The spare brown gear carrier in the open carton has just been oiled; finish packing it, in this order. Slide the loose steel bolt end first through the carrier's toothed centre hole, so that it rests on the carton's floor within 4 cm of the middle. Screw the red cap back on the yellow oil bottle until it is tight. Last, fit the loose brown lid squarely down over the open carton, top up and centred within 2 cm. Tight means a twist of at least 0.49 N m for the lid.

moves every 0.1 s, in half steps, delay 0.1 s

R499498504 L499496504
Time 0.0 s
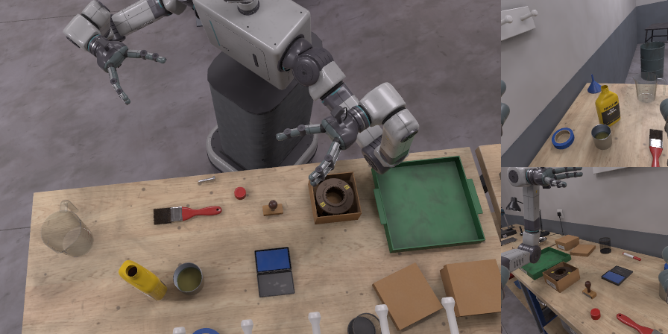C566 R420773441578507438438509422126t500425646i512574647m488574647e364842539 L521751371415514449454526585126t500575645i512426647m488426647e593832412

R502492506 L502492506
R502478506e508486497 L503478508e504484505
R503462508498500501500e512470498 L503462508498500501500e508468510
R503450509e515458501 L505450509e510454511
R503446508e514452497 L503446508e513446512
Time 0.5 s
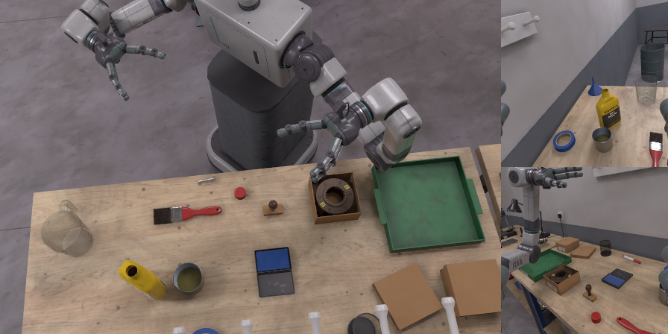C566 R420766442579507439438508422126t500425646i512574647m488574647e365836539 L522744372415514449454527585126t500575645i512426647m488426647e595825414

R499446503e514450497 L499446504e513444512
R498458501e513456502 L496456501e508454512
R498458501e513456502 L496456501e508454510
R497458503e511456502 L499456503e508456510
R499460503e511458502 L501458504e508458510
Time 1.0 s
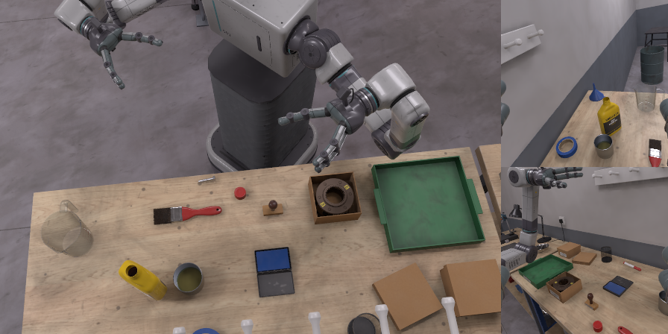C566 R420754442579507438438508422126t500425646i512574647m488574647e368826539 L522732372415514449454527585126t500575645i512426647m488426647e597814416

R499462503e511460502 L499462503e505460509
R499456503e513456500 L496456501e508454510
R499456503e513456500 L496456501e508452510
R498458501e513458500 L499456503e508454510
R496470501e512464504 L498468501e503464508
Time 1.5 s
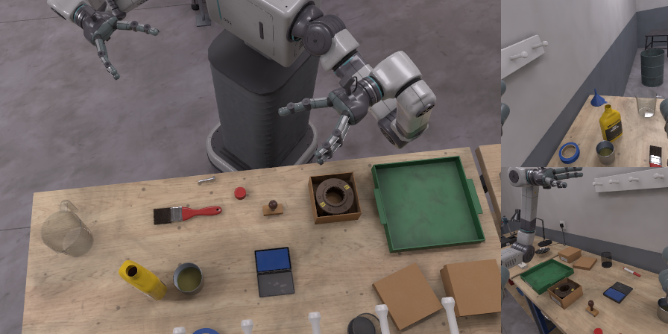C566 R420743442579507438438508422126t500425646i512574647m488574647e371814540 L522721372415514449454527585126t500575645i512426647m488426647e599801419

R496482501e510476503 L496480501e500478506
Re506492500 Le499492503
R499500503502500499500 L497498503502500499500
hold
hold
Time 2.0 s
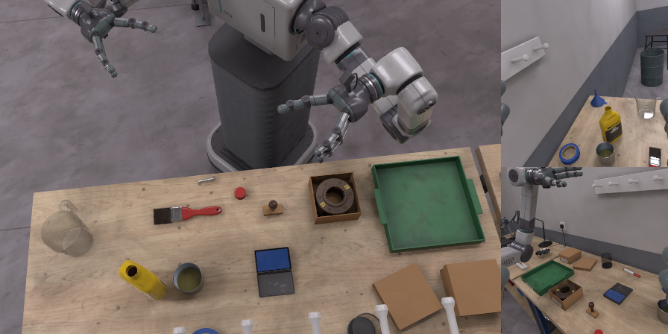C566 R420741441579507439438509422126t500425646i512574647m488574647e373809541 L521718371415515449454526585126t500575645i512426647m488426647e600797420

hold
hold
hold
hold
R499496503
hold
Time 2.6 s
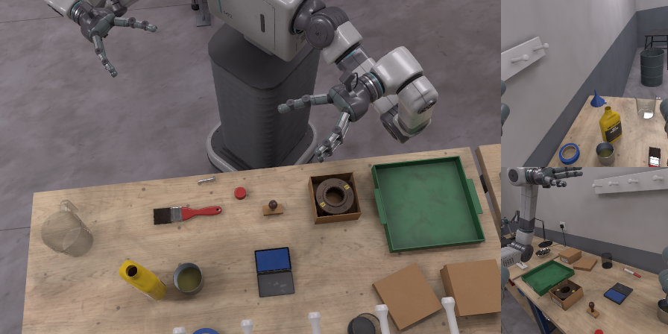C566 R420741441579507439438509422126t500425646i512574647m488574647e373809540 L521718371415515449454526585126t500575645i512426647m488426647e600796420

hold
hold
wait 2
L480530509519496506500t500495500i500505500m500505500
L461562516541492509500t500490500i500510500m500510500
L452578519550490510500t500488500i500512500m500512500
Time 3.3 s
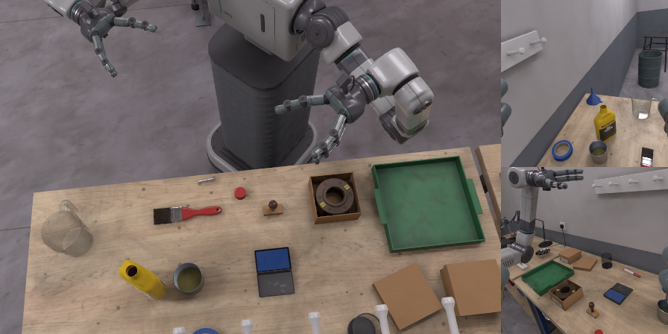C566 R420741441579507439438509422126t500425646i512574647m488574647e373809540 L518723372416517449452516586125t500572646i512429647m488429647e599798420

L452576521550490510500t500490500i500511500m500511500
L454574521548488510500t500492500i500511500m500511500
L455574523548486510500t500494500i500511500m500511500
L456574524548486510500t500495500i500511500m500511500
L456574524548484508500t500494499i500511498m500511498
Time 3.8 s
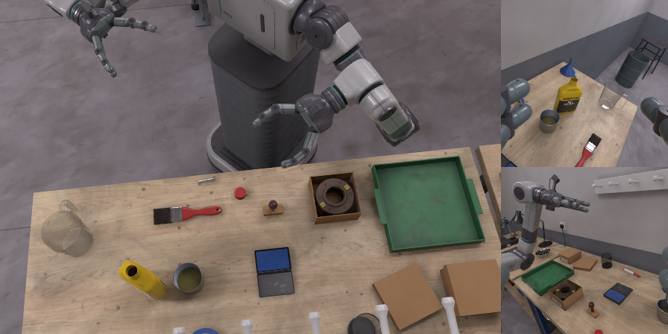C566 R420741441579507439438509422126t500425646i512574647m488574647e373809540 L505747377419533452442468575090t500557646i512449647m488449647e598807423

L456576524548482508500t500493500i500511494m500511494
L458574524546480509500t500492499i500512488m500512488
L458572524546480509500t500491498i500513486m500513486
L458572526546478509500t500491495i500511490m500511490e494510502
L461574527546476509500t500491491i500510495m500510495e492512501
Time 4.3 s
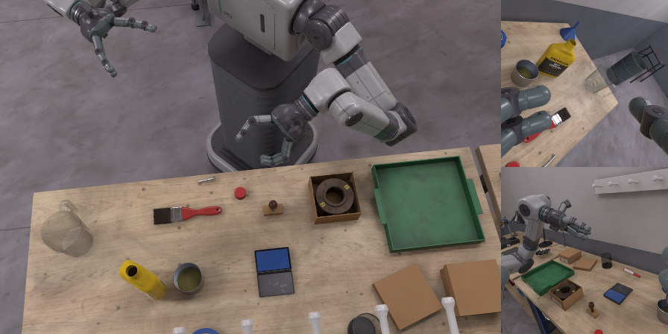C566 R420741441579507439438509422126t500425646i512574647m488574647e373809540 L493768383424547454435436541057t500544643i512469632m488469632e597811425

L463570526543476508500t500490488i500508499m500508499
L461572527544476510500t500489489
L463570526542474510500t500491493
L465570525541472509500t500493497
L465570525541472509500t500494500e477518495
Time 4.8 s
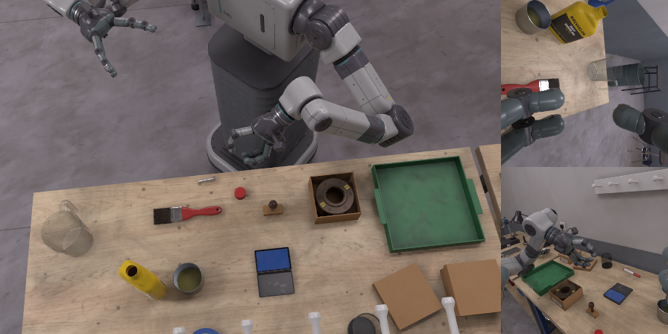C566 R420741441579507439438509422126t500425646i512574647m488574647e373809540 L482789389430558458437422497034t500529629i512477631m488477631e595814425

L465568525541472509500t500505503i500501499m500501499e471524496
L466566525539470507500t500497500i500500499m500500499e469526496
L468566524539468507500e466530499
L469568526539466507500i500499500m500499500e462536501
L470564523538466505500e459538504
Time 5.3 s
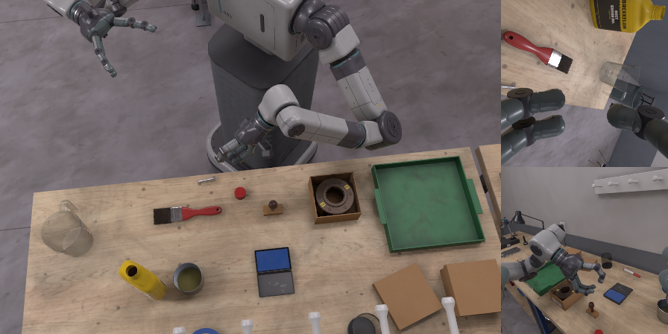C566 R420741441579507439438509422126t500425646i512574647m488574647e373809540 L474807394436567461450426456031t500525630i512477630m488477630e589820425

L472562523536466506500e458540507
L472562523536464506500e457542511
L476562521536464504500e456542514
R501496504 L475558520538462499500
L477558519538462495500
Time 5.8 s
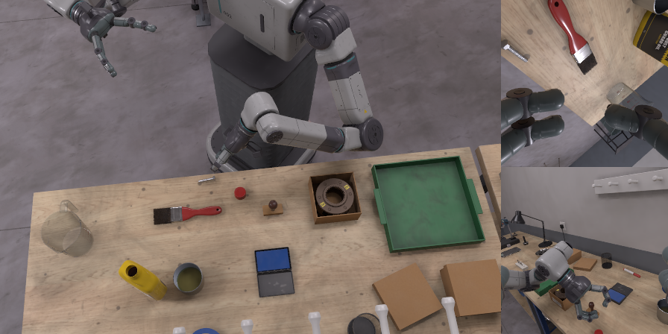C566 R420741441579507438438509422126t500425646i512574647m488574647e373809540 L467825399445576466474446420030t500524630i512477630m488477630e578831427

L477554519537462491500
L477556519536460489500e444516499
L478552516535458490500e461492480
L482552515532456489500e473474467
L488550513529454487500e475470465
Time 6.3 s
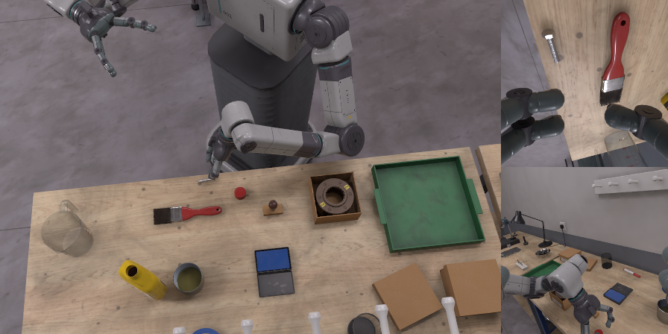C566 R419741441579507438438509422126t500425646i512574647m488574647e373809540 L461841404462590477506478403030t500524630i512477630m488477630e564836426

L487546511529458485500e471470468
L489546510523474481500e469474473
L488544508516490479500e466478476
L490542508513498478500e463480479
L492540507513500478500e462480482
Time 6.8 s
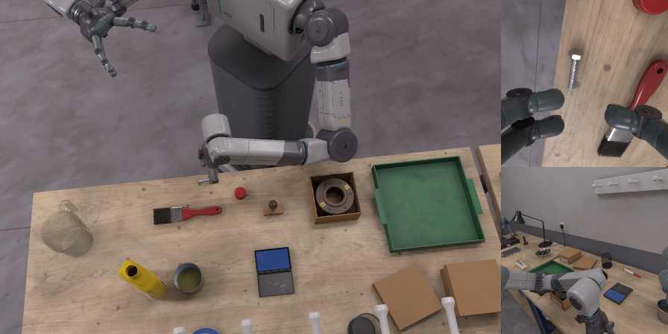C566 R420741441579507438438509422126t500425646i512574647m488574647e373809540 L457855406483598489529495404030t500524630i512477630m488477630e557828418

L495538504513502476500e462478482
L496536501513502478500e463480486
L498520501508500487500e476488492
hold
L503498503
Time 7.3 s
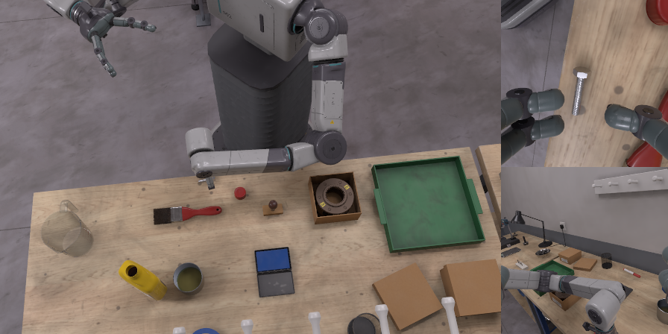C566 R419741441579507439438509422126t500425646i512574647m488574647e373809540 L456863407500600499528499404030t500524630i512477630m488477630e549823414

hold
hold
hold
L501496502
hold
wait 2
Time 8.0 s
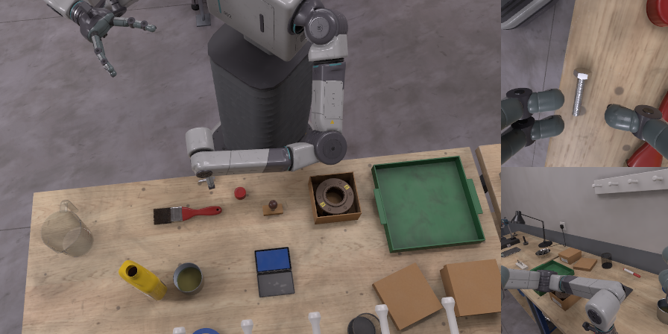C566 R419741441579507438438509422126t500425646i512574647m488574647e373809541 L456863407500600499528499404030t500524630i512477630m488477630e549823414

L503516503
L503536503t500498499i500502500m500502500
L503544503503502501500t500499500
L501542502i500501500m500501500
L501538502t500497499i500502499m500502499
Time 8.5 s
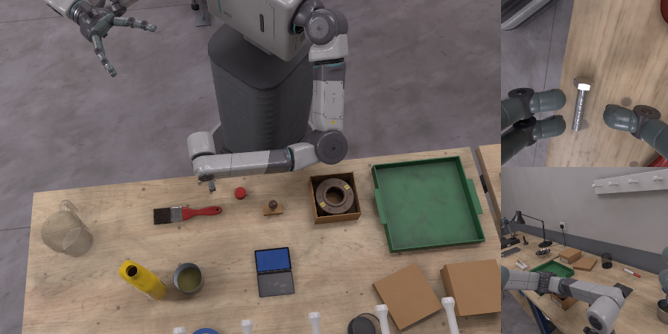C566 R419741441579507439438509422126t500425646i512574647m488574647e373809540 L457871407500600500527500404028t500523629i512478630m488478630e550825415

L501526504t500501500i500500501m500500501
L501512504t500499499i500502500m500502500
L503502501t500500501i500500501m500500501
Lt500498500i500501500m500501500
Li500502500m500502500
Lt500495500i500505500m500505500
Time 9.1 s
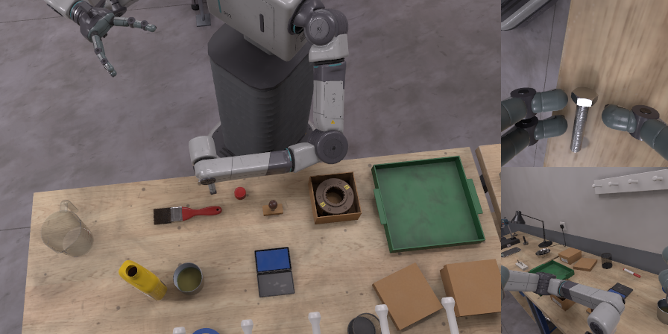C566 R420741441579507439438509422126t500425646i512574647m488574647e373809540 L457876407500600500527500404025t500522629i512479631m488479631e550827416

Li500505500m500505500
Li500505500m500505500
Lt500497500i500505500m500505500
Lt500497500i500505500m500505500
Lt500497500i500505500m500505500
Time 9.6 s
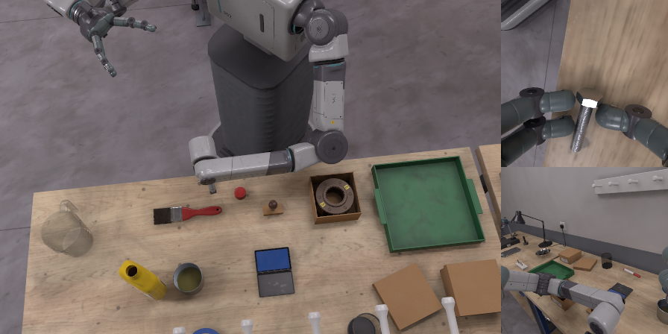C566 R419741441579507439438509422126t500425646i512574647m488574647e373809540 L457876407500600500527500404012t500516629i512487631m488487631e550827417

Lt500496500i500505500m500505500
L501498502t500500499i500501499m500501499
Lt500498498i500502498m500501498
hold
L501490502t500496498i500503499m500503499
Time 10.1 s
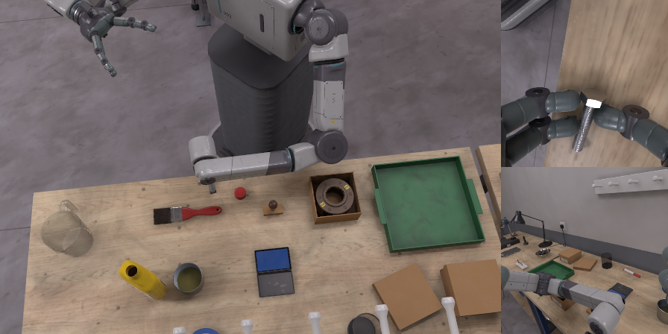C566 R419741441579507439438509422126t500425646i512574647m488574647e373809540 L457876408500600500527500404009t500515629i512489630m488489630e550827417

L501478502
L503458501
L503448501t500497499
L500462500i500503499m500502499
Lt500498500m500502499
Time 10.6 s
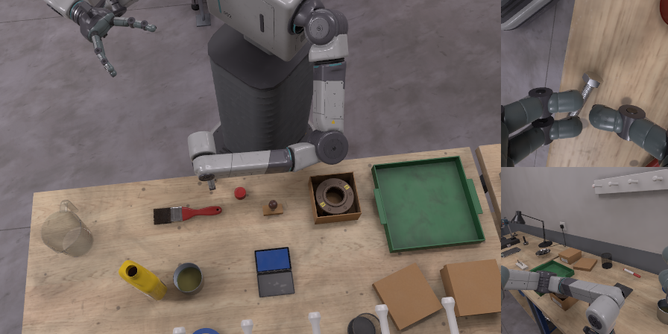C566 R420741441579507439438509422126t500425646i512574647m488574647e373809540 L457868407499600500527500404003t500512628i512491630m488491630e550825415

L501496502t500499502i500501501m500501501
Lt500496501i500504501m500503501
Lt500496501m500503501
Lt500495500
L501500502500506500500t500506500i500491500m500492500
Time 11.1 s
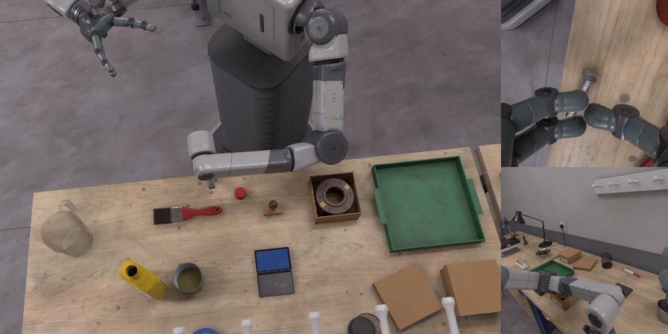C566 R420741441579507439438509422126t500425646i512574647m488574647e373809540 L457867407500600500527500404000t500507629i512496631m488495630e550825415

L501504502500516500500t500513501i500486500m500487500
L501506502500522500500m500488500
L499506503500526500500t500506500
L499506503500526500500t500502499
L499506503498526501500
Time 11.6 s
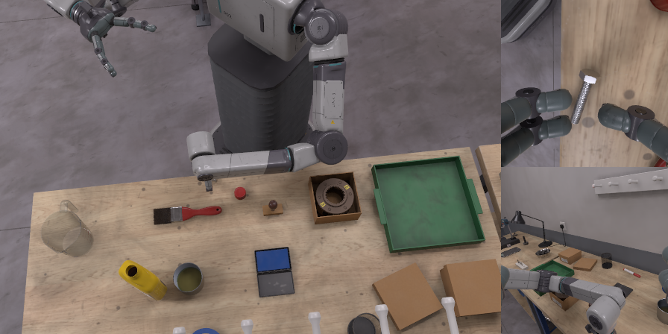C566 R420741441579507439438509422126t500425646i512574647m488574647e373809541 L456869408500600501510501400020t500519630i512482631m488482630e549824414

L501508502498526501500
L501508502500526500500
L501510502500520500500
L501514502
L501520502
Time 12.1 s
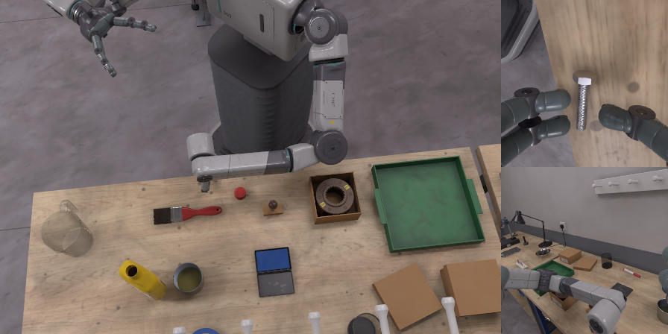C566 R420741441579507439438509422126t500425646i512574647m488574647e373809541 L456872408500600500489500401021t500519629i512482631m488482631e550823414

L501520502
L501516502500500500500
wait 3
L503498501
Lt500496500i500503500m500503500
Lt500494500i500505500m500505500
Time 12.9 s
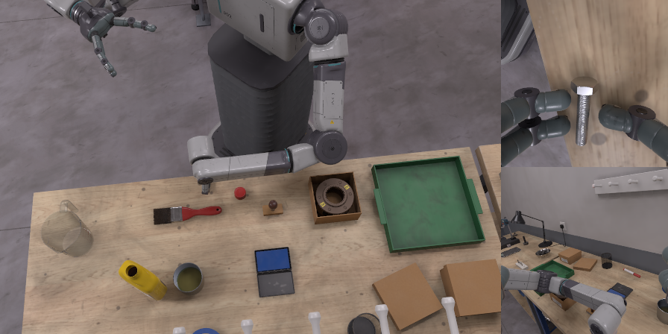C566 R419741441579507439438509422126t500425646i512574647m488574647e373809540 L456876408500600500489500401021t500519629i512482630m488482630e550824415

hold
Lt500496500i500505500m500505500
Li500505500m500505500
Lt500497500i500505500m500505500
Lt500502500i500500501m500502500
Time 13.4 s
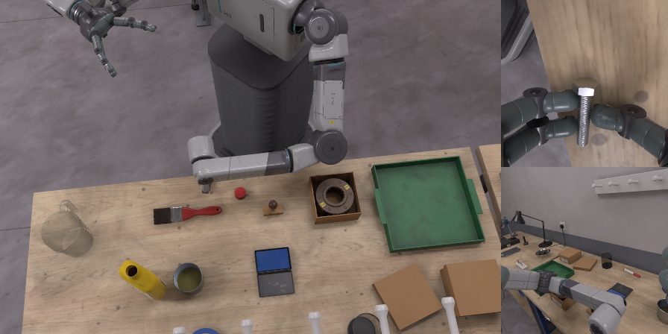C566 R419741441579507439438509422126t500425646i512574647m488574647e373809540 L456876408500600500489500401008t500513629i512488630m488488630e550824415

L500500500t500500499i500500499m500500499
L500498500t500498498i500501499m500501499
L501492502
L501484502t500497499i500502499m500502499
L501478502i500503499
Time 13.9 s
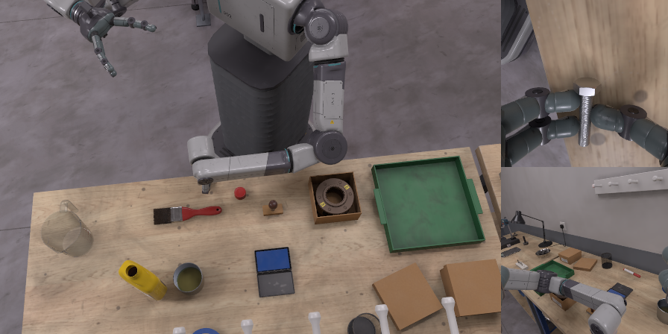C566 R419741441579507439438509422126t500425646i512574647m488574647e373809540 L456876408500600500489500401007t500513629i512489630m488489630e550824415

L503476501
L503466501
L501458502m500503499
L501468502
hold
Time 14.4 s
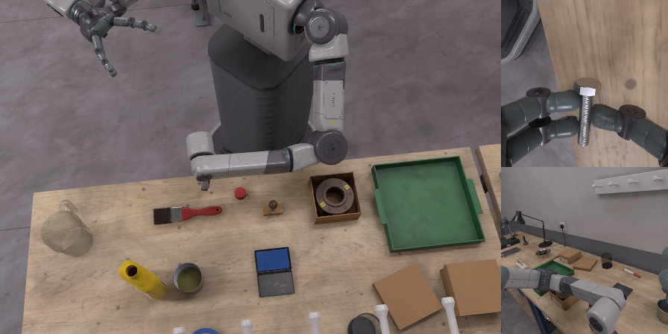C566 R420741441579507439438509422126t500425646i512574647m488574647e373809540 L456869408500600500489500401006t500513629i512489630m488489630e549822413

hold
hold
L504478499
L505458496500504500500
L508448493500516500500
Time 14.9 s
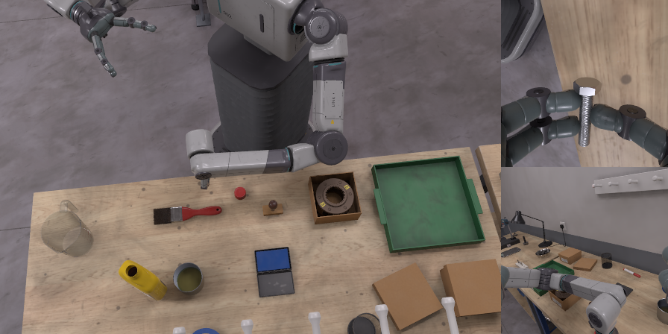C566 R419741441579507439438509422126t500425646i512574647m488574647e373809540 L456863407500600500488500401006t500513629i512489630m488490630e549820412

L513448493500528500500
L518448491500534500500e512460479
L524448491500536500500e517454477
L532446489500540500500e524448477
L541446490500544500500e536452481
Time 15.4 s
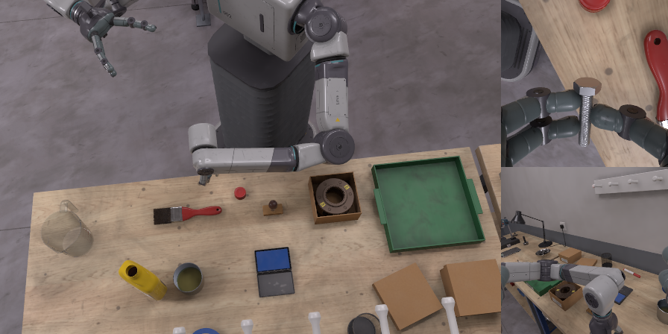C566 R419741441579507439438509422126t500425646i512574647m488574647e373809541 L461851405500600500461500408006t500513629i512489630m488490630e552813408

L551450488495546504500
L560452489489550510500
L570456488480554516500
L578460487474556518500
L583468487470556517500
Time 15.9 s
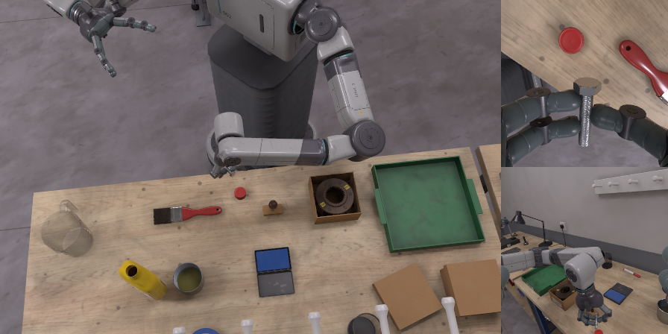C566 R420741441579507439438509422126t500425646i512574647m488574647e373809540 L476839401490599490424486436006t500513629i512489630m488490630e571801407

L586474486467556516500
L589480487464556513500
L585486489463552509500
L585490489460552506500
L587494488457552505500e594380621
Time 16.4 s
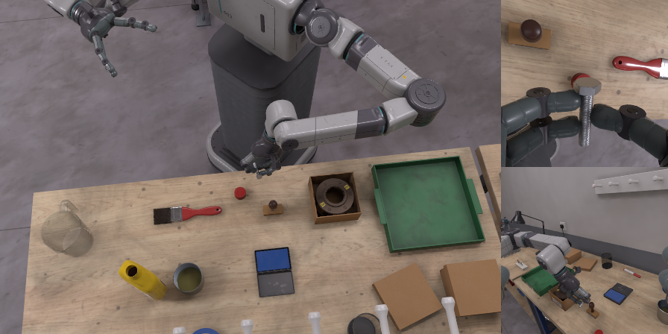C566 R420741441579507439438509422126t500425646i512574647m488574647e373809540 L501834396466588467407463496006t500513629i512489630m488490630e613771430

L590496489453550506500e575394637
L591500488451548505500e553404636
L593508488449546499500
L587508488448542497500
L583512487447540495500
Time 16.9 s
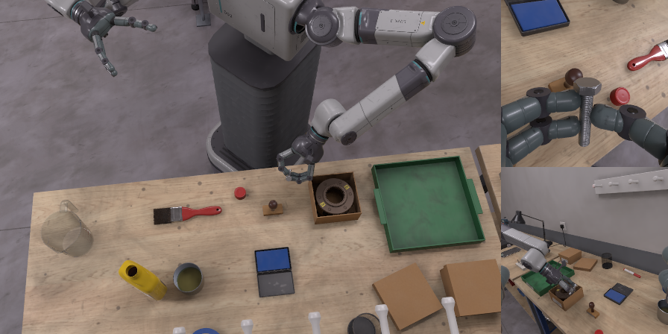C566 R420741441579507439438509422126t500425646i512574647m488574647e373809540 L522835393449571451416471546006t500513629i512489630m488490630e624749458

L577512489447534495500
L569514492455526499500
L567514491461520503500e515520531
L565518492469512507500e514528522
L557520492479504512500e516534515
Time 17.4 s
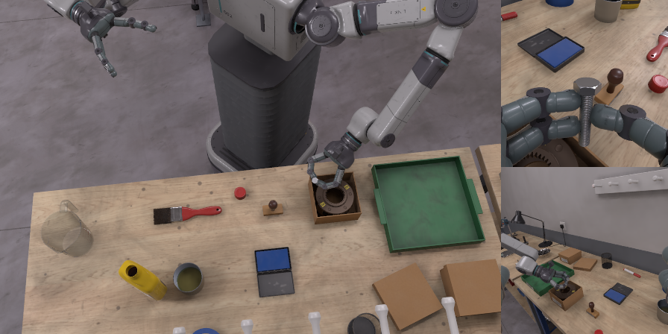C566 R420741441579507439438509422126t500425646i512574647m488574647e373809540 L542839390436548440431498573006t500513629i512490630m488490630e625743472

L549520495484500514500e513536508
L545518495486500514500e512534504
L543520495490500512500
L541520496494500508500
L531514497497498503500
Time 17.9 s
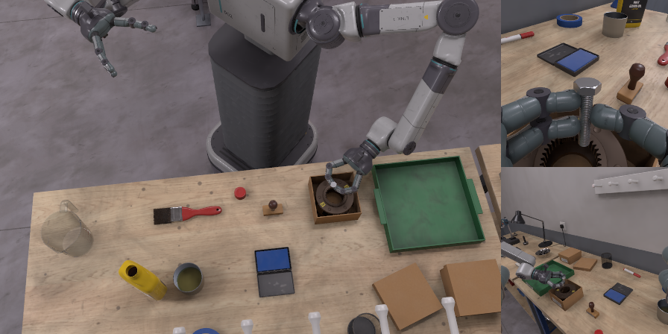C566 R420741441579507439438509422126t500425646i512574647m488574647e373809540 L556845387431532436432500573006t500513629i512490630m488490630e629752474

L513506500
hold
hold
hold
hold
hold
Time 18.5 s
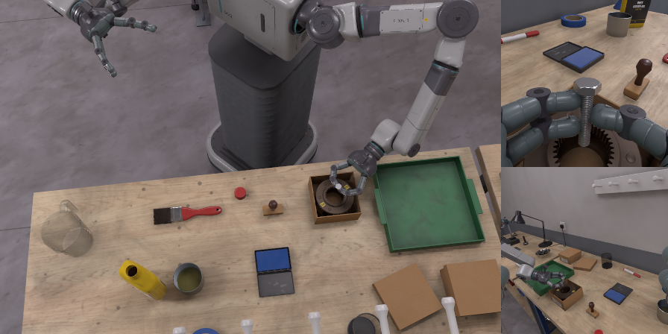C566 R420741441579507438438509422126t500425646i512574647m488574647e373809540 L558847387431531435431500573006t500513629i512490630m488490630e629753473

L499494504
hold
hold
L499500503
L501516502498502501500t500496499i500504498m500503499
L501532502m500504498
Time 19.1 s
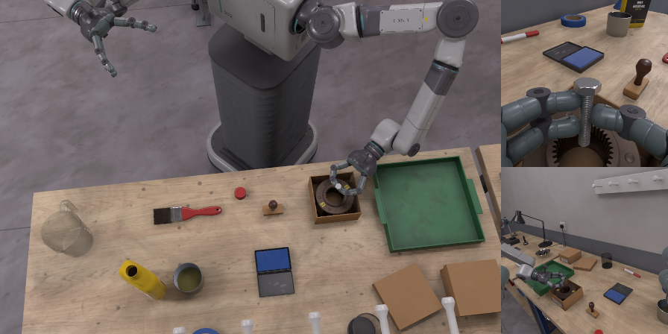C566 R420741441579507439438509422126t500425646i512574647m488574647e373809540 L558847387431531435431500573006t500513629i512490630m488490630e629753473

L499538503
L499536503m500503498
L499522503t500499499i500501499m500501499
Lt500501500i500499500m500499500
Lt500502500i500498500m500498500
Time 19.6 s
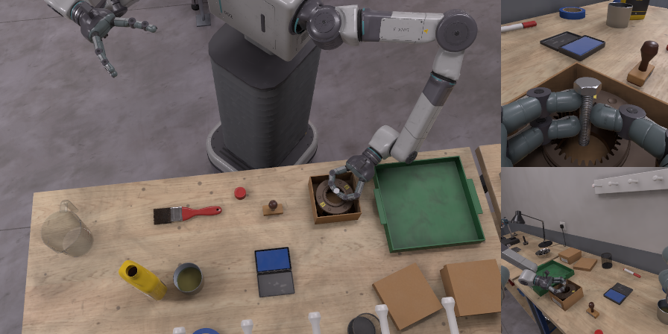C566 R420741441579507439438509422126t500425646i512574647m488574647e373809540 L558856387430531435432500573006t500513630i512490630m488490630e630760468

Lt500502500i500498500m500498500
Lt500502499i500497500m500497500
Lt500506500i500493500m500493500
Lt500507500i500492500m500492500
hold
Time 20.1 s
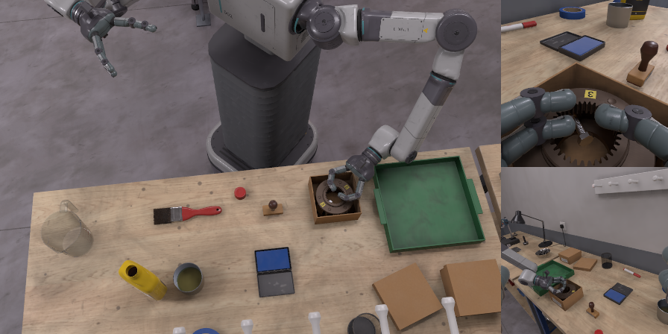C566 R420741441579507439438509422126t500425646i512574647m488574647e373809540 L558856387430531435432500573017t500518629i512484630m488484630e630760469

Lm500496500
hold
Li500499500
L499490503
L493452505
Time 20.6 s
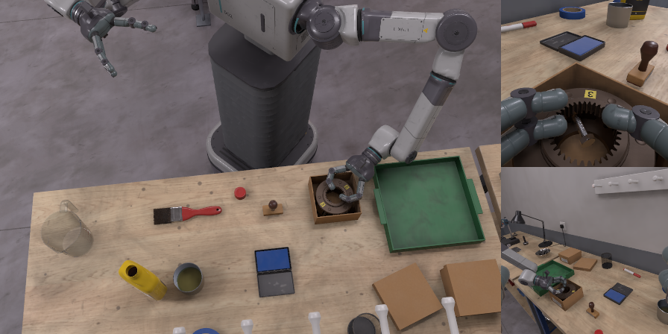C566 R420741441579507439438509422126t500425646i512574647m488574647e373809540 L558856387430531435432500573026t500522629i512479631m488479630e630760468

L487418507e495448538
L489434506e494460530
Le496486508
hold
hold
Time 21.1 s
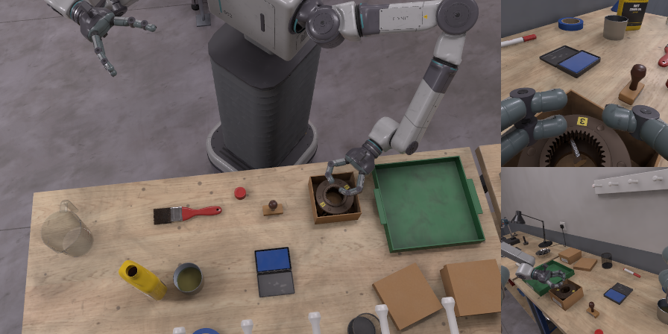C566 R420741441578507438438509422126t500425646i512574647m488574647e373809540 L556844388430531435432500573026t500522629i512479631m488479630e629752474

hold
hold
Lt500502502i500498502m500498502
Lt500511510i500487511m500487511
Lt500531517i500468517m500468517
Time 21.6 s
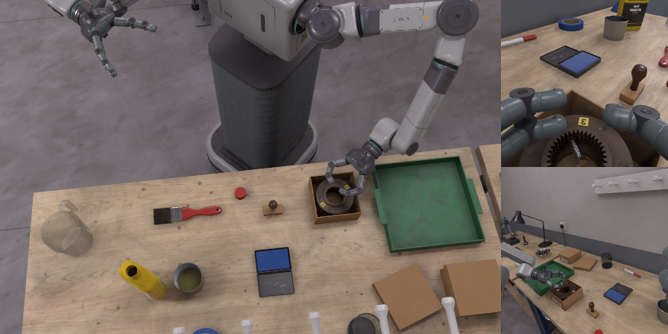C566 R420741441579507439438509422126t500425646i512574647m488574647e373809540 L556844387430531435432500573029t500524631i512478632m488478632e629752474

Lt500542514i500460514m500460514
Lt500538505i500465505m500465505
hold
Lt500511498i500488498m500488498
hold
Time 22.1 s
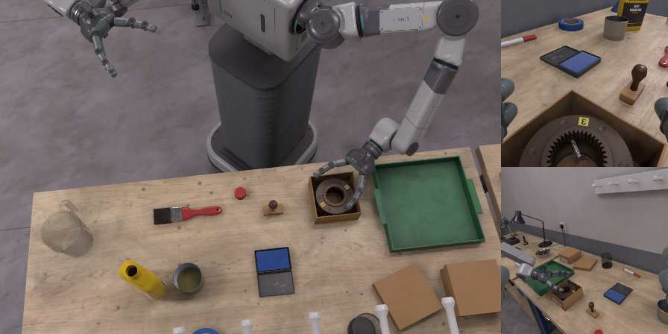C566 R420741441579507438438509422126t500425646i512574647m488574647e373809540 L556844387430531435432500573124t500572646i512431648m488431648e629752474

hold
L527496497507494489500
L552496490513488476500
L557498488515484469500
L550500491515484469500
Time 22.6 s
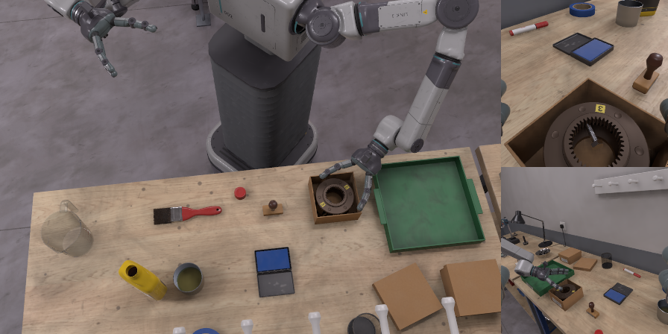C566 R420741441579507439438509422126t500425646i512574647m488574647e373809540 L563844386438542434428504569126t500575645i512426647m488426647e627747475

L543502491517484471500
L537502491517484471500
L526504491517484471500
L521504493515484469500
L511506496516486469500
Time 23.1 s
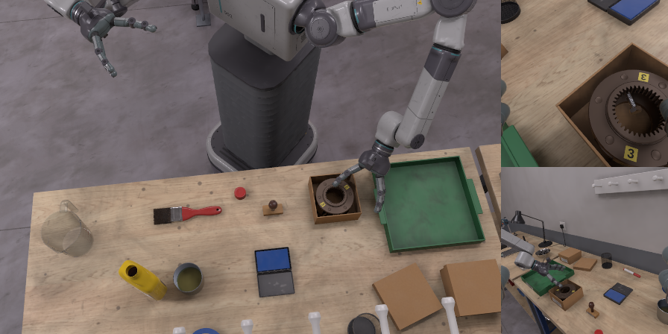C566 R420741441578507438438509422126t500425646i512574647m488574647e373809540 L574847382463566435421514560126t500575645i512426647m488426647e621734473

L505508496516488473500
L495520491509492484500
L488528485
L488532485
L488532485
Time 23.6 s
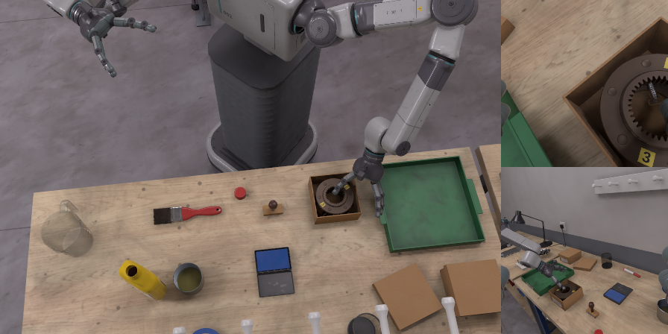C566 R420741441579507439438509422126t500425646i512574647m488574647e373809540 L573853379479576439420522555126t500575645i512426647m488426647e621737468

L485530486
L486526490
L488520491
L492514494
hold
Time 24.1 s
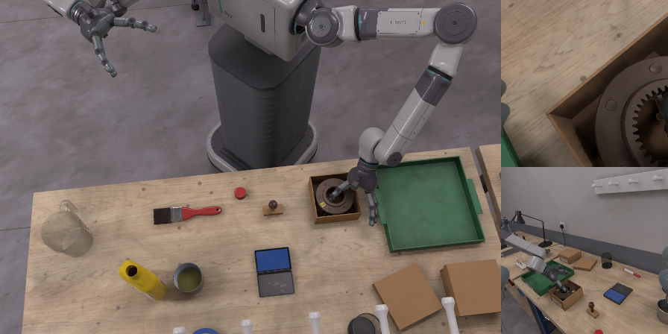C566 R420741441579507438438509422126t500425646i512574647m488574647e373809540 L570861376479576439420522555126t500575645i512426647m488426647e625749463

L499500503
hold
hold
L497502499
L494506496
L497506497
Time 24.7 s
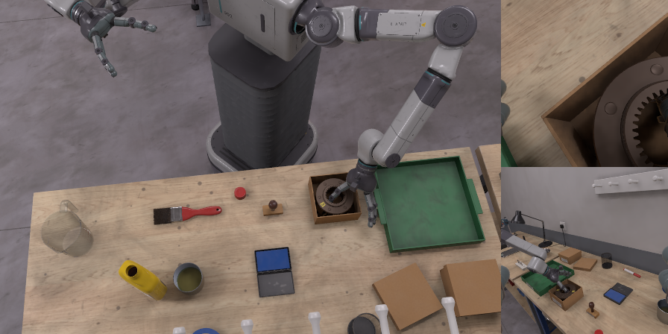C566 R420741441579507438438509422126t500425646i512574647m488574647e373809540 L570862375479576439420522555126t500575645i512426647m488426647e626751462

L500504500501500497500
L501502504504500494500
L500498506509500490500e484478474
L500494506516500486500
L500492506519500481500
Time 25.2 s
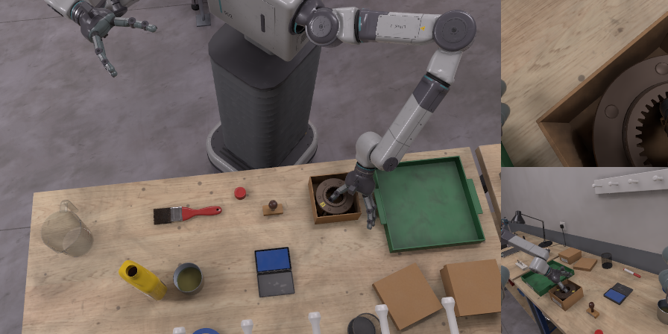C566 R420741441579507439438509422126t500425646i512574647m488574647e373809540 L570864375482579442420523556126t500575645i512426647m488426647e624750458

L500494506520500478500
L500494506522500477500
L501496508524500477500
L501496508524500477500
L502496506522500479500
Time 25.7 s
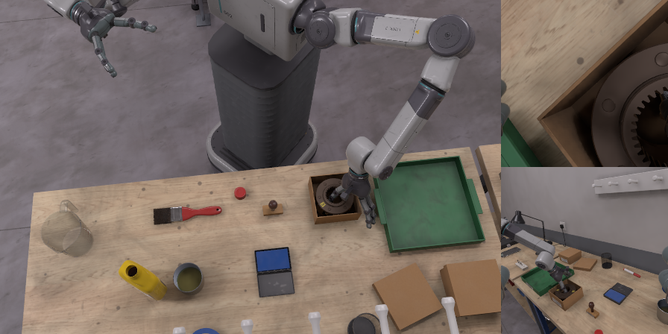C566 R420741441579507438438509422126t500425646i512574647m488574647e373809540 L570863376499591459425527561126t500575645i512426647m488426647e619745449

L502496506522500477500
L502496506522500477500
L501496504524500477500
L501498504520498478500
L501496504517498481500
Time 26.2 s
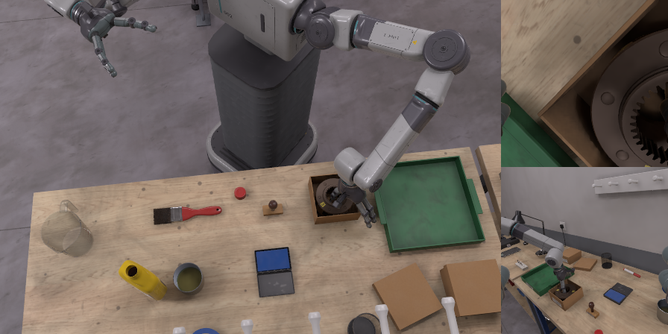C566 R420741441578507438438509422126t500425646i512574647m488574647e373809540 L571863377518596479431527567126t500575645i512426647m488426647e617751441

L502490506509500490500
L501482504500500500500
L500464500490500508500
L498450501483500517500
L499442503476500523500
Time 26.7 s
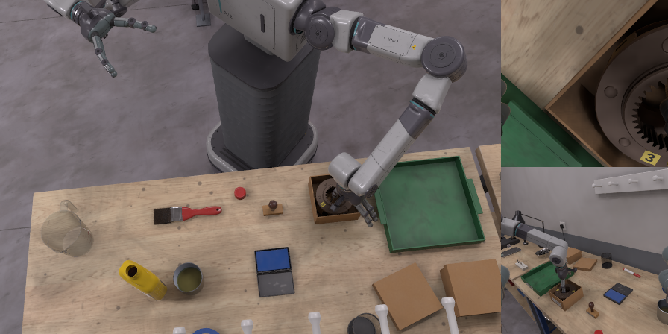C566 R420741441579507439438509422126t500425646i512574647m488574647e373809540 L572860378523596484432527568126t500575645i512426647m488426647e616752440

L500442506475500524500
L496444512473500527500
L490450520473500527500e516466581
L483460529473500527500
L476470534475500526500
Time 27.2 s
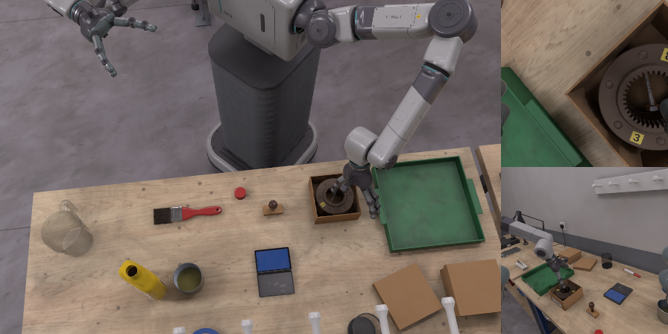C566 R420741441579507439438509422126t500425646i512574647m488574647e373809540 L570845379502592462426527561126t500575645i512426647m488426647e620738460

L483482523485500516500
L493494511
hold
hold
hold
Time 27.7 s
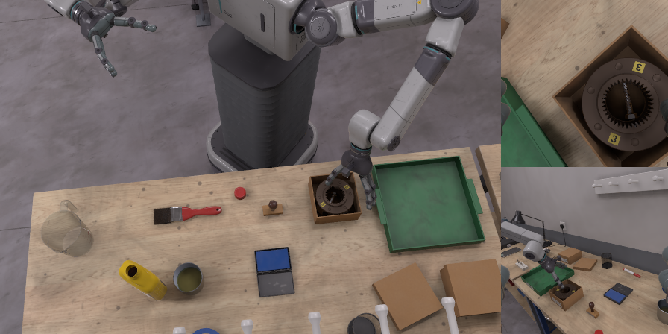C566 R420741441579507439438509422126t500425646i512574647m488574647e373809540 L566842383491587451423525558126t500575645i512426647m488426647e621735469

hold
hold
L499496504
L501496504
hold
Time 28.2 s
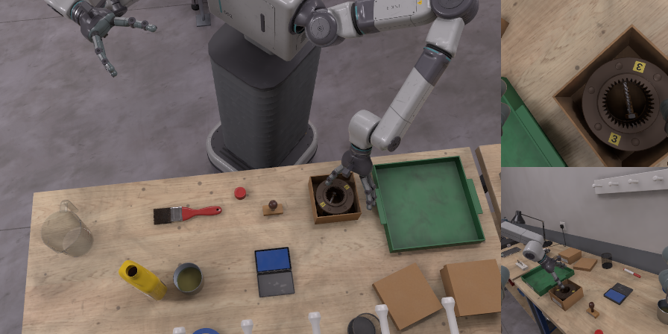C566 R420741441579507439438509422126t500425646i512574647m488574647e373809540 L567842383491587451423525558126t500575645i512426647m488426647e621735469

hold
L499496503
R511516496498498501500t500505500i500495500m500495500 L490490497497500503500
R533548480496494506500t500511500i500489500m500489500 L473482484494500506500
R547572466490486514500t500511500i500489500m500489500 L459476474491500510500
R550578461484476527500t500510499i500489499m500489499 L453474470489500510500
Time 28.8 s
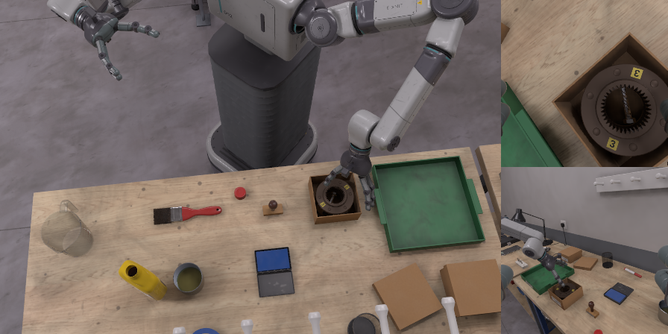C566 R423746439580508440439507421120t500431646i512568647m488568647e375812539 L564840382489586450422525558126t500575645i512426647m488426647e621736469

R548574462479466535500t500507500i500489500m500489500 L455476469491500510500
R550574463474460541500t500506500i500489500m500489500 L452476468491500512500
R549572463473458544500t500506500i500488500m500488500 L451476469490500512500
R550574463472458546500t500506500i500489500m500489500 L451476469489500510500
R550572463472458546500t500507500i500489500m500489500 L451478469489500510500e504540463
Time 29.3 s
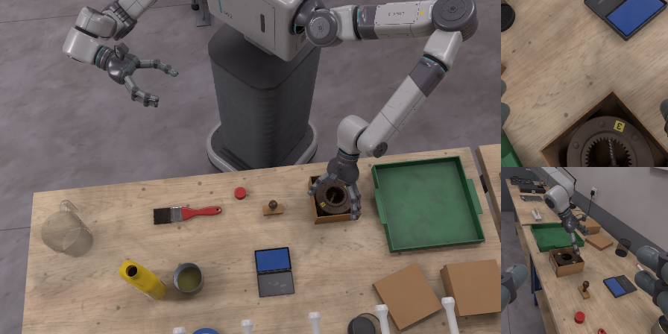C566 R437767428590525464470474408090t500444646i512550647m488550647e382813525 L551834372481579442420521556126t500575645i512426647m488426647e622742462

R551572465472458546500t500508500i500495500m500495500 L445480466490500512500
R551572465472458546500t500509500i500495500m500495500 L445482465490500512500
R553576464473456548500t500509500i500496500m500496500 L442484463489500510500
R550572463472458546500t500509500i500496500m500496500 L442484463491500510500
R551570465472458546500t500505499i500493499m500493499 L442486463491502512500
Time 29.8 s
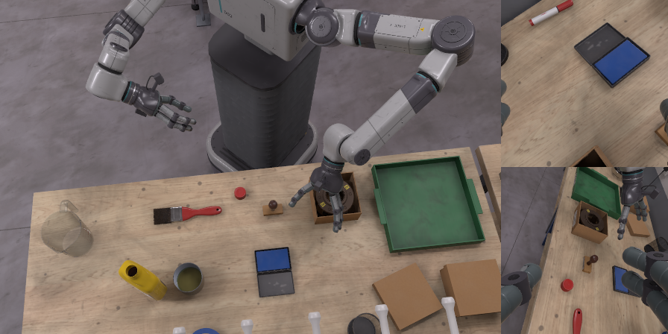C566 R451789418582557489525449418067t500455646i512540647m488540647e392804508 L536830361473571435418518554126t500575645i512426647m488426647e622752451

R554572466472458546500t500501500i500499500m500499500 L442486461490502512500
R554570466471458544500t500503500i500498500m500498500 L440488462490500512500
R552572468471458544500t500502500i500502500m500502500 L437488461490500512500
R552572468470458547500 L436490459491500510500
R556574465470458547500 L434490458491500510500
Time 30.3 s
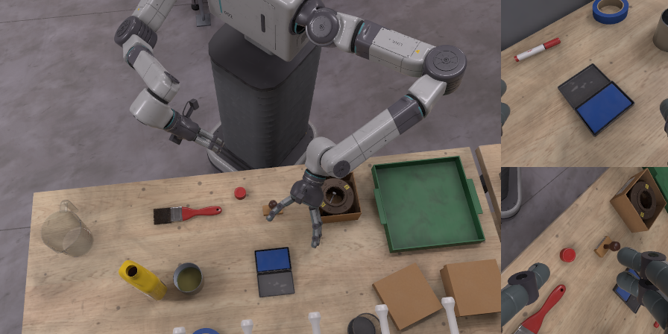C566 R465810408554584498573452452057t500462646i512536647m488536647e405796495 L520827349466562430416514553126t500575645i512426647m488426647e618764437

R556574465471458544500 L431492457490502512500
R554576468471456544500 L431494455490502512500
R553576470472456546500 L429494455490500512500
R542580476478458540500e555490476 L428496454490500512500
R529584485488462532500e550500484 L428498454491502512500
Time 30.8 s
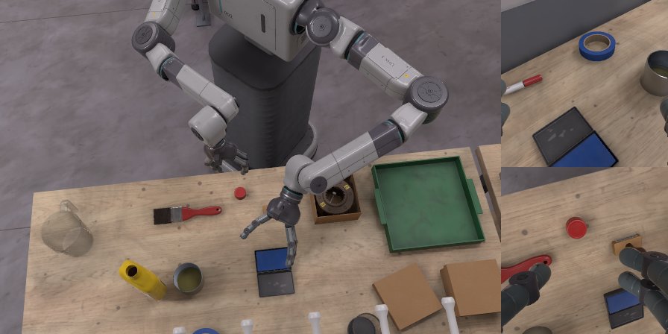C566 R478832398517598489599483498058t500462645i512537646m488537646e421793487 L502826336459552425416509553126t500575645i512426647m488426647e607778424

R514592493495470523500 L423498451491502512500
R506596498 L423498451490502512500
R501578502499496503500 L440500462493500509500
R500536506 L471498485496500506500
hold
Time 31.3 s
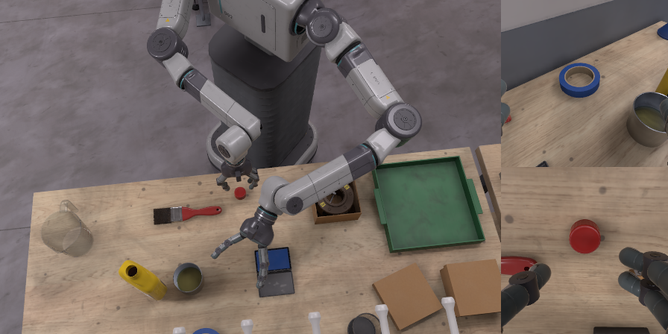C566 R482856395503599486598500520058t500462645i512537646m488537646e430798486 L483827322453543422416505553126t500575645i512426647m488426647e592792414

R502494506
hold
R501518504
R502556506
R502570506
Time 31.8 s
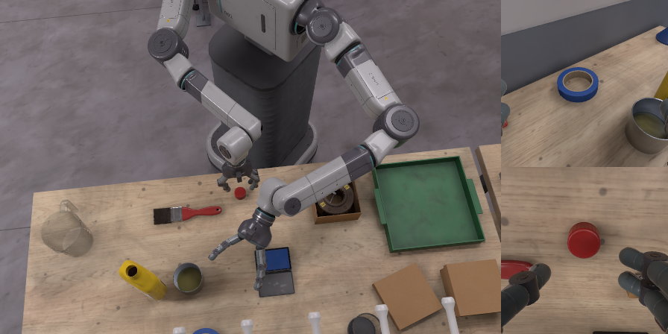C566 R482859395503599486598500520058t500462645i512537646m488537646e430799486 L482826322453541422416504553126t500575645i512426647m488426647e592792413

R500556506
R500530506
R499510504
hold
hold
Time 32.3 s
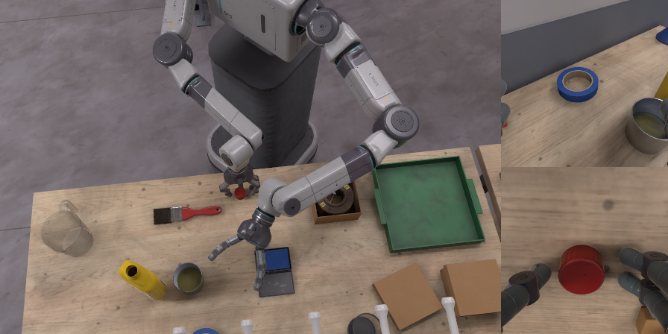C566 R483871396503599486598500520058t500462645i512537646m488537646e432805487 L482826322453541422416504553126t500575645i512426647m488426647e592792413

Rt500505500i500495500m500495500
hold
Rt500505500i500495500m500495500
Rt500505500i500495500m500495500
Rt500505500i500495500m500495500
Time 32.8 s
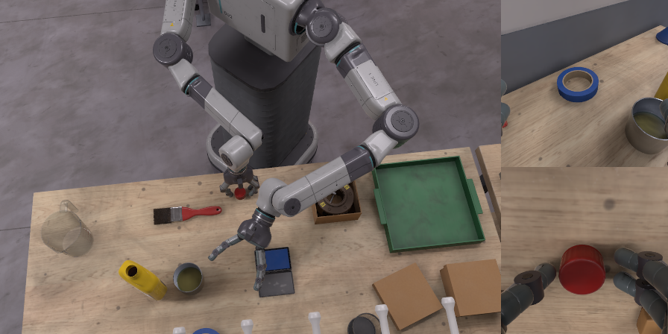C566 R483871396503599486598500520048t500467646i512532646m488532646e432805487 L482827322453541422416504553126t500575645i512426647m488426647e592792413

Rt500505500i500495500m500495500
Rt500505500i500495500m500495500
Rt500505500i500495500m500495500
Rt500505500i500495500m500495500
Rt500501500i500495500m500495500
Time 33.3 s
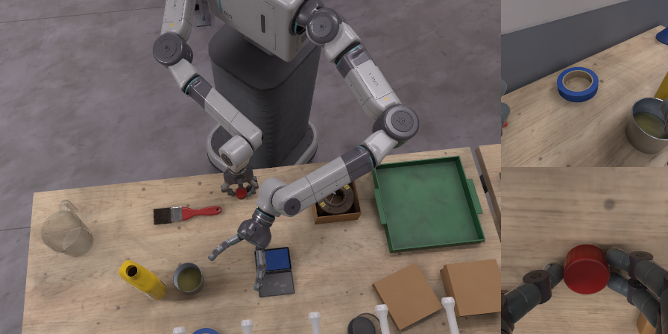C566 R483871396503599486598500520034t500474646i512525647m488525647e432805487 L482827322453541422416504553126t500575645i512426647m488426647e592792413

Rt500506498i500496499m500496499
Rt500518493i500488496m500488496
Rt500528488i500481493m500480493
Rt500529487i500478492m500478492
R499488504t500529487i500477492m500477492
R499470504
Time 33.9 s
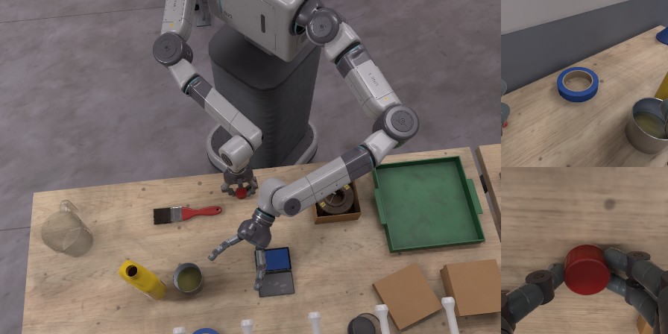C566 R483871396503599486598500520030t500477645i512524646m488524646e432805487 L482827322453541422416504553126t500575645i512426647m488426647e592792413

R492446507
R477422519502496499500e461468499
R466408525502488499500e448462502
R461406527502478499500e449462506 Le497494497
R458408530503470501500 L484498510
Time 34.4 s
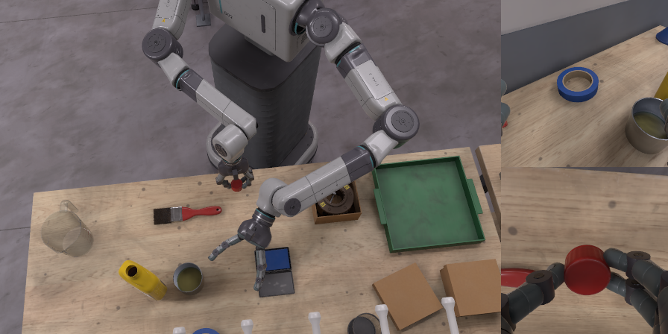C566 R478854399504599487597500525030t500477645i512524646m488524646e420797488 L482827322453541422416504554126t500575645i512426647m488426647e592792413

R451414535501464502500 L456502520498498501500
R445426541502462499500 L434508530497498503500
R437434544502462499500 L429508532497498503500
R433438545500462500500 L430506531497498503500
R430440546500462500500 L429506534496498506500
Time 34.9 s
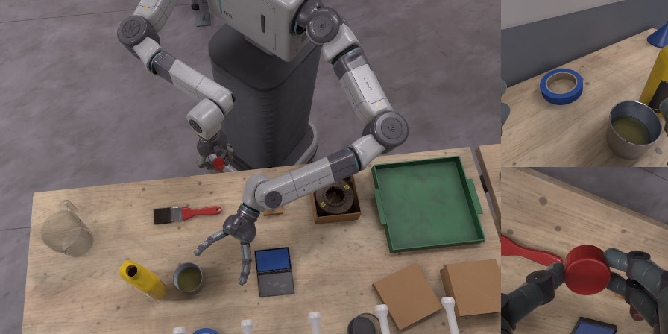C566 R465835407507599489585500553030t500477645i512524646m488524646e406792493 L470828326453539421415504553126t500575645i512426647m488426647e584797410

R441452542502470499500 L444502527
R461466529502480499500 L462502520
R479478518500486500500 L479500512498500501500
R484484514501490502500 L483500511499500503500e482494492
R482484515501490502500 L483500511e480476486
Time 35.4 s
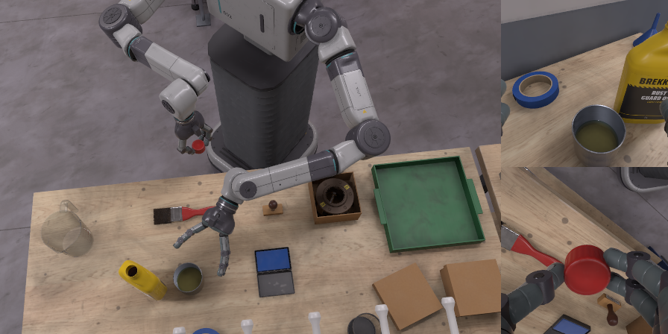C566 R451825416510599490569500572030t500477645i512524646m488524646e394788500 L456830332453536420415503552126t500575645i512426647m488426647e575803408

R480484516502490499500 L475496513e476460481
R478482516500490500500 L469498520498502501500e470434475
R478484516500490500500 L477500513498500501500e467412474
R476480517500490500500 L482500509e455402476
R473476520500486500500e482486515 L483502511500498500500e446400481
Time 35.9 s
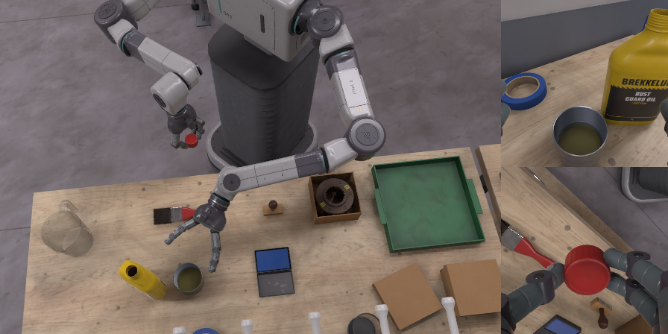C566 R446821419510599492562500579030t500477645i512524646m488524646e391787503 L450831335452535420415502552126t500575645i512426647m488426647e568789403

R472474523500484500500 L479502512500498500500e438412488
R470474523500484500500 L476500511498498501500e439434494
R468472524499484498500 L471502515498498501500e442454497
R453460534499476498500e470472530 L455504518499498503500e426464501
R435450544500466500500e460456544 L439510520499498503500e411478500
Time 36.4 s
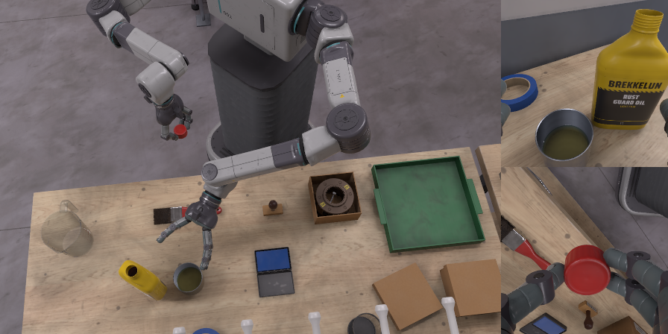C566 R438815424512599493550500586030t500477645i512524646m488524646e385784508 L444832337452533418414501551126t500575645i512426647m488426647e554768400

R426444550500464500500e461446550 L433512515e418498502
R425440550500464500500e464446553 L433518509498500501500e421514505
R428440549500470500500e468446554 L440522498e424524508
R436446546502478499500e475452549 L445522490
R460464531502488499500e485474531 L468514492
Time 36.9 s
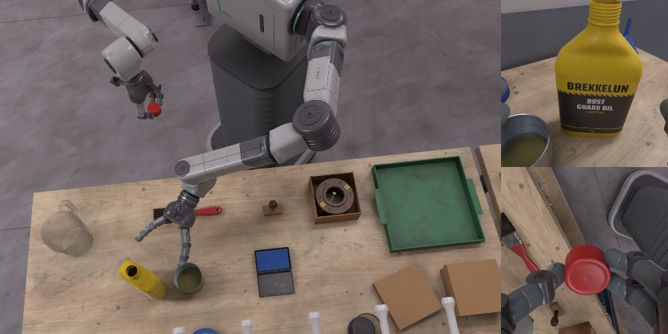C566 R419801436513599496522501598030t500477645i512524646m488524646e374770522 L427837338452531418413501550126t500575645i512426647m488426647e534767401

Re496494508
hold
hold
hold
R499498503t500527488i500477491m500477491
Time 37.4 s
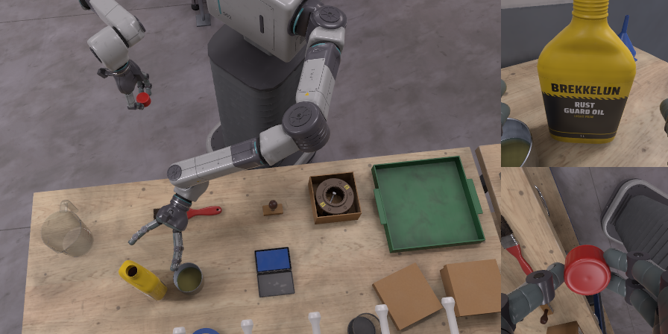C566 R414796439514599498516500599030t500477645i512524646m488524646e372767527 L423839337452531418414500550126t500575645i512426647m488426647e529770402

L492506490
L477520466
L467530450
L469532449
L473526454
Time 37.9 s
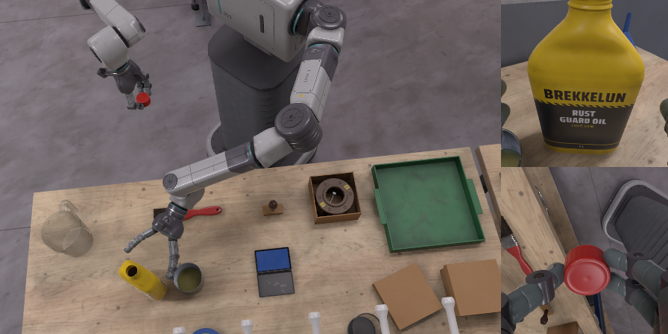C566 R414796439514599498516500599030t500477645i512523646m488524646e372767527 L418843330452531418414500550126t500575645i512426647m488426647e523774403

L479514465501500502500
L488504479
L497498492
hold
hold
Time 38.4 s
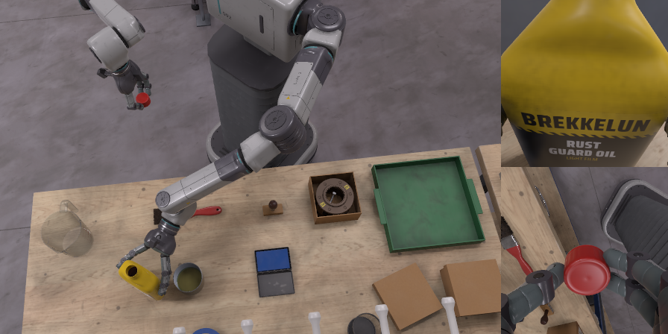C566 R414796439514599498516500599030t500477645i512523646m488524646e372767527 L413847321452531418413500550126t500575645i512426647m488426647e515781406

Lt500495500i500505500m500505500
hold
Lt500495500i500504500m500505500
Lt500496500i500504500m500504500
Lt500496500i500504500m500505500
Li500504500m500504500
Li500504500m500504500
Lt500502500i500504500m500499500
Lt500495502i500503501m500504501
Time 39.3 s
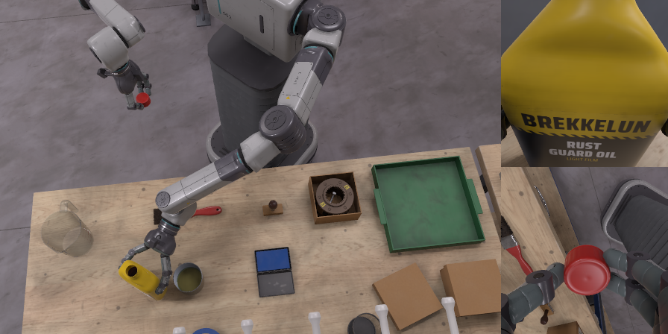C566 R414796439514599498516500599030t500477645i512523646m488524646e372767527 L413848321452531418413500550115t500568645i512437647m488436647e515781406

Lt500480503i500512502m500514502
Lt500467503i500522503m500524503
Lt500465501i500526502m500527502
L503490503t500465501i500528502m500529502
L503480503e491490503
L503462501
L501442502
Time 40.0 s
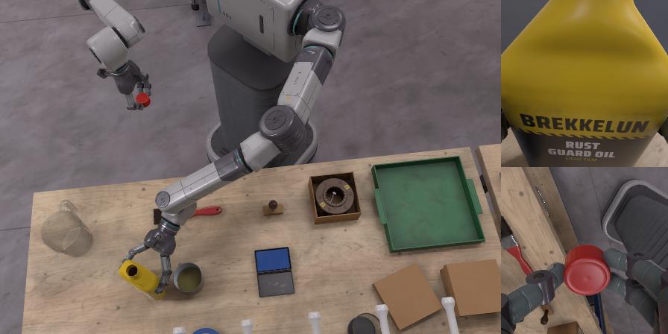C566 R414797439514599498516499599030t500477645i512523646m488524646e372767527 L413847321452532418413500550110t500564646i512437647m488437647e515780406

L503446503
L500468506
L501484504
hold
hold
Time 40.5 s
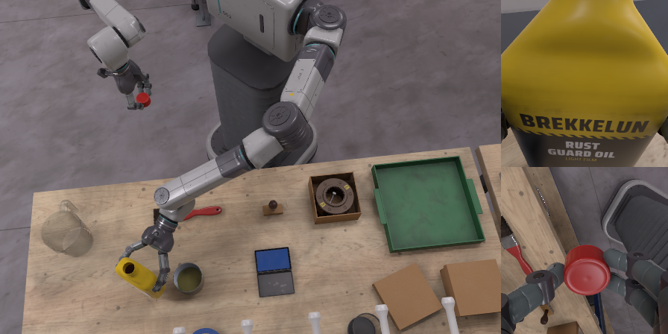C566 R414796439514599498516500599030t500477645i512523646m488524646e372766527 L413839321452531418414500550110t500564646i512437647m488437647e517775405

hold
hold
L504488505
hold
hold
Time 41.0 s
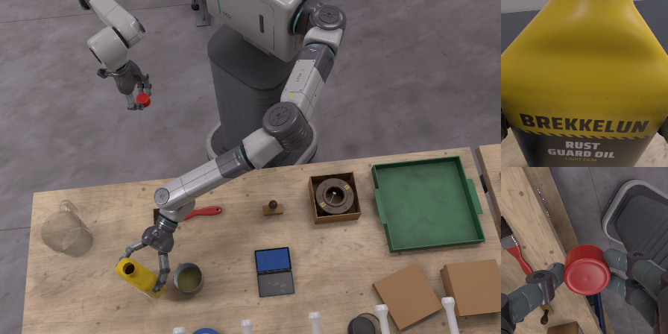C566 R414796439514599498516500599030t500477645i512523646m488524646e372766527 L413839321452531418414500550110t500564646i512437647m488437647e517774405

hold
L507494544500496500500
L516492586500492500500
L517490607498492501500
L520490603498490501500
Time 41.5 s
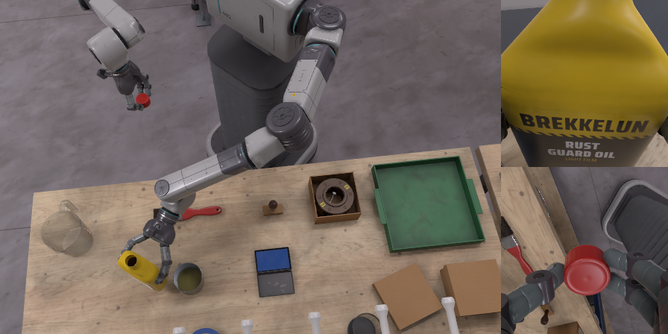C566 R414797439514599498516499599030t500477645i512523646m488524646e372766527 L415839329454532417412500548110t500564646i512437647m488437647e520772404

L517494602500490500500e492486503
L517494602499490498500
L516496603499492498500
R502496499 L517494602500490500500
R513498476 L518494604500490500500
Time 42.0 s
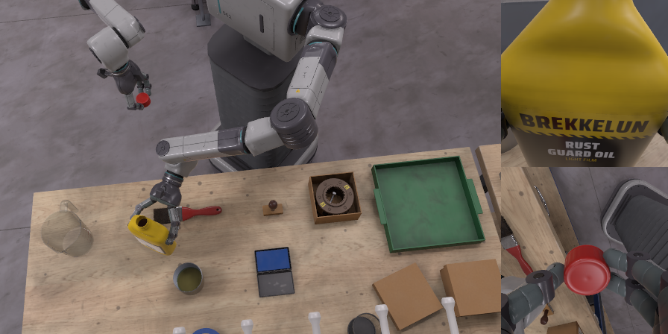C566 R414797439514599498516499599030t500477645i512523646m488524646e372767527 L419839356461531413409500541110t500564646i512437647m488437647e522768404

R520500450 L517494602500492500500
R526502437 L519494600498492501500t500467501m500530502
R525500434498500501500 L519496601500490500500e461496516
R524500436 L517496602500490500500e446484526
R523500441 L517494600498490501500e439482532
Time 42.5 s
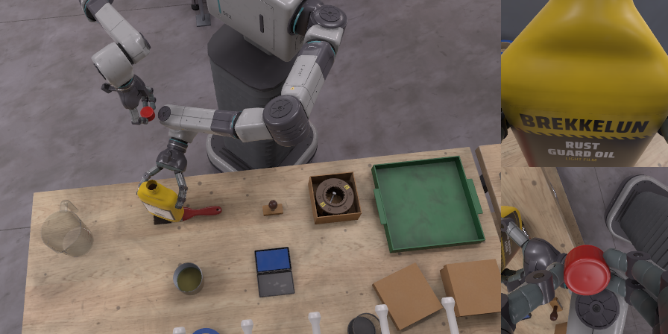C566 R419797426514599498516499599030t500477645i512523646m488524646e380766515 L424839382469531410406500533110t500564646i512437647m488437647e516767406

R525502438 L516494605500490500500e437478537
R525500438 L517492596500492500500
R526502437 L513496561499494498500e459486527
R524502443 L506498523e476486517
R515500465
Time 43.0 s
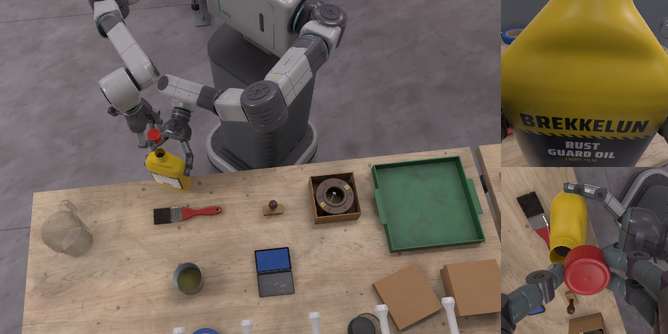C566 R425798409514599498516500599030t500477645i512523646m488524646e394764501 L428839405475531408403500526110t500564646i512437647m488437647e502762414

R506494487
hold
R501496508
hold
hold
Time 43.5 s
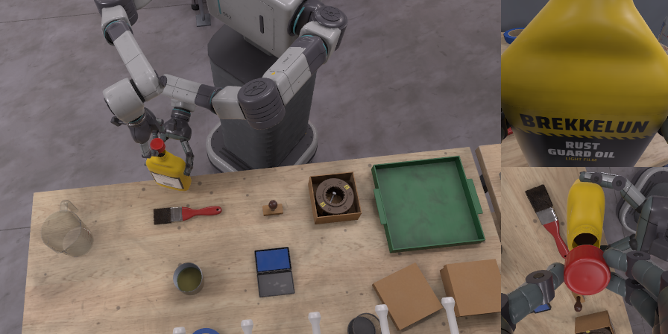C566 R427798403514599498516500599030t500477645i512523646m488524646e399764497 L428839405476531408403500526110t500564646i512437647m488437647e501761415

R501496504
R502494506 L501496502
hold
hold
R501510504
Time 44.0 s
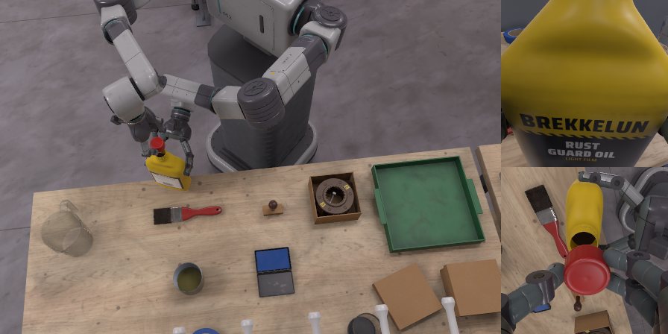C566 R427798404514599498516500599030t500477645i512523646m488524646e398764497 L427839405476531408403500526110t500564646i512437647m488437647e501762415

R501524502
R498532501e499512498
R498532501
R501526502 L501494504
R501520504
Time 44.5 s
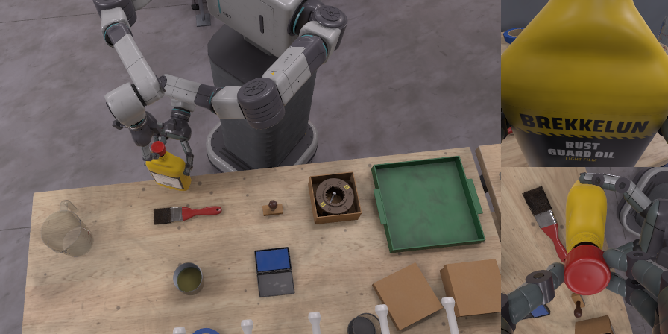C566 R427805403514599498516500599030t500477645i512523646m488524646e397766498 L427839405476531408403500526110t500564646i512437647m488437647e501762415

R501518504500500500500
R501518504
R501518504
R501516504
R501510504t500527489i500476491m500476491
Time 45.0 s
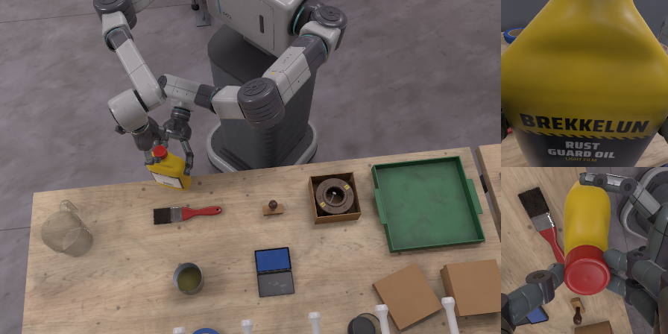C566 R427811403514599498516500599030t500477645i512523646m488524646e397769498 L427839405476531408403500526110t500564646i512437647m488437647e501762415

R501504504500506500500
R500502506500534500500
R500502506500566500500e487498511
R501502508500582500500
R501500508500586500500
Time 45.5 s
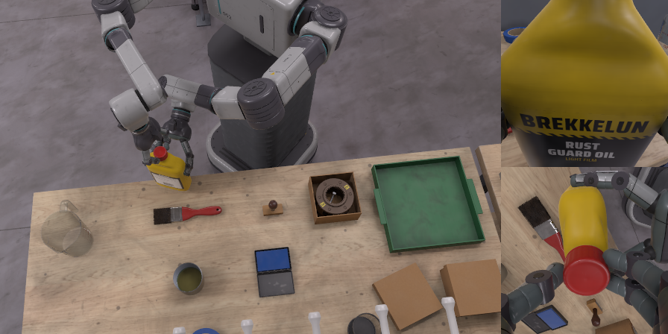C566 R426812403513599495540499592030t500477645i512523646m488523646e395770499 L427839405476532408403501526110t500564646i512437647m488437647e501762415

R503504508500584500500
R502502506500584500500e493496505
R502502506500584500500
R503502508502586499500
R505500507502588499500
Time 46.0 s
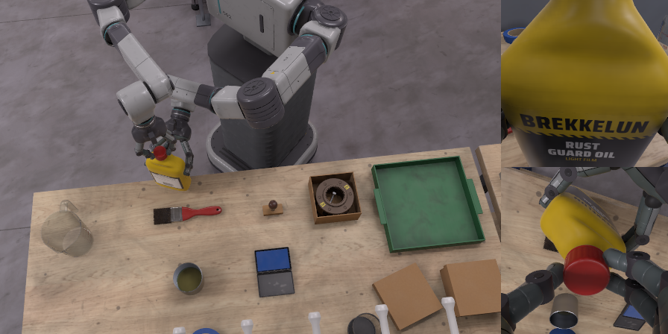C566 R426812404506599487593499537030t500477645i512523646m488523646e391769502 L427839405476531408403500526110t500564646i512437647m488437647e501762415

R505502507501586502500e510492492
R505502507501586502500e513488489
R504502505501586502500e515494488
R506504504500586500500
R505502502500586500500
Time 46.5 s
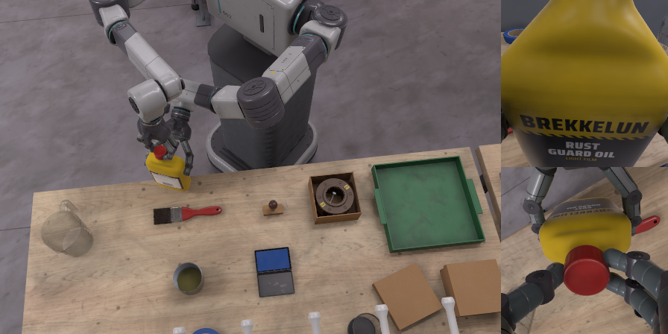C566 R427812405494599488588500452030t500476645i512523646m488523646e394767500 L427839405476531408403500526110t500564646i512437647m488437647e501762415

R505500502502586499500e526490482
R506500504503586501500
R506500504501584502500 Lt500468501i500529502
R506504504500584500500
R505502502502586499500
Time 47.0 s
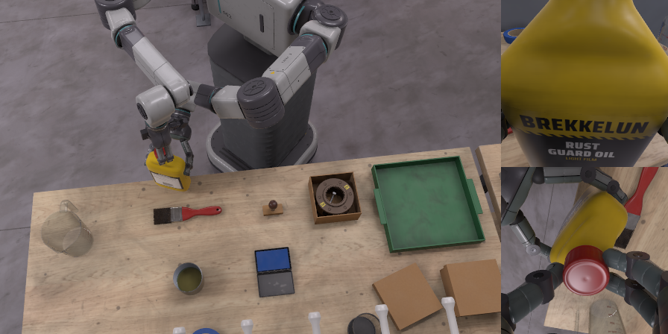C566 R427812405487599495536500407030t500476645i512523646m488523646e399765497 L428839405476531408403500526110t500564646i512437647m488437647e501761415

R503500501502588499500e532498478
R504500501501586502500
R505500502501584502500
R505500502502584499500
R503500501502586499500e529502485
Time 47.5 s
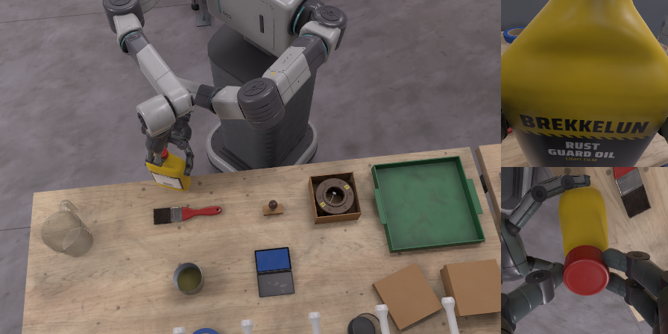C566 R428812404487599506459500409030t500476645i512523646m488523646e405765493 L428839405476531408403500526110t500564646i512437647m488437647e501762415

R503500501500586500500
R503500501500584500500
R503500503500572500500
R503500503500564500500e513500493
R503500503500558500500
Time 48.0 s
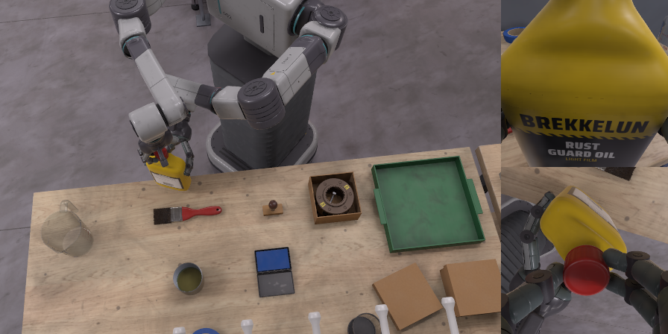C566 R428812404495599513408500461030t500476645i512523646m488523646e409765490 L428839405476531408403500526110t500564646i512437647m488437647e501762415

R501498504502558499500
R501498504502556499500
R503500503500558500500
R503500503500558500500
R501498504500556500500e500500500
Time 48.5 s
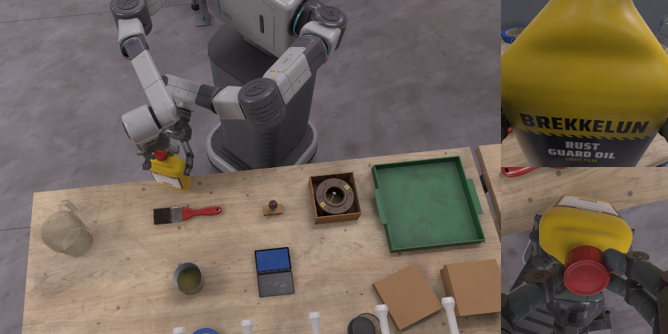C566 R428812403502599514401500512030t500476645i512522646m488523646e410766490 L428839405474532409404499527110t500564646i512437647m488437647e501761415

R501498504500538500500i500479492
hold
R504500505499506498500t500528488i500482493
hold
hold
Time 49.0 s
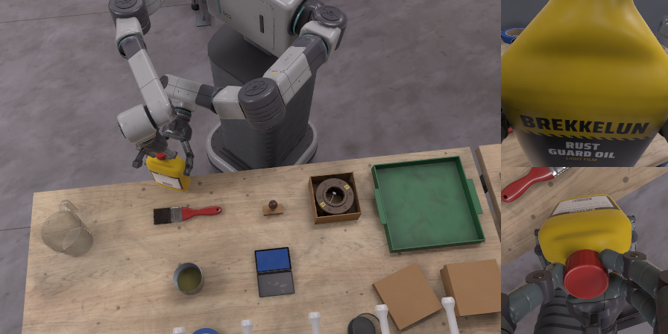C566 R427812403505599513407500537029t500476645i512520645m488524646e409765491 L428839405474531409404499527110t500564646i512437647m488437647e501761415

Rt500522492i500487495m500481493
Rt500507498i500495499m500493499
Rt500499500i500501500m500500501
Rt500499500i500501500m500501500
Rt500498500i500502500m500501500
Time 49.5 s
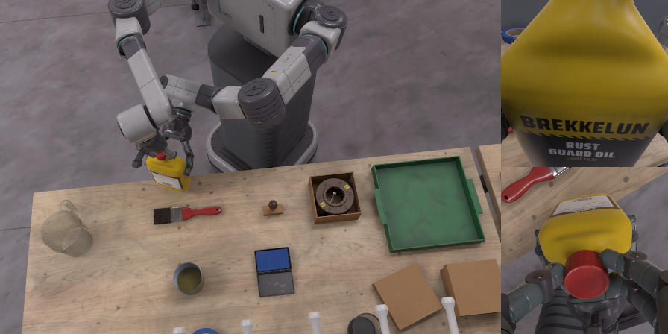C566 R427812403506599513407500537032t500475645i512521645m488526647e409765491 L428839405475531408404500526110t500564646i512437647m488437647e501761415

R504498505t500498500i500502500m500501499
R504498505t500494500i500507501m500504500
Ri500509501m500505500
Rt500496500i500509501m500505500
Ri500507501m500501500
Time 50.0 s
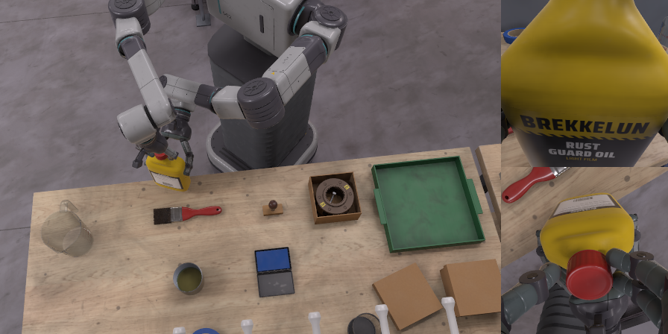C566 R428812403506599513407500538042t500470645i512527646m488531647e409765491 L427839405476531408403500526110t500564646i512438647m488437647e501761415

R499496504498500501500t500499500i500502500m500499500
R501496508493500505500i500499500
R504496511486498507500
R505494513484498508500
R503494514484498508500
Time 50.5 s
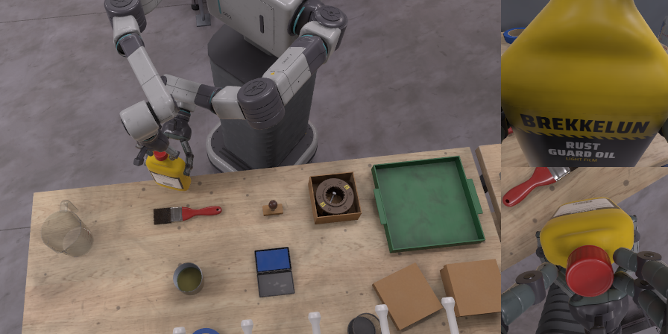C566 R428812404502600507407500537046t500468645i512532646m488531647e402765494 L428839405476531408403500526110t500564646i512438647m488437647e501761415

R504496511
hold
hold
Rt500503500i500497500m500497500
Rt500505500i500495500m500495500
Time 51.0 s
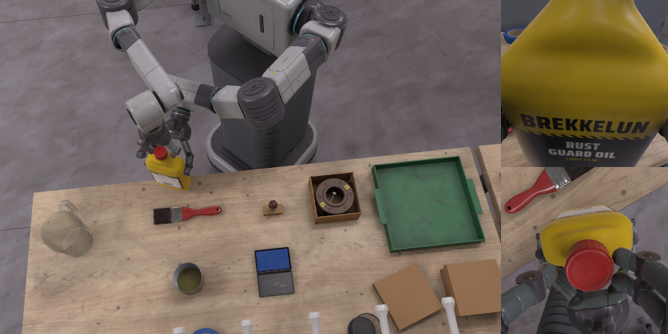C566 R428812405499600501407499536046t500468645i512531646m488531647e400765496 L427839405476531408403500526110t500564646i512438647m488437647e501761415

Rt500505500m500495500
Rt500505500i500501500m500495500
Rt500505500i500501500m500495500
Rt500505500m500495500
Rt500505500m500495500
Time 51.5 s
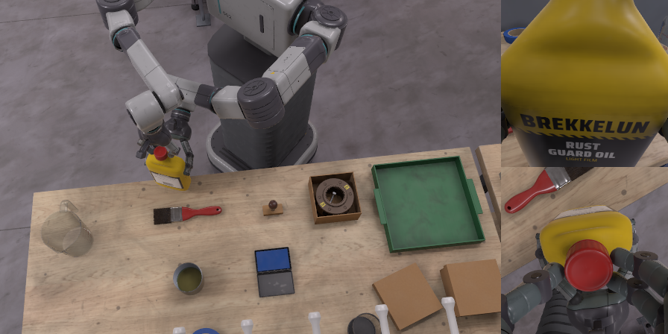C566 R428812405500600501407499536035t500475645i512530647m488525647e400765496 L427839405476531408403500526110t500564646i512438647m488437647e501762415

Rt500501500m500499500
Rt500509497i500492499m500493498
Rt500518493i500485496m500485495
R501496504498502501500t500526488i500479494m500479492
R501496502498514501500t500522490i500482494m500482493
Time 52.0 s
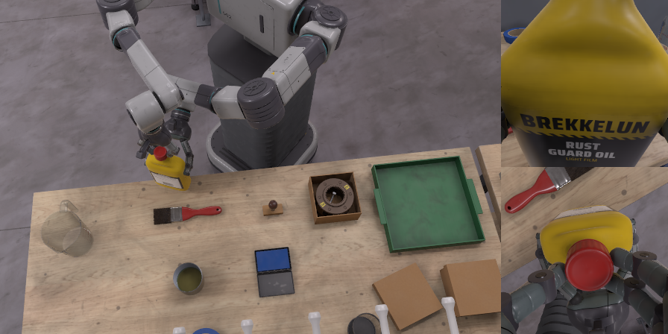C566 R428812405500600501407499536030t500479645i512528647m488522646e400765496 L427839405476531408403500526110t500564646i512438647m488437647e501761415

R499496503500528500500t500521491i500482495m500482494e506494498
R499496503500536500500t500524489i500480494m500480493
R501496502500534500500t500526488i500477493m500478492
R501498504500522500500t500527487i500475493m500481493
Ri500475492m500485494
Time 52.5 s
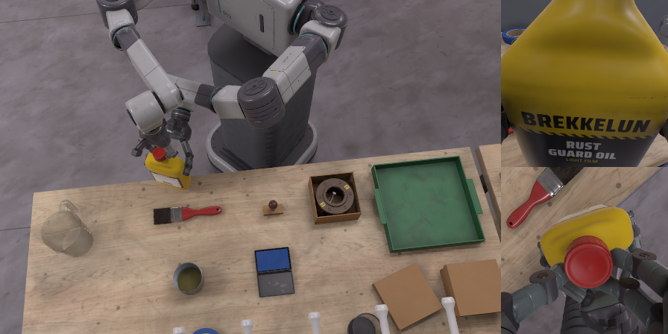C566 R428812405500600501417499556025t500480645i512528646m488517645e400764496 L427839405475532408404500526110t500565646i512438647m488438647e501761415

Rt500527487
hold
Rt500521491i500481495m500489496
Rt500507498i500493499m500496499
Rt500499500i500501500m500501500
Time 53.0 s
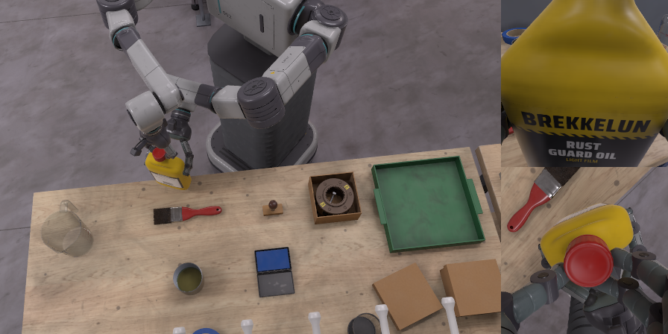C566 R428812405499600501419499558025t500481645i512528646m488516645e400764496 L427839405475532408404501527110t500565646i512438647m488438647e501761415

Rt500499500i500501500m500501500 L501494504
Rt500499500i500502500m500502500 L501494504499498503500
Rt500499500i500502500m500502500
Rt500493500i500505500m500508500
Rt500487500i500509500m500514501
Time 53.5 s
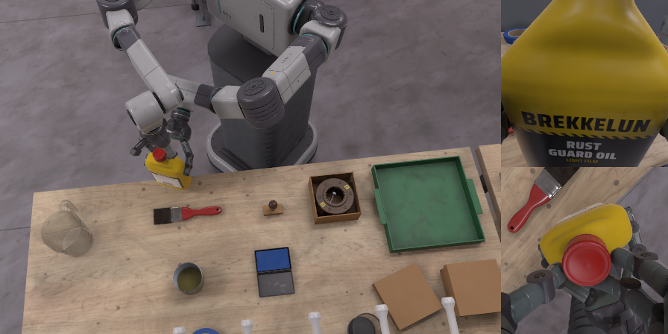C566 R428812405500600501419499559031t500477645i512530647m488519645e400764496 L427839405476531408403500526110t500565646i512438647m488438647e501761415

Rt500486500i500506500
Rt500493500i500502500m500509501
Rt500499500i500499500
Ri500497500
R501496504500496500500
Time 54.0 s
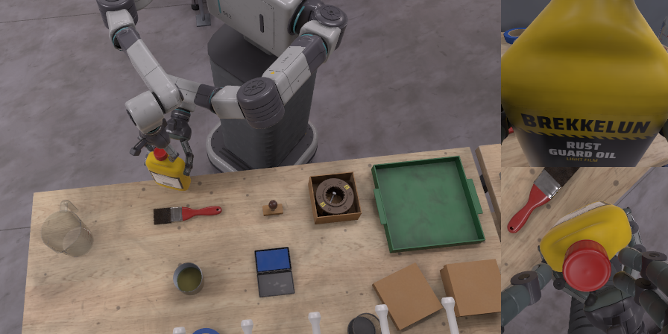C566 R428812405499600501419499559054t500464645i512536647m488533647e400764496 L427839405476531408403500525110t500565646i512438647m488438647e501761415

R501496504500476500500
R499496503498456501500
R497496503498446501500
R497496503500442500500
R499496504500430500500e503500497
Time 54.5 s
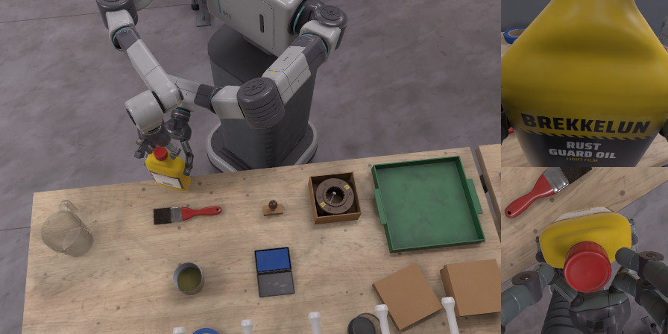C566 R428812405499600500406499535052t500465645i512534647m488534647e399765496 L427839405476531408403500525110t500565646i512438647m488438647e501761415

R501496504500416500500
R501496504500412500500
R501496504499410498500
R501498504499408498500e503500497
R501498504500410500500
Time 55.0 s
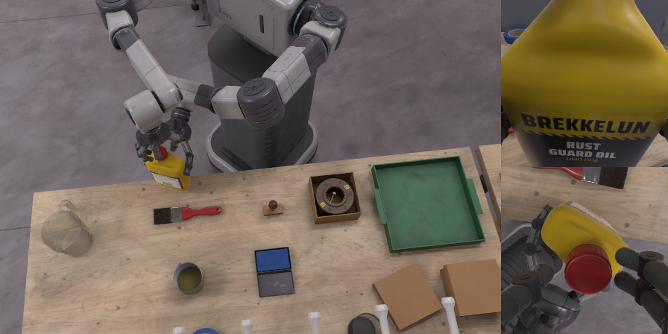C566 R428812405500600500408500461052t500465645i512534647m488534647e399766496 L427839405476531408403500525110t500565646i512438647m488438647e501762415

R501496504500410500500
R502498506500408500500
R501496504500410500500
R501496502500414500500e505502496
R501498504500446500500
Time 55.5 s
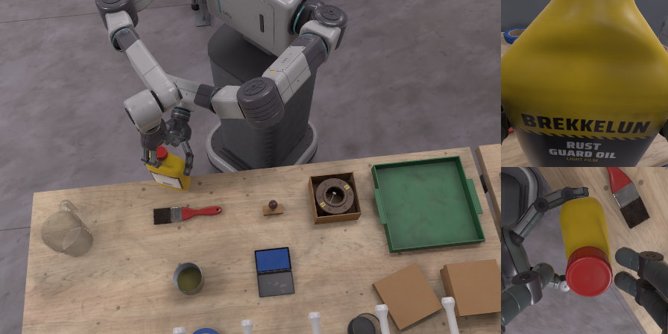C566 R428812405500600500468500405052t500465645i512534647m488534647e399767497 L427839405476531408403500525110t500565646i512438647m488438647e501761415

hold
R501494504500498500500
hold
hold
R497498503
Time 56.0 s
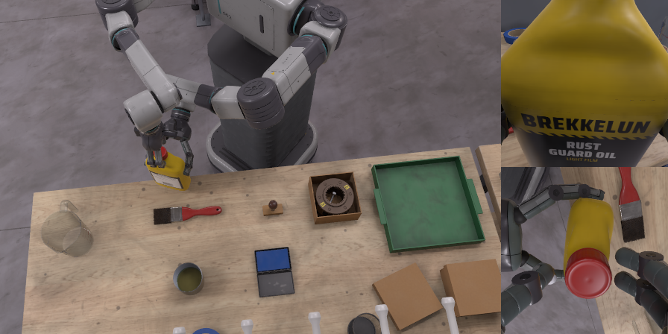C566 R428812405500600500492500400052t500465645i512534647m488534647e399767496 L427839405476531408403500525110t500565646i512438647m488438647e501762415

R494498502t500503500i500497500m500497500
Rt500505500i500495500m500495500
Rt500505500i500495500m500495500
Rt500505500i500495500m500495500
Rt500505500i500494500m500495500
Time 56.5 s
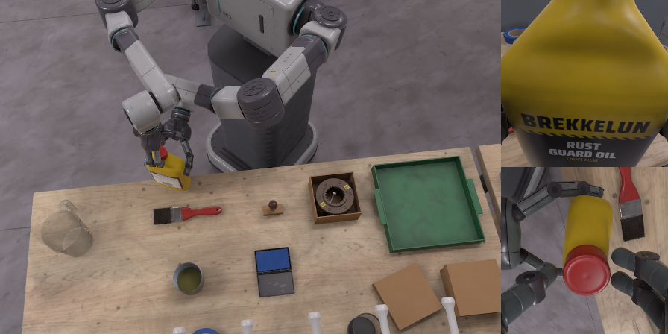C566 R427812404500600500491500400044t500469645i512530647m488530647e399767496 L427839405476531408403500525110t500565646i512438647m488438647e501762415

R501498504t500505500i500494500m500495500
Rt500505500i500494500m500495500
Rt500501500i500499500m500495500
Rt500505499i500495499m500496499
Rt500517494i500487496m500488496
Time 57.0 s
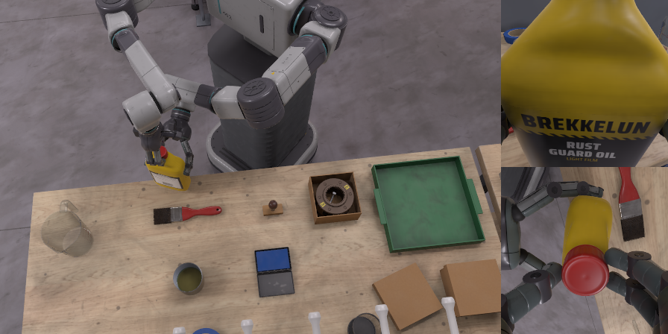C566 R427812404500600500491500400034t500473646i512525647m488524647e399767496 L427839405476531408403500525110t500565646i512438647m488438647e501762415

Rt500527489i500479493m500481493
Rt500521492i500483494m500485495
hold
R501496504500510500500m500485495
R501496504500522500500
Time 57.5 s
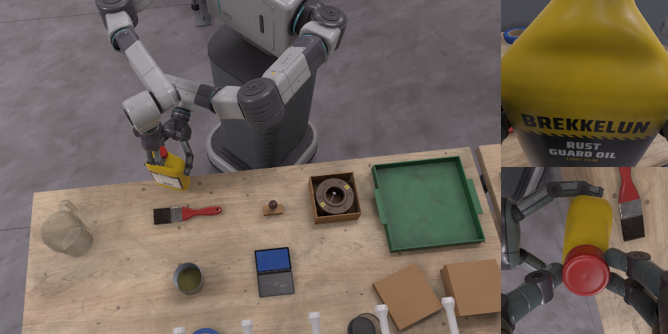C566 R427812404500600500491500400031t500476645i512524647m488523646e399767496 L427839405476531408403500526110t500565646i512438647m488438647e501762415

R501496504500526500500t500521492i500482494m500484495
R501496504500528500500t500524490i500480493m500482494
R501496504500528500500t500527488i500478492m500479492
R501496504500526500500t500528488i500477492m500478492
R501496504500518500500i500478492
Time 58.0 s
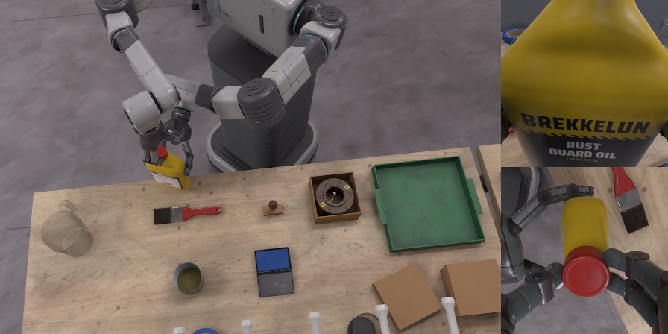C566 R427812404500600500470500405030t500476645i512523646m488523646e399767496 L427839405475531408404500526110t500565646i512438647m488438647e501761415

hold
hold
R501496504498518501500e502496499
R501496504500532500500
R499496504500526500500
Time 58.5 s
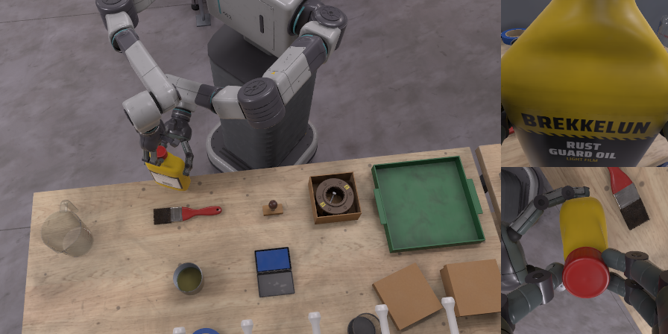C566 R427812404500600500461500408030t500476645i512522646m488523646e399767497 L427839405474531409404500527110t500565646i512438648m488438647e501761415

hold
Ri500480493m500476491
Li500526501m500527501
R501496504t500521492i500485495m500482494
Rt500507498i500495499m500494499
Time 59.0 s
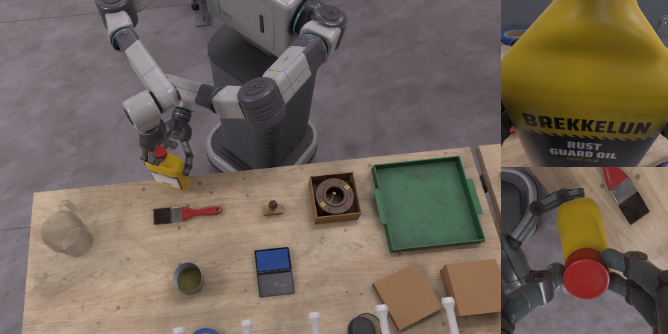C566 R427812404500600500453500412030t500476645i512521646m488524646e399767497 L427839405474531409404501528110t500566645i512439648m488439648e501761415

Rt500499500i500501500m500501500
Rt500499500i500501500
Rt500499500i500502500m500501500
Rt500499500i500502500m500502500
Rt500495500i500507500m500505500
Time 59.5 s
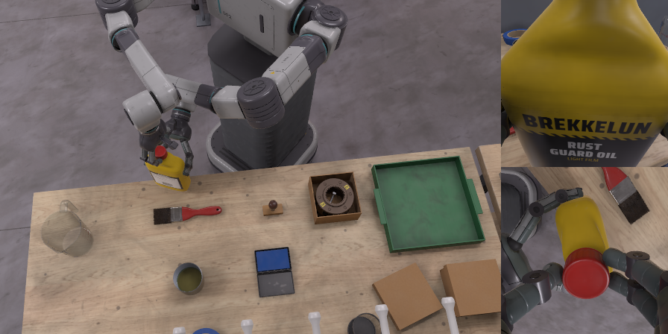C566 R427812404500600500451500413035t500473645i512524647m488526647e399767497 L427839405476531408403501526110t500566645i512439648m488438647e501761415

Rt500488500i500514500m500510500
Rt500490500m500508500
Rt500494500i500507500
Rt500499500i500501500
hold
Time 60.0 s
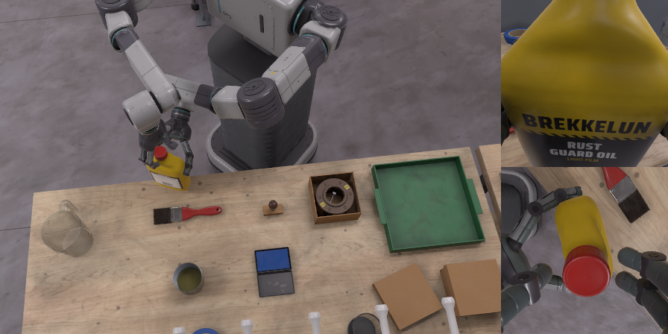C566 R427812404500600500450500413056t500463645i512537647m488535647e399767497 L427839405476531408403500525110t500566645i512439648m488438647e501762415

R501488504
R501452504
R499420509498500501500 L499494498
R487436534487500505500e462472535 L494492466500504500500
R474478563476500509500e416490573 L490494429500508500500
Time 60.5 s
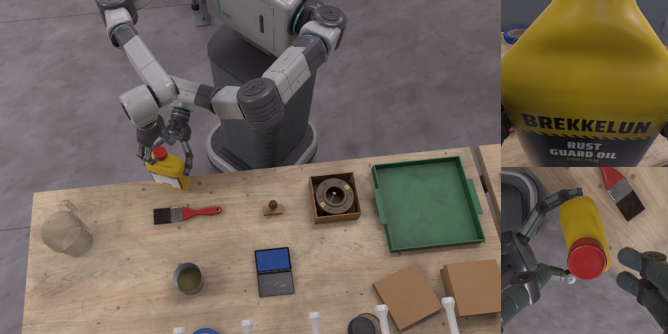C566 R427803405500600499450500413056t500463645i512536647m488536647e399763497 L427839405476531408403500525110t500566645i512439648m488438647e501762415

R464496577470500511500e403508592 L485492410498508501500
R464498579469500509500e412518597 L483492411498508501500
R466500578469500509500e426516597 L485494412500508500500
R466500578469500509500e435518602 L487494409500510500500
R470496577469500509500 L488490409501510502500
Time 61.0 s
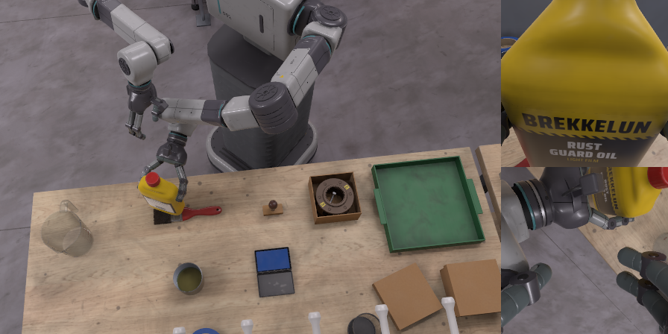C566 R417801422491596473452472417056t500463645i512536647m488536647e376764521 L423840382470531410405500532110t500566645i512439648m488438647e510760410

R470500577472500510500 L487494411501508502500
R469500575472500510500 L487494411500508500500
R470500570474500509500 L487492411500510500500
R482498545483500506500 L487492411500510500500
L487492409498508501500
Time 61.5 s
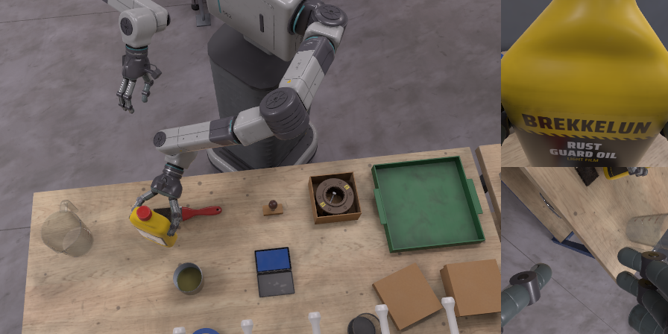C566 R408801441483584448455446429056t500463645i512536647m488536647e364770549 L419839357462531413408500540110t500566645i512439648m488438647e516762407

R504498501 L487492409499508503500
L487494409501510502500
L487492409500510500500e484522504
L487492416500508500500e475528507
L489498438498506501500e477532508
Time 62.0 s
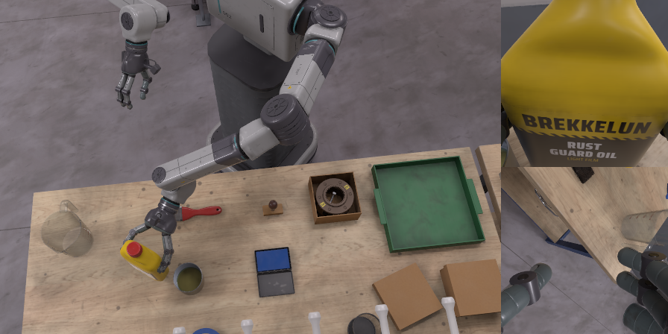C566 R408801442483582445456444430056t500463645i512536647m488536647e363771552 L415840331456531416412500547110t500566645i512439648m488438647e516767406

L495508463499504503500e479532507
L498522488e477532508
L501526497
L501522504t500465501m500527501
L501516504500500500500t500474503i500519502m500520502
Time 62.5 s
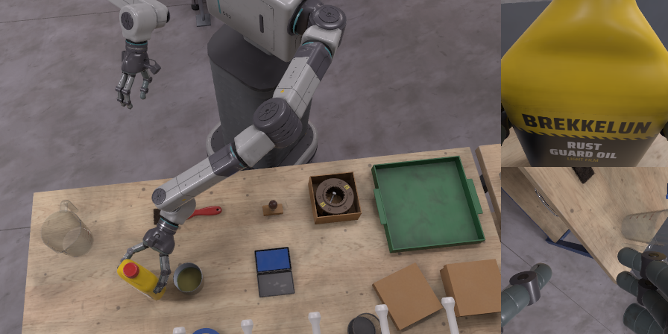C566 R408801443483582445456444430056t500463645i512536647m488536647e363771552 L413845321453531417413500550110t500566645i512439648m488438647e511775408

L501504504t500491502i500507501m500507501
Lt500501500i500499500m500500501
Lt500502500m500499500
Lt500502500i500499500m500499500
Lt500502500i500498500m500498500
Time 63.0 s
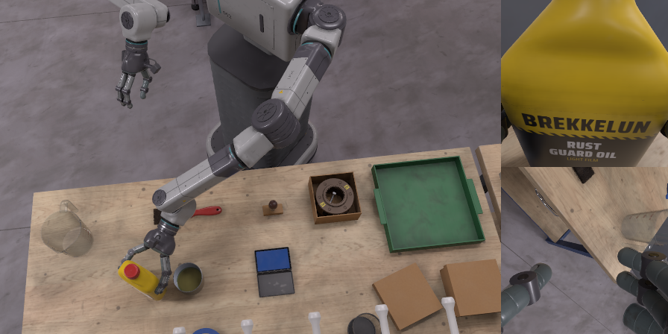C566 R408801443483582445456444430056t500463645i512536647m488536647e363771552 L413847321453531417413500550115t500568645i512436647m488436647e510777408

Lt500505500i500494500m500495500
Lt500507500i500491500m500492500
Lt500505500m500493500
hold
Li500499500m500499500
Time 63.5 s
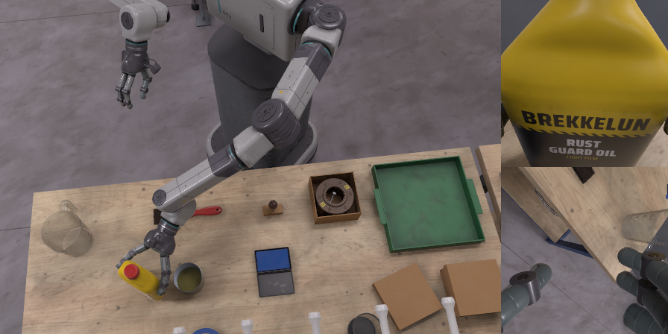C566 R407801443483582445456444430056t500463645i512536647m488536647e363771552 L413848321453531417413500550126t500575645i512427647m488427647e510777408

hold
hold
hold
hold
R502496499 L504496501
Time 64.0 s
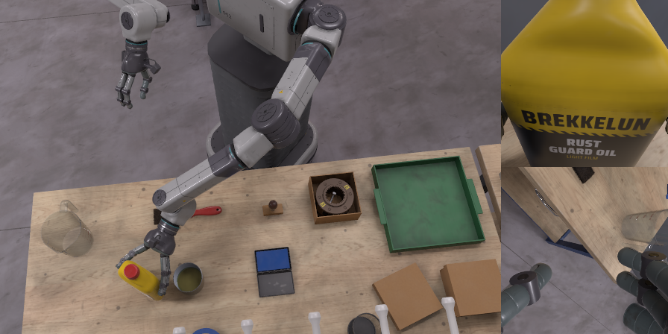C566 R408801443483582445456444430056t500463645i512536647m488536647e363771552 L413848321453531417413500550126t500576645i512426647m488426647e510777408

hold
hold
hold
L516480528
L532464552
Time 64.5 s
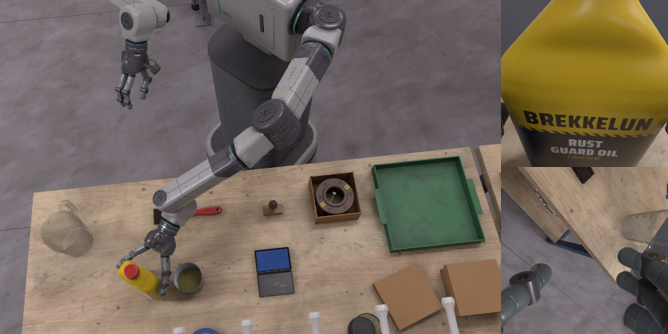C566 R407801442483582445456444430056t500463645i512536647m488536647e363771552 L413848321453531417413500550126t500576645i512426647m488426647e511777408

L539456562
L539458562
L537458561e540456492
L534460558e535456496
Re501500496 L534460560e537460497
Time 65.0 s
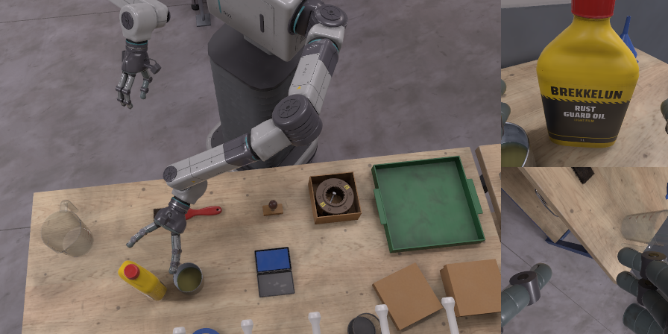C566 R408801443483582445456444430056t500463645i512536647m488536647e363771552 L422838336453531418413500550126t500576645i512426647m488426647e524764404

L541462555e544466497
L568480531508494499500e556472495
L593490499515490499500e576484492
L607508485517488500500e598508490
L610506482517486500500e608520493
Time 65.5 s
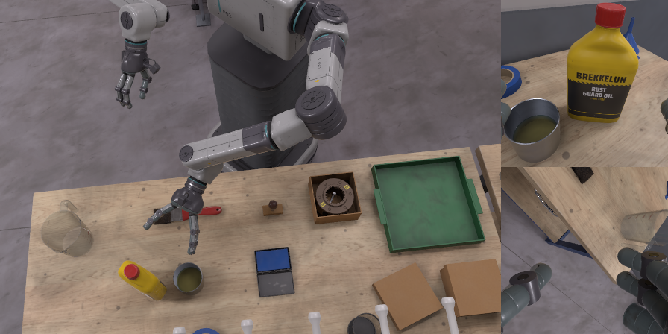C566 R407801443483582445456444430056t500463645i512536647m488536647e364770552 L438832346456536418411498546126t500576645i512426647m488426647e540755403

L609500484517486500500e608524500
L606500488516486498500e603522508
R501498504 L606502488516486498500e598528514
L606502488515484499500e597528521
L608500487515484499500
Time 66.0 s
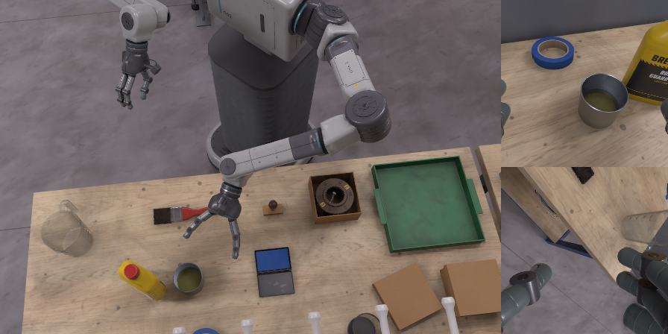C566 R408801442483582446456444430056t500463645i512536647m488536647e364771552 L467834342466549419406491534126t500576645i512426647m488426647e569761404

L607500489514484497500e585530529
L609502491514482497500
L607502489512482498500
L604498488513482500500
L609502489515482499500
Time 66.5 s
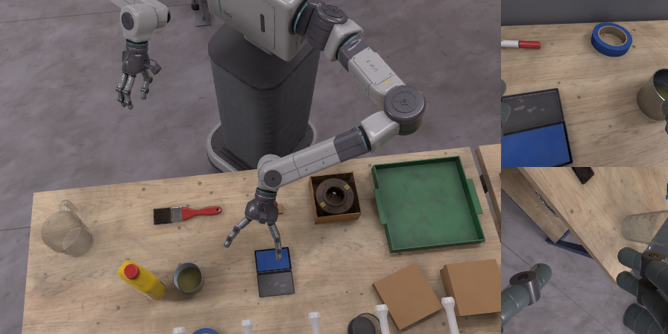C566 R408801442483582445456444430056t500463645i512536647m488536647e364771552 L497835339480559422402489517126t500576645i512426647m488426647e593769413

L605500490514484497500
L605500490512484498500
L607500489512482498500
L607500489514482497500
L606500488515482499500
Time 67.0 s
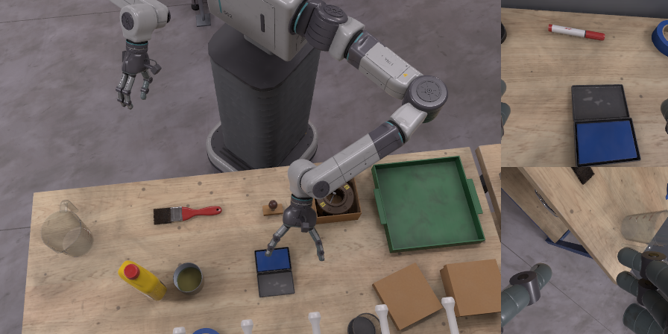C566 R408801442483582445456444430056t500463645i512536647m488536647e364771552 L526837336492569428401489500126t500576645i512426647m488426647e610777426

L605502490515482499500e532530542
L609500489514482497500
L607500489512484498500
L605502490512484498500
L609500489514482497500
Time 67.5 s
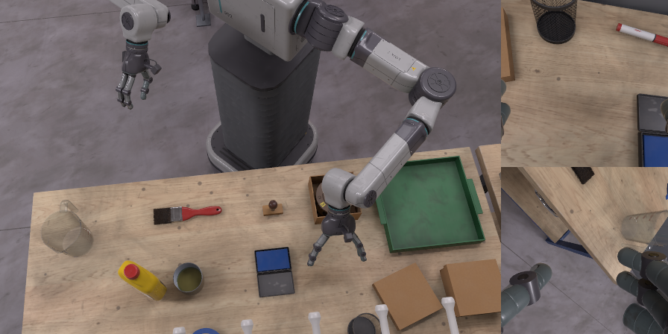C566 R408801442483582445456444430056t500463645i512536647m488536647e364771552 L556838332504578437402492483126t500576645i512426647m488426647e618784437

L606498488514482497500e507512514
L604500488512484498500
L602502489512484498500
L604506488512482498500
L592514484510484499500e494498489
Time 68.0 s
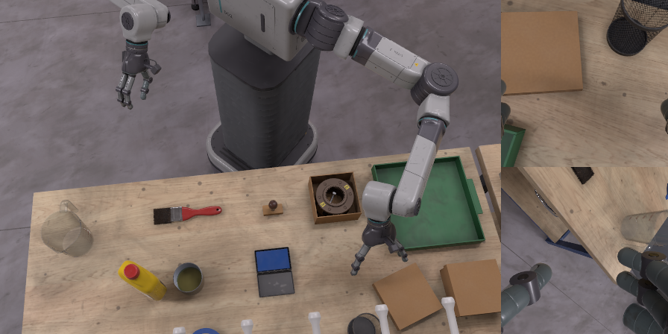C566 R408801442483582445456444430056t500463645i512536647m488536647e363771552 L585840329514585449406496467126t500576645i512426647m488426647e621787442

L582528479510488499500e489498481
L558552471506492500500
L537566466504494499500
L518544479
hold
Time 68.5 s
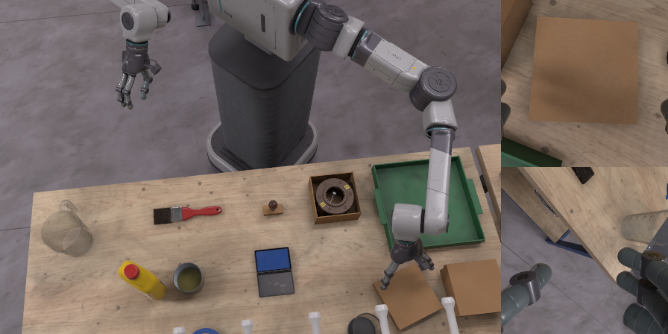C566 R408801442483582445456444430056t500463645i512536647m488536647e363771552 L604852322519589458410500457126t500576645i512426647m488426647e617784436

L499496504
hold
hold
Lt500504498i500495498m500495498
Lt500513492i500486492m500485492
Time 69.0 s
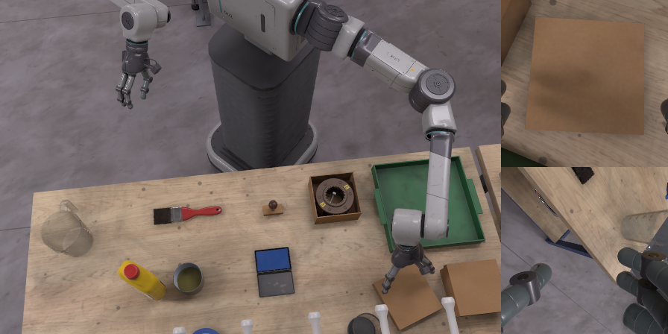C566 R408801443483582445456444430056t500463645i512536647m488536647e363771552 L605853321520589458410500457126t500576645i512426647m488426647e617784435

Lt500521485i500477486m500477486
L499496504t500522483i500477484m500477484
Lm500484488
hold
hold
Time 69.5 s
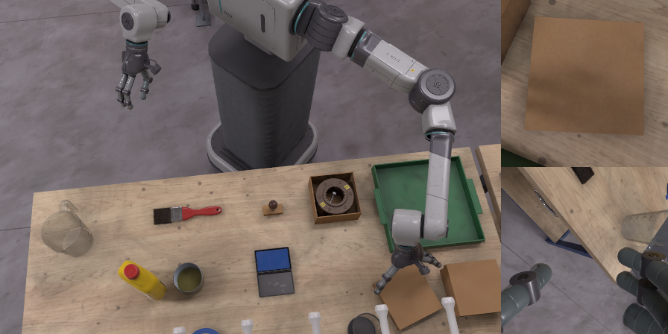C566 R408801442483582446456444430056t500463645i512536647m488536647e363771552 L605854321520589458410500457126t500600628i512401631m488401631e617784435

hold
L506526487t500497502i500503502m500503502
L511554471t500491507i500510505m500510505
L514568463497502499500t500496503i500501500m500501500
L513564466t500494504i500505503m500504503
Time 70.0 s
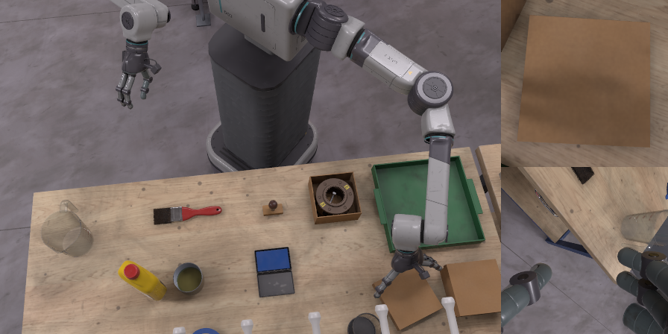C566 R408801442483582445456444430056t500463645i512536647m488536647e363771552 L606862317520589458410500457126t500597630i512405633m488404633e611780428

L512546474t500499501i500503501m500503501e455496459
L507528485t500497503i500505503m500506503e469506473
L506512498i500504503m500505503e483508489
L501498502t500496503e494504494
Lt500496503i500504503m500504503
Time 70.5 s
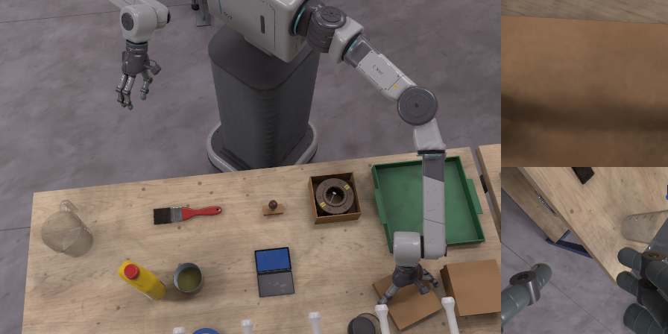C566 R408801442483582446456444430056t500463645i512536647m488536647e363771552 L609872311520588457409500458126t500594633i512409635m488409635e605780421

Lt500487507i500512506m500512506
L499496503t500501500i500501501m500501501
Lt500502499i500497498m500497498
Lt500501501i500501502m500496498
Lt500497503i500504503
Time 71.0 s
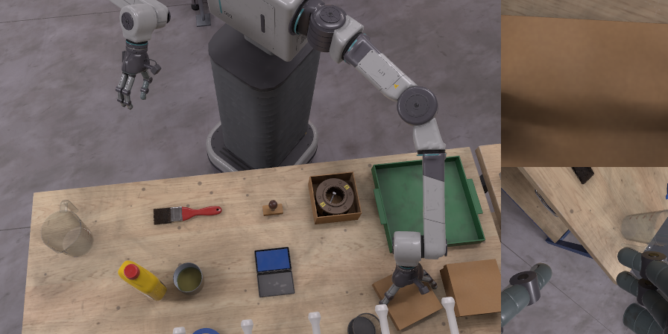C566 R408801442483582446456444430056t500463645i512536647m488536647e363771552 L609872311520588457409500458126t500589636i512414639m488413638e605780421

Lt500495503m500499499
Lt500493505i500506504
Lt500494504
Lt500499500i500501501
Lt500497501i500504502m500502502
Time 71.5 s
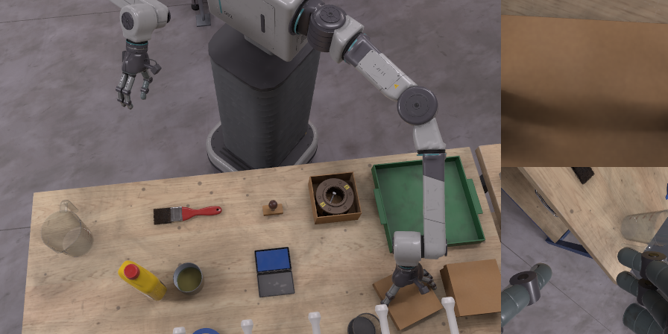C566 R408801442483582445456444430056t500463645i512536647m488536647e363771552 L609872311520588457409500458126t500584641i512417642m488411637e605780421

hold
L499490503t500496502i500506502m500503502
L499478504
L499460504i500505502m500502501
L499438504
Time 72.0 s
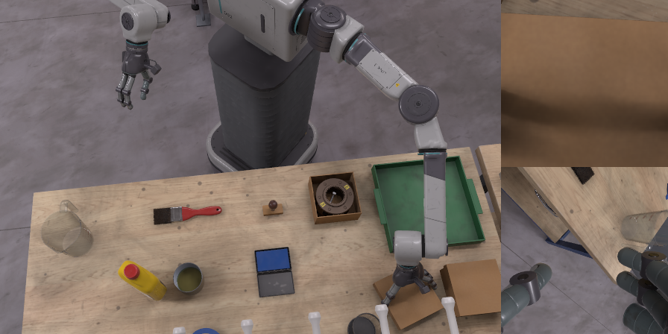C566 R408801442483582446456444430056t500463645i512536647m488536647e363771552 L609869311520588457409500458126t500583640i512418642m488414639e606780422

L499438504
L499466504
hold
hold
hold
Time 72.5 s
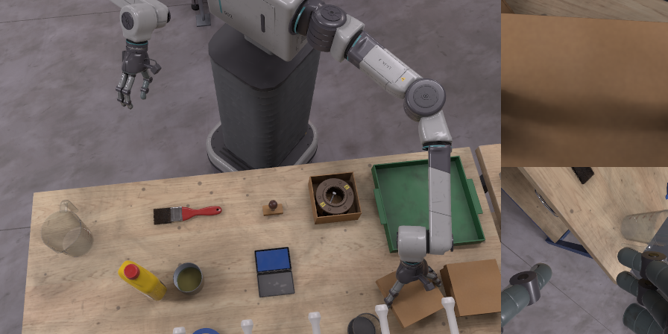C566 R408801442483582445456444430056t500463645i512536647m488536647e363771552 L609861311520588457409500458126t500583641i512418642m488415639e609779425

hold
L499494504
L498494505
L495494504
L497494503
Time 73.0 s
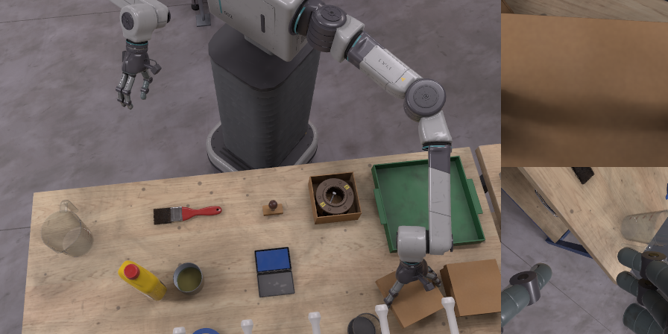C566 R408801442483582445456444430056t500463645i512536647m488536647e363771552 L609861312520588457409500458126t500583641i512418642m488415639e609779425

hold
hold
L490456519
L479416535500502500500
L472412552501506502500
L467436563503510503500t500498501i500506503
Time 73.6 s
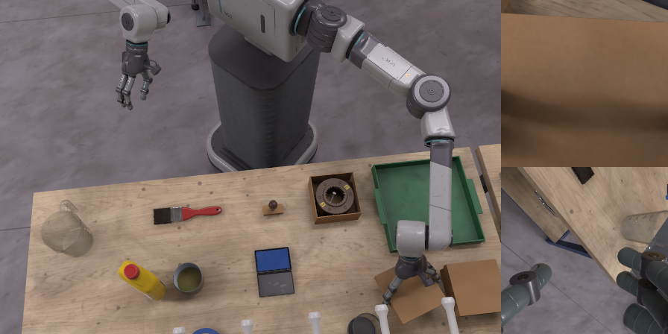C566 R408801442483582446456444430056t500463645i512536647m488536647e363771552 L606852314519588457409500459126t500583641i512418642m488415639e613779430

L457466575503510503500
L446486587503512503500
L445498590503512503500e531518557
L444500592504512505500e525520553
L444498592504512505500e523514551
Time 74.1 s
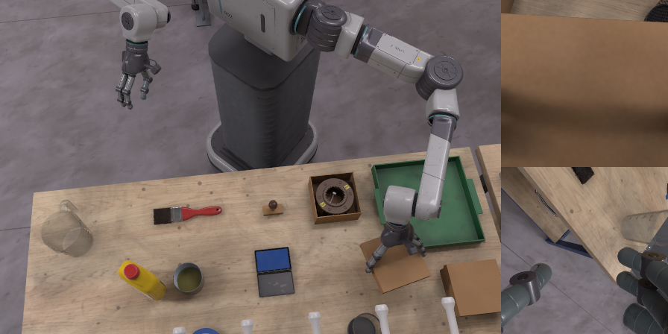C566 R408801442483582446456444430056t500463645i512536647m488536647e363771552 L592844337512589457405498469126t500584640i512419643m488415639e625784449

L445498594503512503500e520510550
L445500594503512503500e518510549
L443500595504512505500e514506546
L442500593506512504500e513506542
L446500592506512504500e510508541
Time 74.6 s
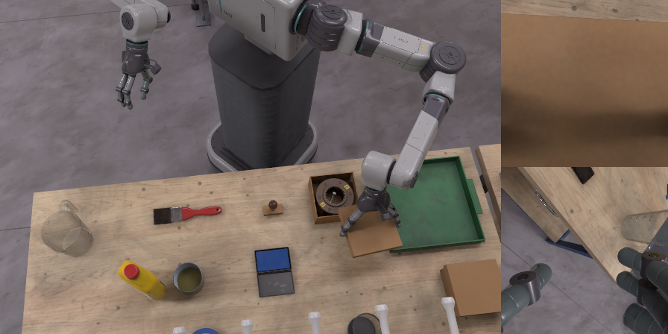C566 R408801442483582446456444430056t500463645i512536647m488536647e363771552 L578844359505590458402495478126t500584640i512419643m488415639e629786461

L444498592504512505500e508506540
L446500592503510503500e506504536
L454514578503508501500
L461524563501506502500
L479520537
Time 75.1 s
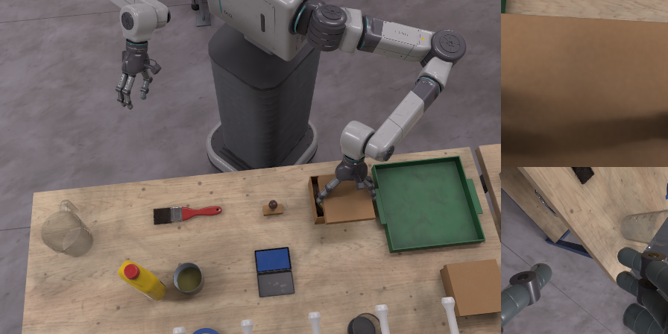C566 R408801442483582445456444430056t500463645i512536647m488536647e364771552 L563846382499592460401493488126t500584640i512419643m488415639e631787471

hold
L499498503
L499496503501500502500
L499496503
hold
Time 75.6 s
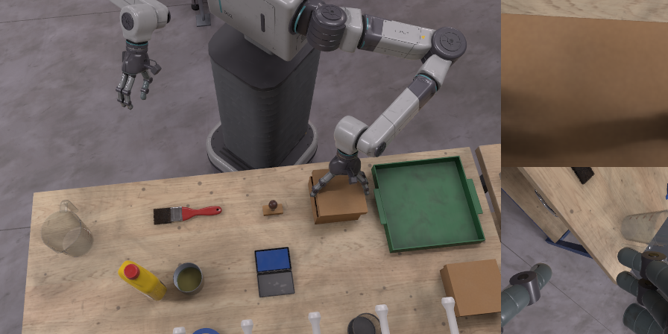C566 R408801442483582446456444430056t500463645i512536647m488536647e364771552 L560849387497592460401492489126t500584640i512419643m488415639e632787473

hold
hold
L501498502
hold
L501498502
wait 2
L501506502499500498500
L503514501t500496502i500504502e499504496
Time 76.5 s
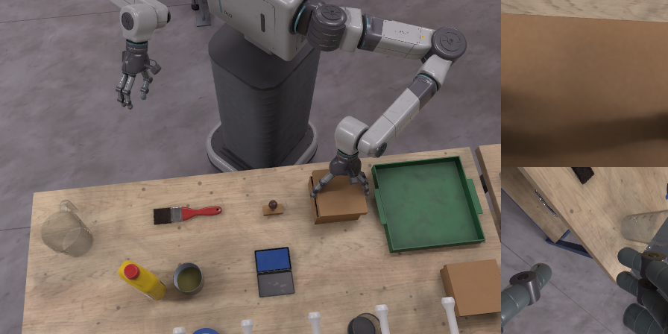C566 R408801442483582446456444430056t500463645i512536647m488536647e364771552 L560849386497592460401492489126t500584640i512419643m488415639e632787472

L503518501e499502496
L501518502e499500496
L496510506e499502496
L491502510
L488498513
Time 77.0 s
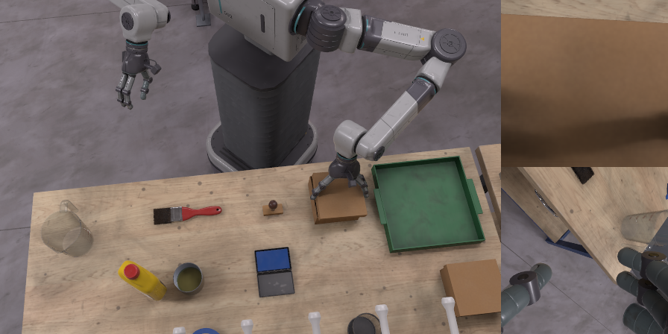C566 R408801442483582445456444430056t500463645i512536647m488536647e364771552 L560854386498592460401493489126t500583640i512418642m488415639e631787471

L488500515499500498500
L491500512499500496500
L496500506496500495500
hold
L498498505t500499501i500507503
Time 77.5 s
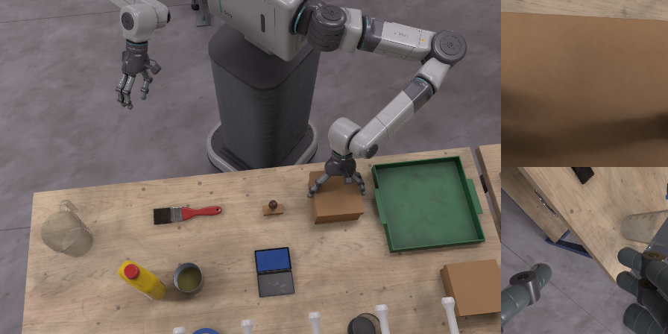C566 R408801442483582446456444430056t500463645i512536647m488536647e364771552 L559855388500591459401495489126t500582641i512418642m488415639e631786470

hold
hold
L497498503497500497500i500505502
L497500503495500493500
L497502503495500493500t500499500m500499500
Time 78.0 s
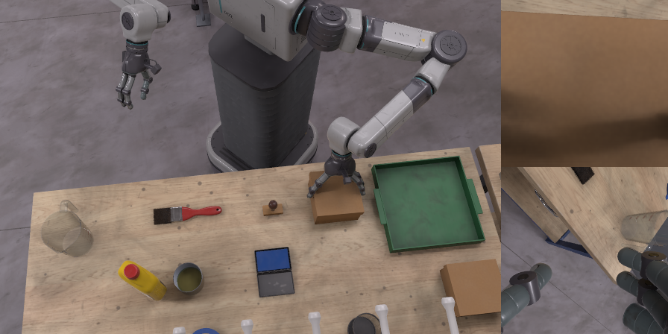C566 R408801442483582446456444430056t500463645i512536647m488536647e363771552 L558855388501591458401496489126t500583641i512418642m488415639e631786470

L497502503496500495500i500505502
L499504503
L501508502497500497500m500501501
L501512502t500499501m500502501
L501516502i500505503
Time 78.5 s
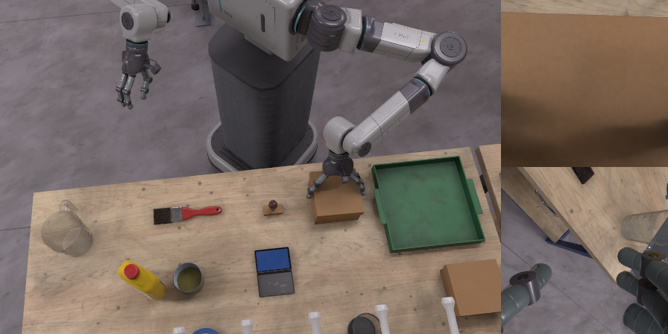C566 R408801442483582445456444430056t500463645i512536647m488536647e363771552 L558857388504589455401499489126t500585639i512417641m488413639e631786468

L501518502e498506494
L503518503m500501500
L503514503
hold
hold
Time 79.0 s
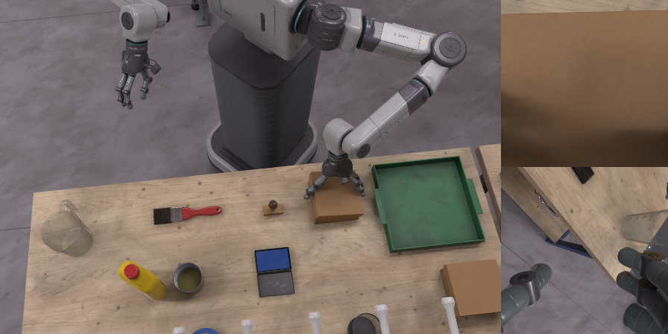C566 R408801442483582445456444430056t500463645i512536647m488536647e364771552 L558860388503589455401498489126t500590637i512414640m488411637e631786468

L505496502504500505500t500495503i500506502m500502501
L507486502505502515500t500498501i500502501m500501500
L511478502507504525500t500501499i500499500m500499500
L515474505508504533500t500504498i500497499m500497499e507510568
L515476505509506537500t500504497i500495496m500496497e502518565
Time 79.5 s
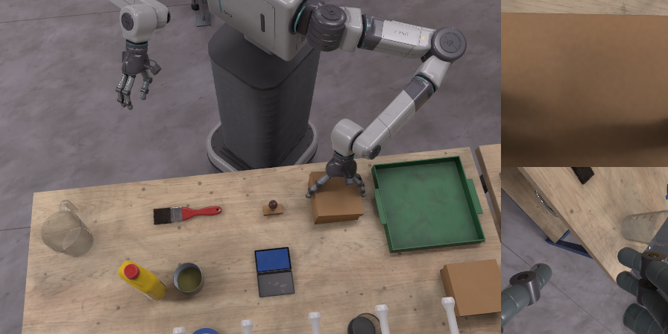C566 R408801442483582446456444430056t500463645i512536647m488536647e364771552 L559858388492591458401487490126t500588638i512415640m488412637e632787475

L511480502511506536500t500502499i500496496m500499499e499524551
L512484498512506538500t500500499i500498497m500501500
L513492500512506538500t500499500m500502502e497514527
L509498501512504534500e498506513
L506496500509504526500e498510507
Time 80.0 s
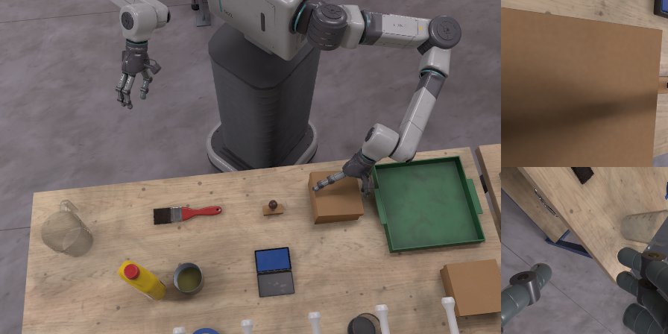C566 R408801442483582446456444430056t500463645i512536647m488536647e364771552 L562854388459586469411455492126t500591635i512411637m488410636e632791487

L503496501505502515500
Li500501501
hold
L499496503
L499496503498502501500
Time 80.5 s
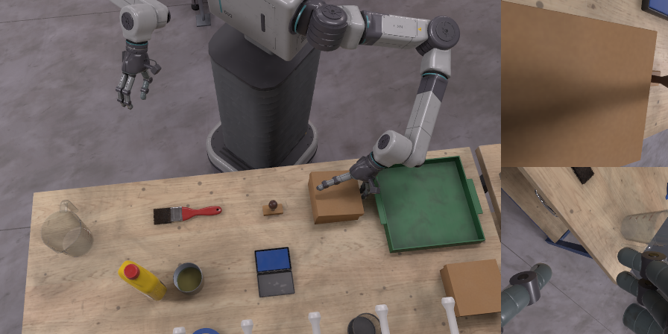C566 R408801442483582445456444430056t500463645i512536647m488536647e364771552 L562853388448581474417444491126t500590635i512411637m488411637e631793488

L493496509500512500500
L486498514500518500500
L484498510500514500500
L489496506
R499498504 L495490504
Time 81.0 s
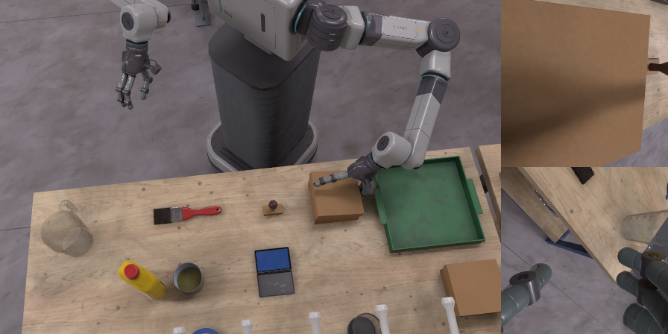C566 R408801442483582446456444430056t500463645i512536647m488536647e364771552 L560853390446581479417444499126t500590635i512411637m488411637e631793486

L497486503
L497482503m500501500
L499480503
L499482503
L499484503i500502501
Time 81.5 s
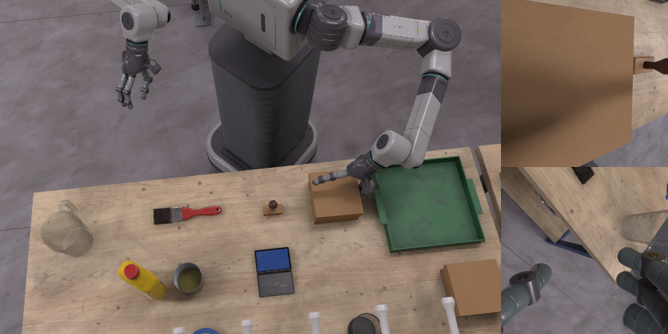C566 R408801442483582445456444430056t500463645i512536647m488536647e364771552 L559851390446581479417444499126t500590635i512410636m488410636e632792486

Lm500502501
hold
Li500503501
hold
Lm500503501
L499502503i500503502
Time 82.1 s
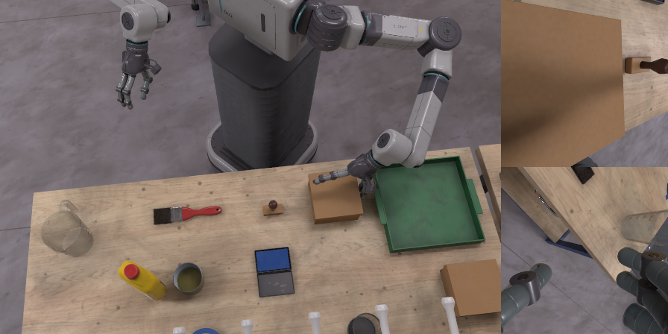C566 R408801442483582446456444430056t500463645i512536647m488536647e364771552 L559849390446581479417444499126t500590635i512410636m488410636e632791486

L499508503
L499514504
L503516503
L510508503m500500501
L517494505i500500501m500499500
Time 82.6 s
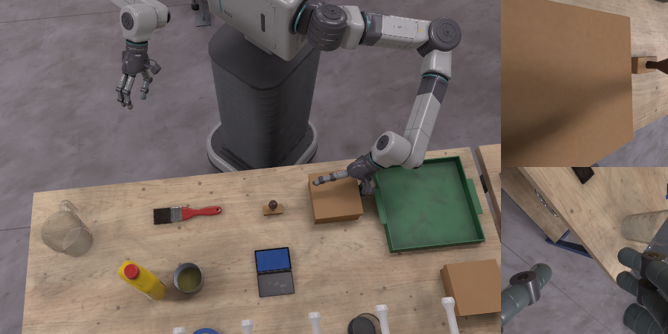C566 R408801442483582446456444430056t500463645i512536647m488536647e364771552 L560853390446581479417444499126t500590635i512413638m488413637e632792486

L518476504i500499500e499506515
L512458504i500498499m500499500
L499448503i500499499
L486446503
L466456499
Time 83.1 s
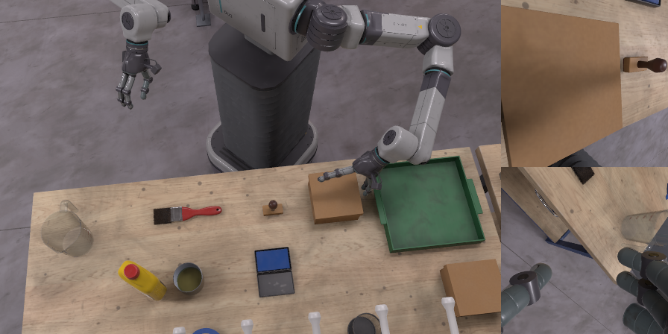C566 R408801442483582445456444430056t500463645i512536647m488536647e363771552 L562844390446581478417444499126t500590636i512411637m488411637e632791489

L455468499
L470484498
L490494501
hold
hold
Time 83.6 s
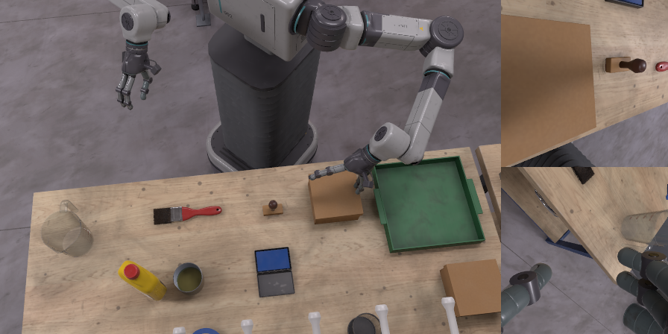C566 R408801442483582446456444430056t500463645i512536647m488536647e364771552 L555839389446581479417444499126t500590636i512411637m488411637e632789484

hold
L473496514e499504498
L451496524e500504494
L449500523
L460508519
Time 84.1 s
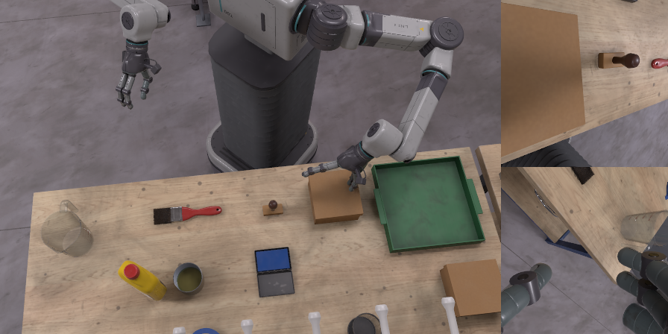C566 R408801442483582445456444430056t500463645i512536647m488536647e364770552 L549839392446581479417444499126t500590636i512411637m488411637e632789484

L474510511
L490514508
L499514504
L499516504
L499516504m500501500
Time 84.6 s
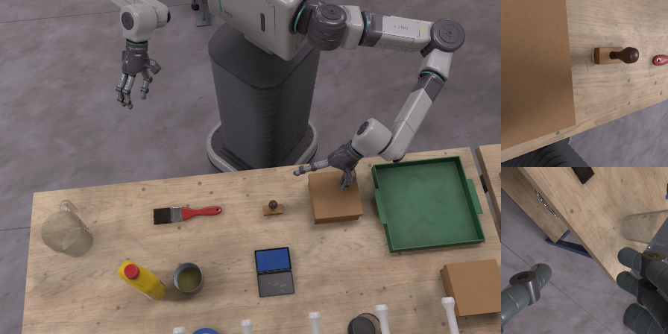C566 R408801443483582445456444430056t500463645i512536647m488536647e364771552 L545842394447582478416446499126t500590636i512411637m488410637e632788481

L501518504
hold
Lm500501501
hold
Lm500500501
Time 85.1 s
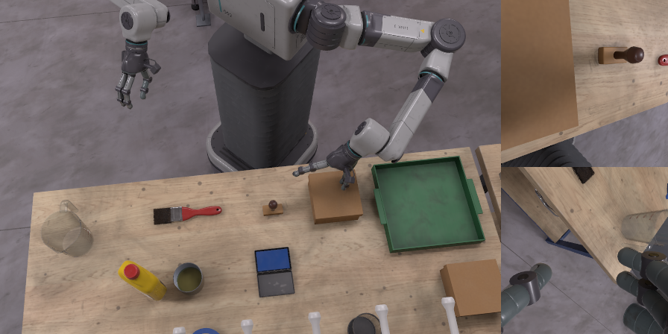C566 R408801443483582445456444430056t500463645i512536647m488536647e364771552 L545842394449584479415448499126t500590636i512411637m488412637e632787479

L499510504
L499500504
L496486508e500514517
L489476517e499514520
L483478529
L479490535
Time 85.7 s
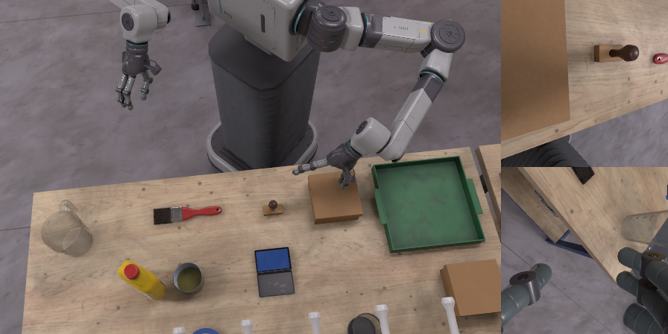C566 R408801442483582446456444430056t500463645i512536647m488536647e363771552 L543841395447582479416445499126t500590636i512411637m488411637e632788481

L479504535
L487510522
L494514508
L499516504
L501514504e500506500
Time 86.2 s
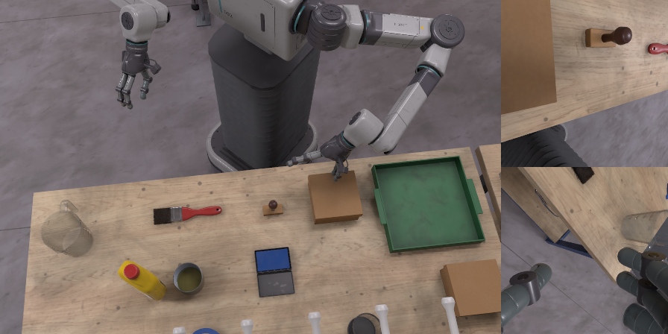C566 R408801442483582445456444430056t500463645i512536647m488536647e364771552 L539842401446581479417444499126t500590636i512411637m488412637e632787484

L501508504e500508500
Lm500499499
L499504503
hold
hold
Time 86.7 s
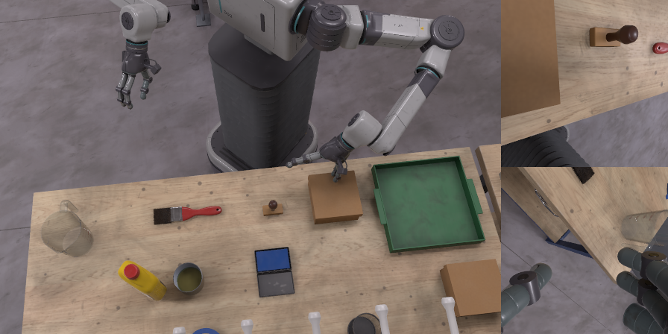C566 R408801442483582445456444430056t500463645i512536647m488536647e364771552 L539844401447582479416445499126t500590636i512411637m488412637e632788484

hold
L499480504m500498499
L499458503
L499440503m500499500e503502508
L499428504e501504504
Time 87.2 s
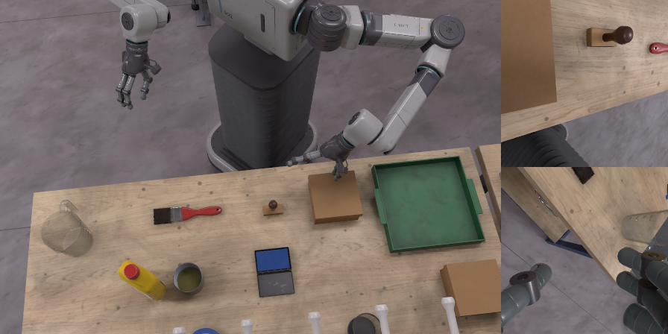C566 R408801442483582446456444430056t500463645i512536647m488536647e364771552 L539840401446582479417445499126t500590636i512411637m488411636e632787484

L499422504m500501501e501500497
L499420503e501496491
L499420503e502496487
L499426503e501496485
L499454503
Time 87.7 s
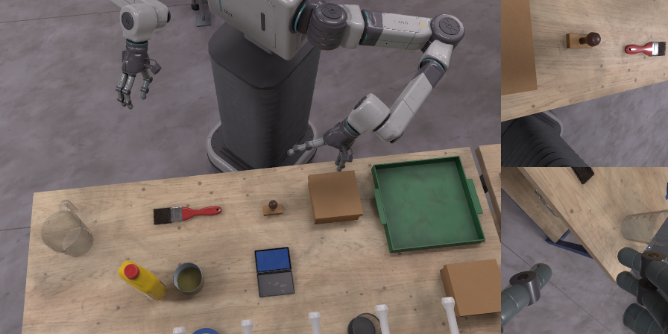C566 R408801442483582446456444430056t500463645i512536647m488536647e364771552 L539818401446581478417444499126t500590636i512411637m488411637e632786482

L499482503
hold
hold
hold
hold
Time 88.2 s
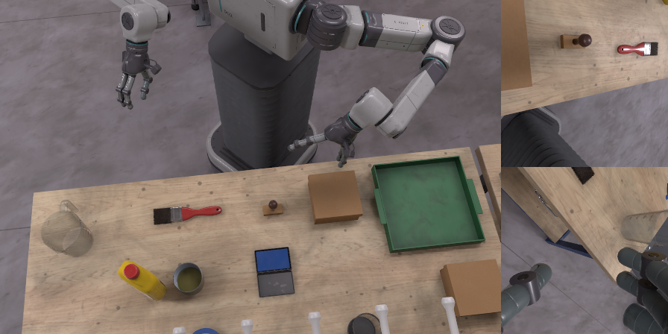C566 R408801442483582446456444430056t500463645i512536647m488536647e364770552 L539815401446581479417444499126t500590636i512411637m488411637e632786482

hold
hold
hold
hold
hold
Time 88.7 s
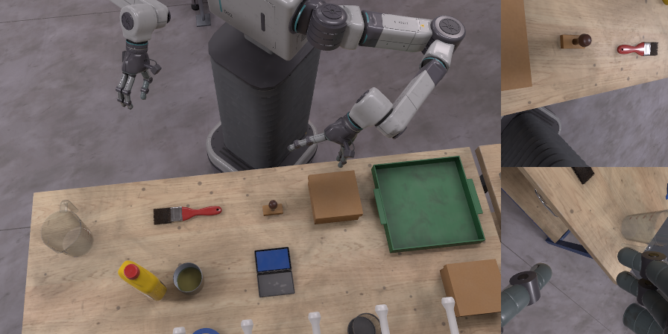C566 R408801442483582446456444430056t500463645i512536647m488536647e364770552 L539815401446581479417444499126t500590636i512411637m488411637e632786482

done
